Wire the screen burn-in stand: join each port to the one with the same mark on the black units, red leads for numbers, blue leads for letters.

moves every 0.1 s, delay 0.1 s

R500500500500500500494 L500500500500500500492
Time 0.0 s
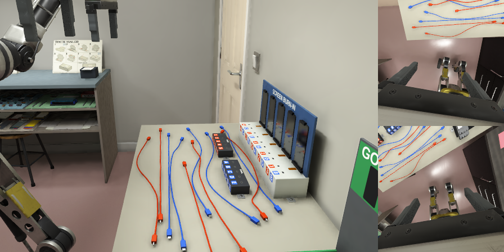C521 R433513403500600500480500402110e377472360 L438521481500600500480500402110e391479534

R501501502504504500500 L503499507501497498500
R502502506510510499495 L508499519502493494490
R503503508514514499500 L510499526502491491500
R503502509515515500494 L509500528501491491490
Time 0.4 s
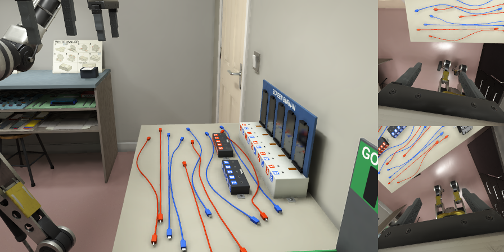C521 R434514405502599510470510405099e376473358 L440521486506600502487503401092e389479536

R503501509516516502500 L508501527498491491500
R503501509517517503493e495504485 L508503527495492491489
R504500509517518503500 L507506526489494491500
R504498509517518504493 L507509523483495491487
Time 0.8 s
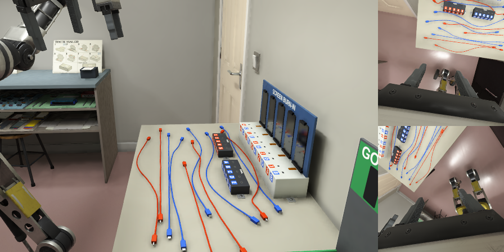C521 R435515409504594534447531421086e375475351 L444522498520598498500498400071e383486545

R503497509517517505500 L507511518478496490500
R504497507516516506500 L507512513475496490500e491565531
R504497506515516507493 L507512511475496491485e497573523
R504496506517518509500 L508517509486495493500
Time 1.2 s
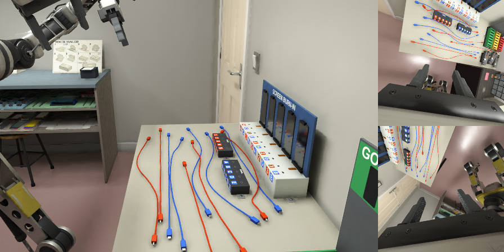C521 R437513412508583554426542447072e373478344 L447526506535588467504463407044e378510561

R506494506520520511491 L510524509498494496485
R507493504523522513500e492509484 L512528505502494498500
R508492504524523515491e491509484 L513529499502495498492
R508490502524523517500e492510484 L514529493502497498500
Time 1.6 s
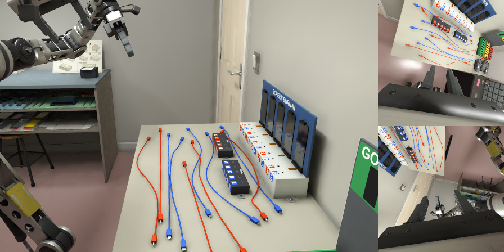C521 R440511415516565575408537487054e370482338 L452537508543583464509457410020e382534563

R510490499525523519491e493511484 L516528486502499498500
R511491497526523522500e493512484 L517526480502501498500
R512491495527523523490e492512485 L516524477503502497500
R513492491528523525500e492513486 L515521475504503496500
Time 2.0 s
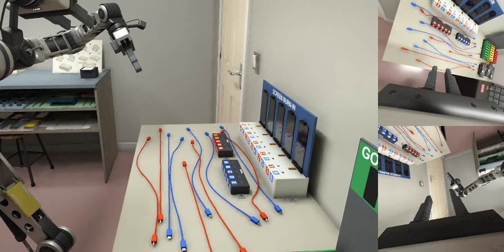C521 R444507414529540587405503530035e367487331 L459549502546583468508460409020e382530563

R515494488528523526490e492513487 L515518473504505496500
R516496486529522527500e492513487 L514516473505506495500
R516498483530521528495 L512514475507505495500
R516501479530521529500 L510511477508505495500
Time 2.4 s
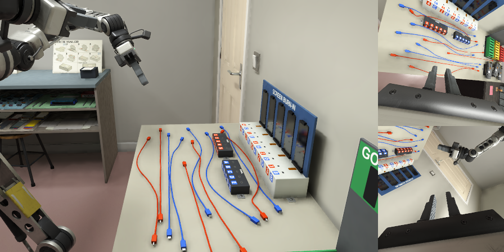C521 R451504409548516586429449549020e363492325 L465558491549582471499467406020e385507558

R516503477530521529500 L509510479508506494500
R515507476530521529500 L508509483508506494500
R514511474530520528500 L506508487508505495500
R513515472530520528500 L505507489509504495500
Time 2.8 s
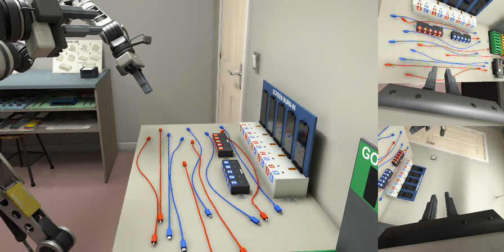C521 R458506398570505572476408530020e360499319 L469562482554581477489480403020e394495548

R512518471529520527500 L506507491510504495500
R509522471528520526500 L506506494510505495500
R507525471528520525500 L505505497509505495500
R505526472527520524500 L503503498506503496500
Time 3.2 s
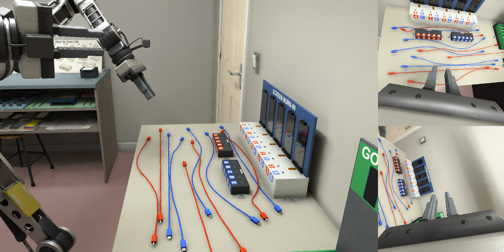C521 R462515386586510551520403486020e359510314 L471565479559580485481496402020e400490539

R503527473525520523500
R500529474524520522500
R498530475523520520500
R496530476522520519500
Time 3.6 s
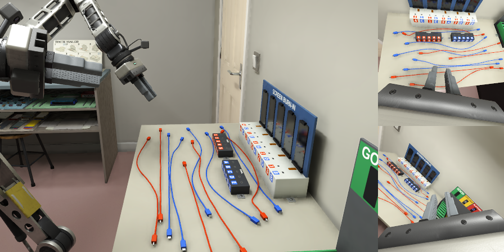C521 R463528374592526529539428442020e357518311 L472565478561579487479500402020e401489537

R494530478520520518500
R492530480518520517500
R490530482517519517500e499499500
R489528483516519516500
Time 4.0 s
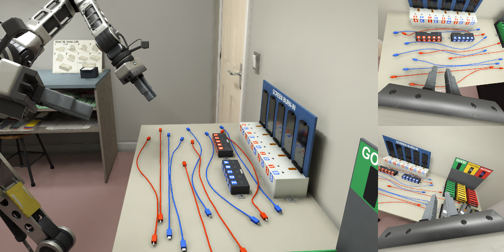C521 R460541364589544512532460414020e356521311 L472565479560579487480500402020e401489537

R488527484514519514500
R487527486512518514500
R486525487511518513500
R485523488510518513500
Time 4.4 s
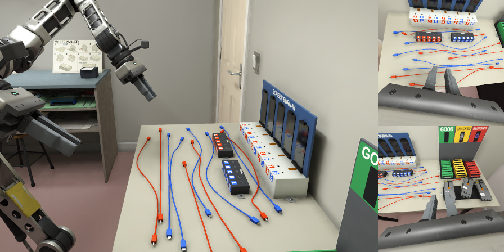C521 R454553357579562499511484402020e356521311 L472565479560579487480500402020e401489537

R485523489510517513500
R484522489509517512500
R484521490507516511500
R490513494504510507500
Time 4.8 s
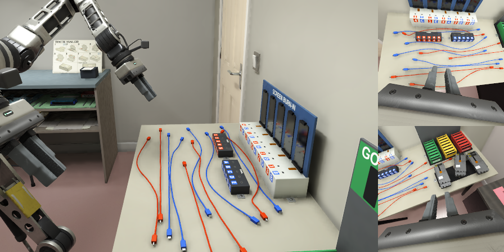C521 R447563352564576490486499401020e357522311 L472565479560579487480500402020e401489537

R497504498501504503500
hold
hold
hold
L500499502500499500500
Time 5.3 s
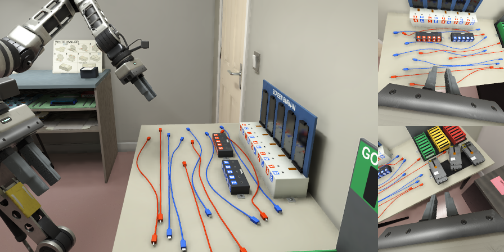C521 R446565351560579487480500402020e358522311 L472565479560579487480500402020e401489537

L500498506501499500500
L501497510501498499500
L501496513501497499500e493498504
L501495516502497499500e491497504
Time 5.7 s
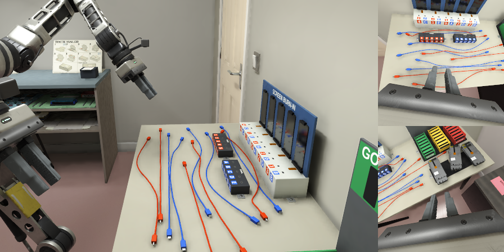C521 R446565351560579487480500402020e358522311 L472564482561578490482501402020e400489538

L501494520502496498500e489498506
L500494524502495498500e487500509
L500494527502494499500e486501510
L499493529502493499500e484502510
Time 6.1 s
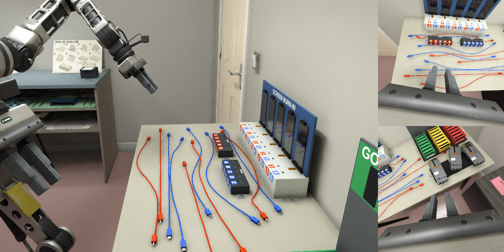C521 R446565351560579488480500402020e358522311 L472562491564577496489504401020e395488541

Re499497500 L497493531502493498500e482502511
L495494532502492498500
L494496532501492499500
L493497532501492500500
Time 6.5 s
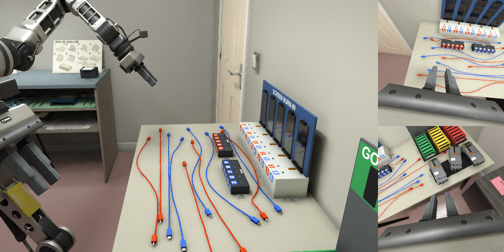C521 R446565351560579487480500402020e358521311 L471559505565575505500507400020e387489547

L491499532500492500500
L490501530499492500500e480513515
L490503527498493500500e481517515
L490506523497493501500e482519515
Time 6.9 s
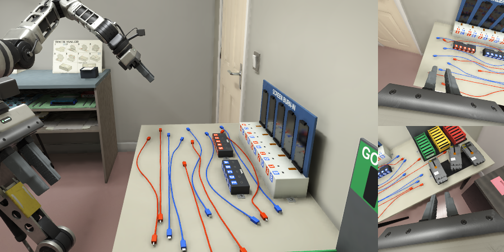C521 R446565351560579488480500402020e358521311 L467559519565576512512505401020e378494553

L490508519495493501500e485521513
L492510514493494501500e487523513
L494512509492495501500e491526512
L496514503491496501500e494528511
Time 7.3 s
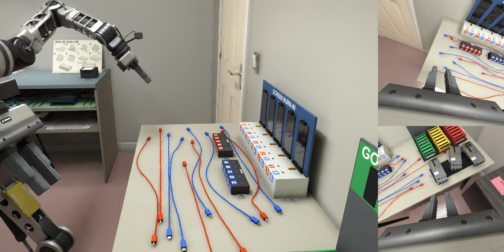C521 R446565351560579488480500402020e358522311 L463563526562577510521497402020e371504559

L498515497491498501500e497529510
L500515491491499501500e500530509
L501514486491500501500e505530506
L503513481491501501500e508526504
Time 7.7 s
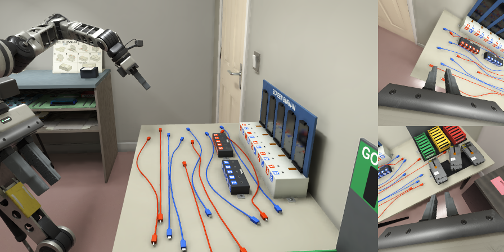C521 R446565351560579488480500402020e358521311 L462569524561579501524483404020e369516564

L505511477492503501500e512523502
L505510473493505501500e515523501
R500500500 L505508470494506501500e518521500
L506505469496506501500e520516497
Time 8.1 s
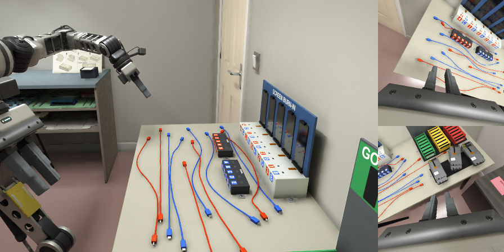C521 R446565351560579487480500402020e358522311 L464574513559580488519472406020e374528565

L506503468497507501500
L505502468498508500500
L504500469499508499500e522508494
Re500498501 L504498471501508499500e522499492
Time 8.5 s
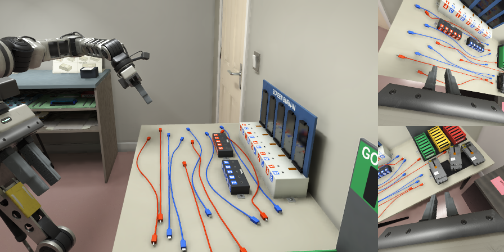C521 R446565351560579487480500402020e358522311 L467576499557579479508469405020e384534563

Re500499501 L504496473502508499500e522494492
L504494473503508499500e523494491
Re499499500 L503493475505508499500e522490490
L503494481506507498500e518487490
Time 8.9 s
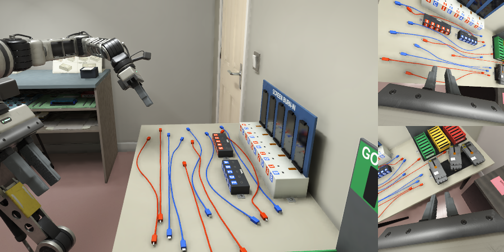C521 R446565351560579487480500402020e358521311 L468574487555579475496472404020e393533559

L503494485505506498500e515489491
L502494487505505498500e513486491
L502494490506505498500e511485492
L503493493507504497500e510486492
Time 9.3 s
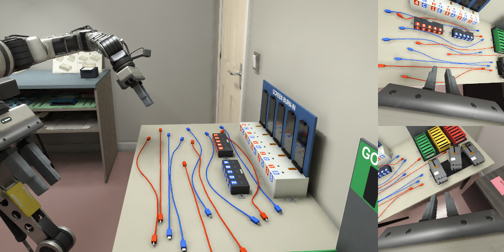C521 R446565351560579487480500402020e358521311 L469571480556580477487481403020e401527555

L503494495506503497500e507487494
L502494496506503498500e506486494
L502494498506502498500e505487494
L503494499505501498500e504488495
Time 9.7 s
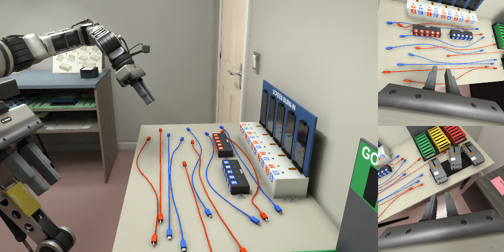C521 R446565351560579487480500402020e358521311 L470568478558580482482491402020e404521552

L502495500504501498500e502489496
L502496501504501499500e502491496
L502496501503501499500e501493497
L501497501502500499500e500493498
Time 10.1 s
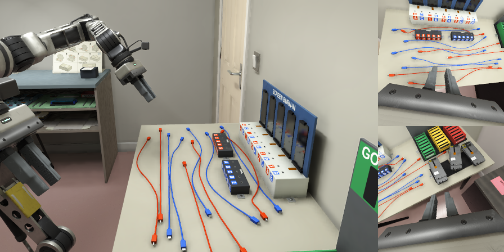C521 R446566351560579487480500402020e358521311 L472566479560579486480498402020e405516550

L500498500502500499500e501496498
hold
hold
hold
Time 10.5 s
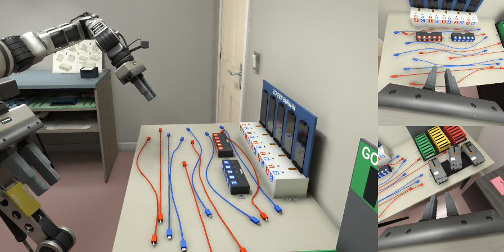C521 R446566351560579487480500402020e358521311 L472565479560579488480500402020e406515549

B502500501
B510500506
B522500513
B534501520
L502501500 B545501526
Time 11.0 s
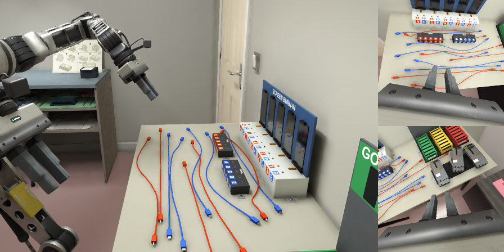C521 R451565352561579489482500402020e365521311 L475565480561579489482500402020e408515550

L501501501 B554501531
R501501501 L501501501 B559502534
B562502536
B562502536
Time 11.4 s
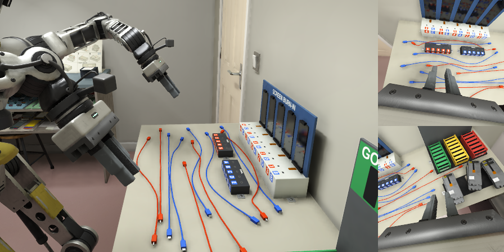C521 R482566360561579494491500400020e399521310 L493565489561579495491500400020e420515552

B559502535
B554502532
B547501527
B537501521
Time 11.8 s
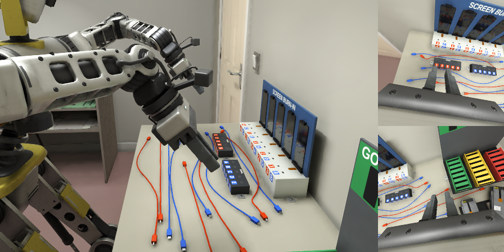C521 R516566372561579501502500400020e439521313 L513566502561579501502500400020e433515556

B525501515
R498499499 L499499499 B512500508
hold
R499499499
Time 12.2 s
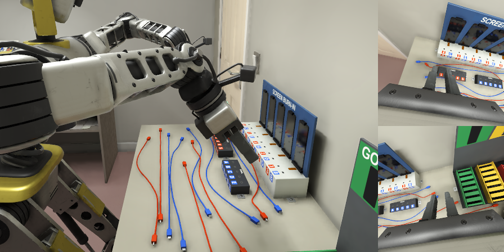C521 R531566379561579504506500400020e457521316 L522566508561579504507500400020e440515559

hold
hold
hold
hold
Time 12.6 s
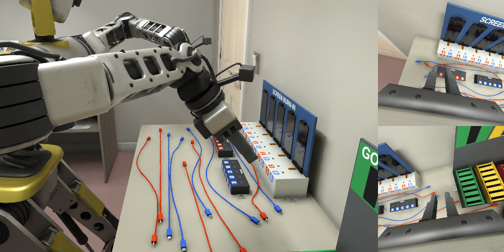C521 R530565378561579504506500400020e456521316 L522565508561579504507500400020e440515558

R500501501499498501500 L500502500502502501500
R501503503497496502500 L501504501504504503500
R502507505493493505500 L501507501507508505500
R502510506490490507500 L501510502511513507500
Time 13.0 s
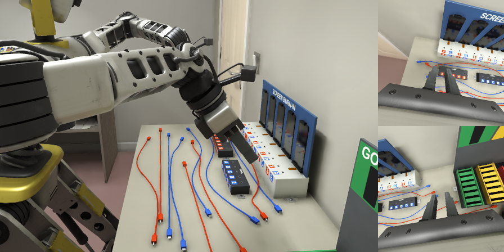C521 R531566379559581504511496401020e457520317 L522567508559580505502505400020e440514558

R503513509487487509500 L502512503514517510500
R504515510485484511500 L503513503516519511500
R504515510484483512500 L502515503516520511500
R503514510484483512500 L502515504517519512500
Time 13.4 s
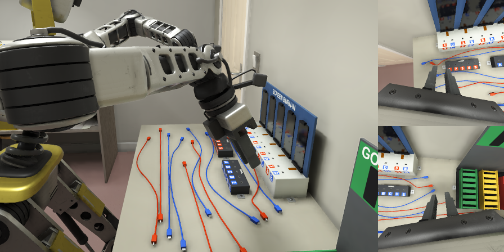C521 R532572383546589497534480408020e466518323 L523572509548587509474524407020e445512555

R504514510484483512500 L502514504517519512500
R504515510484483512500 L503514504517520511500e518501489
R504514510484483511500 L503514504517520511500
R504513510484483511500e520495530 L502513504516520512500
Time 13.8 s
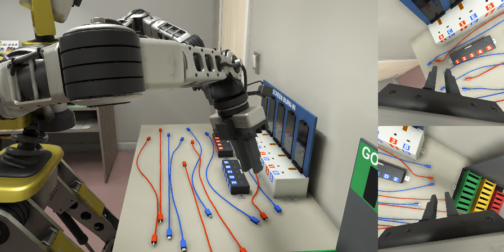C521 R534579387532594485561468427020e476515334 L524579511537591520443539428020e453511550

R505514509484483512500 L502513504516520512500
R505513510484482512500 L503513505517520511500e517504487
R505514510484482512500 L504513505517519511500e517508488
R505513509484483511500 L504513504517519511500
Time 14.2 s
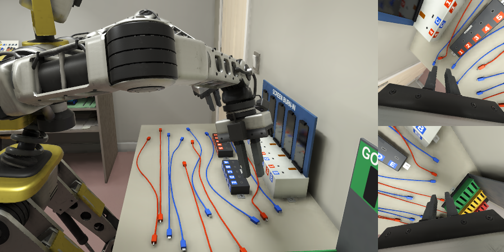C521 R536585392521593469583466455020e485515349 L525585513528590533418540460020e461512544

R505513509484483511500 L504512504517520511500
R506512509485483511500 L504512505517520511500e514509488
R506512509485483511500 L504512505516520512500e513511489
R506512509484482511500 L504512505516519512500e513508487
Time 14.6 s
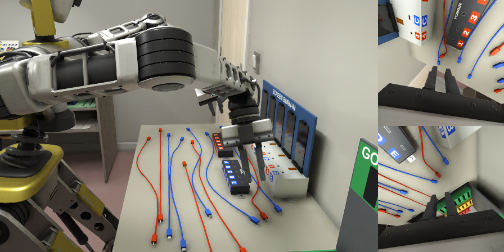C521 R538590396515586452596475486020e492518364 L527590515525584548405530496020e468515538

R507512509484483511500 L504512504517519511500e512512489
R507512509485484511500 L505512504516519511500e511515490
R505513508487486509500 L505513504514517510500e508515493
R504514506490489507500 L503514502512514507500e507515494
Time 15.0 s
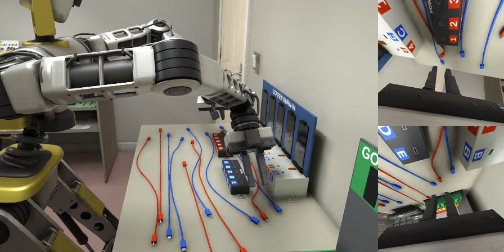C521 R541596400516575436599492515020e494524380 L529596517527575560405510530020e473520533

R503515504494493505500 L502515501508510505500
R502515502497496502500 L501515501504505503500
R501511501 L501512500501502501500
R500507501 L500508500e501509500
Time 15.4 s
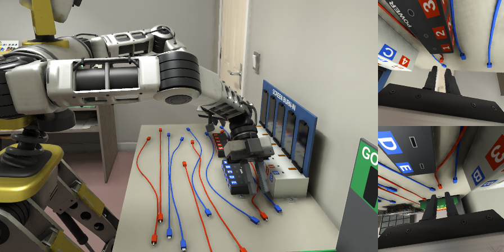C521 R542602401517571432597500525020e495530387 L530602517529571564409500542020e476525531

R500503500500500500500 L500504500e500506501
Le499503502
L500500500
hold
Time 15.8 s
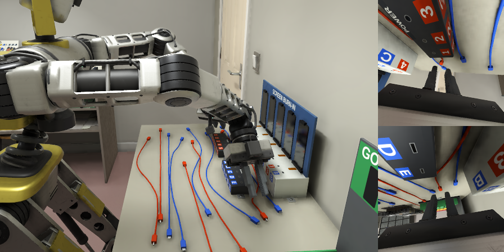C521 R542603401518571431597500525020e495531387 L530604517530571564409500542020e476528531

L500500501
R500502498 L501502502
R501504495 L502504505
R502508491 L503507508
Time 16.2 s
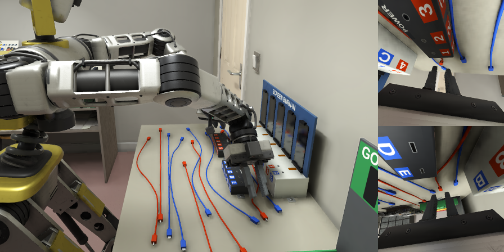C521 R542604401518571432597500525020e495531387 L530604518530571564409500542020e476528531

R502510488500501500500 L504509511501499500500
R502510489 L504510511
R502509490 L504510509
R501509493 L503508506e498511504
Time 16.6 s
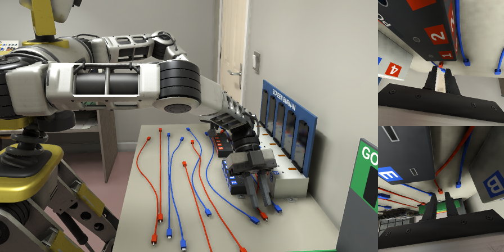C521 R543608396517571431597500524020e495533385 L532608523529570565409499541020e475530532

R501508496e500509496 L502506504e498510505
R501505497e500508495 L501505503e497506502
R501503498 L501503502
R500501499 L500502501
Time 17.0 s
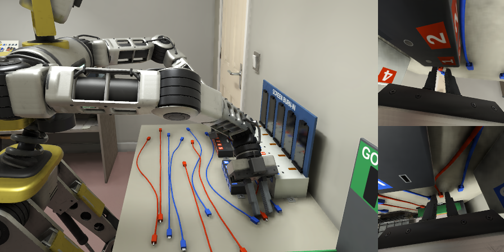C521 R544611394517571431597500524020e495537383 L533611524529570565409499541020e475534533

hold
hold
R500500500500500500480 L500500500500500500480
hold
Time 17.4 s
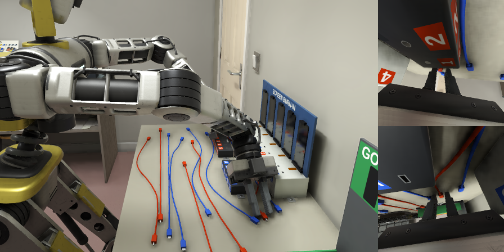C521 R544611394517571431597500524020e495537383 L533611525529570565409499541020e475534533

hold
hold
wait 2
R500497500 L500496499
R500492501 L500492499
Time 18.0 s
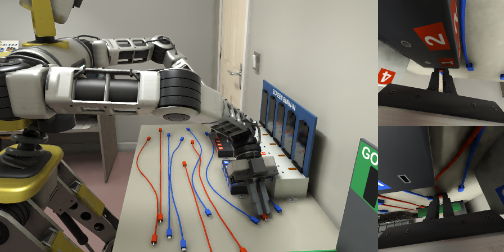C521 R544611394517571431597500524010e495537383 L533611525529570565409499541010e475534533

R500485501 L500485499499500499500
R500479501502502499500 L500480499498498499500
R501478504505505497500 L499479497495495497500
R502481507508508494500 L498482493492492494500
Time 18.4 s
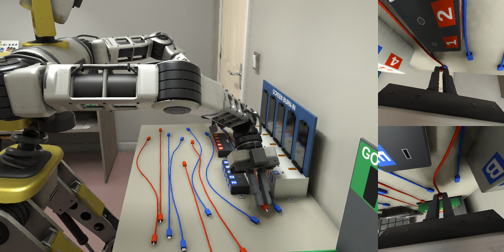C521 R544604394517572433598498522010e495533381 L533604524529572564408502539010e474531535

R503485511512512491500 L498488490488487491500
R505490514516515488500 L497494487485484490500
R505494515518517487500 L497497486484483489500
R505494516518517487500e499493489 L497498485483482488500
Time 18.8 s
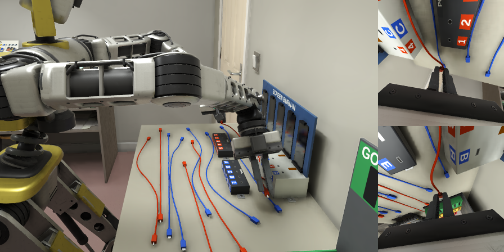C521 R545598400516582445598481500010e495529377 L532599519527579555404521518010e471530538

R506494517518517487500 L497498485482482488500
R507494517518517487500 L498497485482482488500
R507494516518517487500 L498497485482482488500
R507493516519517487500 L498498484482482488500e492503509
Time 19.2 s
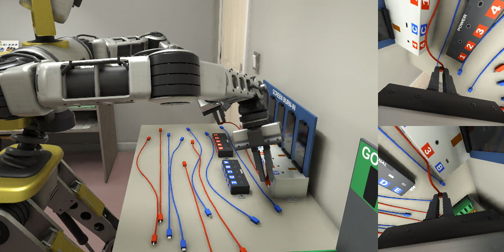C521 R548595407522591464588466468010e494527372 L530598512530587540409539483010e468531542

R506492516519517486500 L498497484483482488500e493502507
R507493516518517486500 L499497485483482488500e492504509
R507493516518517487500 L499497485482482488500e491505510
R508491516518517487500 L499496485482481487500
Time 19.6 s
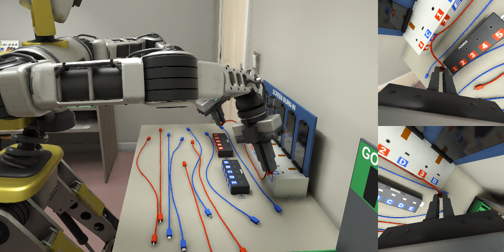C521 R551592414534592483568463437010e493526365 L530597505537589525427545448010e464533545

R508492515518517487500 L499496485482481487500
R508491515518518487500 L499496486482482488500
R507491516519518487500 L499495486482482488500
R507491515518517486500 L499495486482482488500
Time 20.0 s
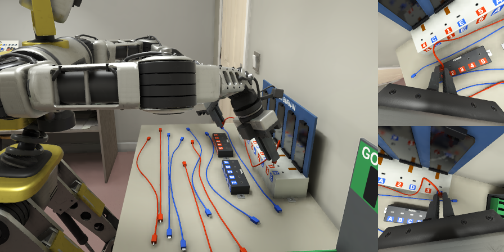C521 R554588421550587497541473413010e492527361 L529595499548586513454538420010e460536549

R508492513518517487500e500502499 L499495486483482488500
R508494513517516488500e501504502 L499495486483482488500
R507499511514513490500e502510504 L499496486483482488500
R506507508511510492500 L500498488483483489500
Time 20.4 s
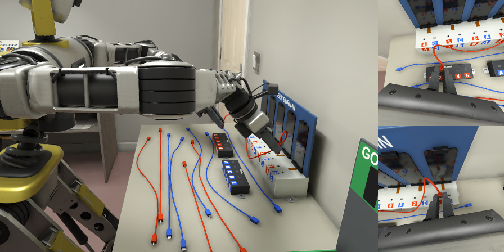C521 R558585427566575504515493401010e492529360 L529592493561579506485520403010e458540550

R505512504506506495500 L501504490486486491500
R504514502502502498500 L502509493490490493500
R502512500 L502513496494494496500
R500507500 L502515498497497498500
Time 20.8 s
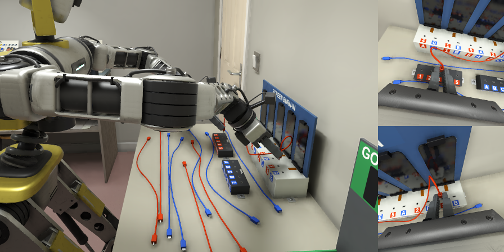C521 R560590429570571505507500400010e493534362 L529595489570571505505502400010e458546550

R500503500500500500500 L501512500
L500507501
L500503500
hold
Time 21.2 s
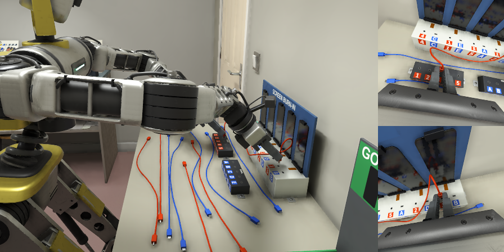C521 R560591429570571505507500400010e493535362 L530599489571571505506500400010e458549549

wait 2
L500501500
R500501501
R500503501 L500503500
R499504501 L500504500
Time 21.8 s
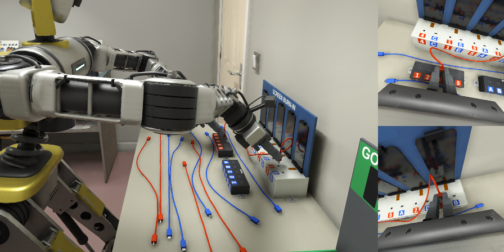C521 R560591429570571505507500400010e493535362 L530600489571571505506500400010e458549549

R499505500 L500504500
R500506500 L500505500
R500507500 L500506500e501500499
R499509500 L500507500e502498499
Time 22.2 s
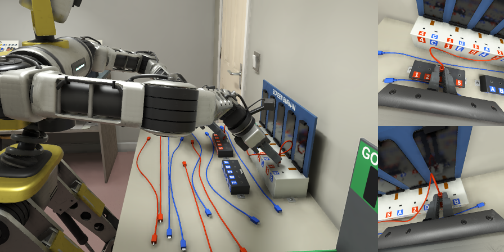C521 R560594429570571505507500400010e493536362 L530602489570571505506500400010e458550549

R499512500500501501500 L500510501500500501500e501501499
R499516500500501503500 L499514501500500502500
R499518500500500504500 L499515501500500503500
R498516500 L499515501
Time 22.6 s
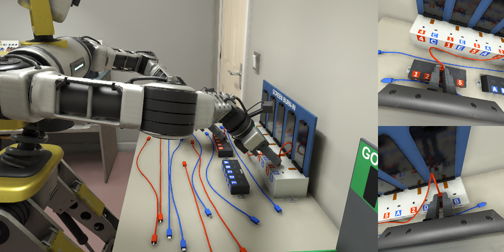C521 R560595429571570504506500400010e493538363 L530603488572569505506500400010e458550549

R498511500 L500512501
R499508500 L500508501
R499505500500500502500 L500504501
R499501500500500501500 L500501501500500501500
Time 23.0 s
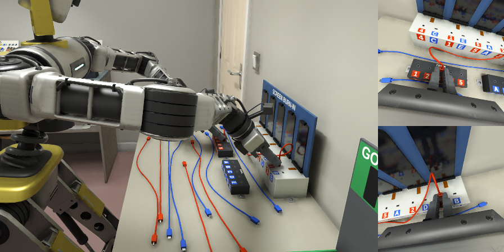C521 R560596429571570504506500400010e493538363 L530604489571570504506500400010e458550549

R500500500 L500500501
R500499500
hold
L500499501
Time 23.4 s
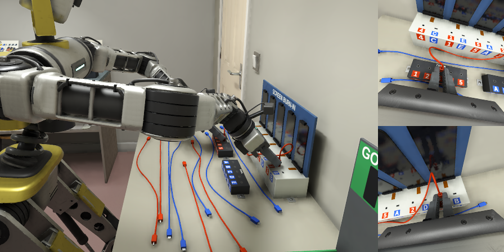C521 R560596429571571504506500400010e493538363 L530604489571570504506500400010e458550549

hold
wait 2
R500499500500500500510 L500499501500499500510
hold
hold
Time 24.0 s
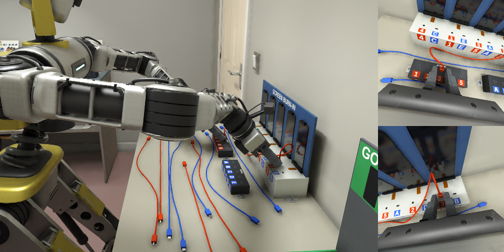C521 R560595429570571504506500400020e493538363 L530604489570571505507500400020e458550549

hold
R499500500
R498499500 L499499499
R497497500 L497497499
R494493500e500492498 L493493499
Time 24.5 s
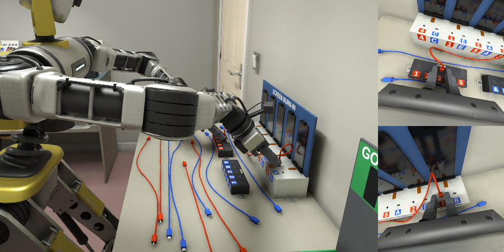C521 R559595429570571504506500400020e493538363 L529603489570571505507500400020e458550549

R489489499 L488489499
R483483499 L482482499
R479477498 L477476499501500500500
R476473498499499500500 L474472500502501501500
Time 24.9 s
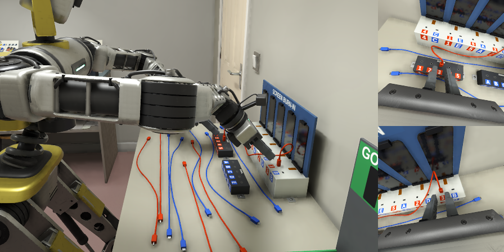C521 R553589429570571504506500400020e492534360 L523597488571571505507500400020e456548551

R475471497498497501500 L473471502502503503500
R480475496495493504500 L477477506505507508500e489480510
R488480494492489506500 L482485510508510512500e490478509
R496488493489486508500 L487494514510513515500
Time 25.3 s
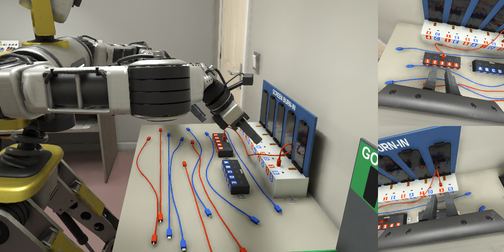C521 R544577427568574506514495401020e490527355 L512585490565576504499506400020e451542555

R502493492487483510500 L492500518512515517500
R504495492486481511500 L498503520512516519500
R504497491486481511500e498489500 L502505521512516519500
R505499490486480510500e500491504 L506506521513516519500
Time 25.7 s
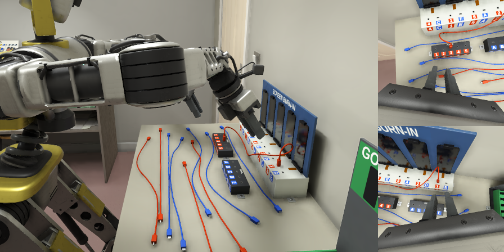C521 R544574423554584506541481411020e489521353 L509585498544590506473520406020e448535557

R505500490486480510500e501494506 L510506522513517519500
R505502489485480511500 L512507522513517518500
R504501489485480511500 L512507523513516518500
R504501489485480510500 L511506523513516519500
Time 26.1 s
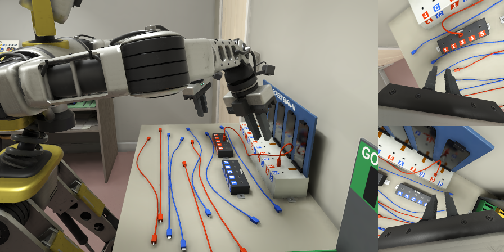C521 R546574419538592501569472433020e489518355 L514588508520597516444525421020e454533554

R505501489485480510500 L513505523513517518500
R505501489485480510500 L517507524513517518500
R505502489486481510500 L521508524513517518500
R505506488486481511500 L525510524513516518500
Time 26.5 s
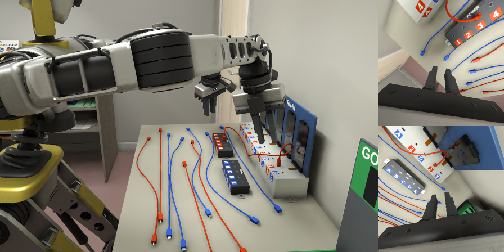C521 R548574414525596489589473463020e491518361 L520591518498594533420518443020e464532546

R506510488485480511500 L528511524513516518500
R506517488485480510500 L527513522511514515500
R505522488486481510500e504509519 L523514517509511512500
R505526489487482509500e504511519 L516515512506508507500
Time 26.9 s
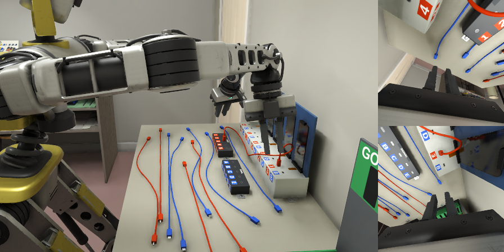C521 R551580408514595474599485496020e493521370 L532596528484585550407504463020e475534532

R506529490488483508500 L510515507503505503500
R505531492490487507500 L504513503
R503530495493491505500 L501509500501501500500
R501526497496495502500
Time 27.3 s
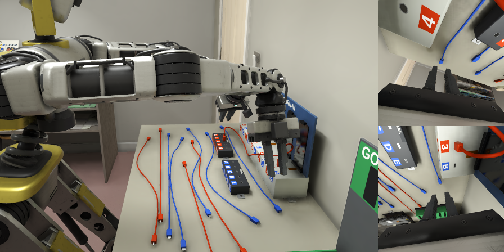C521 R553593404510591461598498520020e495527378 L535602531482582555405500469020e479538525

R501521499499498500500 L500501500500500500500
R500514500
R500508501
R500504500500500500500
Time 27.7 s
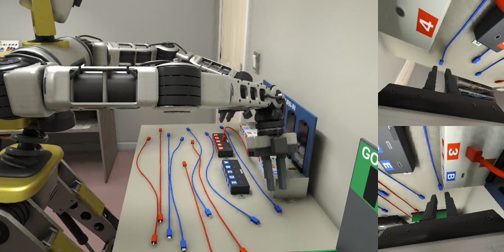C521 R553601404510591459597500523020e495533380 L535603531482582555405500470020e480539525

hold
R500500500
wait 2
R500502500 L500502502499500500500
R500506499 L499505504498500499500
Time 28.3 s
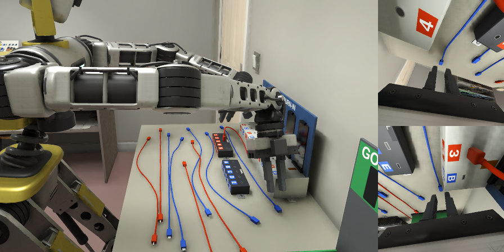C521 R553602404510591459597500523020e495534381 L535603531483582555405500470020e480539525

R501511497 L498510506496500499500
R501514496 L498513507495499498500
R501514497 L498513507495499498500
R501512497 L498512506496500499500
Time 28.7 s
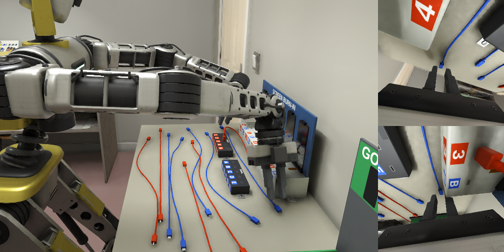C521 R553607403510591459597500523020e495536381 L534607533484585550405500469020e478540528

R500511497 L499509505
R500509497 L500507503
R501505498 L499505501
R501503499 L499504501
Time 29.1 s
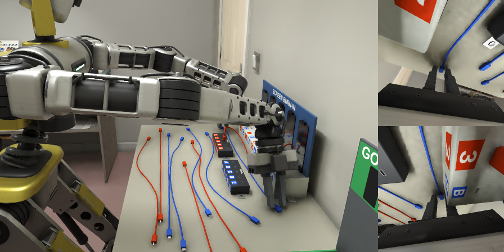C521 R554611402510591459597500523020e495539381 L534611535484587547405500469020e477542529

hold
hold
R500500500500499500480 L500500499500500500480
Le501496499
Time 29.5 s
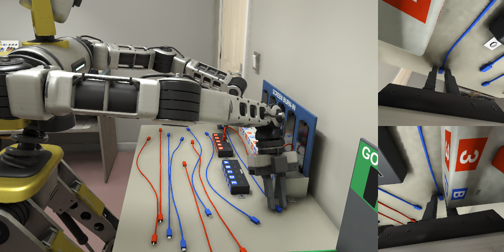C521 R554612401510591459597500523014e495540381 L534612535484587547405500469014e476543530

L500500500
hold
hold
hold
R500496500e501493502 L500496500
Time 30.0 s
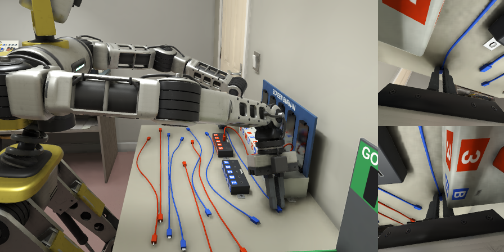C521 R554612401510591459597500524010e495540381 L534612535484587547405500469009e477542529

R500491500e501491500 L500491500
R499483501 L500484500
R499475500 L501479498499499498500
R499466501501501500500 L502477495496496495500
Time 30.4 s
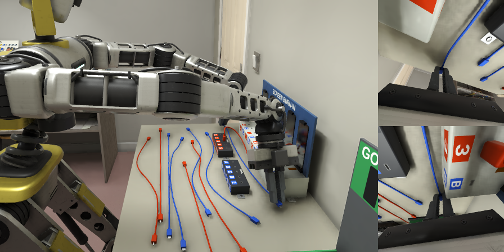C521 R554606402510591459597500524010e495536380 L534607535485587547405500469009e476540530

R498462502502503499500 L502478491494493491500
R496463506506506496500 L504481486491490487500
R493466509510510493500e496476479 L506485483488487483500
R490471512513513490500 L506487481487486481500
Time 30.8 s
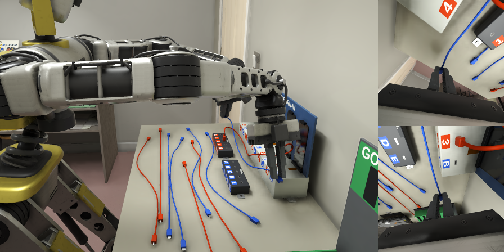C521 R552590403512593465598494517010e495528375 L536598530495593536411512457009e473535536

R488476516516515488500 L507487480487486481500
R488481517518517487500 L508487480487486481500
R488484517519517487500 L507487481486485481500
R488490517519517488500 L507487481486485480500
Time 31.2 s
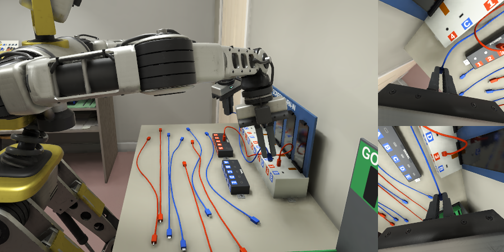C521 R547580410524596484596474490010e492520363 L539592522517597518428525435009e466534544

R488494516518517487500 L508486481486486480500
R488498516518518487500e493500481 L508486481487486480500e486500513
R489498516518518487500e493500483 L507485482487485480500
R489498516518517487500 L507484482486485480500
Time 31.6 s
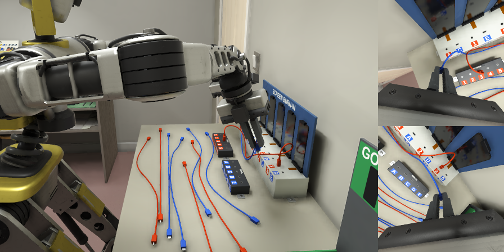C521 R542578417541591502582463457010e488519353 L542586513544590506453528416009e459535550

R488499515519517487500 L508484483486485481500
R488499515519517488500 L508484483486486481500
R489498514518517487500 L507484483487486480500
R489497514518518487500 L506484484487486481500
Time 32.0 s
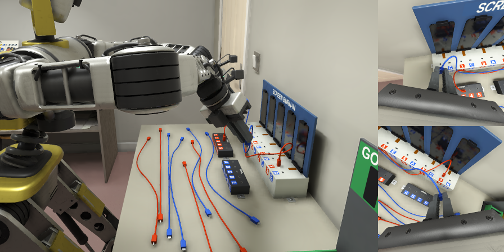C521 R537577424560579513560465428010e487522348 L545578505568573501481519404009e454537553

R488497514519518487500 L506486485487486482500
R488497514518517487500 L506496488489488484500
R489497513518517487500 L506507491492491488500
R489498512518517487500 L505518495495495493500
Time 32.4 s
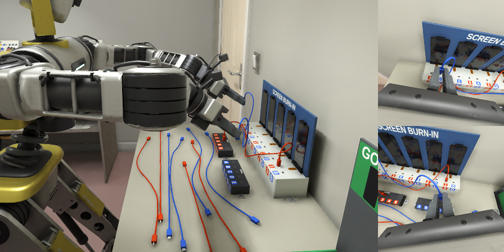C521 R531575430578561513533479408010e489529351 L548575499584554504503504400009e455542552

R490502511517516488500e508520524 L505525498498497496500e501510498
R493511509513512490500e506520522 L507524500e504509495
R496520506509509493500e503524519 L509517501
R499528503505505496500e501522511 L511511500
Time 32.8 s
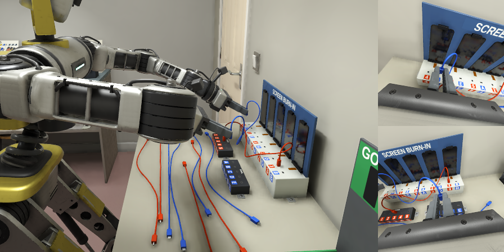C521 R527578435589545508510497401010e492538360 L551584499586550506507500400009e456548550

R502531501e499518506 L512505501
R506526500e498514503 L510503501
R509518500e499507501 L507501500
R511511501 L503500500
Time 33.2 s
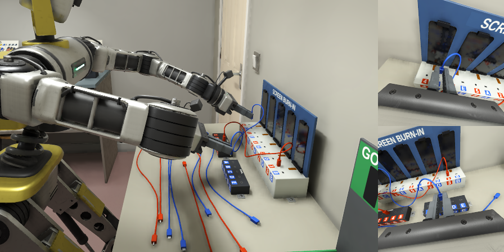C521 R529590435590542506507500400010e492546364 L555587499586550506507500400009e459550548

R512505501
R510502501
R507501500
hold
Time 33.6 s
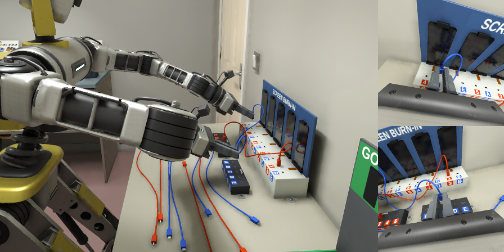C521 R534593436590542506507500400010e492547364 L556587499586550506507500400009e459550548

hold
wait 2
R500501500 L500502500
R500503500 L500504500
R500506500501501500500 L500506500
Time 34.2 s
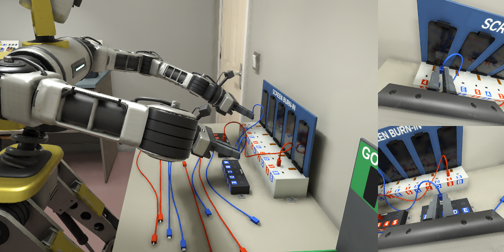C521 R534593436590542506507500400010e492547364 L556587499586550506507500400009e459550548

R500508500 L500507500499500500500
R499508501500500500500 L500508500
R499508501 L500508500
R500508500 L500508500
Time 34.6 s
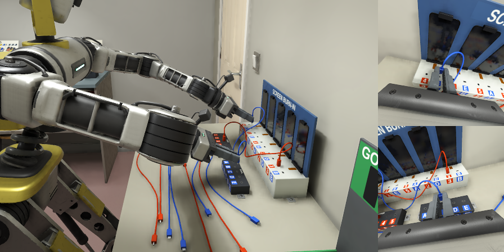C521 R534596436590542506507500400010e491550364 L556590499586550505507499400009e459551547

R500509500 L500508500
R500509500 L500507499
R500508500e500502503 L500507499
R500507500e500501503 L500508500
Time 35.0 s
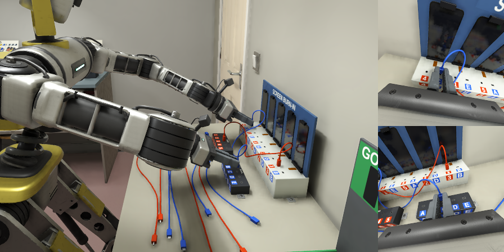C521 R534600436590542506507500400010e491552365 L556594499586550506507499400009e459553547

R500506500 L500509500500500501500
R500508500 L499513500500500502500
R499511500500500501500 L499516500500500503500
R499512500500500502500 L499517500
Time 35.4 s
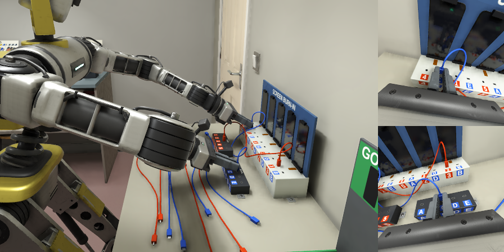C521 R534602436591541506507500400010e491553366 L556595499587549506507500400010e459554546

R499513500
L499514500
R499509500 L499511500
R500505500 L500506500500500503500
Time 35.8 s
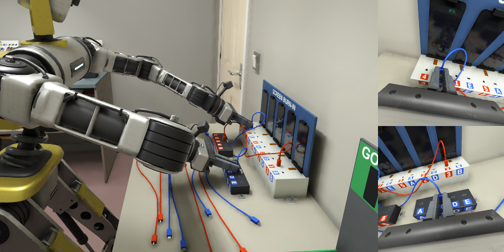C521 R534603436591540506506501400010e490554366 L556595499587549506507500400009e459555546

R500502500500500503500 L500502500500500502500
R500500500 L500501500
R500499500500500501500 L500500500
L500500500500501500500
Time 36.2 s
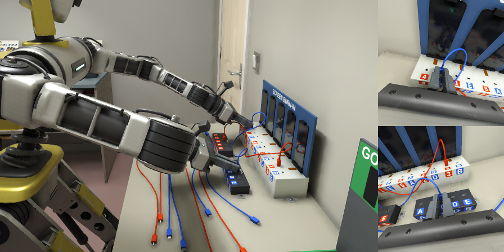C521 R534603436590542506506501400010e491554365 L556595499586550506507500400009e459554546

hold
L500500500500500500500
hold
R500499500500500499511 L500500500500500500511
hold
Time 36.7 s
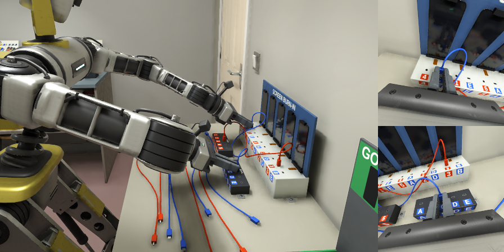C521 R534603436590543506506500400010e491554365 L556595499586550505506500400009e458554547

hold
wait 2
R498500500 L498499500
R496498500 L496497500
R491496499e501497500 L492495500
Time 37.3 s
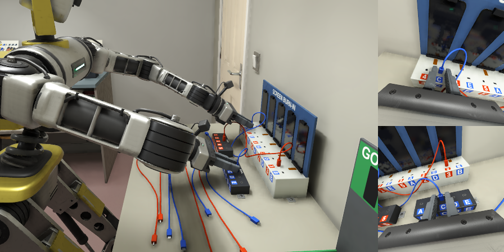C521 R534603436591542506506500400021e490554365 L555595499586550505506500400020e458554547

R485493498e501495499 L487492499e495493507
R478487499e501496499 L480486499
R473481498e501496499 L475480498
R471474497499499501500e501493499 L472475499501500501500
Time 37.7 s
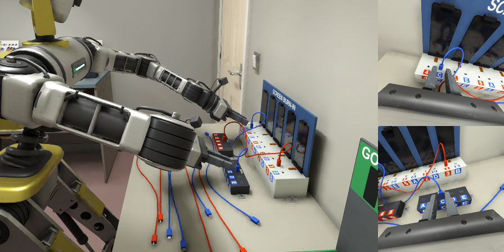C521 R527599435591542506506501400021e491552365 L549591498586550505506500400020e456551550

R472471496497498502500e502489499 L473472499502502503500
R479473495493496503500e503483498 L477474500505504507500
R487478494489493504500e503477493 L482479502508507512500
R497485491485490507500 L487485503511510516500
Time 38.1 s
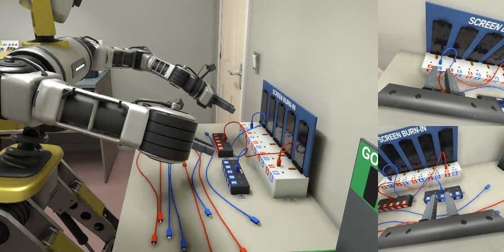C521 R515588434589545507510495401021e492547364 L538580498584554505503504400020e450545555

R503492489481488509500 L491490504512511518500
R506495489480487510500 L493493505513512519500
R507496488480486510500 L492495505514513520500
R508497487479485510500 L491498505514513520500
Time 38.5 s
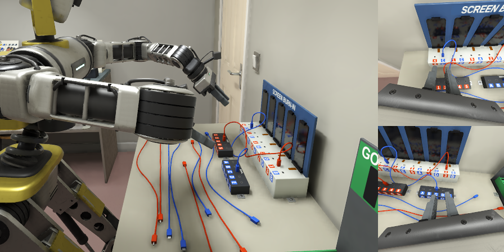C521 R516583429581558508529472409021e491536357 L533575500568573504484520403020e452537555

R508499487479486510500e495473489 L492501505513513520500
R507500487479486510500e495476493 L492503506513513520500
R507501486478486510500 L492503507514513520500
R507502486478485510500 L492503507514513520500
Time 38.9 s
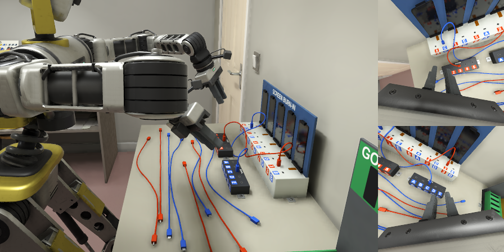C521 R519582423570571504553452430021e489525352 L529574503544589509457530415020e457531551

R507501486479485510500 L492501507514512519500
R507501486479486510500 L492501507514512519500
R508501485478486510500 L492502507514513519500
R508501485478485510500 L492503508514513519500
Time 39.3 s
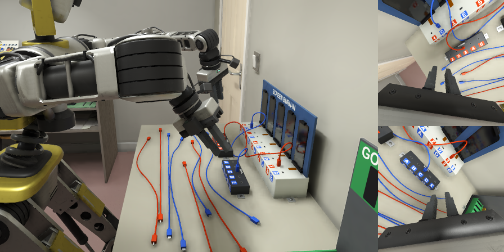C521 R522583417558581494573444461021e487519351 L526575506519595523433530432020e465528544

R507500485478485510500 L492505508514512520500e515488481
R507500485479486510500 L493507508514512520500e515485479
R507500485479486510500 L493509508514512519500e514485478
R508500485478485510500 L494513508513512518500e513488478
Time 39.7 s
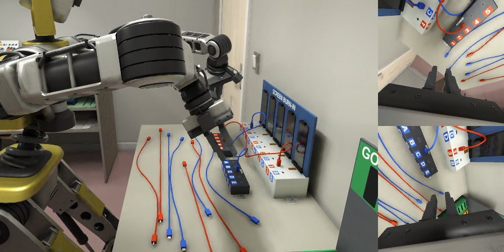C521 R525583410548585478587450497021e488514355 L522577509496591542414518452020e472524536

R508501485479485510500 L495516507511511516500e512490478
R508503485479486510500 L496522505509508513500e511498480
R508504485479486510500 L497528503506506509500e509506485
R509504486479486509500 L498533502503503504500
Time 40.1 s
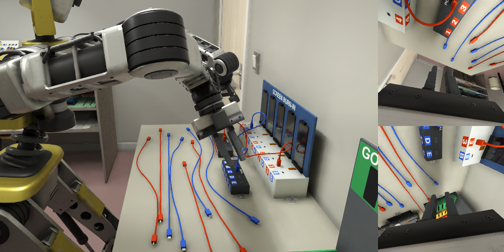C521 R529583403542582460590469531021e489512360 L520585512483579558405503469020e478520526

R508506486480486509500 L499534501501501501500
R506513489484489508500 L500530500
R505519492488492505500 L501524499
R503526495493495503500e505512511 L500516500
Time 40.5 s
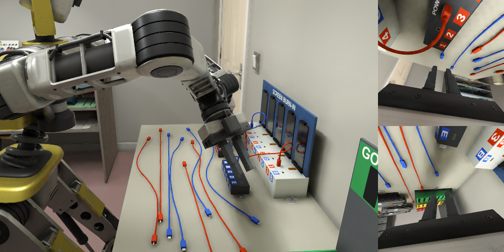C521 R532587398541574446584493554021e491513366 L519599513481577561404499472020e480527523

R502531498497498502500 L500509500
R501529500499499500500 L500503500
R500524500
R499515500
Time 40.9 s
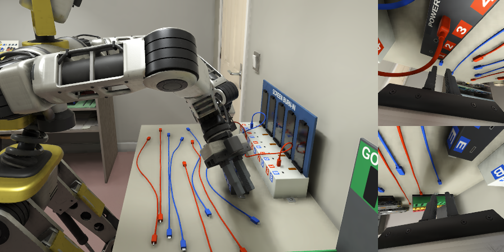C521 R533599396541571442581500558021e493520371 L519604513482577561404500472020e481530522

R500509500e501509498
R500504500
hold
hold
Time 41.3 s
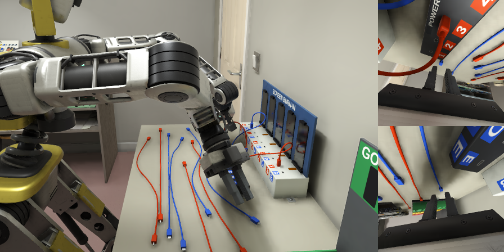C521 R533604396541571443581500558021e494524371 L519603513482577561404500472020e481530523

hold
R501502498 L499502502
R503504496 L499505504
R506507493 L498508507501500500500
R508509491500500501500e500510493 L497511510
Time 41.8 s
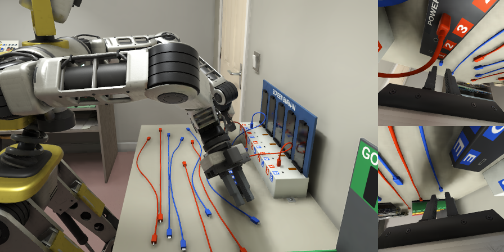C521 R534605395541571443581499558021e494525370 L519604513482577561404500472020e481530523

R507510490e500515491 L497512509
R506509491e499511491 L498510507500499500500
R504508494e500507497 L499508506
R502507496e500505498 L499506504500500500500
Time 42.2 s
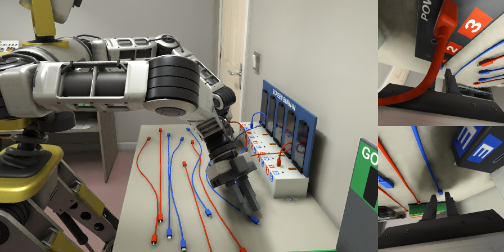C521 R537609392541571443581500558021e494529367 L518609517481576562404500471020e480533525

R502505498 L499504502
R501503499 L499504501
R500501500
hold
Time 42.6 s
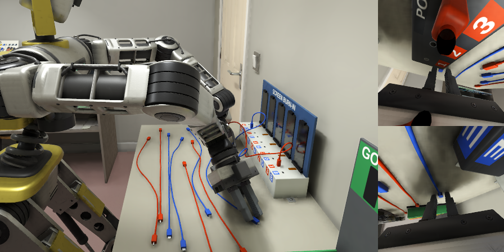C521 R538611390541571443581500558021e494531367 L518611518481576562404500471020e480534525

R500501500500500500480 L500500500500500500480
hold
R500500500
hold
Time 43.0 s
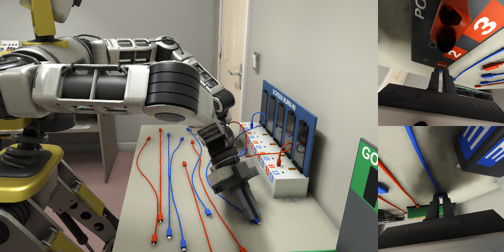C521 R538611390541571443581500558010e494531367 L517611519481576562404500471010e480534525

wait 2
R500496500 L500496500
R500492500 L500492500
R500483500 L500484500
R500475500 L500477500
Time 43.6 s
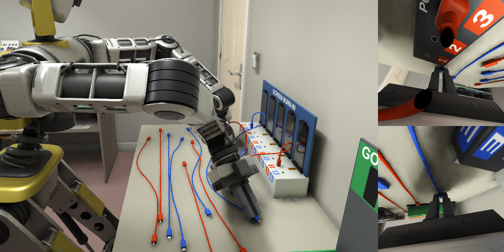C521 R538609390541571443581500558010e494530366 L517609519481576562404500471010e479533526

R500468501501501500500 L500467499e496480505
R500464501502503499500 L501461499499499499500e495476505
R498465503505506497500 L503460496497497496500
R497470506509509495500 L505462492495494493500
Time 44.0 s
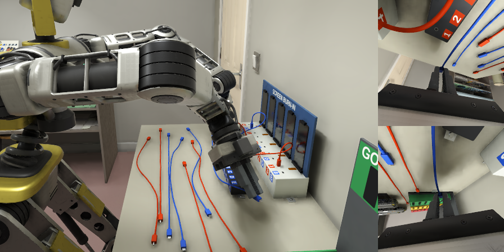C521 R537594391540572443583497556010e492522363 L518594518482578560405501470010e478525528

R496478509514513493500 L508466488493491489500
R495484511517517492500 L511471484490489485500
R495488512518518492500e496495491 L513476481488487483500
R495490512519518492500 L514480480487486482500
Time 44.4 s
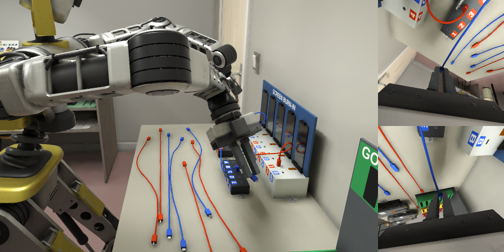C521 R535585395537580452592478534010e490518358 L522580512490587548411514456010e474518531

R495491512519518491500 L514486480487486482500
R495494512518518491500 L514492480487486481500e493495508
R495496513518518491500 L515497480487486481500
R495498513519518491500 L516499481487486481500
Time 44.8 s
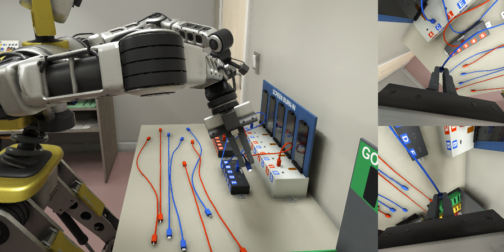C521 R533582400537586466592460499010e488518354 L528574503508595529430526434010e471515535

R495498513519518491500 L516500481487486481500
R496497512519518492500 L515500481487486481500
R496497513519518492500 L515500481487486481500
R496498512519518491500 L516499481486486481500
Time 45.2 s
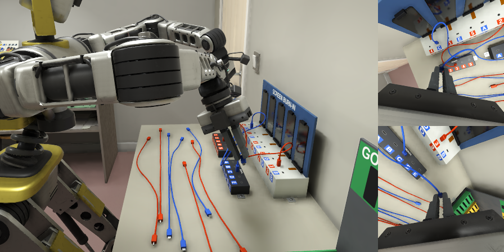C521 R531580406541589481581455462010e487520349 L535574495531594515454528416010e468517538

R497497512519518491500e497505493 L515498481486486482500
R497497512519518491500e497504493 L515498482487486482500
R496497512519518491500 L515498482487486481500
R496496512519518492500 L515498483487486481500
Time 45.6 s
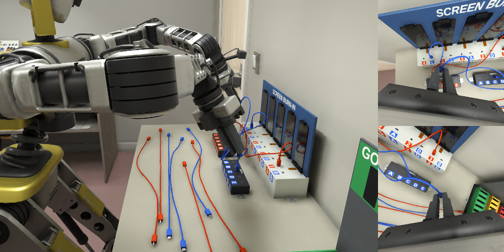C521 R529579412550586494559460430010e486523346 L542573486554584506481519404010e468520540

R497496512519518492500 L514500484488487483500
R497497511518519491500 L513505486490489485500
R497496511518519491500 L510515490492491488500e507514494
R497497511518518491500 L508523494494494492500e507515493
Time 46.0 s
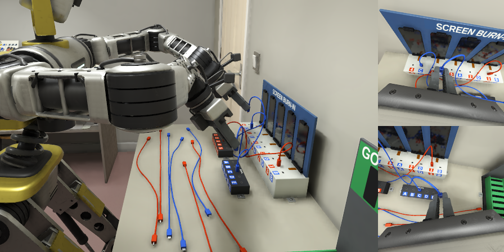C521 R528577417561580501532478408010e485527344 L548575480573569504502505400010e470525538

R497503509516515492500 L506528497497497496500
R498511507513512494500 L505529499499499498500
R500523505509508496500 L507524501
R502532503505505498500e502518505 L509516502
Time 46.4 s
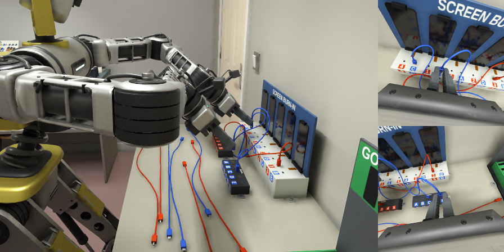C521 R527580420569572505510497401010e486533346 L551587478576564505506500400010e473532536

R503535501e501517504 L511508501
R503533501e500518502 L511504501
R505526500e500513503 L509502500
R508518500e500508502 L506501500
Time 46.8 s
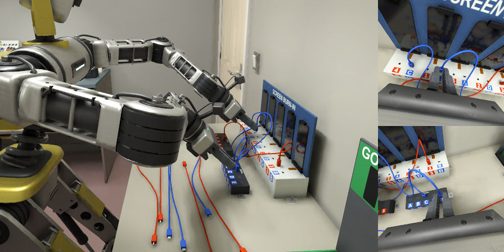C521 R528595421570571505507500400010e487541348 L555590479576564505506500400010e474535534

R511510501e501503503 L503500500
R512505501
R510501500
R506501501
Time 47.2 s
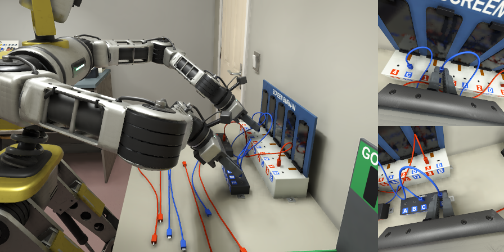C521 R533599421570571505507500400010e487543349 L556590479576564505506500400010e475535533

hold
R501500500
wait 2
R500501500 L500501500
R499502500 L500503500
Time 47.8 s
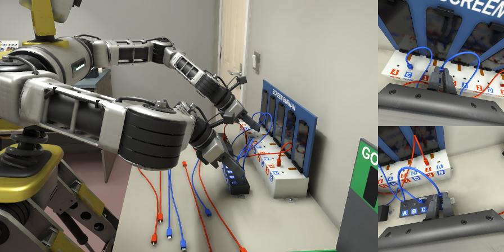C521 R534599421570571505507500400010e487543349 L556590479576564505506500400010e475535533

R499504500 L500505500
R500505501 L500507500
R500506501 L500508501
R500507500 L500507501
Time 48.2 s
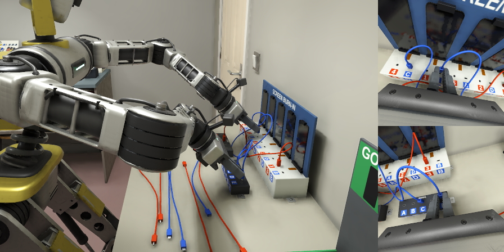C521 R534601421570571505507500400010e487544349 L557592479576564505506500400010e475536533

R500508500 L500507500500499500500
R499510500 L500508500500499501500
R499512500500500502500 L500512500
R499513499 L499516500500500503500e501503498
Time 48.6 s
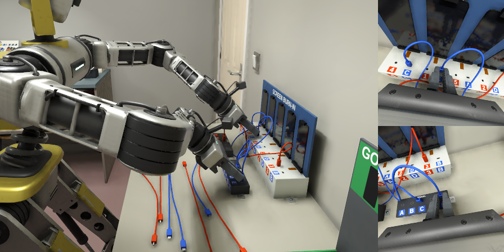C521 R534603422571570505507500400010e487546350 L556594479577564506507500400010e475538533

L499516500e501503498
R499510500500500503500 Le501503498
R500505500500500502500 L499512500
R500501500 L500509501500501503500
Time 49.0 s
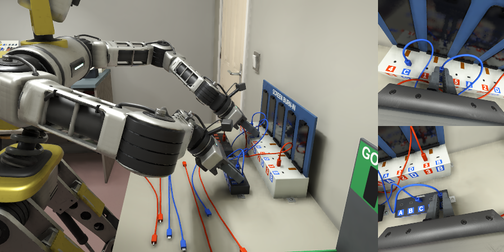C521 R534604422571570505507500400010e487546350 L556596479577564506507500400010e475538532

R500500500 L500505501500501502500
R500499500 L500502501500500501500
R500499500500500500500 L500500500
hold
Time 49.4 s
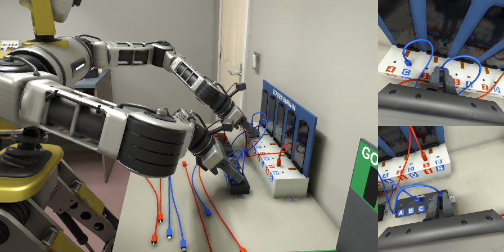C521 R534604422570571505507501400010e487546349 L556596479577564505507500400010e475538533

hold
R500499500500500500510 L500499500500500500510
hold
hold
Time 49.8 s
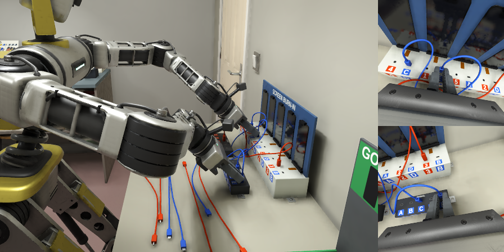C521 R534603422570571505507501400018e487546349 L556595479576564505507500400018e475538533

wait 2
R499499499 L499499500
R497497499 L497498500
R493493500 L492494500
R488488500 L488489499
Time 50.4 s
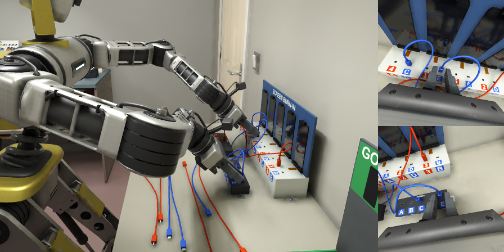C521 R534603421570571505507501400020e487546349 L556595479576564505507500400020e475538533

R482481499e500489496 L482483498e495488508
R478476498e500486496 L477477499
R475473496498499501500e499486495 L473473499501501501500
R475472495496497502500e499482494 L471472499503503503500
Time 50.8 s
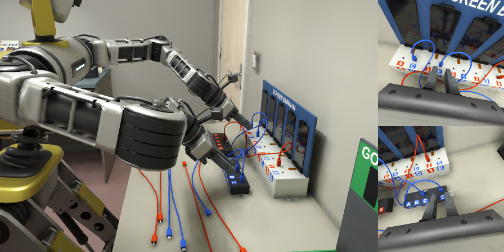C521 R526595421571571505507501400020e487542347 L548587479576564505507500400020e472533537

R480477492493494504500 L473477499506506507500
R488485488490490507500 L477484501509508510500
R496493485486487510500 L481491503512511513500
R500499483483485512500 L483497503514514516500
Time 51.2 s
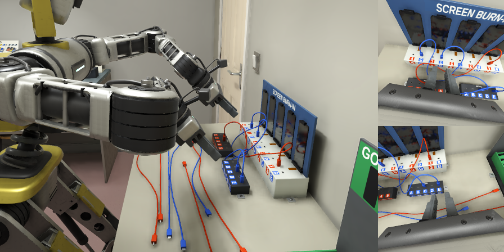C521 R518585417566575504517491402020e485534343 L536577479571571505498509400020e468526541

R502502482482483512500 L485500504515515517500
R503504481483483512500 L485502504515515517500e503484493
R503505480482483512500 L485503505515515517500
R503505480482483512500 L484504505516515517500
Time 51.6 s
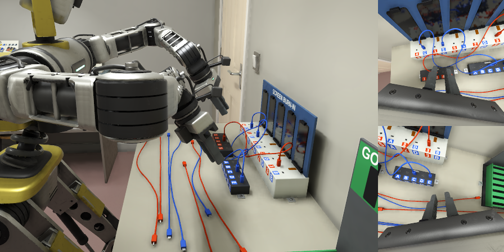C521 R518585409551586497543472414020e483528340 L529577480553585508472527408020e468519539

R503506480482483512500 L484505506516515517500
R503506479482483512500 L485504506515514517500
R503506479482483512500 L485503506515514517500
R504506479481483512500 L484504506515515517500
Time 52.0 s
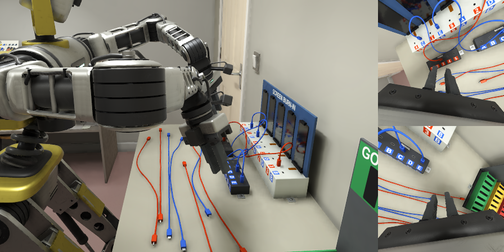C521 R519588400536592484569462438020e482525340 L522579483532593520445536425020e471515535

R504506479481483512500 L484504506515515517500
R504505480482483512500 L485503507516515517500
R504506479482483512500 L485503507516515517500
R504506479482483512500 L485504507515515517500
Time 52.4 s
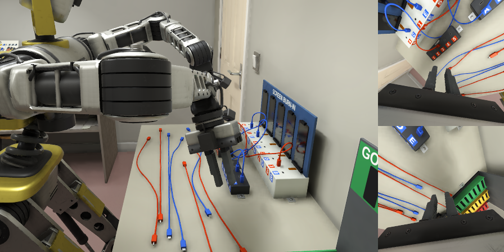C521 R521590391525591466588464469020e484523343 L515580486515592536421533449020e475514528

R504507479482483512500 L486506507515514517500e509498481
R504508480482483512500e505498510 L486507506515514516500
R505509480483483512500e505498511 L487507506515514516500
R505509481483484512500 L487510506514514516500e508497478
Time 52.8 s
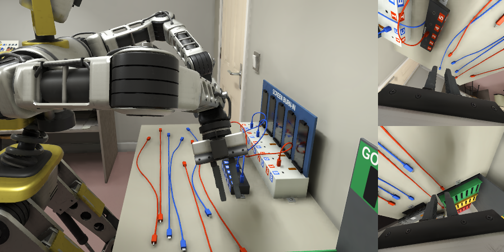C521 R523593382520583448597478502020e486523347 L509582489502583555405519475020e479513520

R504511483485486510500 L490516505511511513500e507499480
R504513487488488508500 L493521504508508509500e507508485
R503515492492492505500 L496528503505505506500
R501515496496496502500 L498531501
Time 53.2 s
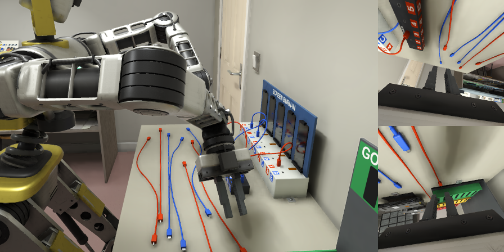C521 R525598374521573435596497527020e489524352 L504589491497572569400502494020e482515512

R500512498 L499529500501501500500
R500508499 L500523500
R500503500500500500500 L500515499
L500509500499500500500
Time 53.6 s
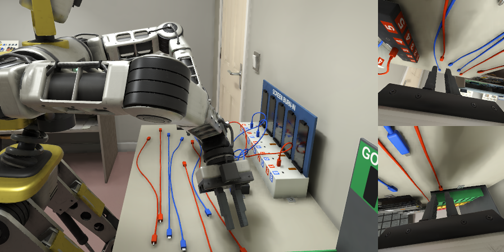C521 R525604373522571433595499530020e489527353 L504601491497570571400500496020e485523509

L500504500
R500500500
hold
hold
R501502498 L500502502
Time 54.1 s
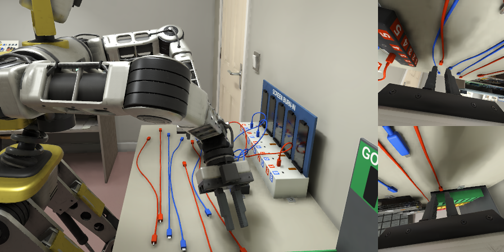C521 R525604373522571433595500530020e490527353 L504604491497571571400500496020e485524509

R502504495 L500504505
R503507491 L500507510
R504510489 L500509512
R503510490 L499509512
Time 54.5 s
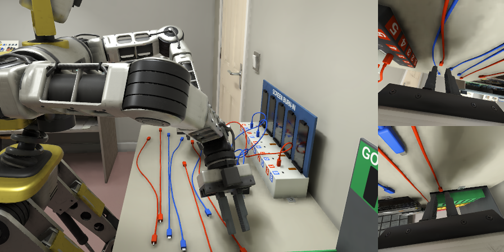C521 R526605371522571433595500530020e489528352 L504605494497571571400500496020e485525510

R503509491 L499509510
R502508493 L499508507
R501507495 L500507505
R501505497 L500505503
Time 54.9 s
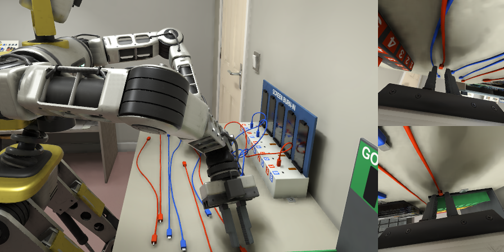C521 R527610367522571433595500530020e489530350 L503609498497571571400500496020e484527513

R501503498 L500503502
R501502499
L500501500
hold
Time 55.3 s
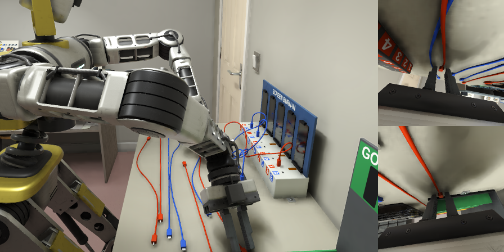C521 R528611366522571433595500530020e489531350 L503611499497571571400500496020e484528513

R500499501500500501480 L500500500500500500480
hold
R500500500
hold
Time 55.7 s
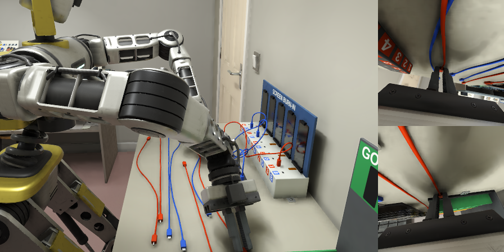C521 R528611366521571433595501530010e489531350 L503611499497571571400500496010e484528513

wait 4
R499500500
hold
hold
hold
R500497500 L500497500
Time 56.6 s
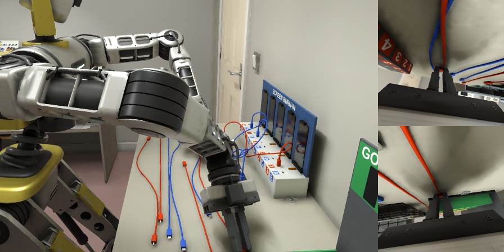C521 R527611366521571433595500530010e489531350 L503611499497571571400500496010e484528513

R500492500 L500492500e500493498
R501484501500500499500 L500484500
R501478502501501499500 L500476500
R501470508504504497500 L500466500
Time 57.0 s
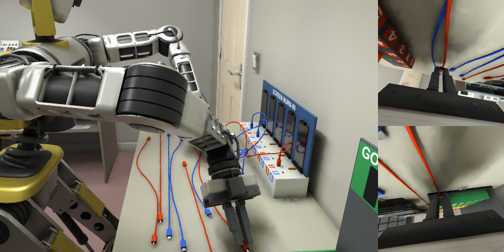C521 R528606366522571433595500530010e488529349 L503606499498571571400500496010e484525514

R503464515508508495500e496480497 L500460500500499500500
R505460523511511493500e497479500 L501461500498497498500
R507458529514514490500e497481501 L502467499495494495500
R508460532516516489500e498484503 L504478498492491491500
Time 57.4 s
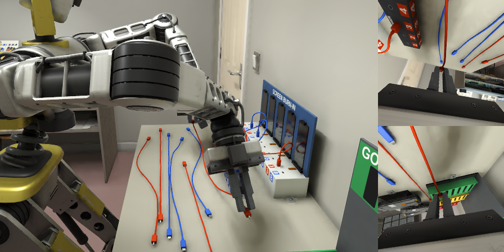C521 R529590374520578441598487516010e486521348 L504589499497573569400503493010e480515518

R509464534517516488500e499487505 L505487499489488487500
R509472535518517488500e501491507 L506493498487486485500
R509481536518517488500 L507497498486484484500
R510491535518517488500 L508498497485484484500
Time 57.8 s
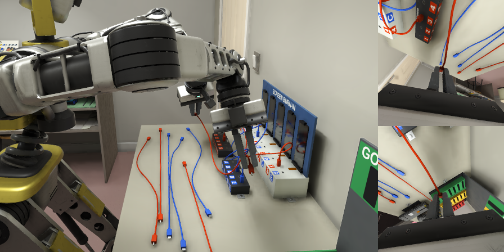C521 R533575389522588457594469485010e486515350 L506584498501584555406519472010e475510526

R510498535517516488500 L508498497485484484500
R510500535518516488500 L508497497485484483500
R510501536518517488500 L508496498485484483500e483500521
R510500536518517488500 L508496498485485483500e482499520
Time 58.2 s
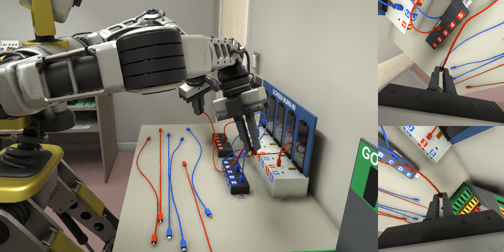C521 R537574405530592476580462453010e488517354 L509583497513593536423532445010e469511536

R511500535518517487500 L509497498485485484500e484504518
R511500534518517487500 L509496498485484484500
R511499535518517488500e505505513 L509495498485484483500
R510499535518517488500e505503515 L509495498485484483500
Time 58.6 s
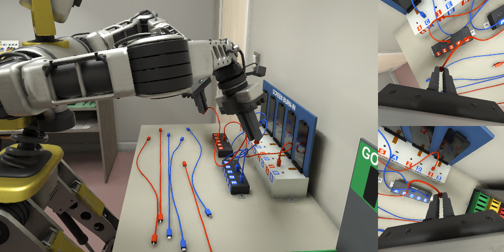C521 R542574421543590491556466425010e490519358 L513581496530593519448533421010e461512544

R510498534518517488500 L509495499485484484500
R511499533518516488500 L509495499485484484500
R511499532517516488500 L509494499485484483500
R510501531516516489500 L509494499485484483500
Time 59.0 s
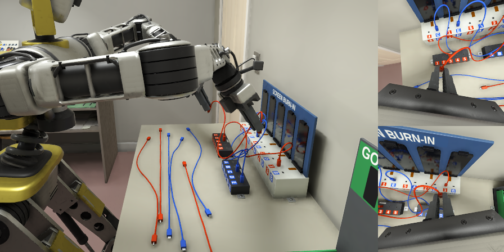C521 R547574436558582502530481406010e493522365 L517579495550586508477522405010e455516551

R510505528515514490500 L509496500486485484500
R508514521512511492500 L508502501488487486500
R507522514508508494500e502515513 L507511500490490489500
R505528508504504497500e501514508 L505523500493493493500
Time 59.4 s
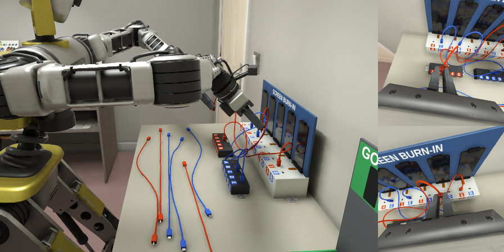C521 R551578447569573504509498400010e495528374 L521578495567574504501505400010e451522555

R505530503502501499500 L504532500497496496500
R507524501 L504534500
R509517500 L504532501e508511496
R511509500 L505525501499500500500
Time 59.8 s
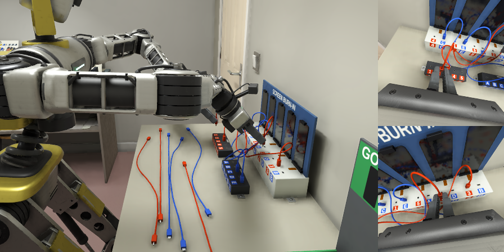C521 R554589448570571505507500400010e495535377 L523592495571571505506501400010e453529554

R512504500 L509516501
R509502501 L511509500
R505501501 L512504500
R503500500 L509502500
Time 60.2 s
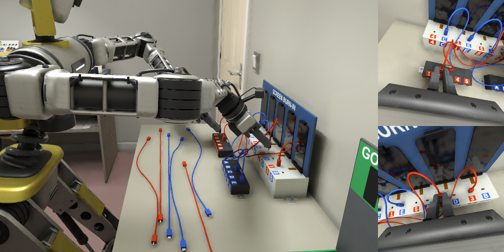C521 R558591448570571505507500400010e495537379 L527598495571571504507500400010e456532552

R501500500 L506501501
hold
hold
L500500500
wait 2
R500501500 L500501500
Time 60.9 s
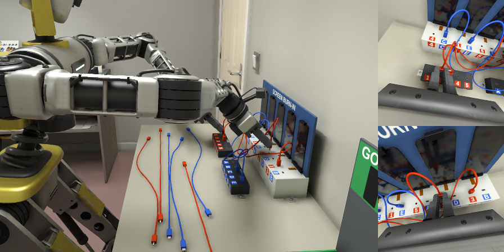C521 R559591448570571505507500400010e495537380 L529599496571571504506500400010e457532551

L500502500
R500503500 L500504500501500500500
R500504500499500499500 L500505500
R500505500 L500506500
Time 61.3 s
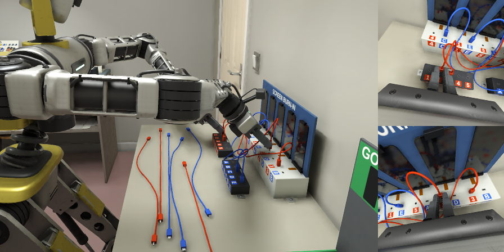C521 R558592448570571505507500400010e495537380 L529600496571571505506500400010e458533551

R500505501 L499506500
R500507501 L499508500500500501500
R499508500500500501500 L499511500
R499512499500500502500 L499513500500500502500
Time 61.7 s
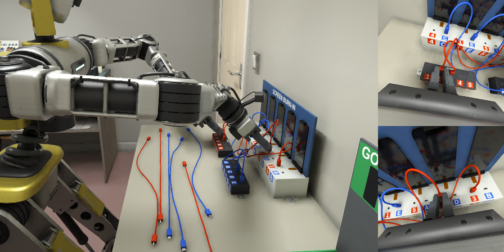C521 R558594449571570505507500400010e495539380 L529603496571570505507501400010e458535550

R499516500e499504501 L499513500
R499516499500500503500
R499515500 L499509500
R499511500 L500505500
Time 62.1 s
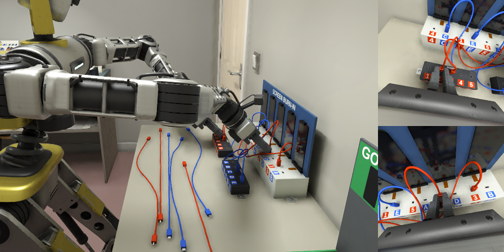C521 R558596449571570505507500400010e495539381 L529604496571570505507501400010e459535550

R499509500499500503500 L500502500500500502500
R500505500499500502500 L500501500
R500502499499500501500 L500500500
R500500499
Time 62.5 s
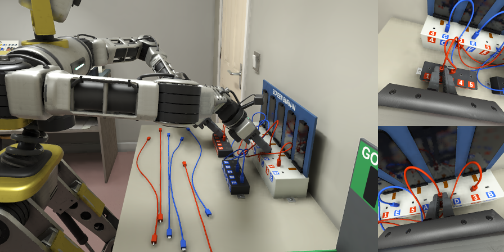C521 R558596449571570505507500400010e495539381 L529604496570571505507501400010e459535550

L500500500500500500500
R500499500
hold
hold
hold
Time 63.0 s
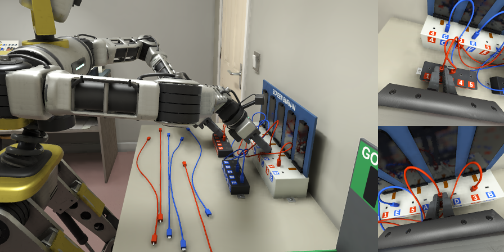C521 R558596449571571504507500400010e495539381 L529604496570571505507501400010e459535550

R500500500500500500510 L500500500500500500510
hold
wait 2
R500500500
R499498500 L499498500
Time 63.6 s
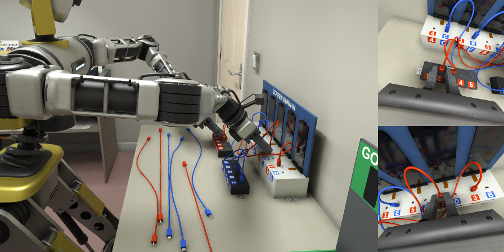C521 R558596449571571504507500400020e495539381 L529604496570571505507501400020e459535550

R496496499 L497496500
R492493499 L492492500
R488488499e501497497 L487488499e494492505
R482481499e501486491 L482480499e491489508
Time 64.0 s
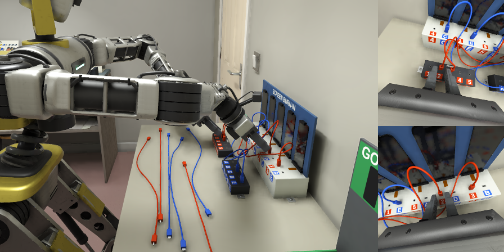C521 R556593448571571504507500400020e495538380 L527601496570571505507501400020e457534551

R476475498 L476474498e486488509
R472471497498499501500 L473471499501501502500
R472471495496496503500 L474471501503503504500
R475479492492493506500 L479477504506507509500
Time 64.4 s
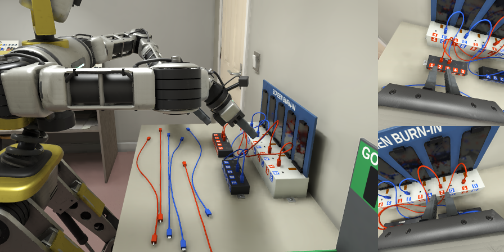C521 R545582447570571504508498400020e495531375 L516589495569572505505502400020e452529555

R478487488488489508500 L485485507509510513500
R482495485485486510500 L491492509511512516500
R485500484483484512500e497485492 L494497511513513519500
R486502483482483513500 L495500513513514520500
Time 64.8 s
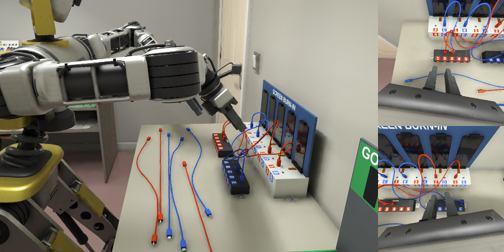C521 R536577442559580502527482406020e494525370 L510583499554584507488516402020e446523557

R485502482482483513500 L495502513513515520500
R485502482481483513500 L494503513514515520500
R486501481481483512500 L494504514514515520500e515488488
R486501481482483513500 L495504515513514520500e516489486
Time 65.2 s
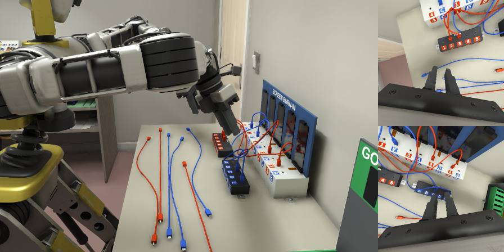C521 R529578434544590491556465424020e493520368 L507584504528595516460527412020e450518554

R486500481482482513500 L494503515514514520500
R486500481481482513500 L494502514514515520500
R486500480481483512500 L495503514513515520500
R486500480481483512500 L496503515513515520500
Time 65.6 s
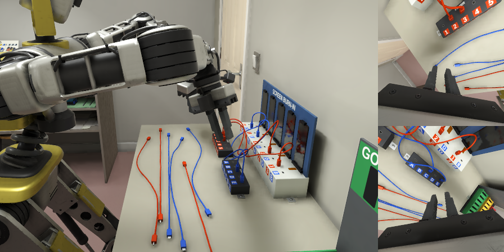C521 R523578425530592475580461454020e492517368 L505585511504595532434527430020e458514548

R486501481481483513500 L495504516514515520500
R486504481482483513500 L495505516514514520500
R487508481482482513500e499491508 L496507515513514519500
R487514481482482512500e499489512 L497509513512514518500
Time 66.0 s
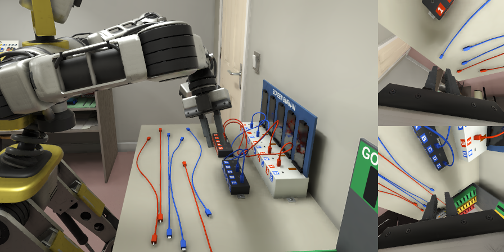C521 R517579416522587457595470487020e492516370 L503587518485584552414515452020e466514541

R488519481482483512500e501499512 L498513512511512516500
R488524481482484512500 L499519509508509511500
R489526483483485511500 L499524506505506507500
R492528487487488509500 L499525503503503503500e509512491
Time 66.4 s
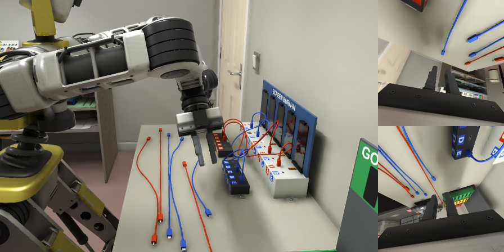C521 R511588408520577439598489518020e493515375 L502594522478572566405501468020e472518534

R494530491491491506500 L500523501
R497527495495495503500 L500516500500500500500
R499523498 L500509500
R500516499500500501500 L500504500
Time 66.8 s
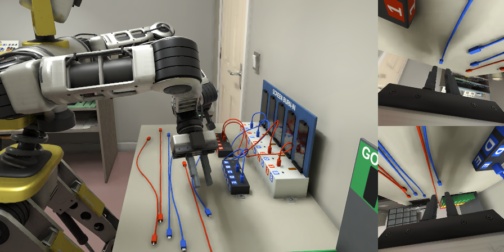C521 R509600404522570432595500530020e494523380 L502603523478570568405500469020e475523531

R499509500
R500504501
hold
R500500500
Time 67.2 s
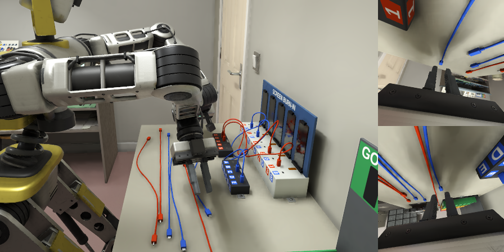C521 R509604404521571432595500530020e495526381 L502604523478570568405500469020e476523531

hold
R500500499
R501502498 L500502502
R502504495 L499504505500499500500
R503507492 L497507509
R504509489 L496509512500498500500
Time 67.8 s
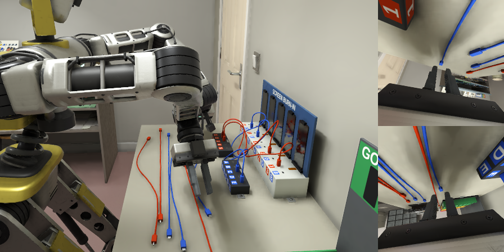C521 R510605403521571432595500530020e495527380 L502604524478570567405500469020e475524531

R504509489 L496510511
R504509491 L497509509
R502508494 L498508507e496509507
R501507495 L499507505e496511507
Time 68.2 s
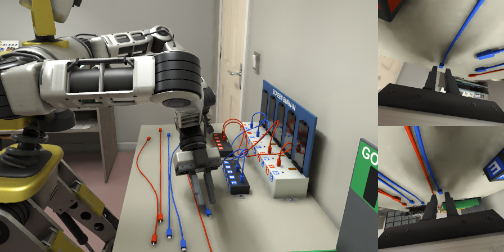C521 R511609399521571433595500530020e495529377 L500608529477570567406500467020e474526534

R501505497 L499505503
R501503498 L499503502
hold
hold
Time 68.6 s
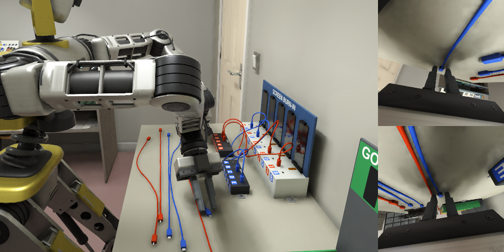C521 R512611397521571433595500530020e495530376 L499611530477570567406500467020e473529536

R500501500500500499480 L500500500500499500480
hold
hold
hold
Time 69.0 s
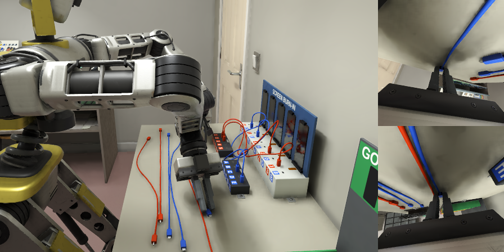C521 R512611397522570432595499530010e495530376 L499611530476570567406500466010e473529536

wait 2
R501497500e500496502 L501497500
R501492500e499490499 L501492500
R500484500 L500485499499500499500
R499475500 L500478497499499499500
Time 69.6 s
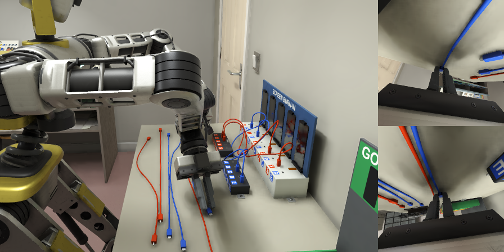C521 R512609397522571433595499530010e495528376 L500609530476570567406500466010e472529536

R501467501502502499500 L502470491497497496500e494481505
R503465502504504498500 L504466484495494492500e492478506
R507467504507507495500 L506462476492491488500e491480506
R510471506511511492500 L508462469490488485500e490482506
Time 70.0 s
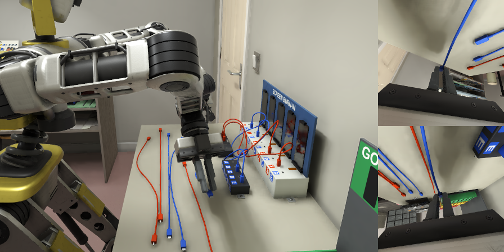C521 R512596398521572434596497527010e493519373 L501597526478575562408505462010e469521539

R513475508515514490500 L510464465488487482500e492483503
R515480510517516488500 L511468464488486481500e493484502
R516484511518517488500 L512476463487486481500e495489501
R517487510518517488500 L512483463487486481500e497492500
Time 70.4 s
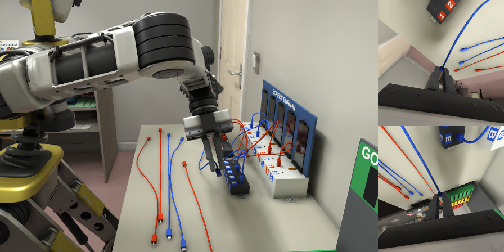C521 R518585401521582447598479505010e491513366 L505581512490589545420520443010e466514540

R517491510518517488500 L512488463487486481500
R517493510519518487500 L512490463487487481500
R517495511519518487500 L512492463487487481500
R518496511518517487500 L513492463487486481500
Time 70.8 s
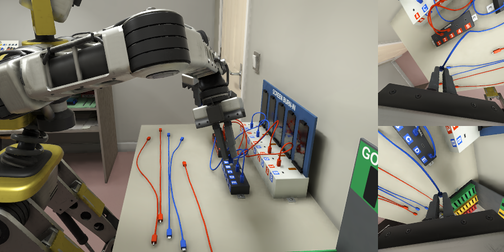C521 R525580406525590465589464471010e489512359 L510575495510596527442527424010e465511540

R518497510518517487500 L513491464487486481500
R518496510518517487500 L513491464487486481500e505494491
R518495510518517488500 L512490464487486481500
R519495510519517488500 L512489465487486481500
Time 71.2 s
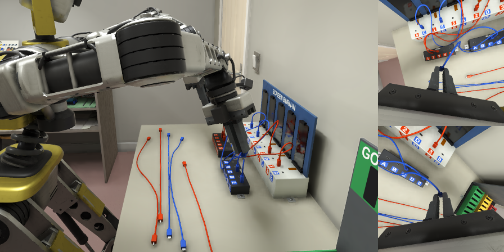C521 R533578411536592483569461439010e488515354 L516571479534593512467524409010e467510537

R519495510519517487500 L512490465487486481500
R518494509518517487500 L512490466488486481500
R518494509518517487500 L511490470489488483500
R518495508518517487500e500506497 L509491475490490485500
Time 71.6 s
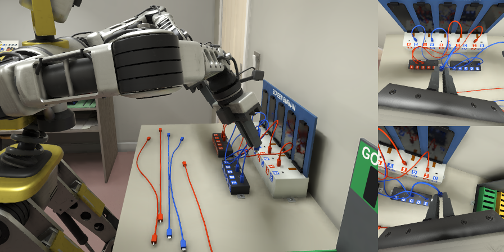C521 R542576415551586497543472414010e487518351 L521566463558582506493512401010e472509529

R518495508518516488500e501506500 L506494482493492489500
R517498507517515489500 L504496489496495494500
R514509506513512491500 L502498495498498497500
R511518504509509493500
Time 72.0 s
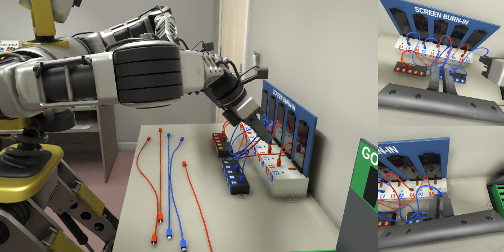C521 R549574418566575504516491402010e487521350 L524563455570571505506501400010e476509522

R508527503505505496500
R506531501502502499500
R507526501
R509518500e502508504
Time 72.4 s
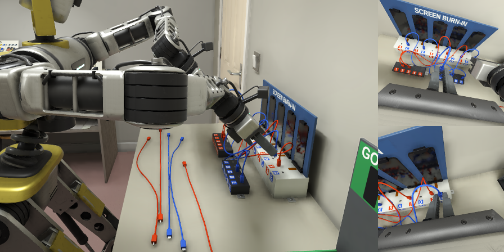C521 R553585420571571505507499400010e489530352 L524563454571571505506500400010e477509522

R511510500e502503505
R512505501e502503505
R509503501e502502505
R506501500e501500503
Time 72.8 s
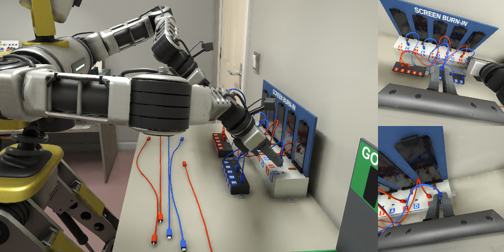C521 R558590420571571505507499400010e490533354 L524563454571571505506500400010e477509522

R503500500e500500500 L500500500
hold
hold
hold
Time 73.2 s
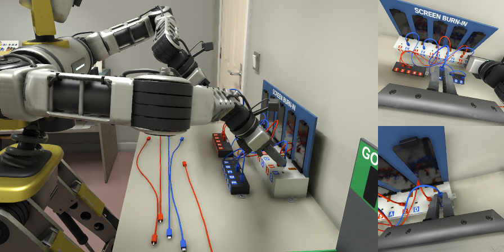C521 R560591420571571505507499400010e491533355 L524563454571571505506500400010e477509522

R500501500
R500503500
R500505501501500500500
R501506501
R501506500
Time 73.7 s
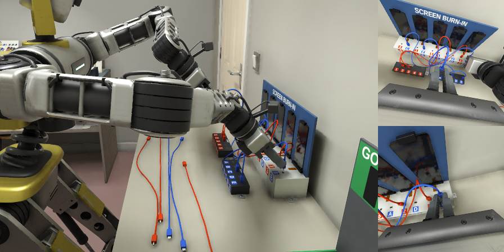C521 R560592420571571505507500400010e491534355 L524563454571571505506500400010e477509522

R500507500
R499509500
R499511500500501501500
R499513500
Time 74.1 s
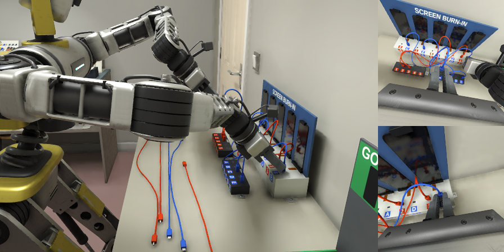C521 R560594420571570505507500400010e491535355 L524563454571571505506500400010e477509522

R499516500500500503500
hold
R499513500
R500507500
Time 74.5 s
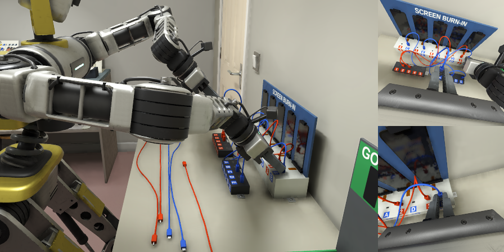C521 R560595420571570505506501400010e491536356 L524563454571571505506500400010e477509522

R500502500500499501500e501497502
R500501500
R500499500
hold
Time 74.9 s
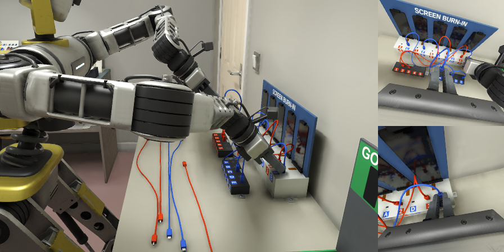C521 R560596420571570505507501400010e491535355 L524563454571571505507500400010e477509522

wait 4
R500498500
hold
hold
R500498500500501500510
hold
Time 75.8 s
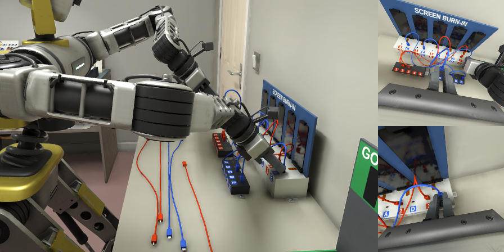C521 R560596420570571505507500400010e491535355 L524563454571571505506500400010e477509522

hold
hold
hold
R498499500
R496496500
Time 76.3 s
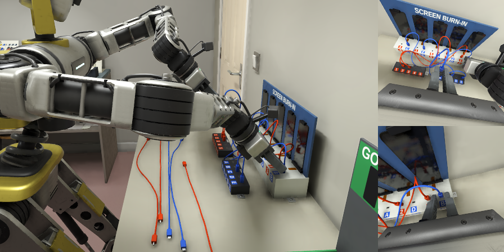C521 R560595420570571505506500400020e491535356 L524563454571571505506500400010e477509522

R493492499
R488488499
R483483499
R478477498
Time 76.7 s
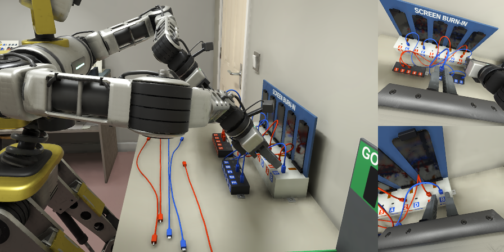C521 R556591420570571505506500400020e490533354 L524563454571571505506500400010e477509522

R475472497e494483488
R477471494e492482485 L500501499
R481472489e490483483 L501503497
R487475485e489486482 L501510490e505501489
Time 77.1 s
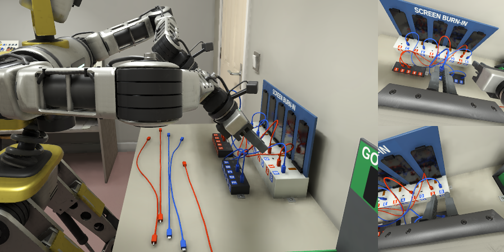C521 R545578418571571505506501400020e487527348 L524563454571571505506500400010e477509522

R494480481e488491481 L501518483
R499485480e488493482 L502526479
R501489482e489495484 L502535478
R501493487e492497489 L502540482
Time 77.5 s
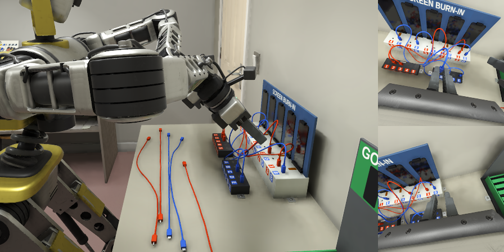C521 R543570410571571505506501400020e482522340 L525573447571571505507500400010e481512514

R501496492 L502541489
R500498496 L503540495
L503536498
L504529500e503516494
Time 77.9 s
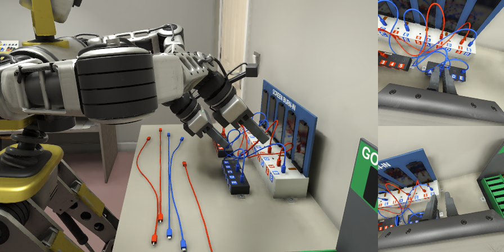C521 R543568407570571505506501400020e480521337 L526591442571571505507500400010e485523507

L507520501
L510512501
L512507502500499500500
L511503501
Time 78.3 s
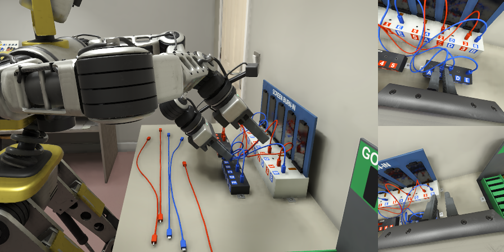C521 R543568407570571505506500400020e480521337 L530599443571571505507500400010e486528505

L508501500
L504500500
L501500500
hold
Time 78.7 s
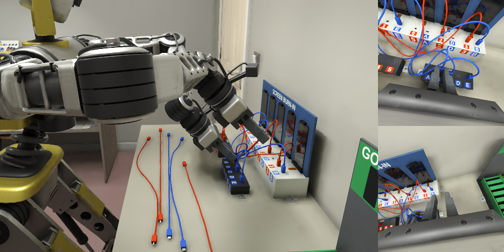C521 R543568407570571505506500400020e480521337 L533599443571571505507500400010e486529505

hold
hold
hold
R500501500
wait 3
L500501500
L500503500
L500505500500501500500
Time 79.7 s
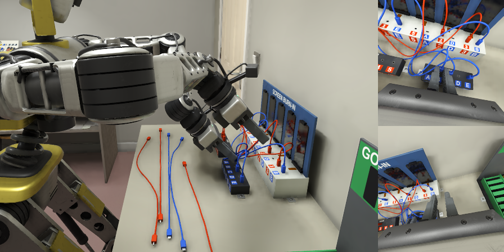C521 R543568407570571505506500400020e480521337 L533599443571571505507500400010e486530505

L500506499
L500506500
L500506500
L500507500500500501500
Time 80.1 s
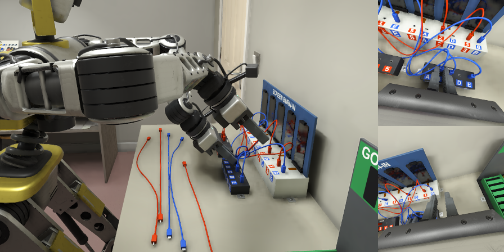C521 R543569407570571505506500400020e480521337 L533602443571571505507500400010e487531504

L500509500
L500511500500500501500e501504498
L500512500500500502500e501504498
Le500503499
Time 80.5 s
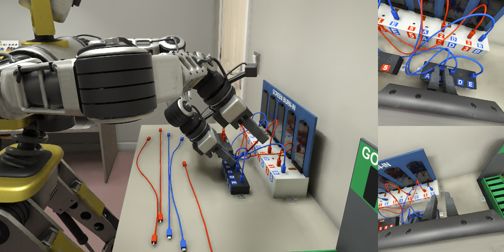C521 R543568407571571505506500400020e480521337 L532603443571570505507500400010e487532504

L500507500
L500504500500501502500
L500502500500501501500
L501501500
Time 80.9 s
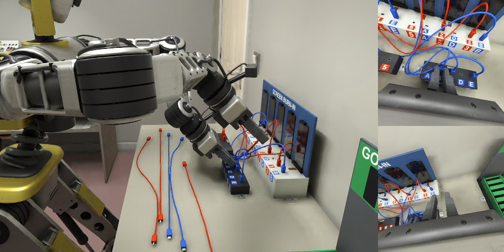C521 R543568407571571505506500400020e480521337 L532604443571571505507500400010e487532504

L501500500
hold
hold
L501500500500500500510
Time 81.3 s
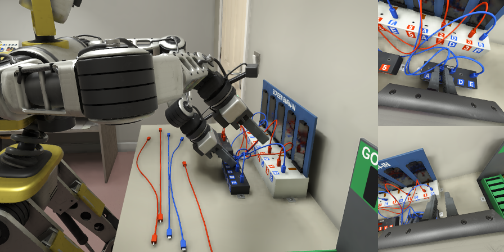C521 R543568407570571505506500400020e480521337 L532604443570571504506500400010e487532504

hold
L500500500
hold
R500500499499499500500 L499499500
R498501498498498501500 L498498500
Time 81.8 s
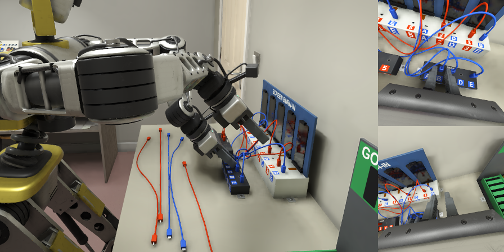C521 R543568407570571505506500400020e480521337 L533604443570571504506500400020e487532504

R495501495496496504500 L494495500
R491501491493493507500 L490491499
R487501487489490509500 L485484499
R484502483486487511500 L479477499e498484503
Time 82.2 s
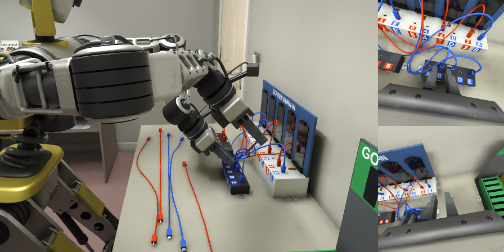C521 R541569404566575504513494401020e478520335 L530601442570571504506500400020e486531505

R483501481485486513500 L475472499501500501500e498479502
R482501481485486513500 L473470498502502502500e497478502
R482501481484485513500 L475473498504505505500
R482502480484485514500 L479480500508508510500
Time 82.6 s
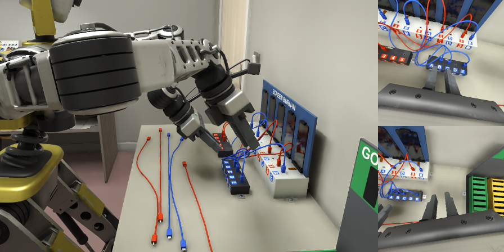C521 R533569396551586499535478409020e475516332 L520589442569572504505501400020e485522506

R482500479484485514500 L485487501511511513500
R482500479484485513500 L489493502513514516500
R482500480484486513500 L491496502514515518500
R483500480484486513500e499491502 L492498502514515518500
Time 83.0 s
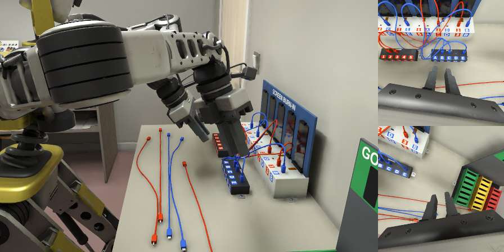C521 R525570387534593487560467427020e473514331 L512583442556583506487516402020e484515508

R485500482486487512500 L492499503514516518500
R487499485489489510500 L491500503515516518500
R491500489492493507500 L491501504515516518500
R495500493495496504500 L491501504515516518500
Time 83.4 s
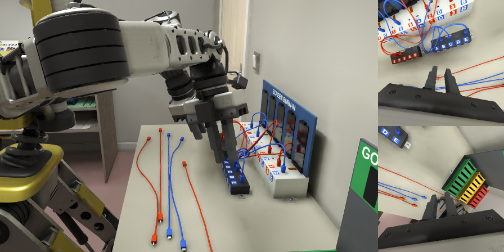C521 R518569380521594473579467448020e472512331 L508582444533593515458529414020e484513505

R497500498497498502500 L491501505515516518500
L492501504515516518500
R500500500 L492501504514515518500
L492500505514515518500
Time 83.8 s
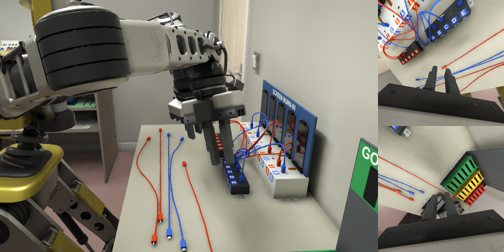C521 R517569378519593468582467453020e473511332 L504583445512594531431531435020e485514497

L492501505515516518500e501503476
L492502505515516518500e498495471
L493503505514516518500e496492469
L494504505514515517500e497501471
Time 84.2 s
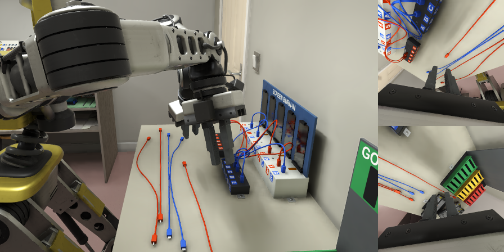C521 R517569378519593468582467453020e473511332 L501583447496586550411520459020e485515487

L495509504512513515500e499511476
L496517503510511512500
L498523503507508508500
L499529501504504504500
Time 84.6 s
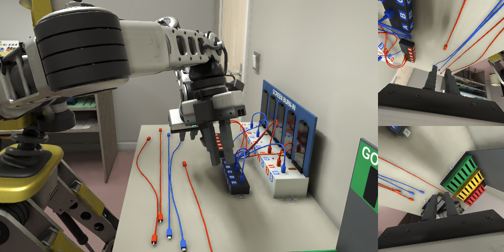C521 R517569378519593468582467453020e472511332 L498587449489574567402503481020e485519476

L499531500501502502500
L499528500
L500521500
L500513500
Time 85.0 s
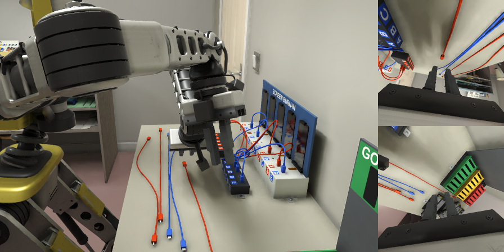C521 R517569378519593469582467453020e472511332 L498600450489571570401499485020e485528473

L500506500
hold
hold
L500500500
hold
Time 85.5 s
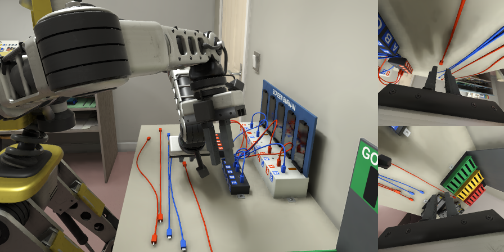C521 R517569378519593469582467453020e472511332 L498604450489571570401500485020e485530472

L500501501
L500503504
L499506507501499500500
L498508511
L498509512
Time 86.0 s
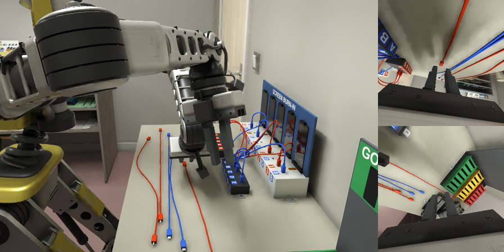C521 R517569378519593469582467453020e472511332 L498606452489570570401500484020e485531473

L498510510
L498509508500499500500
L499507506
L500506504
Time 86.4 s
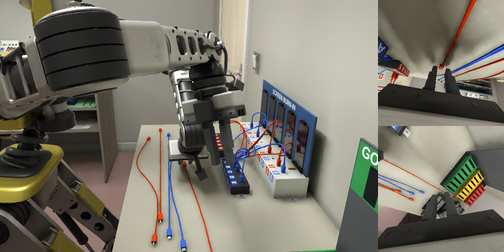C521 R517569378519593469582467453020e472511332 L497609456488570570401500483020e486533477

L500505502
hold
L500500501
L500500501500500500480
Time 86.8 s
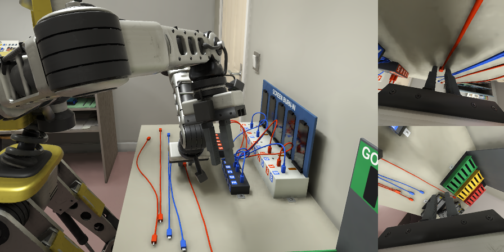C521 R517569378519593469582467453020e472511332 L497611457488570570401500483020e486534477

L500500500
hold
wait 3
L500498500
L500496501
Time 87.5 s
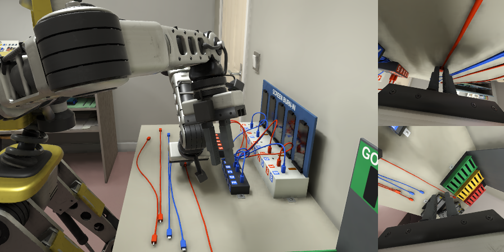C521 R517569378519593469582467453020e472511332 L497611457488570570401500483010e486534477

L500494505
L500493510
R499502502499498501500 L500492517500501500500
R498505504497497503500 L501492525
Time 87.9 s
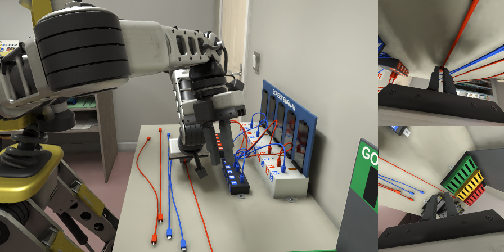C521 R517569378519593469582467453020e472511332 L497609459488570570401500483010e487532480

R497510507493494505500 L501494534500501500500
R496515511490491508500 L501495541500501500500e500486533
R494519515488489510500 L500497546500501500500e498486535
R493522517486487512500 L501498548500501500500e495486539
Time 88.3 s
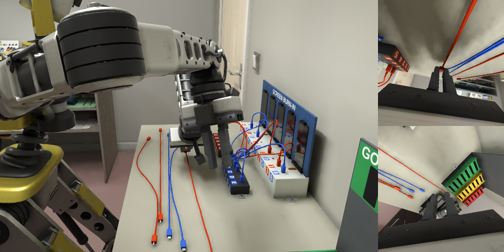C521 R516574381515591461588470464020e477512338 L497606474490571570401500485010e487526493

R493524518485486513500 L501499549500502500500
R493524519485485513500 L501499549
R493523518485486513500 L501499549501501501500
R494523517486487512500 L501499548500501501500e485500543
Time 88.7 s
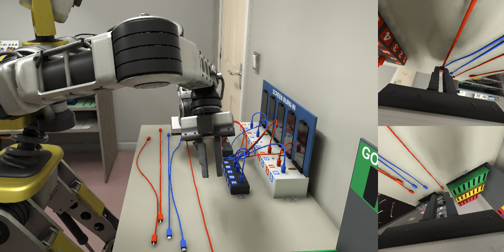C521 R513584389508583444598483489020e488515354 L497605495491571570401500488010e484521510

R496523514488489510500 L501499546500502500500
R497522510491491507500 L501499542e482502537
R498520506495495504500 L501499534e484505530
R499518503498498502500 L500499527e486503523
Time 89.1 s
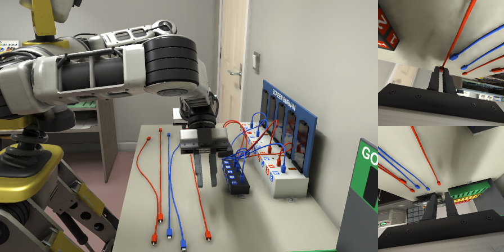C521 R510594395507572431600498508020e493522370 L498605516492571570401500490010e477521528

R500513501 L500499518501501500500e491502514
R500507500 L501499511e493504511
R500503500 L500500505e497503505
hold
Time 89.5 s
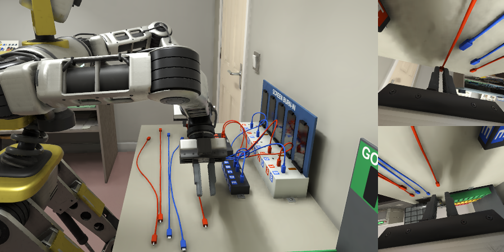C521 R510600396507570429600500509020e494526373 L498605524493570571400500491010e472523535

hold
hold
hold
R500502500
R500505500
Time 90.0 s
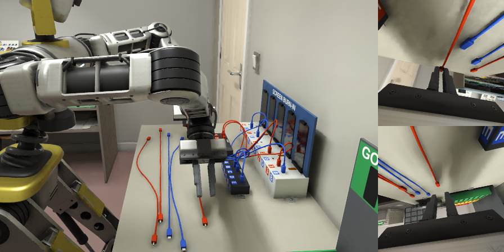C521 R510600396507571430600500509020e494526373 L498605525493570571400500490010e472523536

R500507500
R500507500
R500505500
R500504500
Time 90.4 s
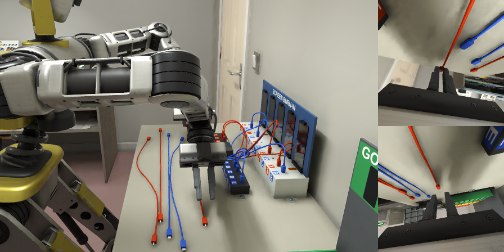C521 R510603396507571430600500509020e494528373 L498605525493570571400500490010e472523536

hold
hold
hold
hold
R499502498
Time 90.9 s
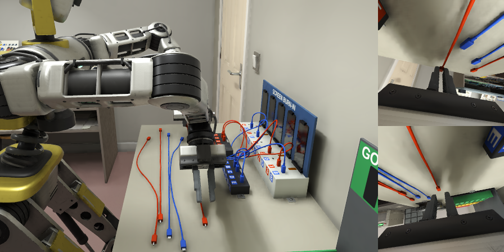C521 R510604396507571430600500509020e494528373 L498605525493570571400500490010e472523536

R499504496
R498507492
R497510490e499500493
R498511490
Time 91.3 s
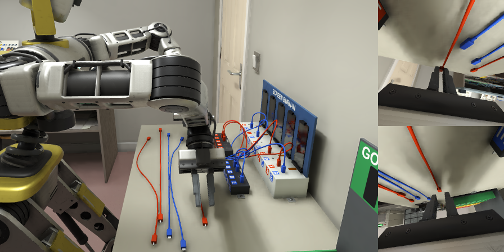C521 R509606393507571430600500509020e494529372 L498605525493570571400500490010e472523536

R499509492500501500500
R500508494
R500507496
R500504497
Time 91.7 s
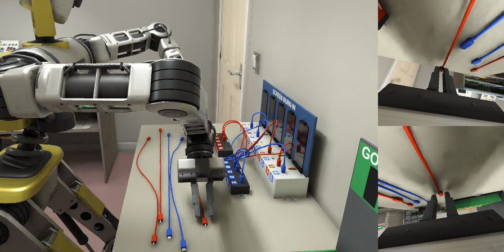C521 R509610390506571430600500509020e494531370 L498605525493570571400500490010e472523536

R500503498
hold
hold
R500500500500500500480
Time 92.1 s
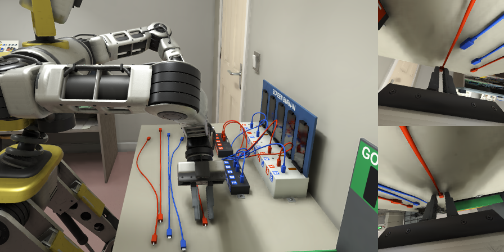C521 R509611389506571430600500509020e494531370 L498605525493570571400500490010e472523536

hold
hold
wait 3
R500496500 L500497500
R500491500 L501492500
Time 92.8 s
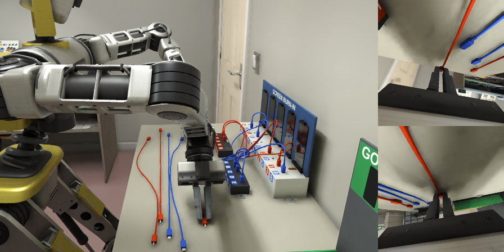C521 R509611389506571430600500509010e494531370 L498605525493570571400500490010e472523536

R500484500 L501485500499500499500
R500476500 L501480499498499498500
R501468503502501499500 L505478498496496496500
R501463507503503497500 L509479497494493493500
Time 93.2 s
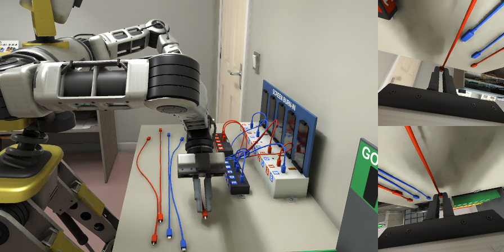C521 R509604389506571430600500509010e494527368 L498599525494571570401501490010e470520538

R502462514506507494500e495473496 L514484494491489489500
R503463522510510492500e494466503 L518489492488486485500
R504466530514513489500e493469503 L520492492486485484500
R504470535516515486500e494479503 L521493491485485483500
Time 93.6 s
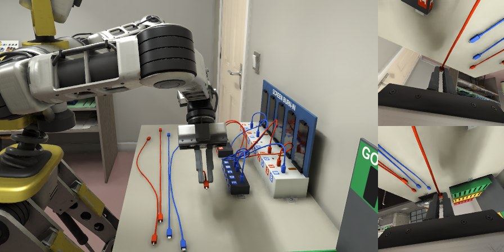C521 R510588395506577437600491499010e491515366 L504591522496581559405515473010e466517541

R505475536517516486500e496486503 L521492491485485482500
R506479537517516486500 L522491491485485482500
R506485537517516485500 L522492491485484483500
R506491537517516485500 L522492491485484483500
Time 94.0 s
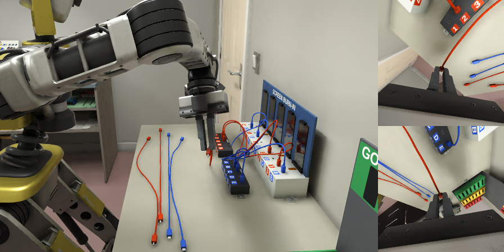C521 R512576411511589456592474471010e489508368 L514588518508592539420529447010e461517546

R506493537517516486500 L523491491486485483500
R507493536517516486500 L523490491486485483500
R507494536517516485500 L523490492485485483500e492501506
R507493537518516485500 L523490492485485483500
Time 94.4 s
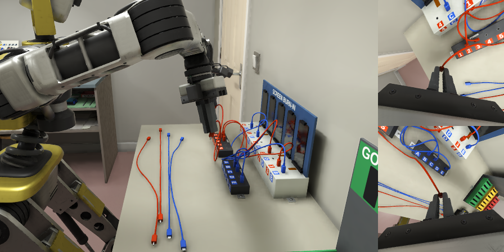C521 R515572428523594475574467442010e490507371 L524584514525594522444532424010e457519550

R507492536518516485500 L522489492485484483500
R507492536517516485500 L522489492486484482500
R507492536517516485500 L523489493486485482500
R508492535517516485500 L523489493485485483500
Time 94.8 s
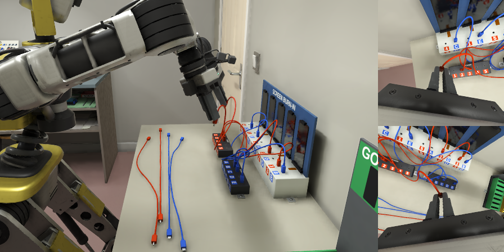C521 R518569444541591492549471418010e490506377 L534579511546588510473524407010e454520552

R508492534518516486500 L522491493486485484500
R507492534518516486500 L520495494487486485500
R506492531515514487500 L517506496490489488500
R505493526513512488500 L513517498493493491500
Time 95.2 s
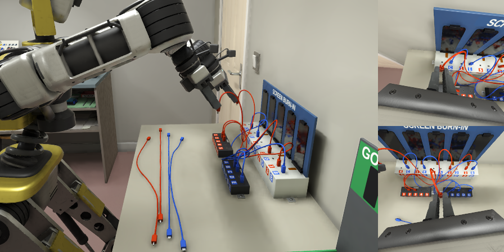C521 R521565459559580503522487403010e489506387 L544575508565576504499507400010e454523552

R504495518510509492500 L509526498496496495500e505511498
R503497511506505495500 L506529499e507510496
R502498505503502497500 L507525500e508509495
R500500502501501499500 L509518501500500500500
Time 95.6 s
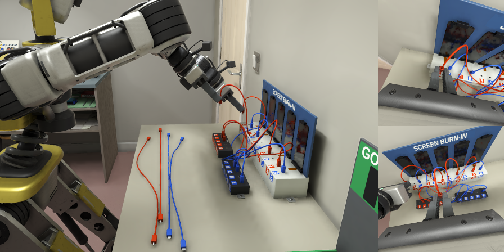C521 R523563468570571505508500400010e488507395 L548585507571571504506500400010e457529551

R500500500 L510510501
L511504500
L510501500
L507501500
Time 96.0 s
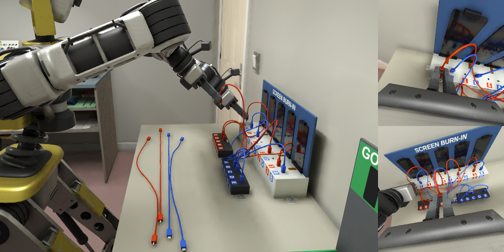C521 R523563469571571505507500400010e488507396 L553591507571571504506500400010e460531549

hold
hold
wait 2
L500501501
L500502501
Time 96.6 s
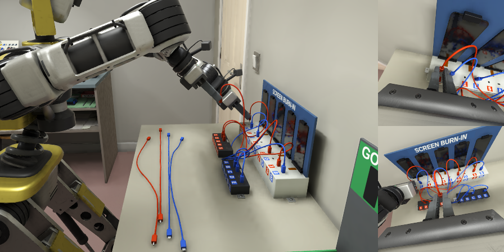C521 R523563468571571505507500400010e488507396 L554591507571571504506500400010e462531548

L500504501
L500505500
L499505500
L500505500
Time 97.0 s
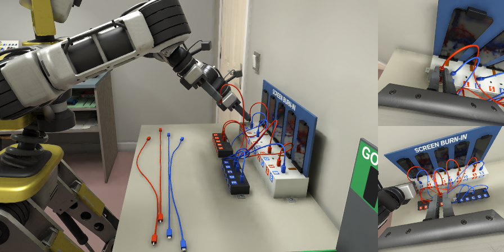C521 R523563468571571505507500400010e488507396 L554592508571571504506500400010e462532548

L500507500
L500508499
L499512500500500502500
L498516500
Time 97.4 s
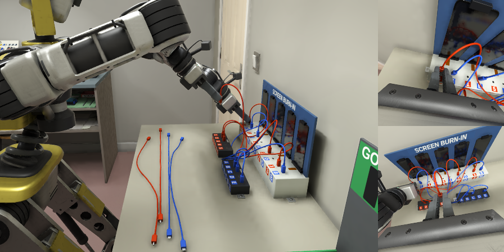C521 R523563468571571505507500400010e488507396 L554594508571570504506500400010e462533548

L498518500
L498519500500500504500
L499512500
L499509500
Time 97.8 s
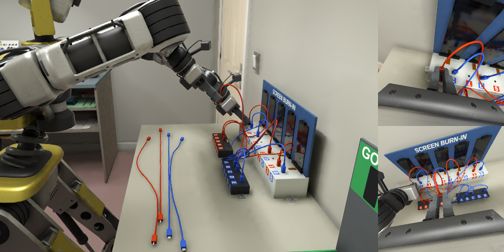C521 R523563468571570505507500400010e488507396 L554596507571570504506500400010e462534548

L500505500500500502500
L500502500500500501500e501497500
L500500500e501496499
R500500500 Le501498499
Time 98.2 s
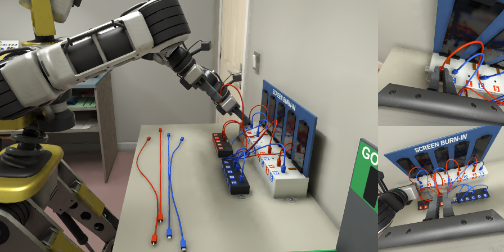C521 R523563468571571505507500400010e488507396 L554596507571570504506500400010e462534548

hold
hold
hold
L500500500500500500510
hold
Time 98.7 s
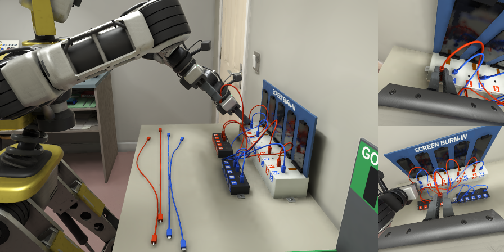C521 R523563468571571505507500400010e488507396 L554596507571571504506500400010e462533547

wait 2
L499499500
L498497500
L495494500
L491491500
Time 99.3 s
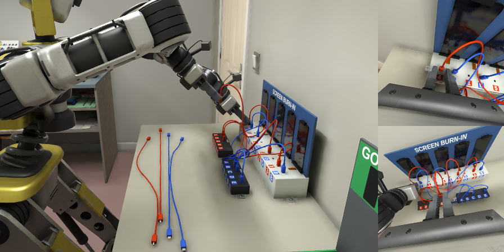C521 R523563468571571505507500400010e488507396 L554595507571571504506500400020e462533548

R500501501 L486485499
R500504504 L480479498
R499510510 L475474499501500501500
R499518517 L472471501502501502500e481486512
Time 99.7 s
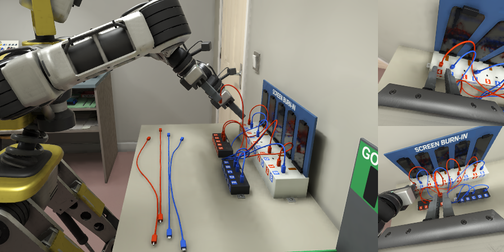C521 R523564469571571505507500400010e488507396 L548589507571571504506500400020e457530551

R499526522 L472474503504505504500e480485511
R499534523e497521527 L473482506507508507500e480487510
R500540519500500500500e497524524 L475491511511511510500
R501541512e499525516 L478497514514514513500
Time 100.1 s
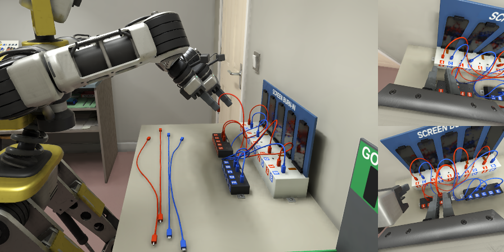C521 R523575478571571505507500400010e488515406 L535578508567574504500506400020e449525556

R502540505e500524511 L479501515515516515500
R503536501e502527504 L479502517516517515500
R505529500e503528500 L479501517516517515500
R508520500e502523500 L479502517516517515500
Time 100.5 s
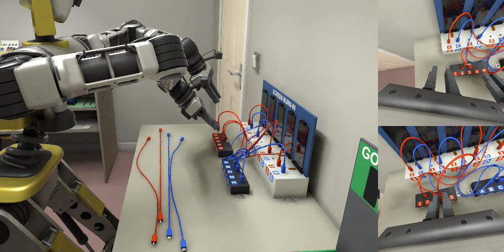C521 R524592481571571505507500400010e488526412 L525577515552585509473526407020e444522558

R510512501e502516498 L480501518516517515500
R511507501e501514499 L479501519516516515500
R511503500e501510498 L479501518516516514500
R508501500e500503500 L479501518516517514500
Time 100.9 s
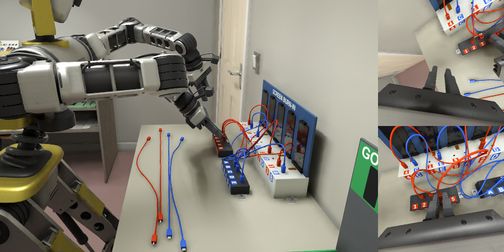C521 R528599482571571505507500400010e488534411 L516578523535592519444537426020e442519559

R505500500e500500501 L480500518516517515500
Re500500501 L480500518516517515500
L480501519516517515500
L480502519516516515500
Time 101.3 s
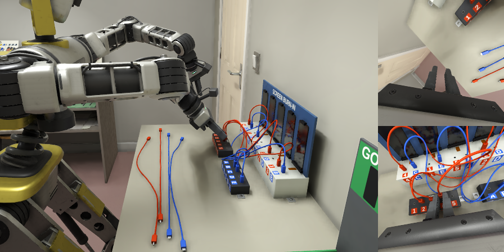C521 R530599482571571505507500400010e488535411 L507578531521592534420536453020e441518559

L480509519516516515500
L481516518516516514500
L481523518516516514500
L482528518515516514500e502513501
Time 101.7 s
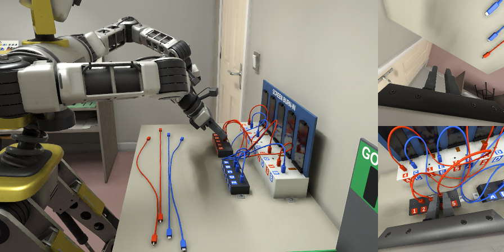C521 R530599481571571505507500400010e488535411 L498582539512585552405524483020e441519559

L484528517514515513500e500518503
L486524514512513511500e501517502
L490517510509509508500e500512502
L494510506505506505500
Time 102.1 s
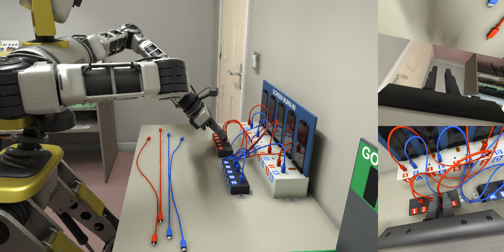C521 R530599481571571505507500400010e488535411 L491593547510574567401506509020e441525560

L497505503503503503500
hold
hold
hold
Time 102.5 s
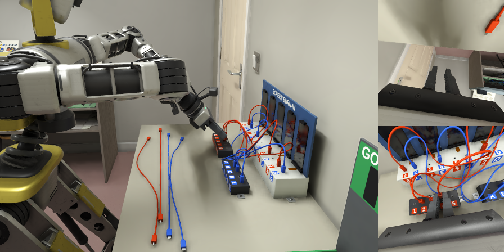C521 R530599481571571505507500400010e488535411 L489596548510570570401500515020e441527560

R500501501
R500503501
R500504500
R500504500
R500505500
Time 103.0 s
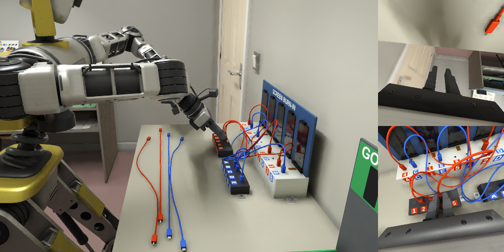C521 R530600482571571505507500400010e488536411 L489596548510571570401500514020e441527560

R500506500
R500507500499500501500
R500509500
R499511500
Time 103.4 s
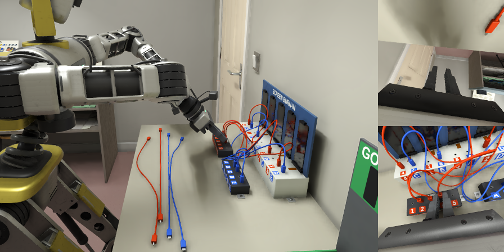C521 R530602482571571505507500400010e488538412 L489596548510571570401500514020e441527560

R499514500500500502500
hold
R499507500
R500505500
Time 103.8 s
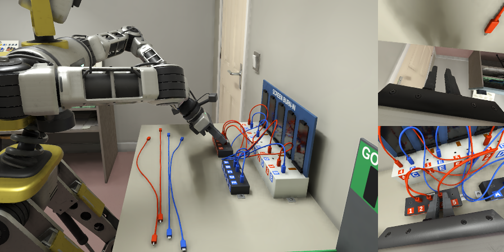C521 R530604482571570504506500400010e488539412 L489596548510571570401500514020e441527560

R500502500500500502500
R500501500
hold
R500500500
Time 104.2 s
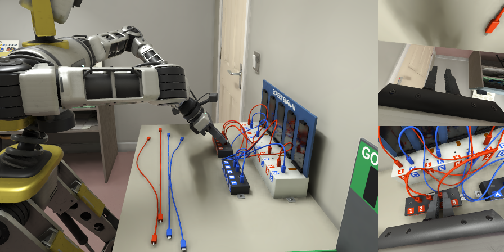C521 R530604482570571504506500400010e488539412 L489596548510571570401500514020e441527560

hold
hold
R500500500500500500510
hold
hold
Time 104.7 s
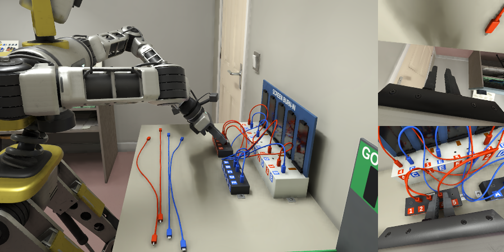C521 R530604482570571505506500400020e488539412 L489596548510571570401500514020e441527560

hold
R499500500
R498498500
R495495500
R492491499
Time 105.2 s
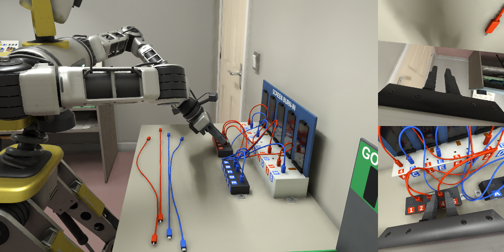C521 R530603482570571504506500400020e488539412 L489596548510571570401500514020e441527560

R487486499e501486499
R481480499 Le500500500
R476475497499499500500
R474472494498498501500
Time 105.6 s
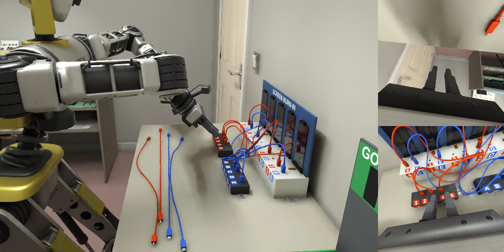C521 R522596481570571505507500400020e488534411 L489597548510571570401500514020e442527560

R475472489496497503500
R479477481493494506500e504477484
R484484472489490509500
R488490464486487512500
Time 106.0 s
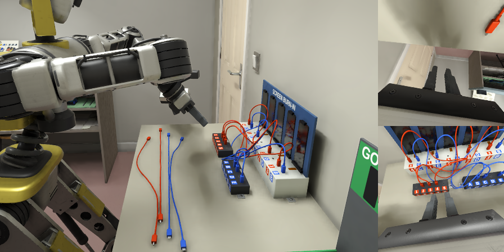C521 R512584475565576504515493401020e490525406 L489596548510571570401500514020e441527560

R491495460484485514500 L500499497
R493497458483485514500 L500497493
R493498457483485514500 L501493485
R492499456483485514500e501490468 L502488475
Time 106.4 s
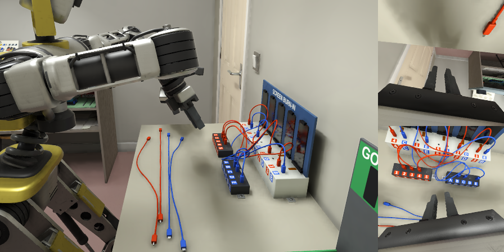C521 R508582457549587497539475411020e493519391 L489595546510571570401500514020e442527560

R492500456483484514500 L503485464
R492501456483484515500 L503484455
R493501455483485515500 L504484449e541489470
R493501455483485514500 L504487446e544480460
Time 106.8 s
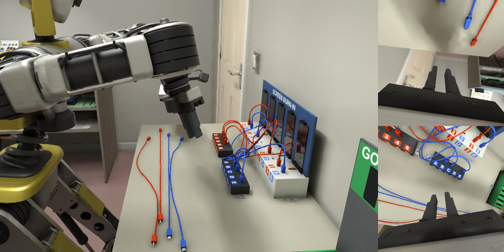C521 R505582437531594484565467432020e493516377 L491589529510571570401500515020e454524553

R493500456483485514500 L504491447499499500500e541473453
R493499456484485514500 L504496450e535474450
R493501455484484514500 L503505458e528489456
R493504455483484513500e496497484 L502515468e521505466
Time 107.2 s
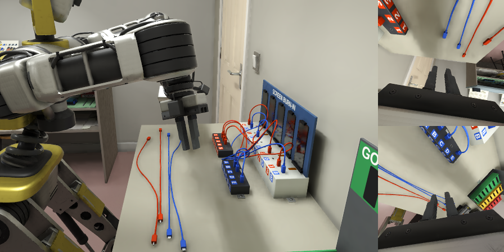C521 R501582418517593466585469458020e492515367 L492586506510571570401500514020e472514533

R494508457483485513500e495491490 L502524479
R494513457483485514500e496494491 L501529490
R494519456484485514500 L500529496
R495523457484485513500 L500525499
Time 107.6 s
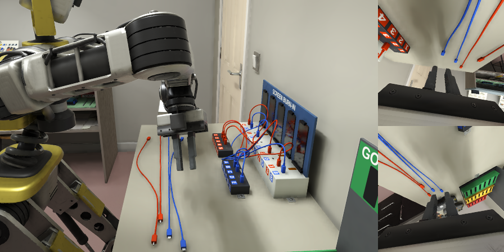C521 R499587398509584446597481487020e490513361 L493596498509571570401500514020e480519522

R495525461485486512500 L500518500
R496525469488488510500 L500511500
R497523478491492507500 L500506500
R498520487495496504500
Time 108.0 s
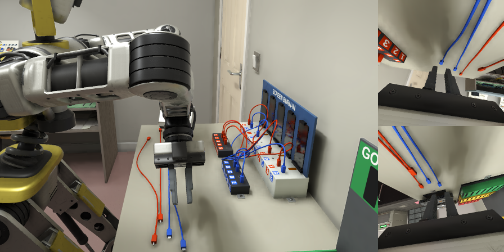C521 R497598382507573432600498508020e490520358 L493603498510571570401500514020e481524520

R500515494498498502500
R500509498
R500505500
hold
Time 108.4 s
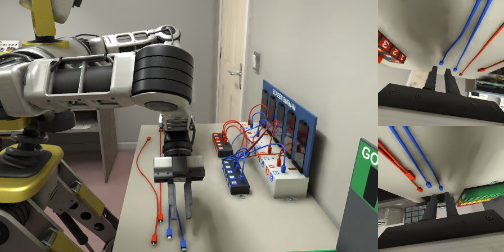C521 R496603379507571430599501511020e491524358 L493604498510571570401500514020e481525520

hold
hold
R500502498 L501502503
R501504494 L501504506501501500500
R501507490500500499500e499500497 L501507510501502500500
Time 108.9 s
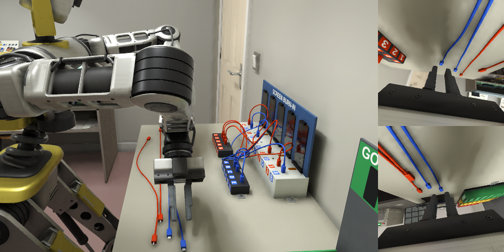C521 R497604379507571430599501511020e491524358 L493604499510571570401500514020e481525520

R501510487 L501509512500502500500
R501510487 L501510512500502500500
R501510489 L501509510
R501508492 L501508507
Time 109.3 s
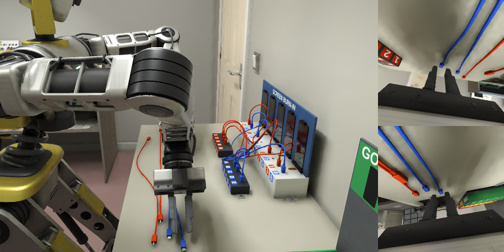C521 R497608374508571430599500511020e490525355 L493608504512571570401500517020e480526523

R501507495 L501507505
R501505497 L500505503
R501503498 L500503502
hold
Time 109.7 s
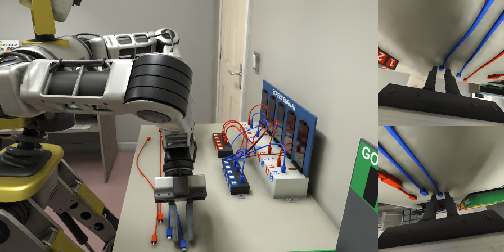C521 R497611371508571430599500511020e490527354 L493611506512571570401500517020e480528524

hold
R500500500500500500480 L500500500500500500480
hold
hold
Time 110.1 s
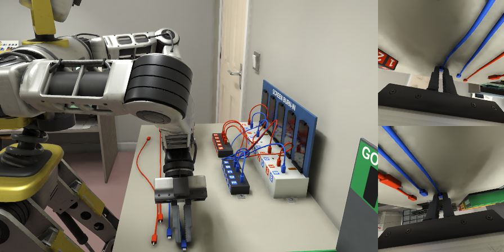C521 R498611371508571430599500511010e490527354 L494611506512571570401500517010e480528524

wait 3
R499497500 L500497500
R500493500 L500492500
R500486501500501499500 L500484500
R501480501501502499500 L500475500
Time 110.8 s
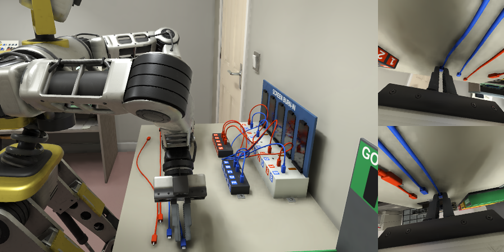C521 R497610371508571430599500511010e490526353 L494609506512571570401500517010e479527525

R502477503504503497500 L500465500
R505476506507506494500 L501460498500499500500
R507479509510510492500 L504460495498497498500
R509483512513513489500 L508464490495494495500e491477504
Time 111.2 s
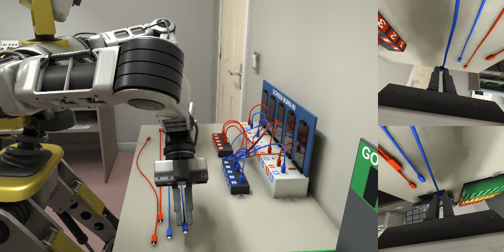C521 R499600373508574434600494505010e487520349 L494595506512571570401500517010e476518528

R511486513515514487500 L513473484491490492500
R512486514516515486500e489491486 L517480478488487489500
R512486514516515487500 L521486474486485487500
R512486515516515487500 L523490471484484485500
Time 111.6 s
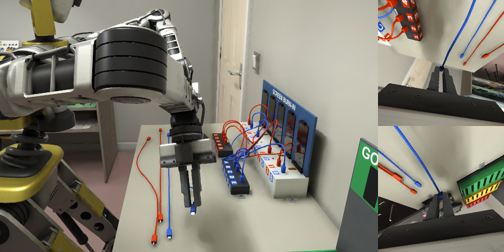C521 R503593379511586450595477481010e482516342 L499582499511578562401513502010e474511529

R513486514517515486500 L523493471484483485500
R513485514517515486500 L524494471484483486500
R513484515517516486500 L524496470484484485500
R514484515517516486500 L524498470484484485500e504501493
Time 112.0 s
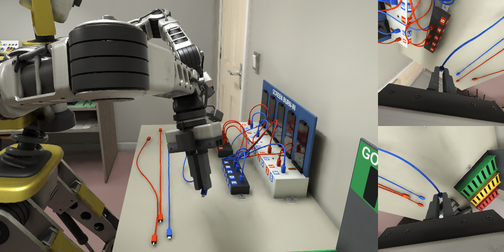C521 R509587385520593469582467453010e477515336 L509578486516588545409531471010e475511526

R514484514516515486500 L525498471484483485500e505501491
R514484514516515486500 L525497471483483485500
R514483514517515486500 L525498471483484485500
R514483513517515486500 L525497471484484485500
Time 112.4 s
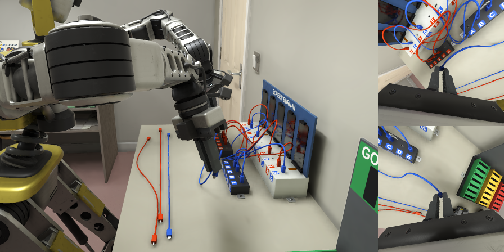C521 R515579391535593486559467427010e474515332 L520577473527592528429539441010e477513523

R514483513516515486500 L525497471484483485500
R514483513516515486500 L525497471484483485500
R514483513516515487500e499499499 L525497472484483485500
R513483512516515487500e500498500 L525496472483483485500
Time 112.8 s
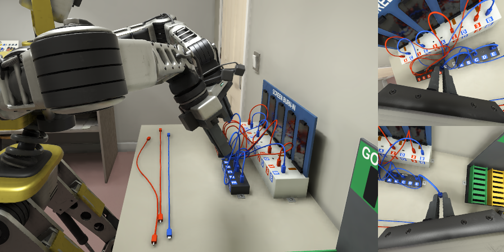C521 R521571397553585499534478409010e472516329 L532576460542589515456534417010e481516518

R512484511515514488500 L525496473483484486500
R510487510513511489500 L525496474484484486500e507506482
R507491506509508492500 L524498474485484486500e507506479
R505494503505505495500 L522501476486485487500
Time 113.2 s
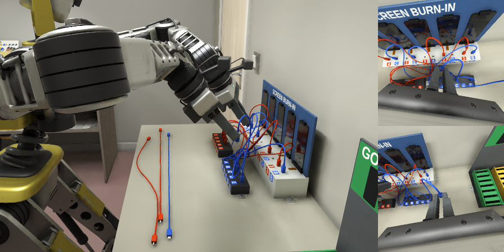C521 R526565402567574504512495401010e473516330 L543575448558581506486518403010e484519511

R503497502502502498500 L518511483489489490500
L514521489493492493500
L509528494496496496500
L506530497498499498500
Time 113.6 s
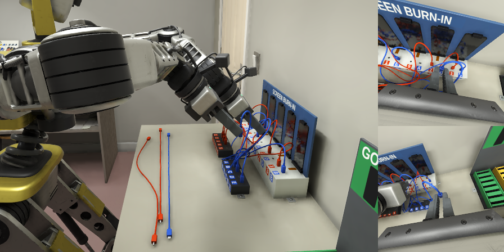C521 R528563403571570505507500400010e473516331 L551579440569572505505502400010e486525503

L507525501
L509517501
L510509501e501503494
L511505501
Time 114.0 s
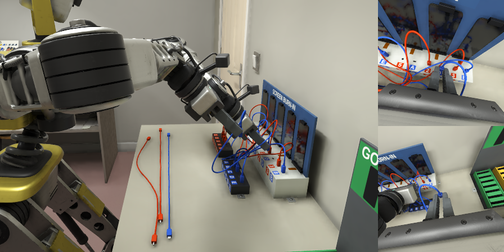C521 R528563403571571505507499400010e473516331 L555590440571571505506500400010e487533501

L510502501
L506501500
hold
L501500500
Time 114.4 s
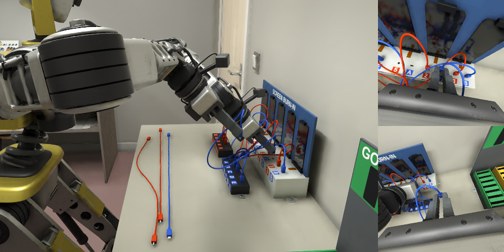C521 R528563403571571505507499400010e473516331 L558591440570571505506500400010e487533499

hold
hold
L500496500
L500492500
L500485500
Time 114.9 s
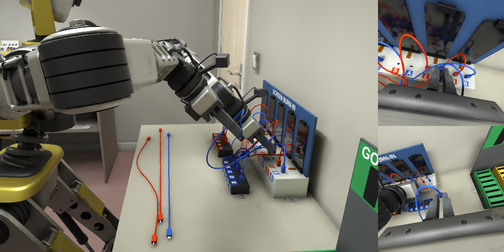C521 R528563403571571505507499400010e473516331 L559591440570571505506500400010e487533499

L500480500
L500481500
L500486500
L500492500
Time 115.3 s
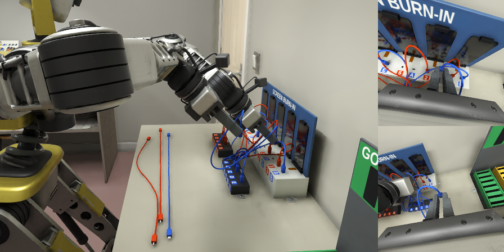C521 R528563403571571505507499400010e473516331 L559583440571571505506500400010e487529500

hold
hold
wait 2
L498502497
L497505495500499500500
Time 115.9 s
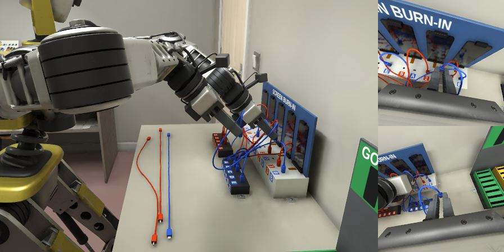C521 R528563403571571505507499400010e473516331 L559581440570571505506500400010e487528500

L497511494e500503495
L498517495e501506493
L498522497e501511495
L499523499e500511498
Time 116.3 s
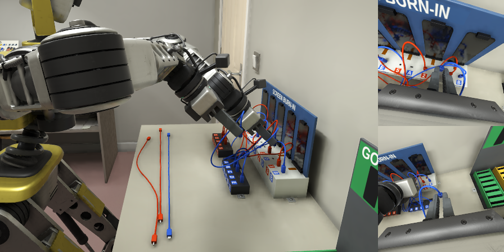C521 R528563403571571505507499400010e473516331 L558586437570571505507500400010e487530497

L500517500
L501510501
L502504504
L503501506
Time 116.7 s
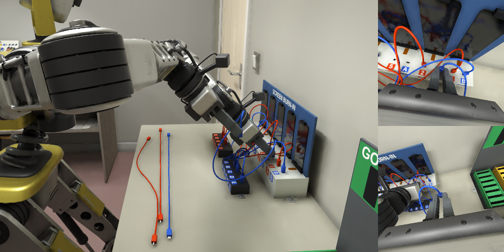C521 R528563403571571505507499400010e473516331 L558593437570571505507500400010e488534496

L503500506
L502500504
L501500502
hold
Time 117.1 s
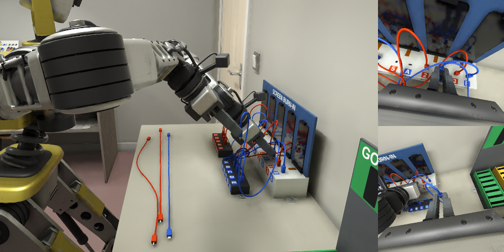C521 R528563403571571505507499400010e473516331 L559594440570571505507500400010e487534498

hold
hold
hold
L500499500
hold
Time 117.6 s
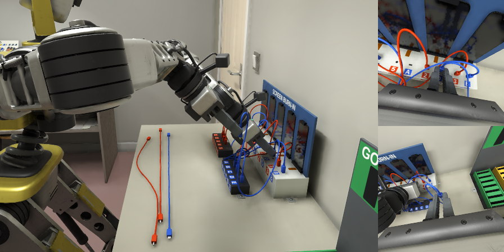C521 R528563403571571505507499400010e473516331 L559594440570571505507500400010e487534498

hold
L500500500499501499500
L500502500
L500505501500500500500
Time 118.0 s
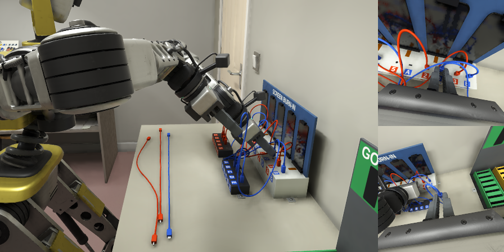C521 R528563403571571505507499400010e473516331 L559593440571570504507500400010e487534498

L500507500500500501500
R500500500 L500510500
L500512500500500502500
L499514500
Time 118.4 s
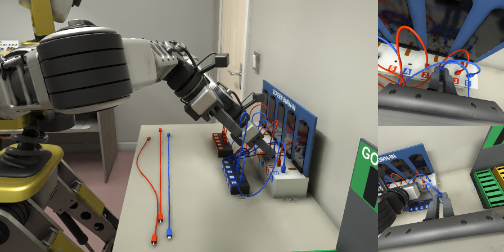C521 R527563403571570505507499400010e473516331 L559595440571570504506499400010e487536499

hold
L500509500
L500505500500500502500
L500502500500500501500
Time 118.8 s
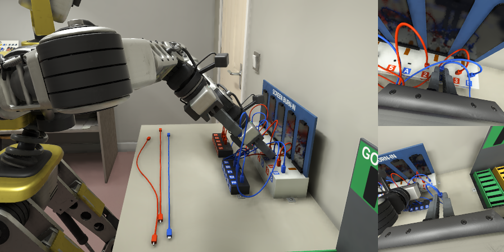C521 R527563403571570505507499400010e473516331 L559596440571570504507499400010e487536498

L500500500
L500499500
hold
hold
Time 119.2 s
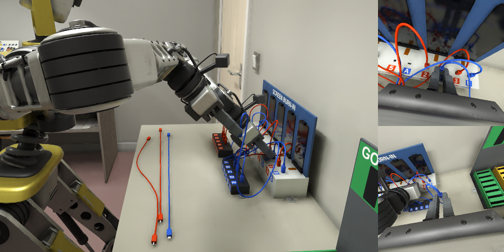C521 R528563403571571505507499400010e473516331 L559596440570571504507499400010e487536499

hold
L500499500501500499510
hold
L500499500500500500500
hold
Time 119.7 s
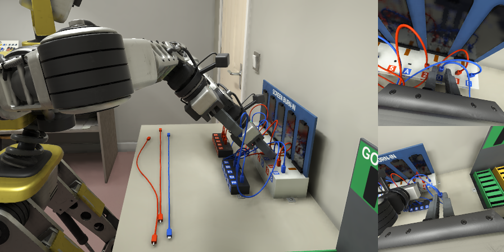C521 R528563403571571505507499400010e473516331 L559595440571570505507500400020e487536498

hold
L499499500
L497497500
L492493500
L487488500e500489506
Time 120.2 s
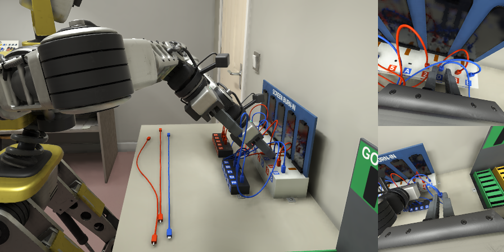C521 R528563403571571505507499400010e473516331 L558595440571571504507500400020e487536499

L482480499e499483507
L476474499
L471472501501501502500
L469472506504504504500
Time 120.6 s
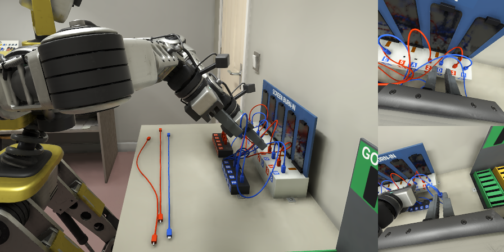C521 R528563403571571505507499400010e473516331 L550586439571570504506500400020e487529502

R500501503 L468479512507507508500
R499504508 L469488519510510512500e492480521
R499509518 L470496526513514515500e490482524
R499515528500501500500 L471501530515516517500e490486522
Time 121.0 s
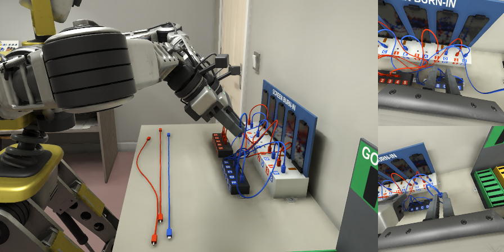C521 R527564405571571505507500400010e474516332 L536577444563577505496509401020e484521511

R498521537 L471503532516516518500
R498525542501500500500 L471503533516516518500
R498529536e522513538 L471502533515516518500
R499533527e516515530 L471502533515516518500
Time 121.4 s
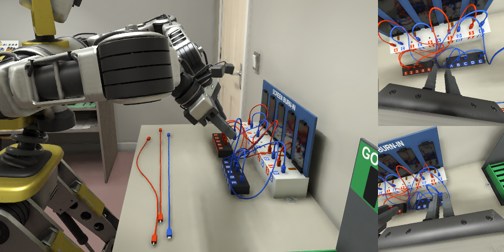C521 R527572420571571504506500400010e485519347 L523578458544589511468527409020e480516520

R501536516e511520520 L471501533516517518500
R502537507e507522511 L472501533516517519500
R503534502e504519506 L472501533516516518500
R504529501e502517503 L471501533516516518500
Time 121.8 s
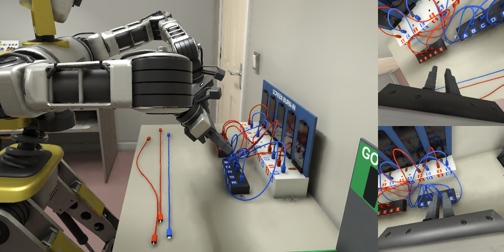C521 R527588428571571504506500400010e491527357 L510578473523594524438533429020e476513527

R506520501e501512503 L471502534516516518500e494498508
R509512500e501507502 L473504534515516518500e496497506
R511507500e501504502 L473510533515516517500
R511505500e500503500 L473519534516516517500
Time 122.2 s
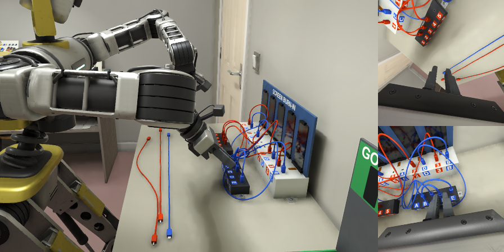C521 R530597428571570505506500400010e492532359 L498579487506590543415527455020e473512531

R509502501e501501501 L474525534516516517500
R506500501e501500501 L475530532515515517500
Re501500501 L479532526512512514500
L484531520509509511500
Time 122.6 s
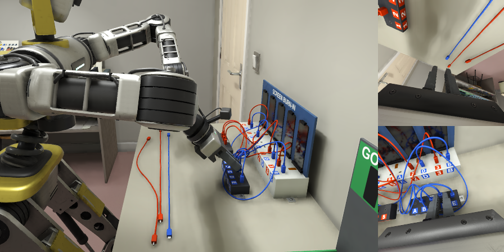C521 R534599429571571505506500400010e492533359 L486590502497578562402510482020e473517532

L490527512506506506500
L496522505503503503500
L499515502501501501500
L500509500
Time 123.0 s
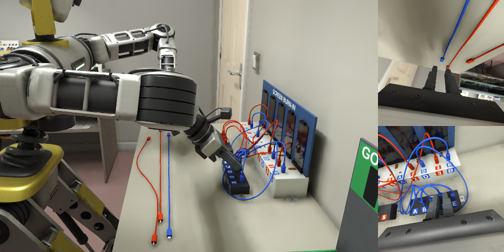C521 R534599429571571505507500400010e492533359 L481602508495571570400500493020e476524530

L500504499
L500501500
hold
L500500500
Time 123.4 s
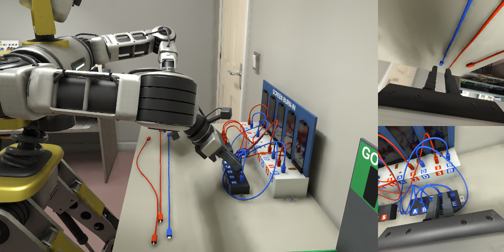C521 R534599429571571505507500400010e492533359 L481604508495571570400500493020e477526530

hold
R500502500
R500503499
R500505499
R500506500
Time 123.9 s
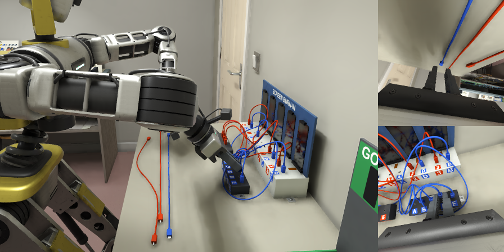C521 R534599429571571505506500400010e492533359 L481604508495571570400500493020e476526530

R500507500
R499507500
R499508500500500501500
R500509500
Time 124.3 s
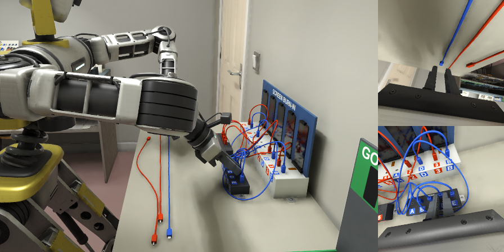C521 R534602428571571505506500400010e492535359 L481604508495571570400500493020e476526530

R500511500
R500513499499500502500
R500511499
R500509499
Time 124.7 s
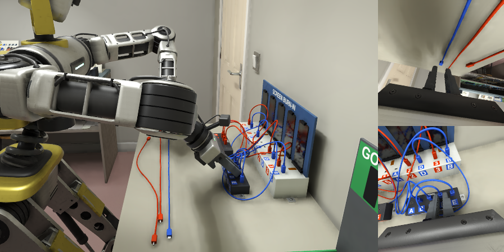C521 R534603429571570505506500400010e492537360 L481604508495571570400501493020e477526530

R500505499500500502500e500498500
R500502499e500497499
R500501499500500501500e500498499
R501500500
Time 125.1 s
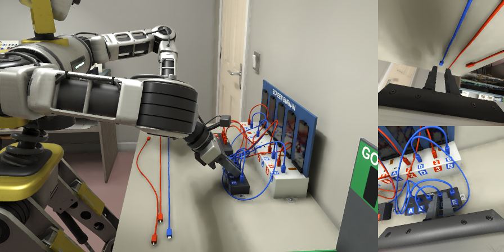C521 R534604429571571505507500400010e492536360 L481604508495571570400500493020e477526530

hold
hold
R500500499500500500510
hold
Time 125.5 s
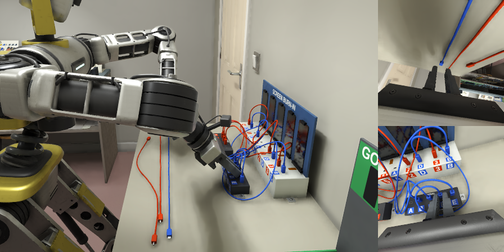C521 R534604429570571505507500400010e492536360 L481604508495571570400500493020e476526530

R500500500
hold
hold
R499498500
R497496500
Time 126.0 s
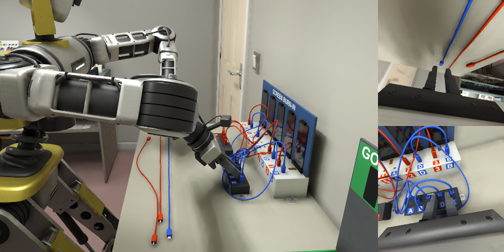C521 R534604428570571505507500400020e492536360 L481604508495571570400500493020e477526530

R493492499
R488488499
R482482499
R476476498e498485496
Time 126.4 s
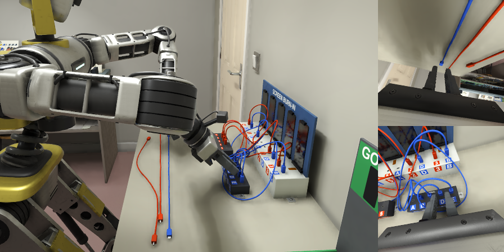C521 R531600428570571505507500400020e492534359 L481604508495571570400500493020e477526530

R473471497498499501500e498479495 Le500500500
R472471495496497503500e497478494
R475476492493493506500
R479485488489490510500
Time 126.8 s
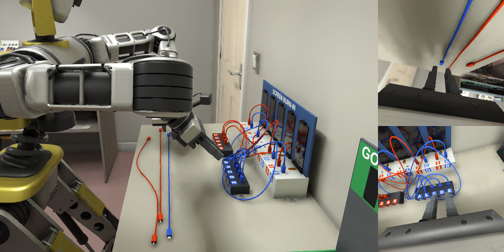C521 R519588427569572505509498400020e491526356 L481604508495571570400500493020e476525530

R483492486486487513500
R485497485484485514500
R487500483483484515500
R487501483482484515500
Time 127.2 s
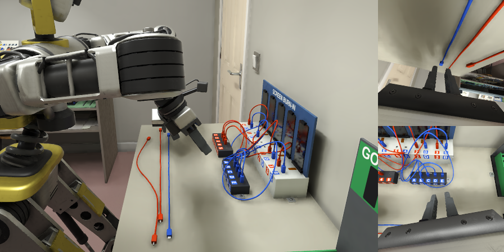C521 R511584421555584501530482406020e487518351 L481604508495571570400500493020e477526530

R487503483482484515500
R487504482483484515500
R487504481483484516500
R487503481483484515500
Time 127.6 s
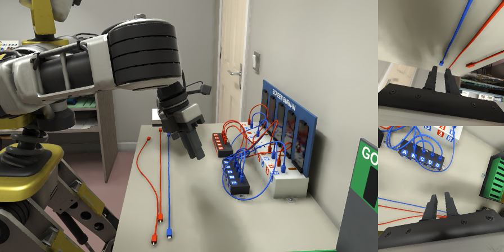C521 R505585413535593488557469424020e486514350 L481604508495571570400500493020e477526530

R487503482482484515500
R487503481482484515500
R488503481483484515500
R488504481483484515500
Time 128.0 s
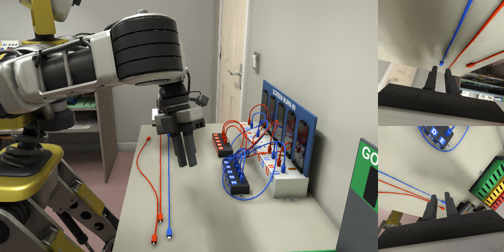C521 R499586405518594470580468450020e487513353 L481604508495571570400500493020e477526530

R488508481483484515500e505502514
R488512481483484515500e506504516
R489515481483484515500
R489517482483484515500
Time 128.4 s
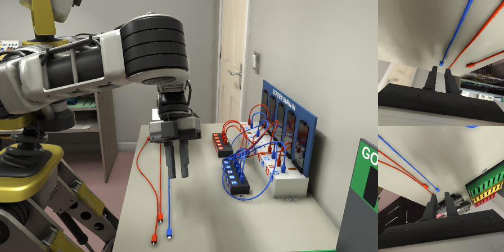C521 R494590396507586449595479479020e489514358 L481604508495571570400500493020e477526530

R491519484485486513500
R493520487488489510500
R496519492493493506500
R498517496496496503500
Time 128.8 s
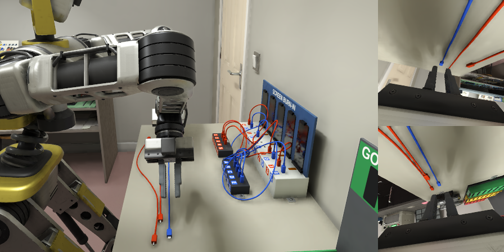C521 R490598389504573432600497502020e492521365 L481604508495571570400500493020e476526530

R499513498
R499508500
R500504501500500500500
hold
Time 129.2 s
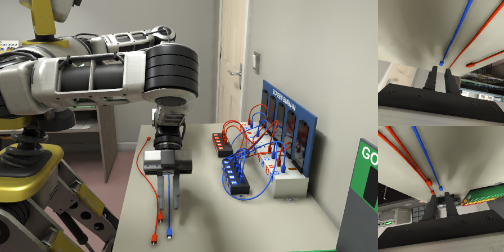C521 R489604388504571429600500506020e493525367 L481604508495571570400500493020e477526530

hold
hold
R500501497 L500502502
R500503494 L499504505
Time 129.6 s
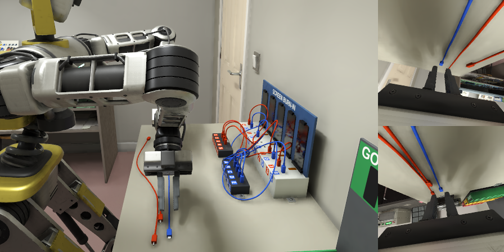C521 R489604388504571429600500506020e493525367 L481604509495571570400500493020e477526530

R501506490 L498506510
R501509487 L498508512
R500510487 L499509512500501500500
R500509489 L499509510
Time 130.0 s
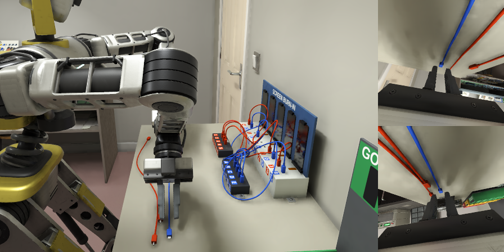C521 R490607383504571429600500506020e493526364 L481607513495571570400500493020e475527532

R501508492 L499508507
R501507495 L500507505
R500505497 L500505503
R500503498 L500503501
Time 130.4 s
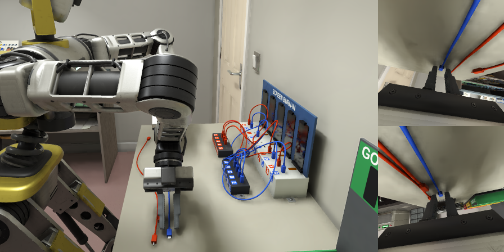C521 R490610380504571429600500506020e492528362 L480611516496571570400500494020e474529534

hold
hold
R500500500500500500480 L500500500500500500480
hold
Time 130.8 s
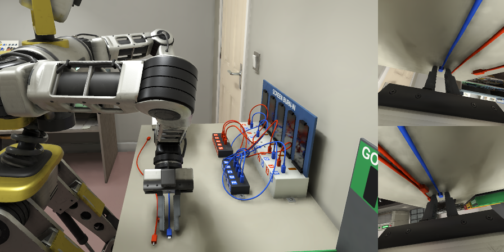C521 R490611380504571429600500506020e492528361 L480611516496571570400500494020e474529534

hold
hold
hold
hold
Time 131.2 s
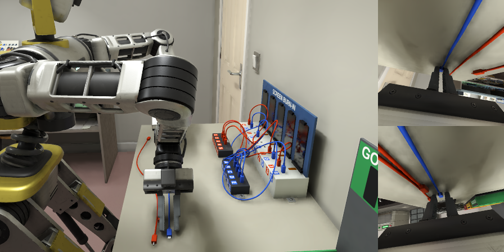C521 R490611380504571429600500506012e492528361 L480611516496571570400500494010e474529534

hold
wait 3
R500497500 L500496500
R500492500 L500491500
R500484500501500500500e498485498 L500483500
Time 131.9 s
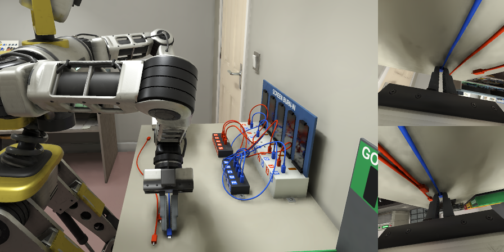C521 R490610380504571429600500506010e492527361 L480610516496571570400500494010e473528535

R501478502502501499500e496482493 L501475500500499500500
R504476506505504496500e494484489 L504467497498497498500
R507476510508508493500e493483488 L509461492496495495500
R511479514512512489500 L516459485493491491500
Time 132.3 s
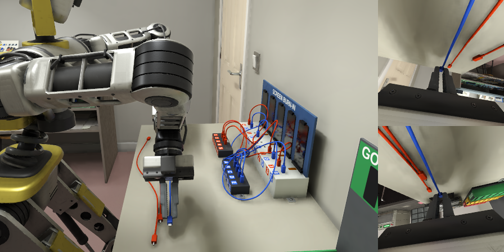C521 R491602381505573432600497504010e491522358 L481600515495572569400502492010e471522537

R514483518515515487500 L523460479489488488500
R515485521516516486500 L528462475486486485500e491479502
R516485522517516485500 L530466474485484483500e494482499
R516484522518516484500 L531475473485484483500
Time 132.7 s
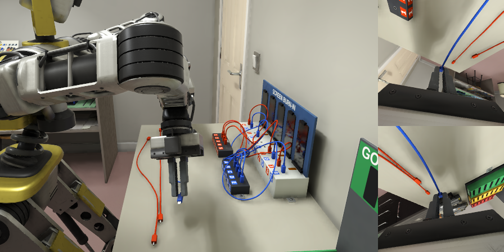C521 R496594389507585448596480480010e487516352 L491582507498583556405516473010e466513539

R517484521518516484500 L532484472485484482500
R517484521517516485500 L533493472485484482500
R517484521517516485500 L533498472485484483500
R517484521517516485500 L533500473485484483500
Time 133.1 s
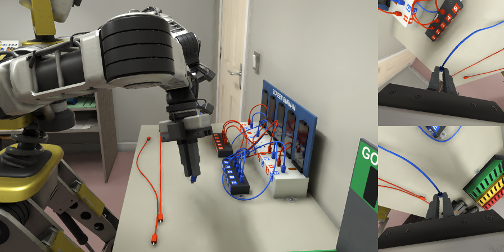C521 R504586398518593469581468450010e484513347 L505574494510592537422530446010e467510537

R518483521517516485500 L533501473485484482500
R518482521518516485500 L533501473484484482500e506504494
R518482521518516485500e497495498 L533500473484484482500e507503492
R518481521517517485500 L533499473485484482500
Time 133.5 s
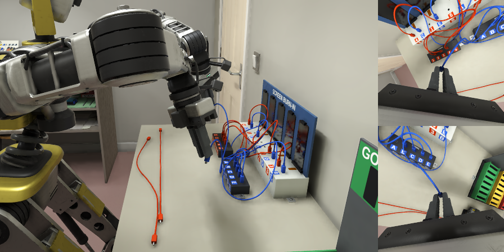C521 R511579408535593488557469424010e482512345 L520574482528594520447532421010e470512534

R518481521517517485500 L533499474485484482500
R518481520518516484500 L533498474485484482500
R517482519517516485500 L533498474485484482500
R516483517516515486500 L532499475485485483500
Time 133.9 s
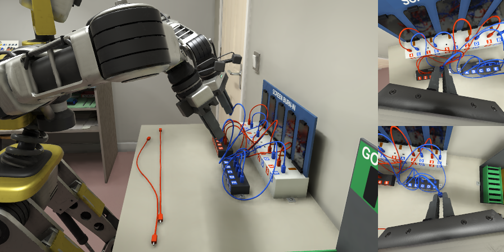C521 R519570417554584500529481406010e483511346 L534574471549587509477522405010e475515529

R514485515514513488500 L530503478486486484500e511511484
R510488510510509491500 L525511482489488487500
R506492506506505494500 L519520487492491490500
R503497503 L513528494495495494500
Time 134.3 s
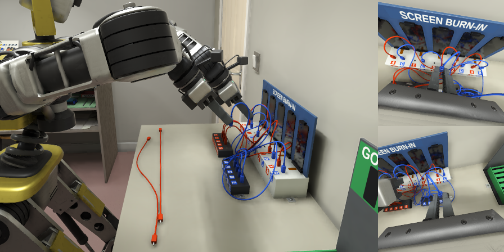C521 R525564423569572505509498400010e485511350 L547575461566575505501505400010e480521522

L508532498
R500500500500500500500 L507527500500500499500
L508519500e503509494
L511510501e503503493
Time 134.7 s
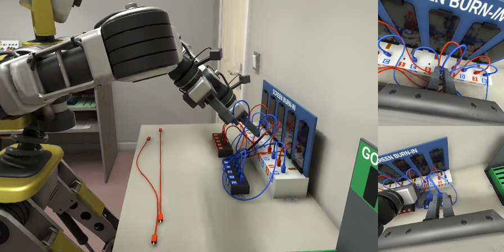C521 R526563424571571505507500400010e485511350 L552588459570571504506500400010e482529519

L512505501
L509503501
L506501500
L503500500
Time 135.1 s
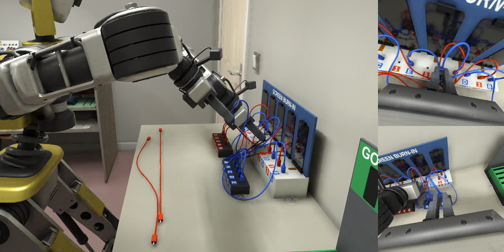C521 R526563424571571505507500400010e485511350 L557591459570571504506500400010e483531517

hold
hold
L501497500
L501492500
L500485501
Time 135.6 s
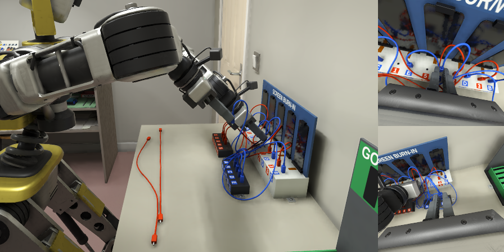C521 R526563424571571505507500400010e485511350 L557591459570571504506500400010e483531516

L500480501500499500500
L500481500
L500486500
L500493500
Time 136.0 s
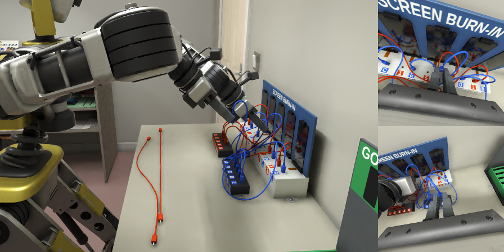C521 R526563424571571505507500400010e485511350 L558583459571571505507500400010e483527517

hold
hold
hold
L501501497
L501504494
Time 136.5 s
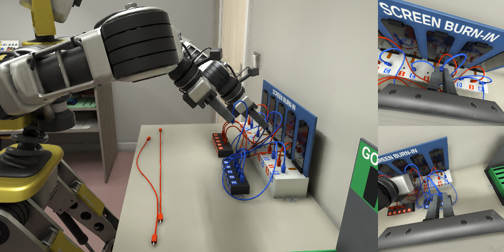C521 R526563424571571505507500400010e485511350 L558581459571571505507500400010e483527517

L500510493e503502492
L500517494
L501521497
L500523499
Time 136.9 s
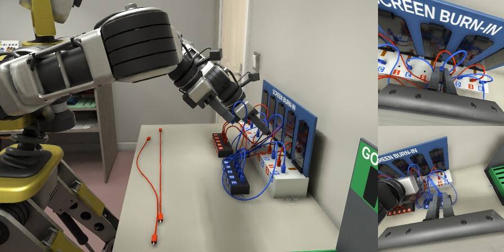C521 R526563424571571505507500400010e485511350 L558585457571571505507500400010e484528514

L500518500
L500511502
L500504505
L499501507
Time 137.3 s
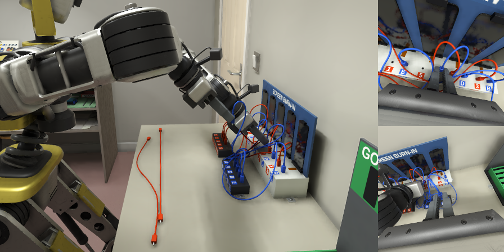C521 R526563424571571505507500400010e485511350 L558593457571571505507500400010e484533513

L499500506
L500499505
hold
hold
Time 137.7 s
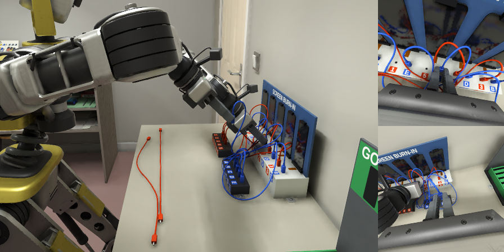C521 R526563424571571505507500400010e485511350 L558593459571571505507500400010e484533516

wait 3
L499501500
L499501500499501500500
L499502500
L500503500
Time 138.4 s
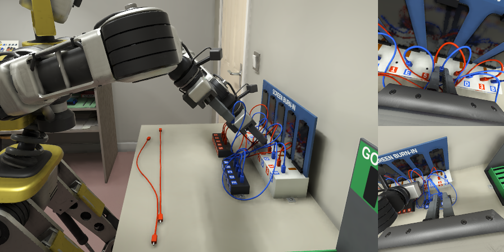C521 R526563424571571505507500400010e485511350 L558593459571571504506500400010e483533516

L500506500
L500508500
L499511500500500502500e502501496
L499514500
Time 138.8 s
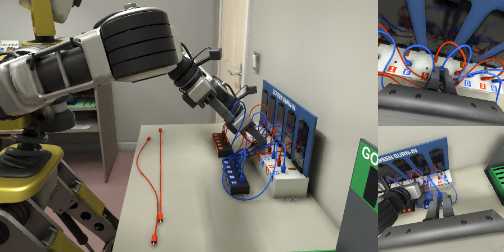C521 R526563424571571505507500400010e485511350 L557594459571570504506499400010e483534516

L499516500500500503500
hold
L499513500
L499509500500500503500
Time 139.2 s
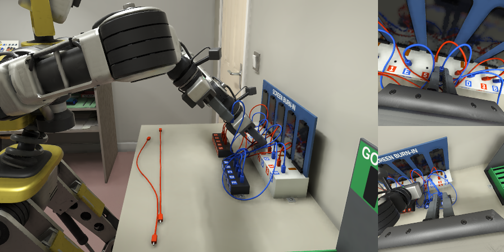C521 R526562424571571505507500400010e485512350 L557595459571570504506499400010e484534516

L499505500500500502500
L500502500500500501500
L500501500
L500500500
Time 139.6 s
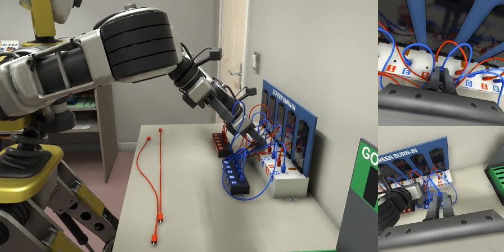C521 R526563424571571505507500400010e485512350 L557596459571570504506499400010e484534516

hold
hold
L500500500500500500510
hold
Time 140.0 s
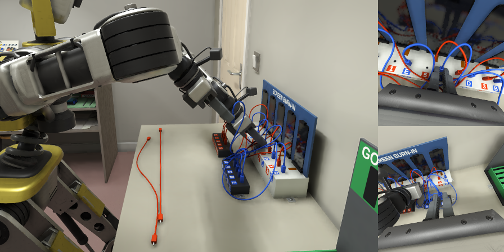C521 R526563424571571505507500400010e485512350 L557596459571571504506499400010e484534516

hold
L500500500
L499499500
L498498500
L495495500
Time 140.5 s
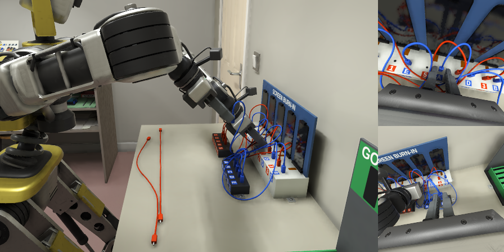C521 R526563424571571505507500400010e485511350 L557595459571571504506500400020e483533516

L491491500
L486485499
L480479499
L475474499501501501500
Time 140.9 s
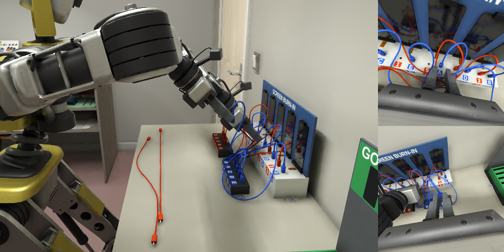C521 R526563424571571505507500400010e485512350 L552590459571571504506499400020e483531518

L470472500502502502500e493478511
L468475503504504504500e492476511
L466483507508508507500
L466492510511511510500
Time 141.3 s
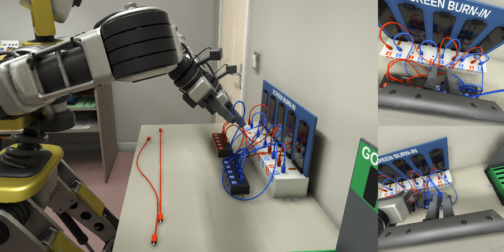C521 R526563424571571505507500400010e485511350 L539579460568573504501504400020e479522524

L466499513514514513500
L467504515515516515500
L467507517516517515500
L466508517516516515500e493489506
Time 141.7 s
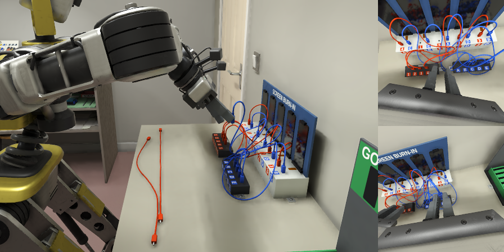C521 R526563424571571505507500400010e485511350 L524578466554584507477523405020e475517529

L466509517516516515500e494489504
L466510517516516515500
L466510518516516515500
L466510518516517515500
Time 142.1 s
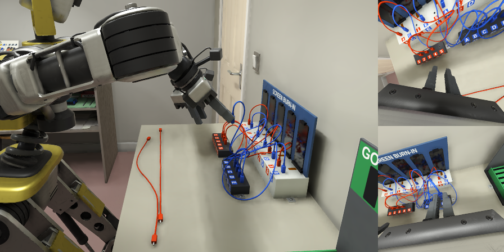C521 R526563424571571505507500400010e485511350 L508582474537591517448536423020e472513532

L466510518516517515500
R500501501 L466509518516516515500
R500503504 L467509518516516515500
R499507512 L467509519516516515500e504497492
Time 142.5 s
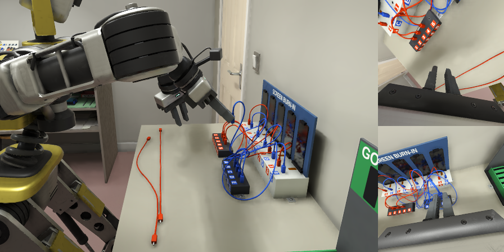C521 R526563424571571505507500400010e485511350 L493587482522592532422537449020e472512532

R499511522500501500500 L467509519516516515500e505497490
R499516532e513503535 L468510518516516515500
R498521540 L468511518516516515500
R498525540 L468512518515516515500
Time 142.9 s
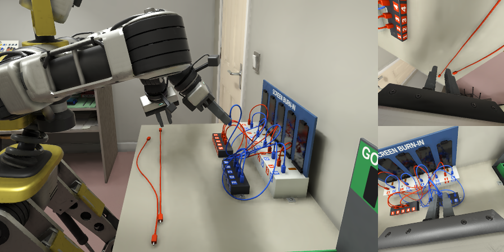C521 R526569436571571504506500400010e489513361 L479591490512586550406526479020e474511528

R498529533 L469513518515516514500
R500533523 L472514516514515513500
R501537513e505521517 L476515513512512511500
R502538506e503518512 L483516509509508508500
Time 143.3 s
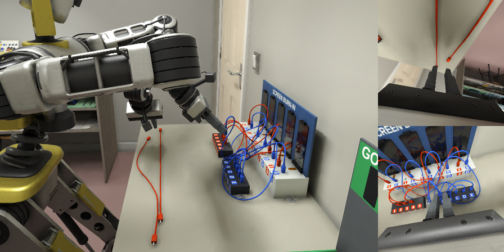C521 R525583449571571504506500400010e494521377 L466597497509575565400507506020e480516520

R503534502 L490516505505505505500
R505527500 L495513503
R507519500 L499509501500501501500
R510512501 L500506500
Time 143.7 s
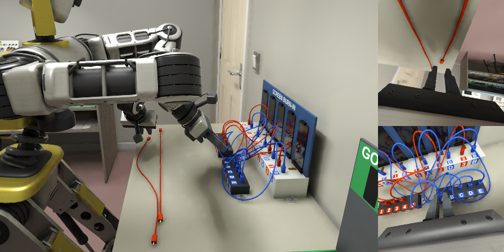C521 R527596449571571504506500400010e495529381 L462603500509571570401500512020e483523515

R512506501
R510503500
R507501500
R505500500
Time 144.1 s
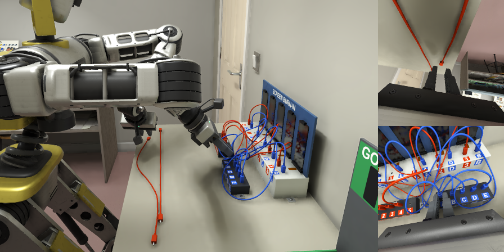C521 R532599450571571504506500400010e495532381 L462604500509571570401500513020e483524515

hold
R500500500
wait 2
R500501500
R500502500
R499504500
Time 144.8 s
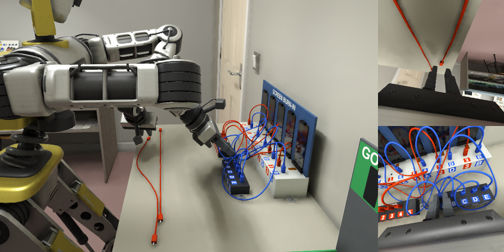C521 R532599450571571505506500400010e495532381 L462604500509571570401500513020e483524515

R499506501
R499507500
R500507500
R500507500500499501500e500501502
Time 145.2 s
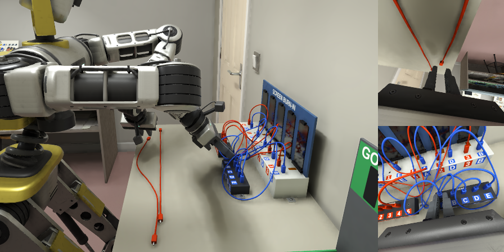C521 R532601450571571505506500400010e495533381 L462604500509571570401500513020e483524515

R499509500
R499511500 L500501500
R499512500
R499511500499500503500
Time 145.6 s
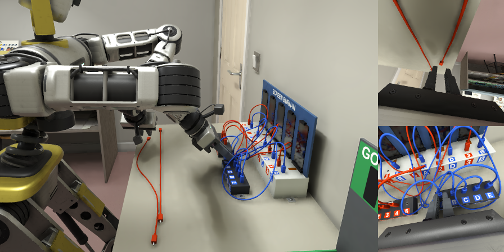C521 R532603450572570505507500400010e495534382 L462604500509571570401500513020e483524515

R499509500
R499505500
R500502500500500502500
R500500500
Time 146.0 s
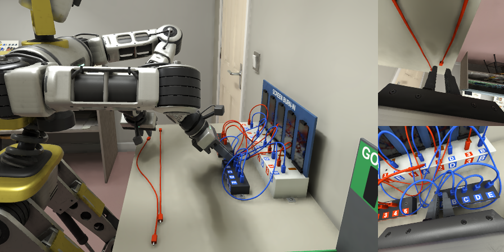C521 R532604450571570504507499400010e495534382 L462604500509571570401500513020e483525515

hold
R500499500500500500500
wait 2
R500499500500500500510
hold
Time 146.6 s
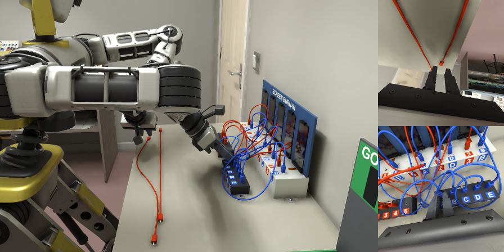C521 R532604450570571504507500400010e495534382 L462604500509571570401500513020e483524515

hold
hold
R499500500
R498498500
R495495500
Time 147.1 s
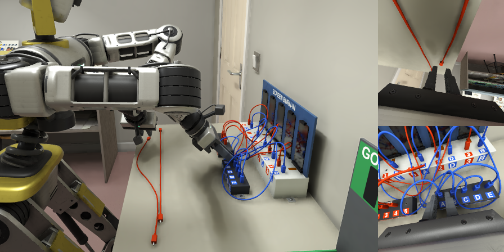C521 R532603450570571504507500400020e495534382 L462604500509571570401500513020e483524515

R491491499
R485485498
R479478498e499483498
R475473497499499501500
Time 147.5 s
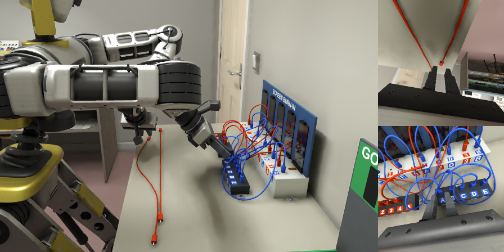C521 R528599449570571505507500400020e495532381 L462604500509571570401500513020e483524515

R472470496498498502500
R473473490495496504500
R475481484491492508500
R479488479488489511500
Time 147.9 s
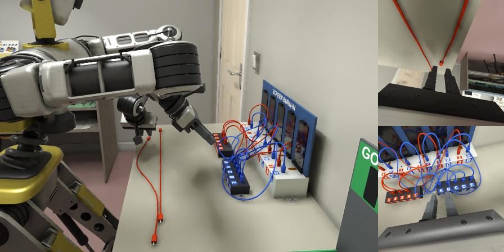C521 R516587447568573505510497401020e494523378 L462604500509571570401500513020e483525515

R482495474485486514500e495482478
R484499471484485515500
R485501470483485515500
R484503470483484516500
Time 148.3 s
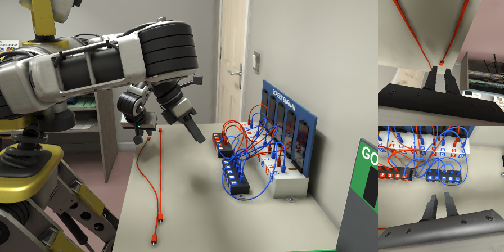C521 R508583436552585500532480407020e492515368 L462604500509571570401500513020e483524515

R484503470483484516500
R484503469483484516500
R484503469482484516500
R484504469482484515500
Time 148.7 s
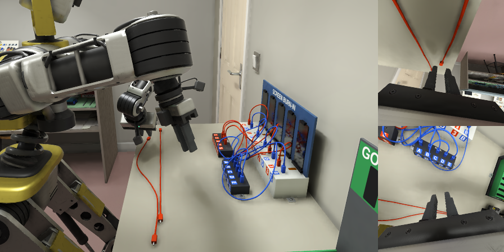C521 R500585422532594487559469425020e490513361 L462604500509571570401500513020e483525515

R485503469483484515500
R485503468483485516500
R485504468482485516500e499497498
R485506468483484516500
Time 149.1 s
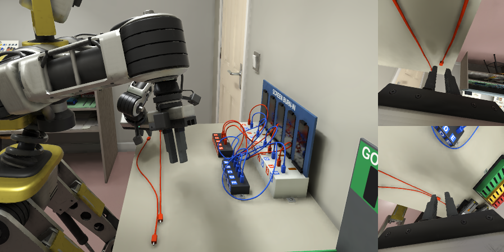C521 R493586408515593467582470451020e489513358 L462604500509571570401500513020e483524515

R486509469483484515500
R486513469483484515500
R486516469483484515500
R488519471485486514500
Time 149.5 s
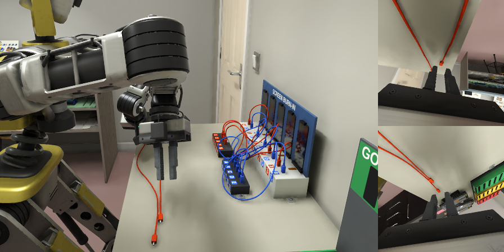C521 R487590394504584446596482480020e489515358 L462604500509571570401500513020e483525515

R490520476487488512500
R493519483490491508500
R496518490494495504500
R498515496497498502500
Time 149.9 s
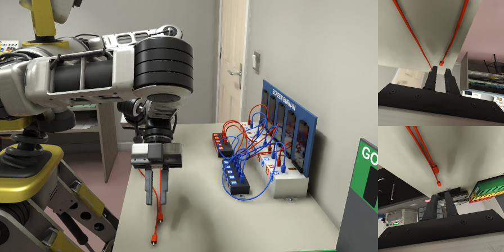C521 R483599384502572431600498500020e491522360 L462604500509571570401500513020e483525515

R499510499
R500506500
hold
hold
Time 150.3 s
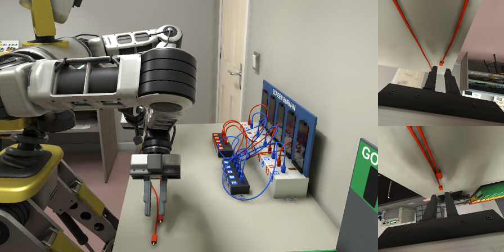C521 R482604383502570429600500502020e492526362 L462604500509571570401500513020e483525515

hold
R500501498 L500501502
R500504495 L501503505
R500507491 L501507509501500500500
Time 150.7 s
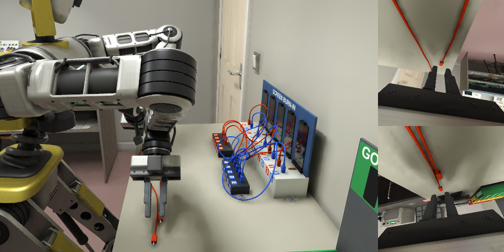C521 R482604382502570429600500502020e492526362 L462605500509571570401500513020e483525515

R500509489501501501500 L501509512
R500510490 L500509511
R500509491 L500508509
R501508493 L501507507
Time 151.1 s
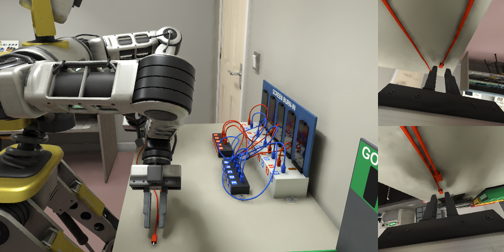C521 R482608377500571430600501501020e491527358 L462608505509571570401500513020e482526518

R500507495 L501506505
R500505497 L500505503
R500503499 L500503501
hold
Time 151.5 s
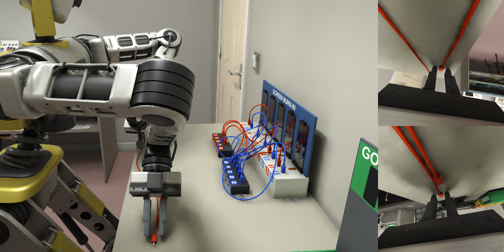C521 R482611375500571430600501501020e491529357 L462611507509571570401500513020e482528520

L500501500
R500500500500500500480 L500500500500501500480
L500500500
hold
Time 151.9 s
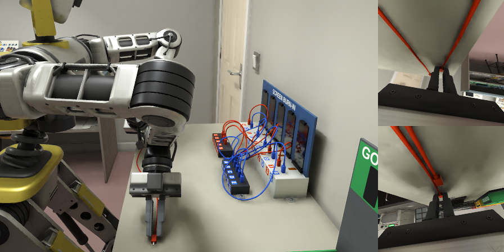C521 R482611375500571430600501501010e491529357 L462611507509571570401500514010e482528519

hold
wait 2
R500497500e500496500 L500496500
R500492500e499493500 L500492500
R501485501500500499500e498488498 L501485500500499499500e498486503
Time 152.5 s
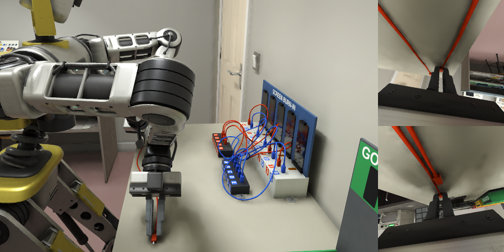C521 R482610375500571430600501501010e491529357 L462610507509571570401500514010e482527520

R502479503501501499500e497485496 L502479500499498498500
R506474510504503497500 L506477500496496496500
R511472519507505495500 L510478500493493494500
R517471530510508493500 L515480500490489490500
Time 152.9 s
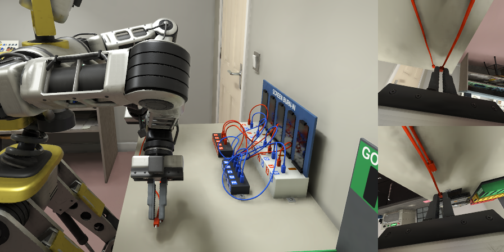C521 R484600379501574433600497498010e490522355 L464601507510573568401505509010e479520523

R522472539513510491500 L520484500487486487500
R526474545516511489500 L523486500485484486500
R528477548517512488500 L524486500484484486500
R529481550517513487500e502489515 L524486500484484485500e467505535
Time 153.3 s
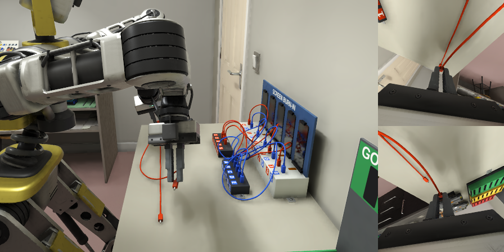C521 R494588397504586450597485481010e489515356 L473594507511584553404523484010e467511538

R530485551518513487500e503492517 L524487500485483485500e470510531
R531490552519513487500e504498517 L524487501485483485500
R532494553519513487500e505502519 L525485500484484485500
R532494554519513486500e505503521 L525485500484484485500
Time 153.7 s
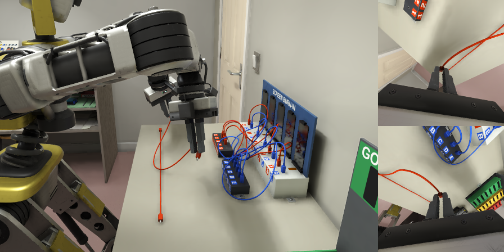C521 R508582419513595473586475456010e490512364 L484587507520591536419536454010e454514551

R532494554519513486500e505505523 L525485500484483485500
R533494553519514486500e504505523 L526485500484483485500
R534494553519514486500e503504525 L526484500484484485500
R533493554520513486500 L526484501484484485500
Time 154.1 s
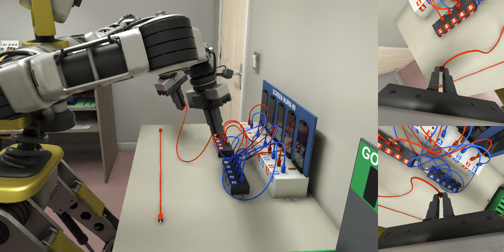C521 R522579443530595496569475432010e492514374 L495581507534592520443537426010e443516557

R533492553520513486500 L526484501485483485500
R534492553519514486500 L525484501485483485500
R533493552519514486500 L526483501484484485500
R531496549518512486500e497512535 L525483502484484485500
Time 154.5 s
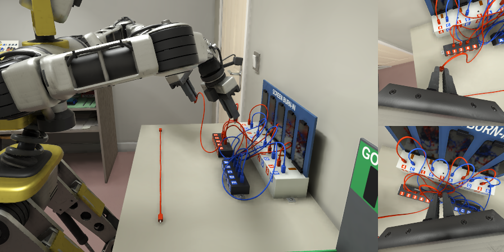C521 R537575467550586514548486414010e493517388 L507573507551586510473526408010e438519560

R528501543516511488500e495513535 L525483501485484485500
R523511532512508491500 L523485501486485486500
R517521521508505493500 L519487502488488488500
R510528511504503496500 L513490501491491492500
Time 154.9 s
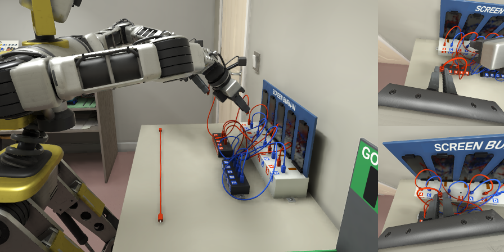C521 R548577484564573522534499406010e491523402 L517566508566575505499508400010e436521561

R506530504 L508494501495495495500
R507525502 L505497500498498497500
R509517503
R510510503
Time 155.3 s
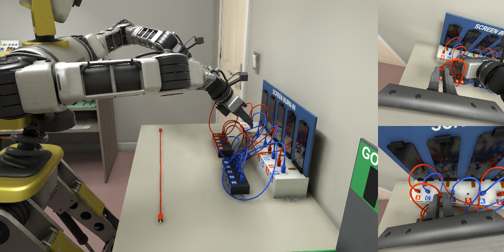C521 R551588486567571523532501405010e490532407 L521564508571570505506500400010e436522561

R510505503
R508502503
R506501502
R503500501
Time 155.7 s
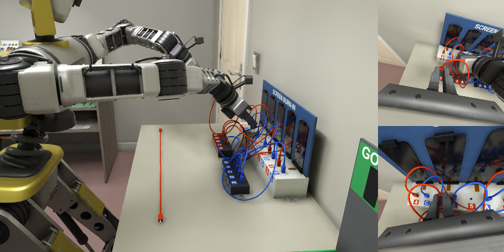C521 R555590487566571523532500405010e488536411 L520564508571570505506501400010e436522561

hold
hold
hold
R500497500
R500492500
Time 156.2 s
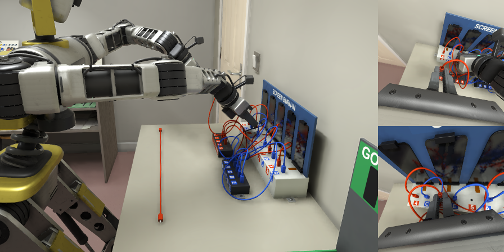C521 R556590488567571523532500405010e488536412 L520564508571570505506501400010e436522561

R500486500e501489498
R500481499500500499500e502487498
R500482499e501488497
R500486500
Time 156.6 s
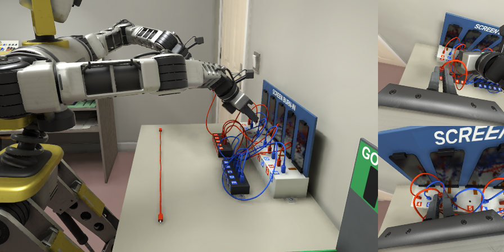C521 R556585487567571523532500405010e488532411 L520564508571570505506501400010e436522561

R500493501
hold
hold
hold
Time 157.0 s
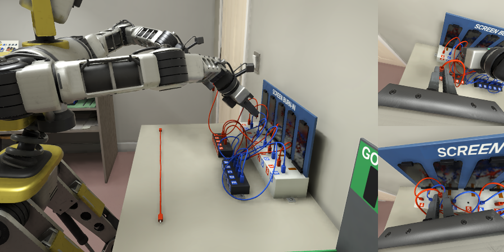C521 R556581488567571523532500405010e488530411 L520564508571570505506501400010e436522561

R500502497
R500504494
R500510493
R500517494
R500521497
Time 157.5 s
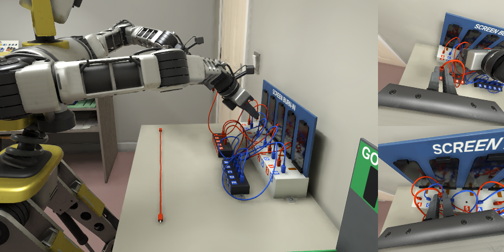C521 R556583486567570523532500405010e489531409 L520564508571570505506501400010e436522561

R500521499
R499517500
R500510502
R500504504
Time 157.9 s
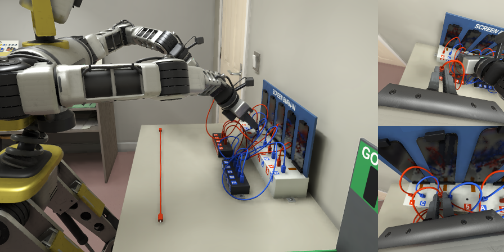C521 R556592485567570523532500405010e489536408 L520564508571570505506501400010e436522561

R500500506
R499499506
R499499505
R500500503
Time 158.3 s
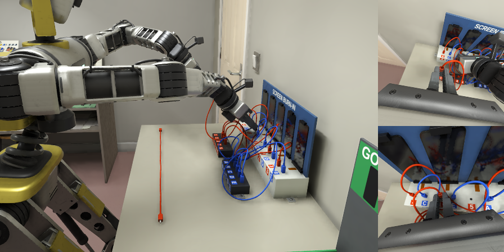C521 R556593487567570523532500405010e488537411 L520564508571570505506501400010e436522561

hold
hold
hold
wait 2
R500500499500500501500
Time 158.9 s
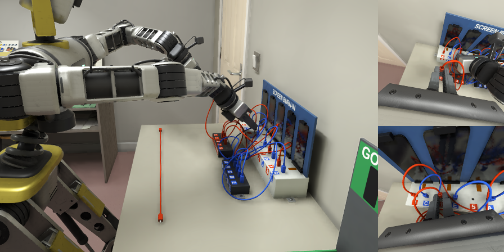C521 R556593488567570523532500405010e488537412 L520564508571570505506501400010e436522561

hold
R500502500
R500504500
R499508500
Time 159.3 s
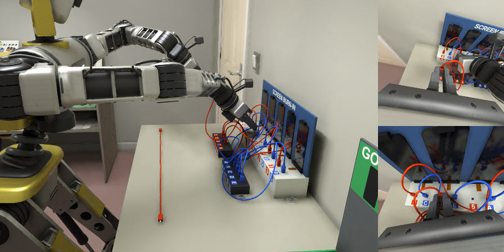C521 R556593488566571523532500405010e488538412 L520564508571570505506501400010e436522561

R499510500499500501500
R499513500
R498515500
R499514499
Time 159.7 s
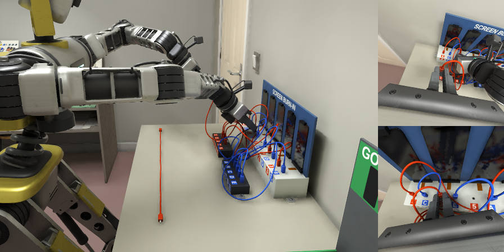C521 R556594488568570523532500405010e487539413 L520564508571570505506501400010e436522561

R499512499
R499509500
R500506500
R500505500500500502500e499498501
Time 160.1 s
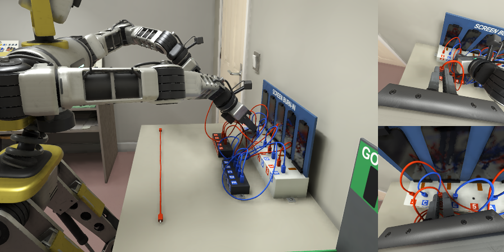C521 R556594488567570523532500405010e488539412 L520564508571570505506501400010e436522561

R500504500
hold
hold
hold
R499507500
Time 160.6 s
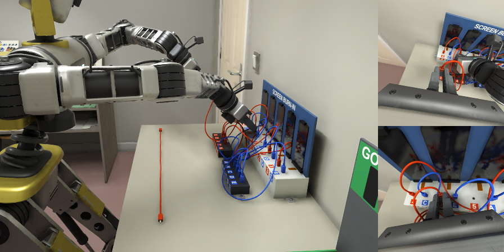C521 R556594488567571523532500405010e488538413 L520564508571570505506501400010e436522561

R499510500499500502500
R499516499499500503500
R498521499499500504500
R498523499
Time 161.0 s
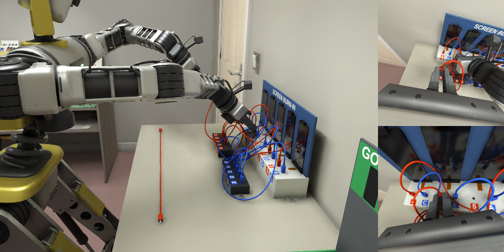C521 R556595488568570523532500405010e487538413 L520563508571570505506501400010e436522561

hold
R498516499
R498512499498500504500 L502502501
R499507500499500503500
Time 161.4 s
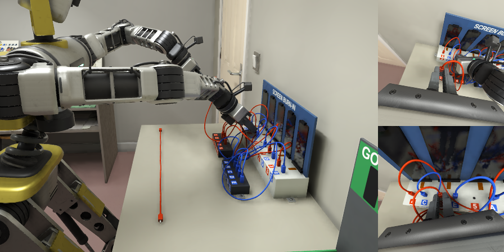C521 R556595488568570523532500405010e487539413 L520564508571570505506501400010e436522561

R499502500499500502500
R500501500
R500500500
hold
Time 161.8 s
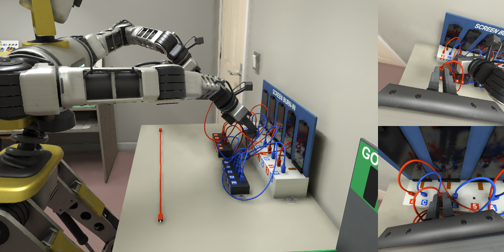C521 R556595488567571523532500405010e488539412 L520564508571570505506501400010e436522561

hold
R499500500500500500510
hold
hold
hold
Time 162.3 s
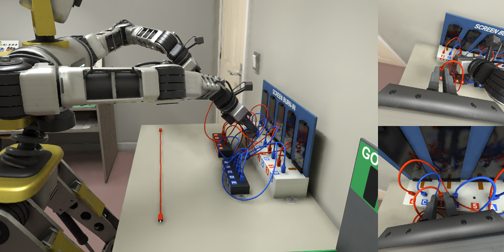C521 R555595488566571523532500405020e488539412 L520564508571570505506501400010e436522561

R500499500 L500502499
R499498499 L500504498
R495495498 L500511495
R491491497 L501520491499500501500e510498496
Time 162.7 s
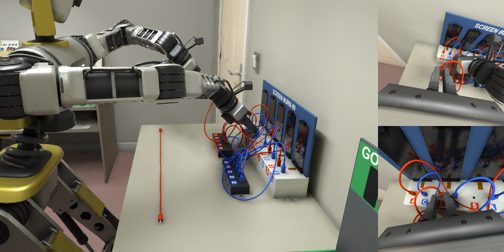C521 R555595487566571523532500405020e488538412 L520565508571570505506501400010e436522561

R487485495 L501529489
R481479495e506479487 L502536489
R476474494499500500500e504472486 L502541491
R472471492497499501500e503472486 L502541495
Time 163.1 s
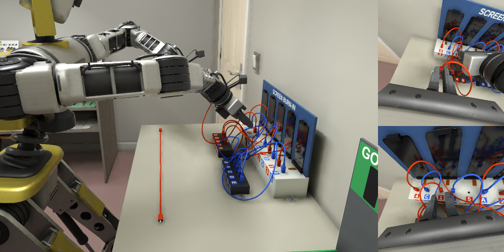C521 R549588486566571523532500405020e490532407 L521577504570571505506500400010e442523559

R470474487495496504500 L502537498
R470481480491493507500 L502532500
R471491472486491509500 L505525501
R471498466483488511500 L508517501
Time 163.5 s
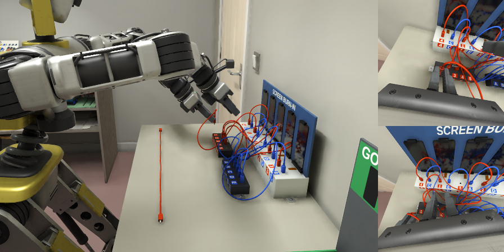C521 R536577480561576521538495408020e492521398 L522593502570571504506500400010e448529557

R472501462482486513500 L510510500
R472503460481486514500e500488479 L511505500
R472503460480486514500 L510502501500499500500
R472502459479485514500 L507501501
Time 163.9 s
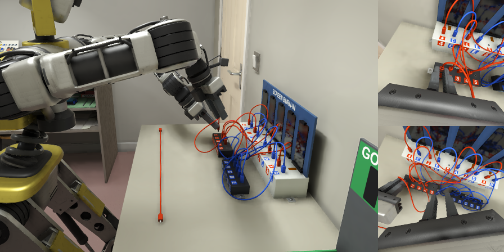C521 R524577464544589509557480420020e492515388 L526599502570571504506500400010e451531555

R472501458480485514500 L504501500
R472501458480485514500
R472501459480486514500e498493490
R473500459480486513500
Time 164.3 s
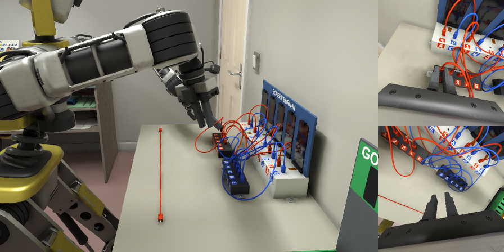C521 R511577445526596489577473443020e492512381 L528599503570571505507500400010e452531555

R473501458480485513500
R473504458480485514500
R474509459480486514500
R475516460480487513500e500499500
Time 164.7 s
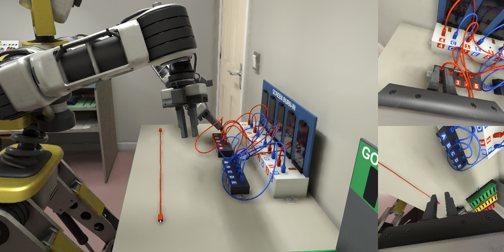C521 R500578427513593465592476470020e491510376 L528599503570571505507500400010e452531555

R475524461481487513500e500498506
R476530463482487512500e503508507
R479533466484488511500e506520506
R483532472487490509500e506523507
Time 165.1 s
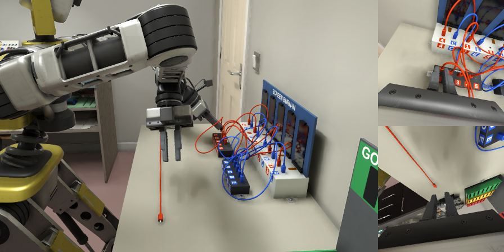C521 R489588410506581441599489495020e492512378 L528599503570571505507500400010e452531555

R488528480490493507500e505519507
R493523488494496504500e503515508
R497517495
R499511499500500501500
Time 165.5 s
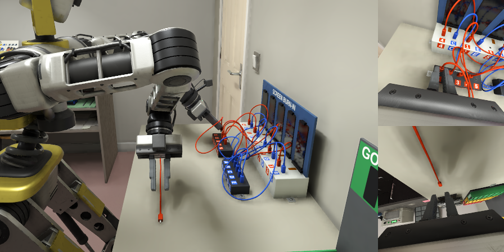C521 R483600400505571430600500507020e494520381 L528599503570571505507500400010e452531555

R500506500
R500502500500500500500
hold
hold
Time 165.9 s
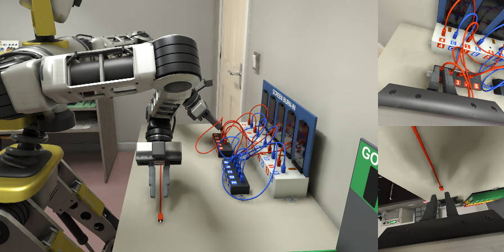C521 R483603400505571430600501507020e494523382 L528599503570571505507500400010e452531555

L501501500
L501502501
L500503500
L500504500500501500500
L501505500
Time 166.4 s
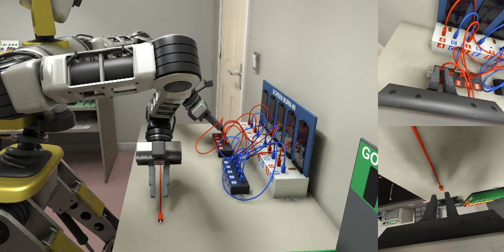C521 R483603400505571430600501507020e494523382 L528600503570571505507500400010e452532555

L500506501
L499509500500500501500
L499511500
L498516500500500503500
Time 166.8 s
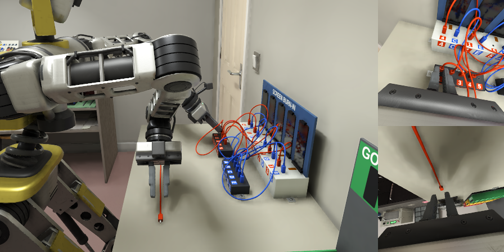C521 R483603400505571430600500507020e494523382 L529602503571571504506500400010e453533554

L498521500e506504496
L498523500499500505500e507504495
L498519500e505501497
L498516500e504503497
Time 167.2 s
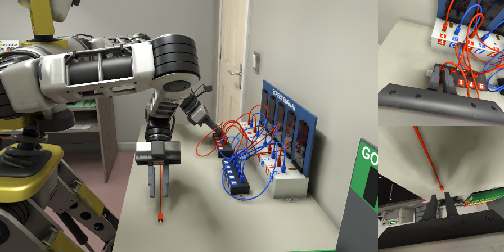C521 R482603400505571430600500507020e494523382 L529604503571570505506500400010e454534554

L499512500500500504500e503502498
L499507500500500503500
L500502500
L500500500500500502500
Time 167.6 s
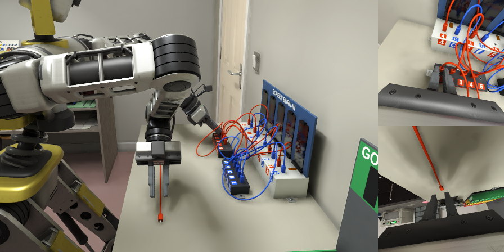C521 R483603400505571430600500507020e494523382 L529604503571570505507500400010e453533554

hold
L500499500
hold
hold
L500499500500500500510
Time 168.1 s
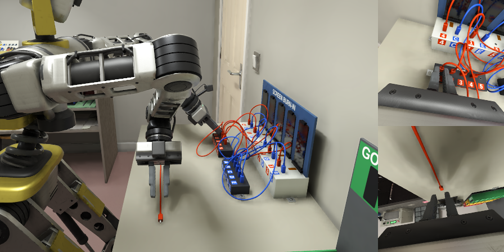C521 R483603400505571430600501507020e494522382 L529604503570571505507500400010e453533554

hold
hold
hold
L499500500
L498499500
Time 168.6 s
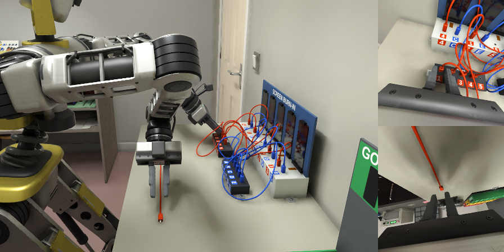C521 R483603400505571430600501507020e494522382 L529603503570571505507500400020e453533554

L495495500
L490491499
L485484499
L479477499
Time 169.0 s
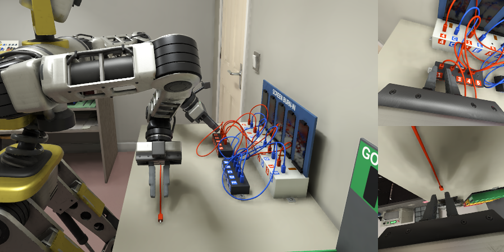C521 R483603400505571430600501507020e494522382 L525600502570571505507500400020e452532555

L474473499501501500500
L472471499502503502500e479488508
L472474500504505506500
L474480502508508509500
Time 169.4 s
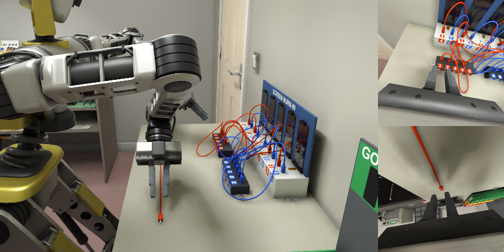C521 R483603400505571430600501507020e494523382 L514588502569573504503502400020e443528559

L477488505511511513500
L480495507513514516500
L482499507515516517500
L482501508515516517500
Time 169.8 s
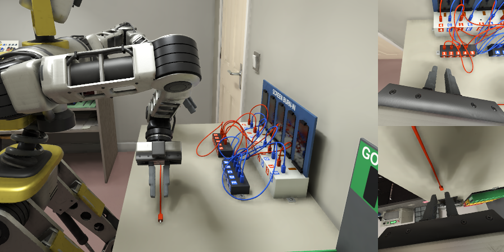C521 R483603400505571430600501507020e494523382 L504583504554584506483518403020e437524561

L482502508515516518500
L481503509515516518500
L482504509515516517500e511488493
L482504509515516517500
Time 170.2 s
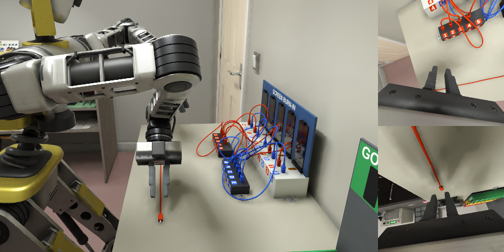C521 R483603400505571430600501507020e494523382 L495584508532593516454531417020e440520560

L482503509515515517500
L482503510515515518500
L482503510515516518500
L482503509515516517500
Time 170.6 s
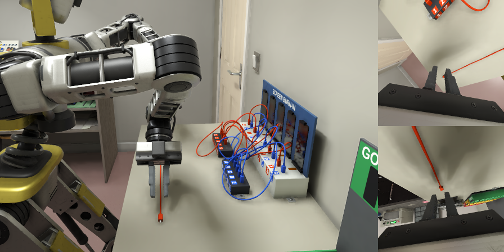C521 R483603400505571430600501507020e494523382 L487586512513594533427531439020e446515556

L482506510515516517500
L483509510514516517500
L483513510514515517500e522498484
L483517510515515517500
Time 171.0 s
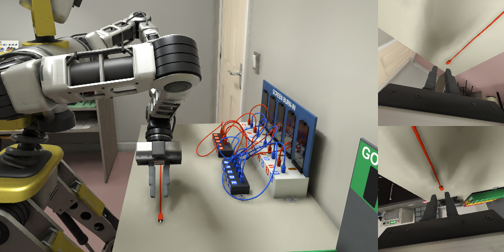C521 R483603400505571430600500507020e494523381 L480589517499586551408520465020e453514551

L485519509514514516500
L488520507511512514500
L491519505508509510500
L495518503505506505500
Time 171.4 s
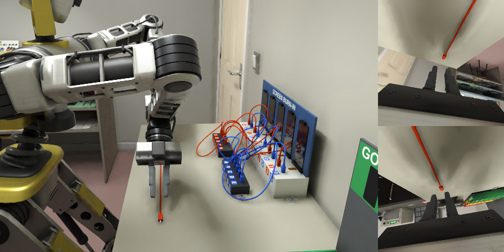C521 R483603400505571430600501507020e494523382 L473597520493573568401503487020e464516543

L498515502502503502500
L499511501
L499506500
L500502499500500500500
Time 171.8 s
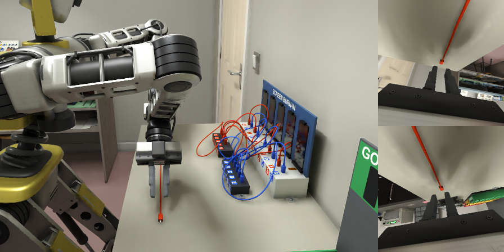C521 R483603400505571430600501507020e494523382 L472603521493571570400500491020e468521540

hold
L500500500
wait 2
R500502498 L500502502
R500504495 L499504505
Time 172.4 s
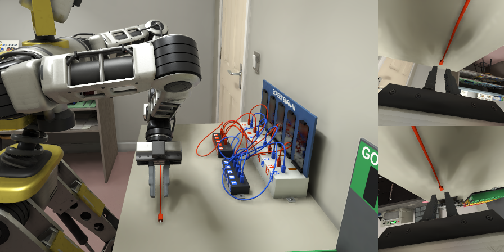C521 R483603400505571430600501507020e494523382 L472604521494571570400500491020e469521539

R501508491500499500500 L499507509
R502510488 L498509512500499500500
R502510488500499500500 L498510512e492510510
R501510491 L499510509e492512511
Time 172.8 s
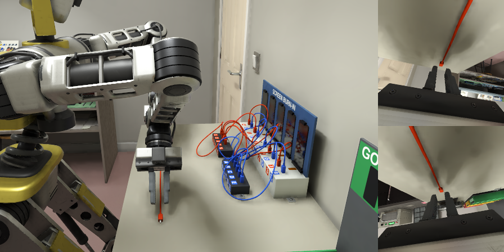C521 R483606396505571430600500508020e494524379 L472606525493571570400500491020e467522542

R500509493499499500500 L499508507e493513508
R501507495 L500507505e495510506
R501505497 L500505503e496507505
R500503498 L500503502e496507504
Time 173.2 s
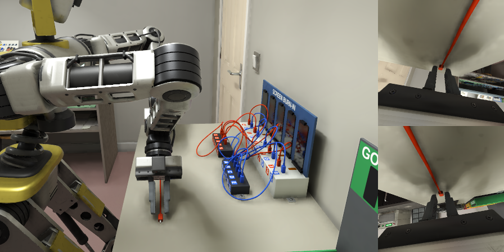C521 R484610393506570429600501509020e495526378 L471610528493571570400500490020e464528546

hold
R500500500
hold
R500500500501500500480 L500500500500500500480
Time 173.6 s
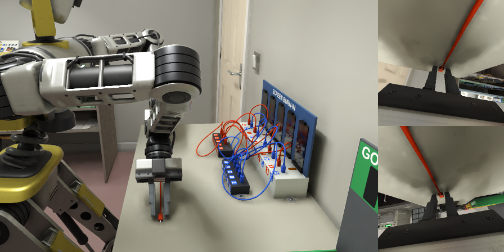C521 R484611392506570429600500509020e495527378 L471611529493571570400500490020e463529547

hold
hold
hold
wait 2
R500497500 L500496500
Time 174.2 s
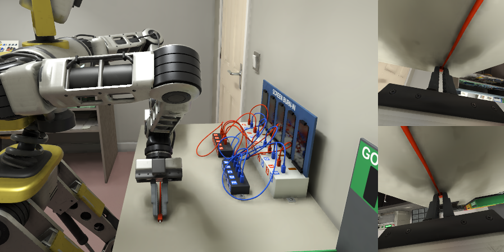C521 R484611392506571430600500509010e495526377 L471611529493571570400500490010e463529547

R501492501 L500492500
R501485501500500499500 L500485499500500499500
R502478503501501498500 L502479499499499498500
R507473509504505496500 L506475496496495495500
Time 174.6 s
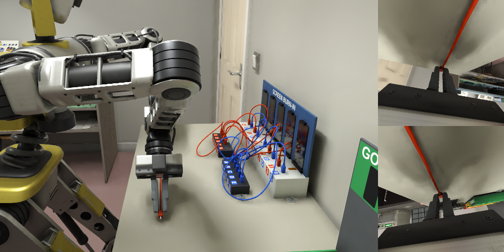C521 R484607393507571430600500509010e494524376 L471607528493571570400500490010e461527548

R512470515507508494500 L510476493493492492500
R519470523511511491500 L515480490490489488500
R524471530515514487500 L519483487487486485500
R527474534517515486500e494480496 L522484486485484483500
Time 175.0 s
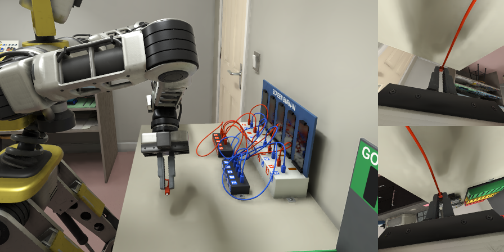C521 R489595399506578437599490498010e492515372 L476597526495578562403511479010e455522552

R529477535517516485500 L522485485485484483500
R530483535517516485500 L523485485485484483500
R530488535517516485500 L524485485485484482500
R530491535517516485500 L523484485485484482500
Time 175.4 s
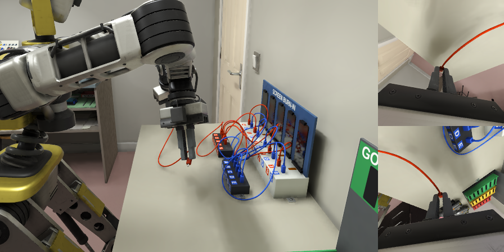C521 R502585415512589457591473469010e490509372 L486590519504591542417526452010e448520556

R530494535517515485500 L523484486486484482500
R530495535517515485500 L524483486486484482500
R530494535518516485500e500498511 L524483486485485482500
R530494535518516485500e500499512 L524482486485485482500
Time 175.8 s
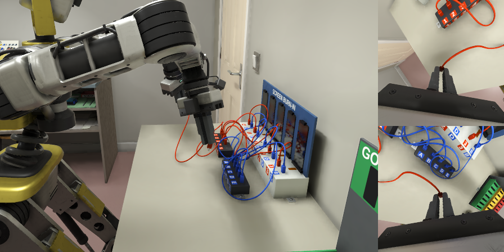C521 R515581430525594476573466440010e491509375 L496583513522594525440533427010e444521558

R530493534517516485500 L524482486485484483500e495498502
R531493534517516485500 L524482486485484483500e497497501
R531493534517516485500 L524481487485484482500
R531493534517515485500 L524481487485484482500
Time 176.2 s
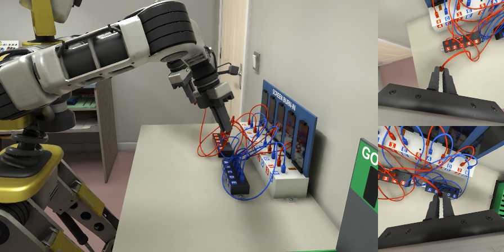C521 R529578446542590493547471416010e491509382 L507575506542590511469526409010e442520559

R531493533517515484500 L524482487485485483500
R529495531517515485500 L522483489487486484500
R527499529516514487500 L518485491488487486500
R522508522512511489500 L513488493491491490500
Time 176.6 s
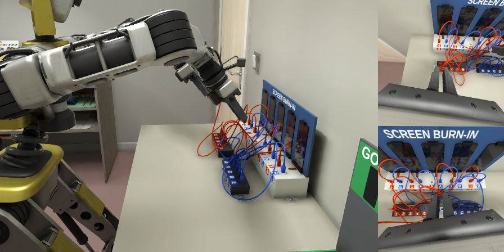C521 R542575460561579502520487403010e491513391 L517567501563578505496510401010e443521558

R517519515508507492500 L508493496495495494500
R511527508504504496500e500518513 L504496498498497496500
R506531503e500517509
R506525501500500499500e500514506 L500500500500500500500
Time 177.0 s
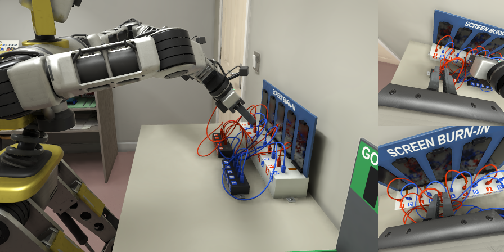C521 R550582467570571504507499400010e491521399 L521563499570571505507500400010e445521558

R509518500
R511510500
R512505501
R509502501
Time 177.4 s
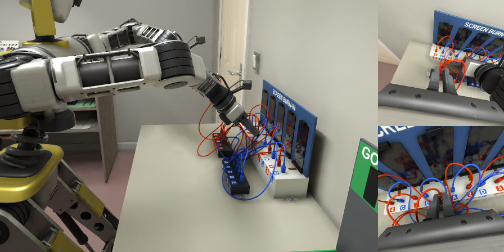C521 R554591468571571504507499400010e491527402 L521563499571571505507500400010e445521558

R506501500
hold
hold
hold
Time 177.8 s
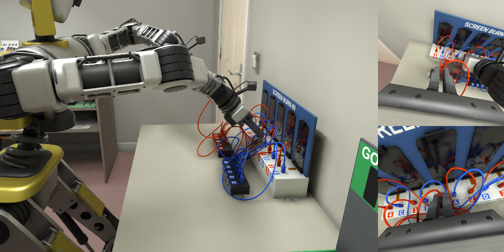C521 R557591468571571504507499400010e491528403 L521563499570571505507500400010e445521558

hold
R500501500
R501502501501500500500
R501503501
R500503501
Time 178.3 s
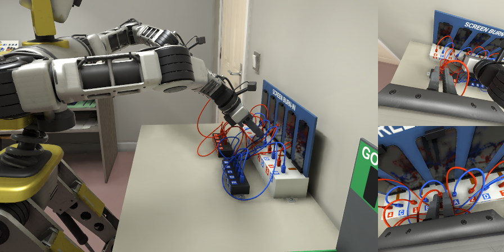C521 R557592468571571505507500400010e491529403 L521563499570571505507500400010e445521558

R500504500
R500505500500500501500
R500507500
R499509500
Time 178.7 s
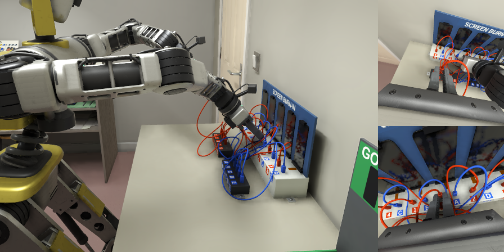C521 R557594468570571505507500400010e491531403 L521563499570571505507500400010e445521558

R498513500500500501500
R498518500500500503500
R498523500500500505500
R498520500
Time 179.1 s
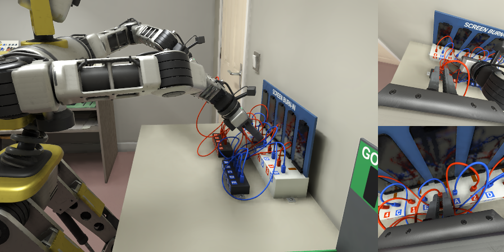C521 R557596468571570505506500400010e491532404 L521563499571571505507500400010e445521558

R498520500
hold
R499515500
R499510500500500503500
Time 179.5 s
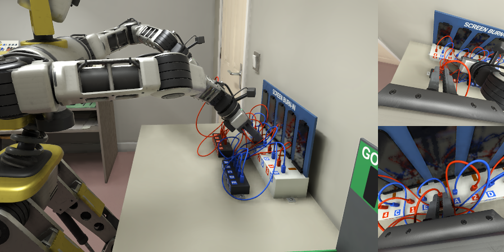C521 R557596468571570505506501400010e491532404 L521563499571571505507500400010e445521558

R500506500
R500502500500500502500e500498502
R500500500e500497502
Re500499500
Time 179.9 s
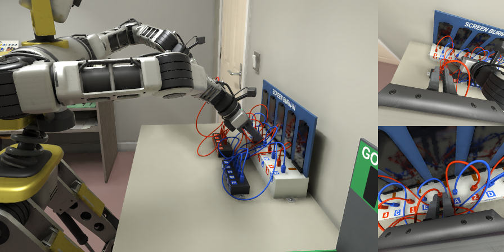C521 R557596468571571505506501400010e491532404 L521563499571571505507500400010e445521558

R500499500500499500500
hold
hold
R500500500500500500510
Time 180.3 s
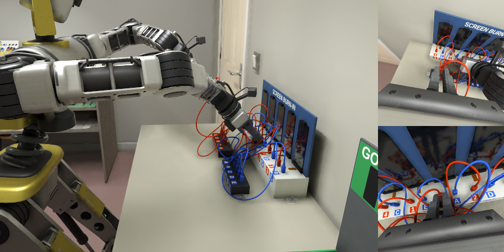C521 R557596468570571505507501400010e491531403 L521563499570571505507500400010e445521558

hold
R500500500
R499499500
R497497500
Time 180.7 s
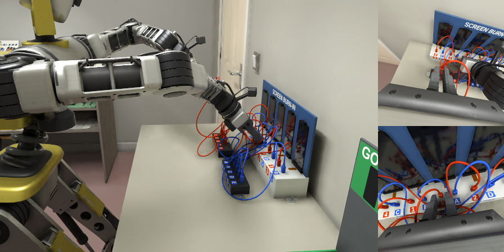C521 R557595468570571505507501400020e491531403 L521563499570571505507500400010e445521558

R494494500
R490490499
R485485498
R481479498e500478494
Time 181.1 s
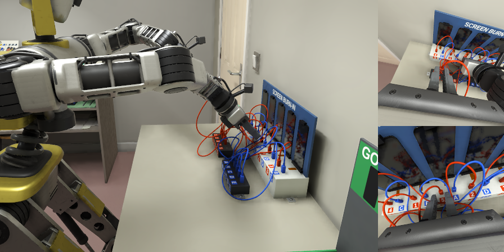C521 R553592468570571505507501400020e492529402 L521563499570571505507500400010e445521558

R477474497
R476470492 L500500500
R479471483 L500502497
R485474474 L501504492
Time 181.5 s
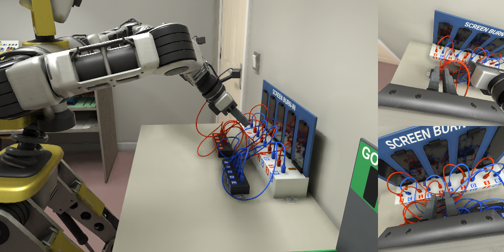C521 R543580465570571506507501400020e492518397 L521563499571571505507500400010e445521558

R493478465 L501509482
R499483459e497482461 L502515472e527495483
R502488462 L503521463
R502491469 L503525459
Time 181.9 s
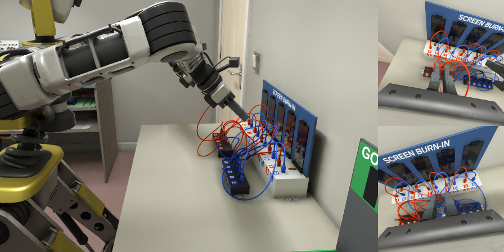C521 R541571450570571506507501400020e491509381 L522568489571571505507500400010e452520553

R502495480 L503530464
R501498490 L503534473
R501499497 L502537485e518516484
L502537494e511518489
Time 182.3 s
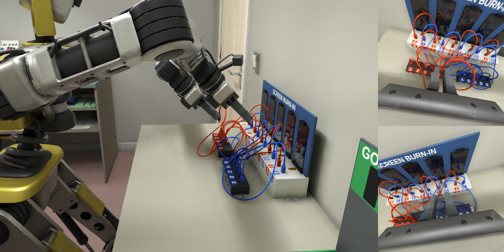C521 R541569442570571506507501400020e490507372 L523582475570571505507500400010e468524541

R500500500 L503534498e506519495
L504529500e504517496
L506520501e503510497
L509513501
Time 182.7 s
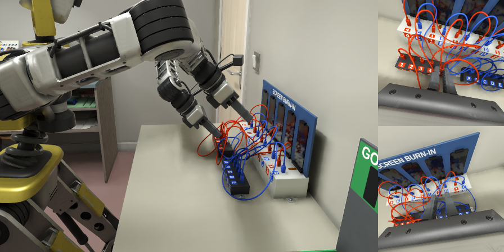C521 R541569442570571505507501400020e490507372 L525596474570571505507500400010e471532538

L511508501
R500501500 L511504500
L509501500
L506501501
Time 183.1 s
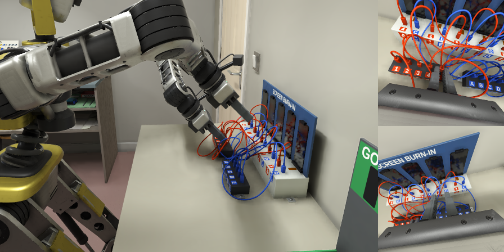C521 R541569442570571505507501400020e490507372 L530599474570571505507500400010e472534537

hold
hold
hold
L500496500
L500492500
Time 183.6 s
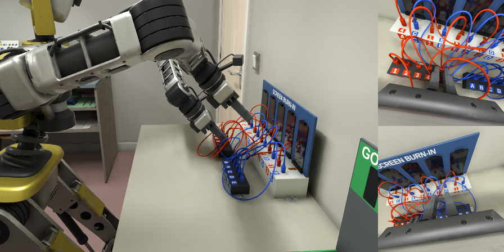C521 R541569442570571505507501400020e490507372 L530599475570571505507500400010e472534536

L500485500
L500480499
L500481499500501500500e498488501
L500486500e499489499
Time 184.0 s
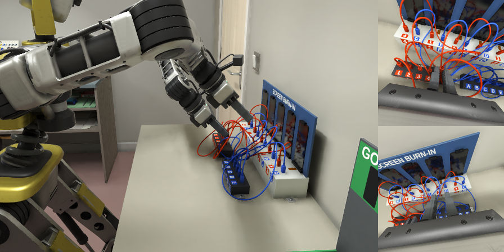C521 R541569442570571505507501400020e490507372 L530593474570571505507500400010e472531537

L500492500
hold
hold
hold
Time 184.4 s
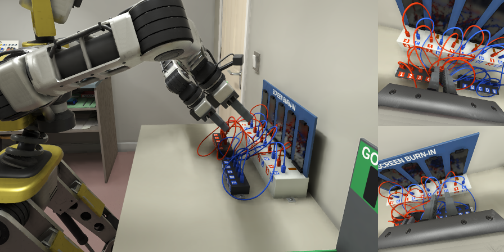C521 R541569442570571505507501400020e490507372 L530589474571571504506500400010e471528538

L500501496
L501502492
L501504488500499500500
L501507487
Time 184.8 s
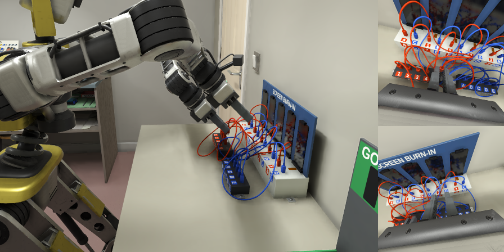C521 R541569442570571505507501400020e490507372 L531590472570571504506500400010e472528536

L501514490
L500520495
L500521499
L500519500e502508497
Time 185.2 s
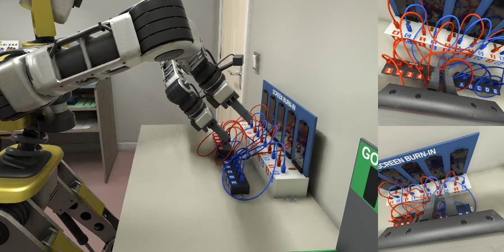C521 R541569442570571505507501400020e490507372 L531597468570571505507500400010e476532532

L500513501
L500505503
L499502507
L499501509
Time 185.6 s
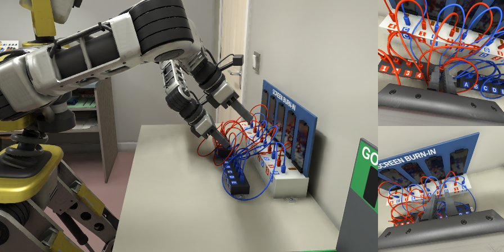C521 R541569442570571505507501400020e490507372 L531601469571571505507500400010e476535531

L499500509
L500499509
L500499508
L500500506
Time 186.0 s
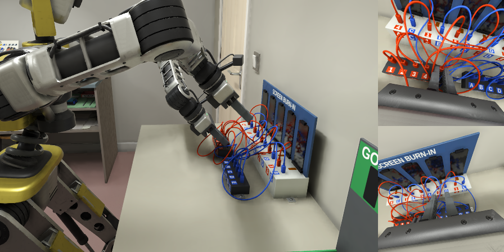C521 R541569442570571505507501400020e490507372 L531601473570571505507500400010e474535535

hold
L500500501
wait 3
L500499500
L500499499501500500500
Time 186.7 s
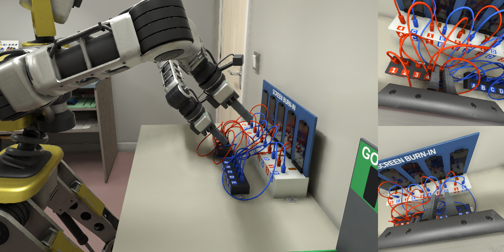C521 R541569442570571505507501400020e490507372 L531601475570571505507500400010e473535536

L500500499
L500502500
L500505500
L499508500
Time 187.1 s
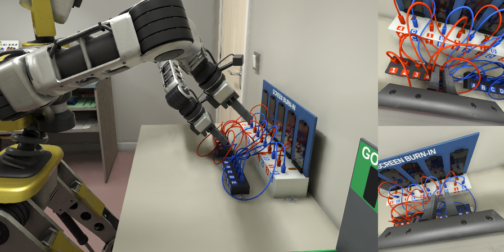C521 R541569442570571505507501400020e490507372 L531601474571571505507501400010e473535535

L499511500500500501500
L498515500500500503500
L498520500e502505497
L498523501499501505500e501505498
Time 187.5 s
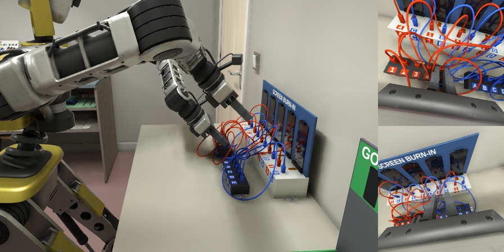C521 R541568442570571505507501400020e490507372 L531602474572569506507501400010e473536535

L498523501499501506500
L498515500
L499511500500500504500
L499506500500500503500
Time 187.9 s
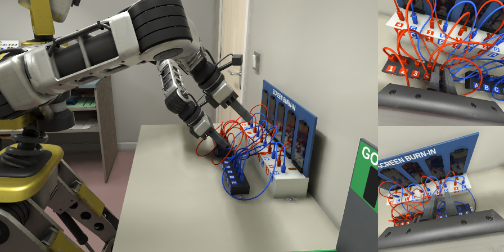C521 R541569442570571505507501400020e490507372 L530604474572570505507500400010e473537535

L500502500500501502500
L500500500
L500499500
hold
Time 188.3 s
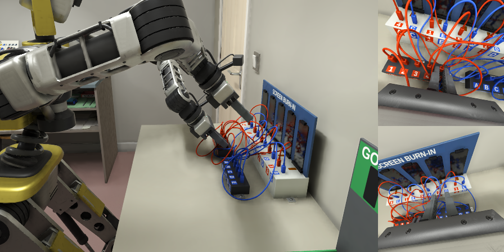C521 R541569442570571505507501400020e490507372 L531604474570571505506500400010e473536535

hold
L500499499500500500510
hold
L500500500
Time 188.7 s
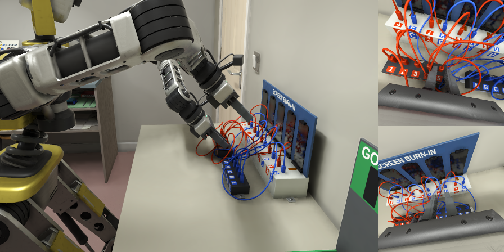C521 R541569442570571505507501400020e490507372 L531604474570571505506500400020e473536535

hold
R499499499 L499500500
R497497497 L498499500
R495494494 L496496500
R495493491 L493492500
R495493490 L488487499
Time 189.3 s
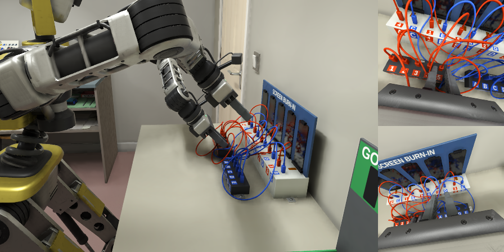C521 R540567441570571505507501400020e489506370 L530603474570571505506500400020e473536536

R496495491e498499494 L483482499e497489504
R498497494e497496496 L479476499e496485505
L475470498e494484507
L472467500e492483508
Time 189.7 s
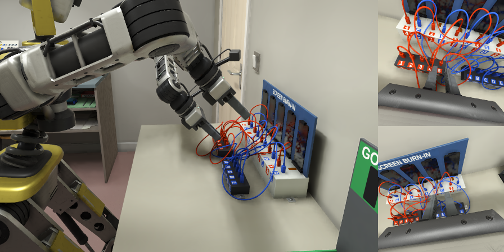C521 R538565437570571505507501400020e488504366 L522595474570571505506500400020e471531538

L471465503e490481508
L473467505e489482508
L477472506e488485510
L485479506
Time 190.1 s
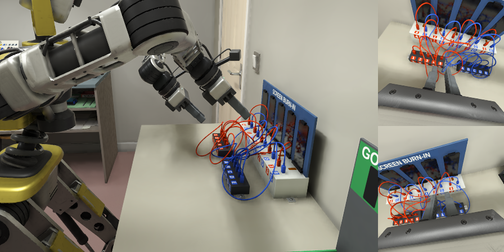C521 R538565437570571505507501400020e488504366 L510580475570571505506500400020e467523542

L494486503
L500492501
hold
hold
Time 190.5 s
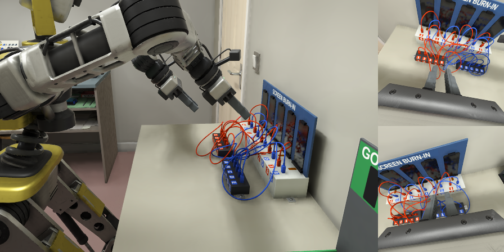C521 R538565437570571505507501400020e488504366 L506573476570571505506500400020e464520544

hold
hold
hold
hold
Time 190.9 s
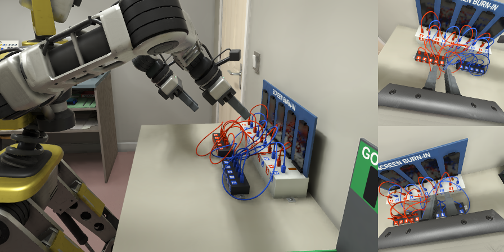C521 R538565437570571505507501400020e488504366 L506573476570571505506500400020e464520544

hold
hold
hold
hold
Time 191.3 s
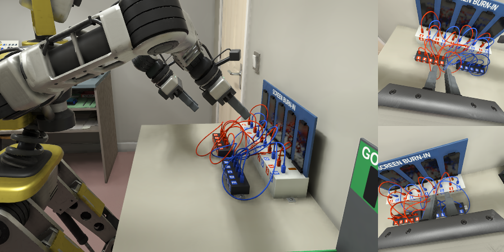C521 R538565437570571505507501400020e488504366 L506573476570571505506500400020e464520544

done
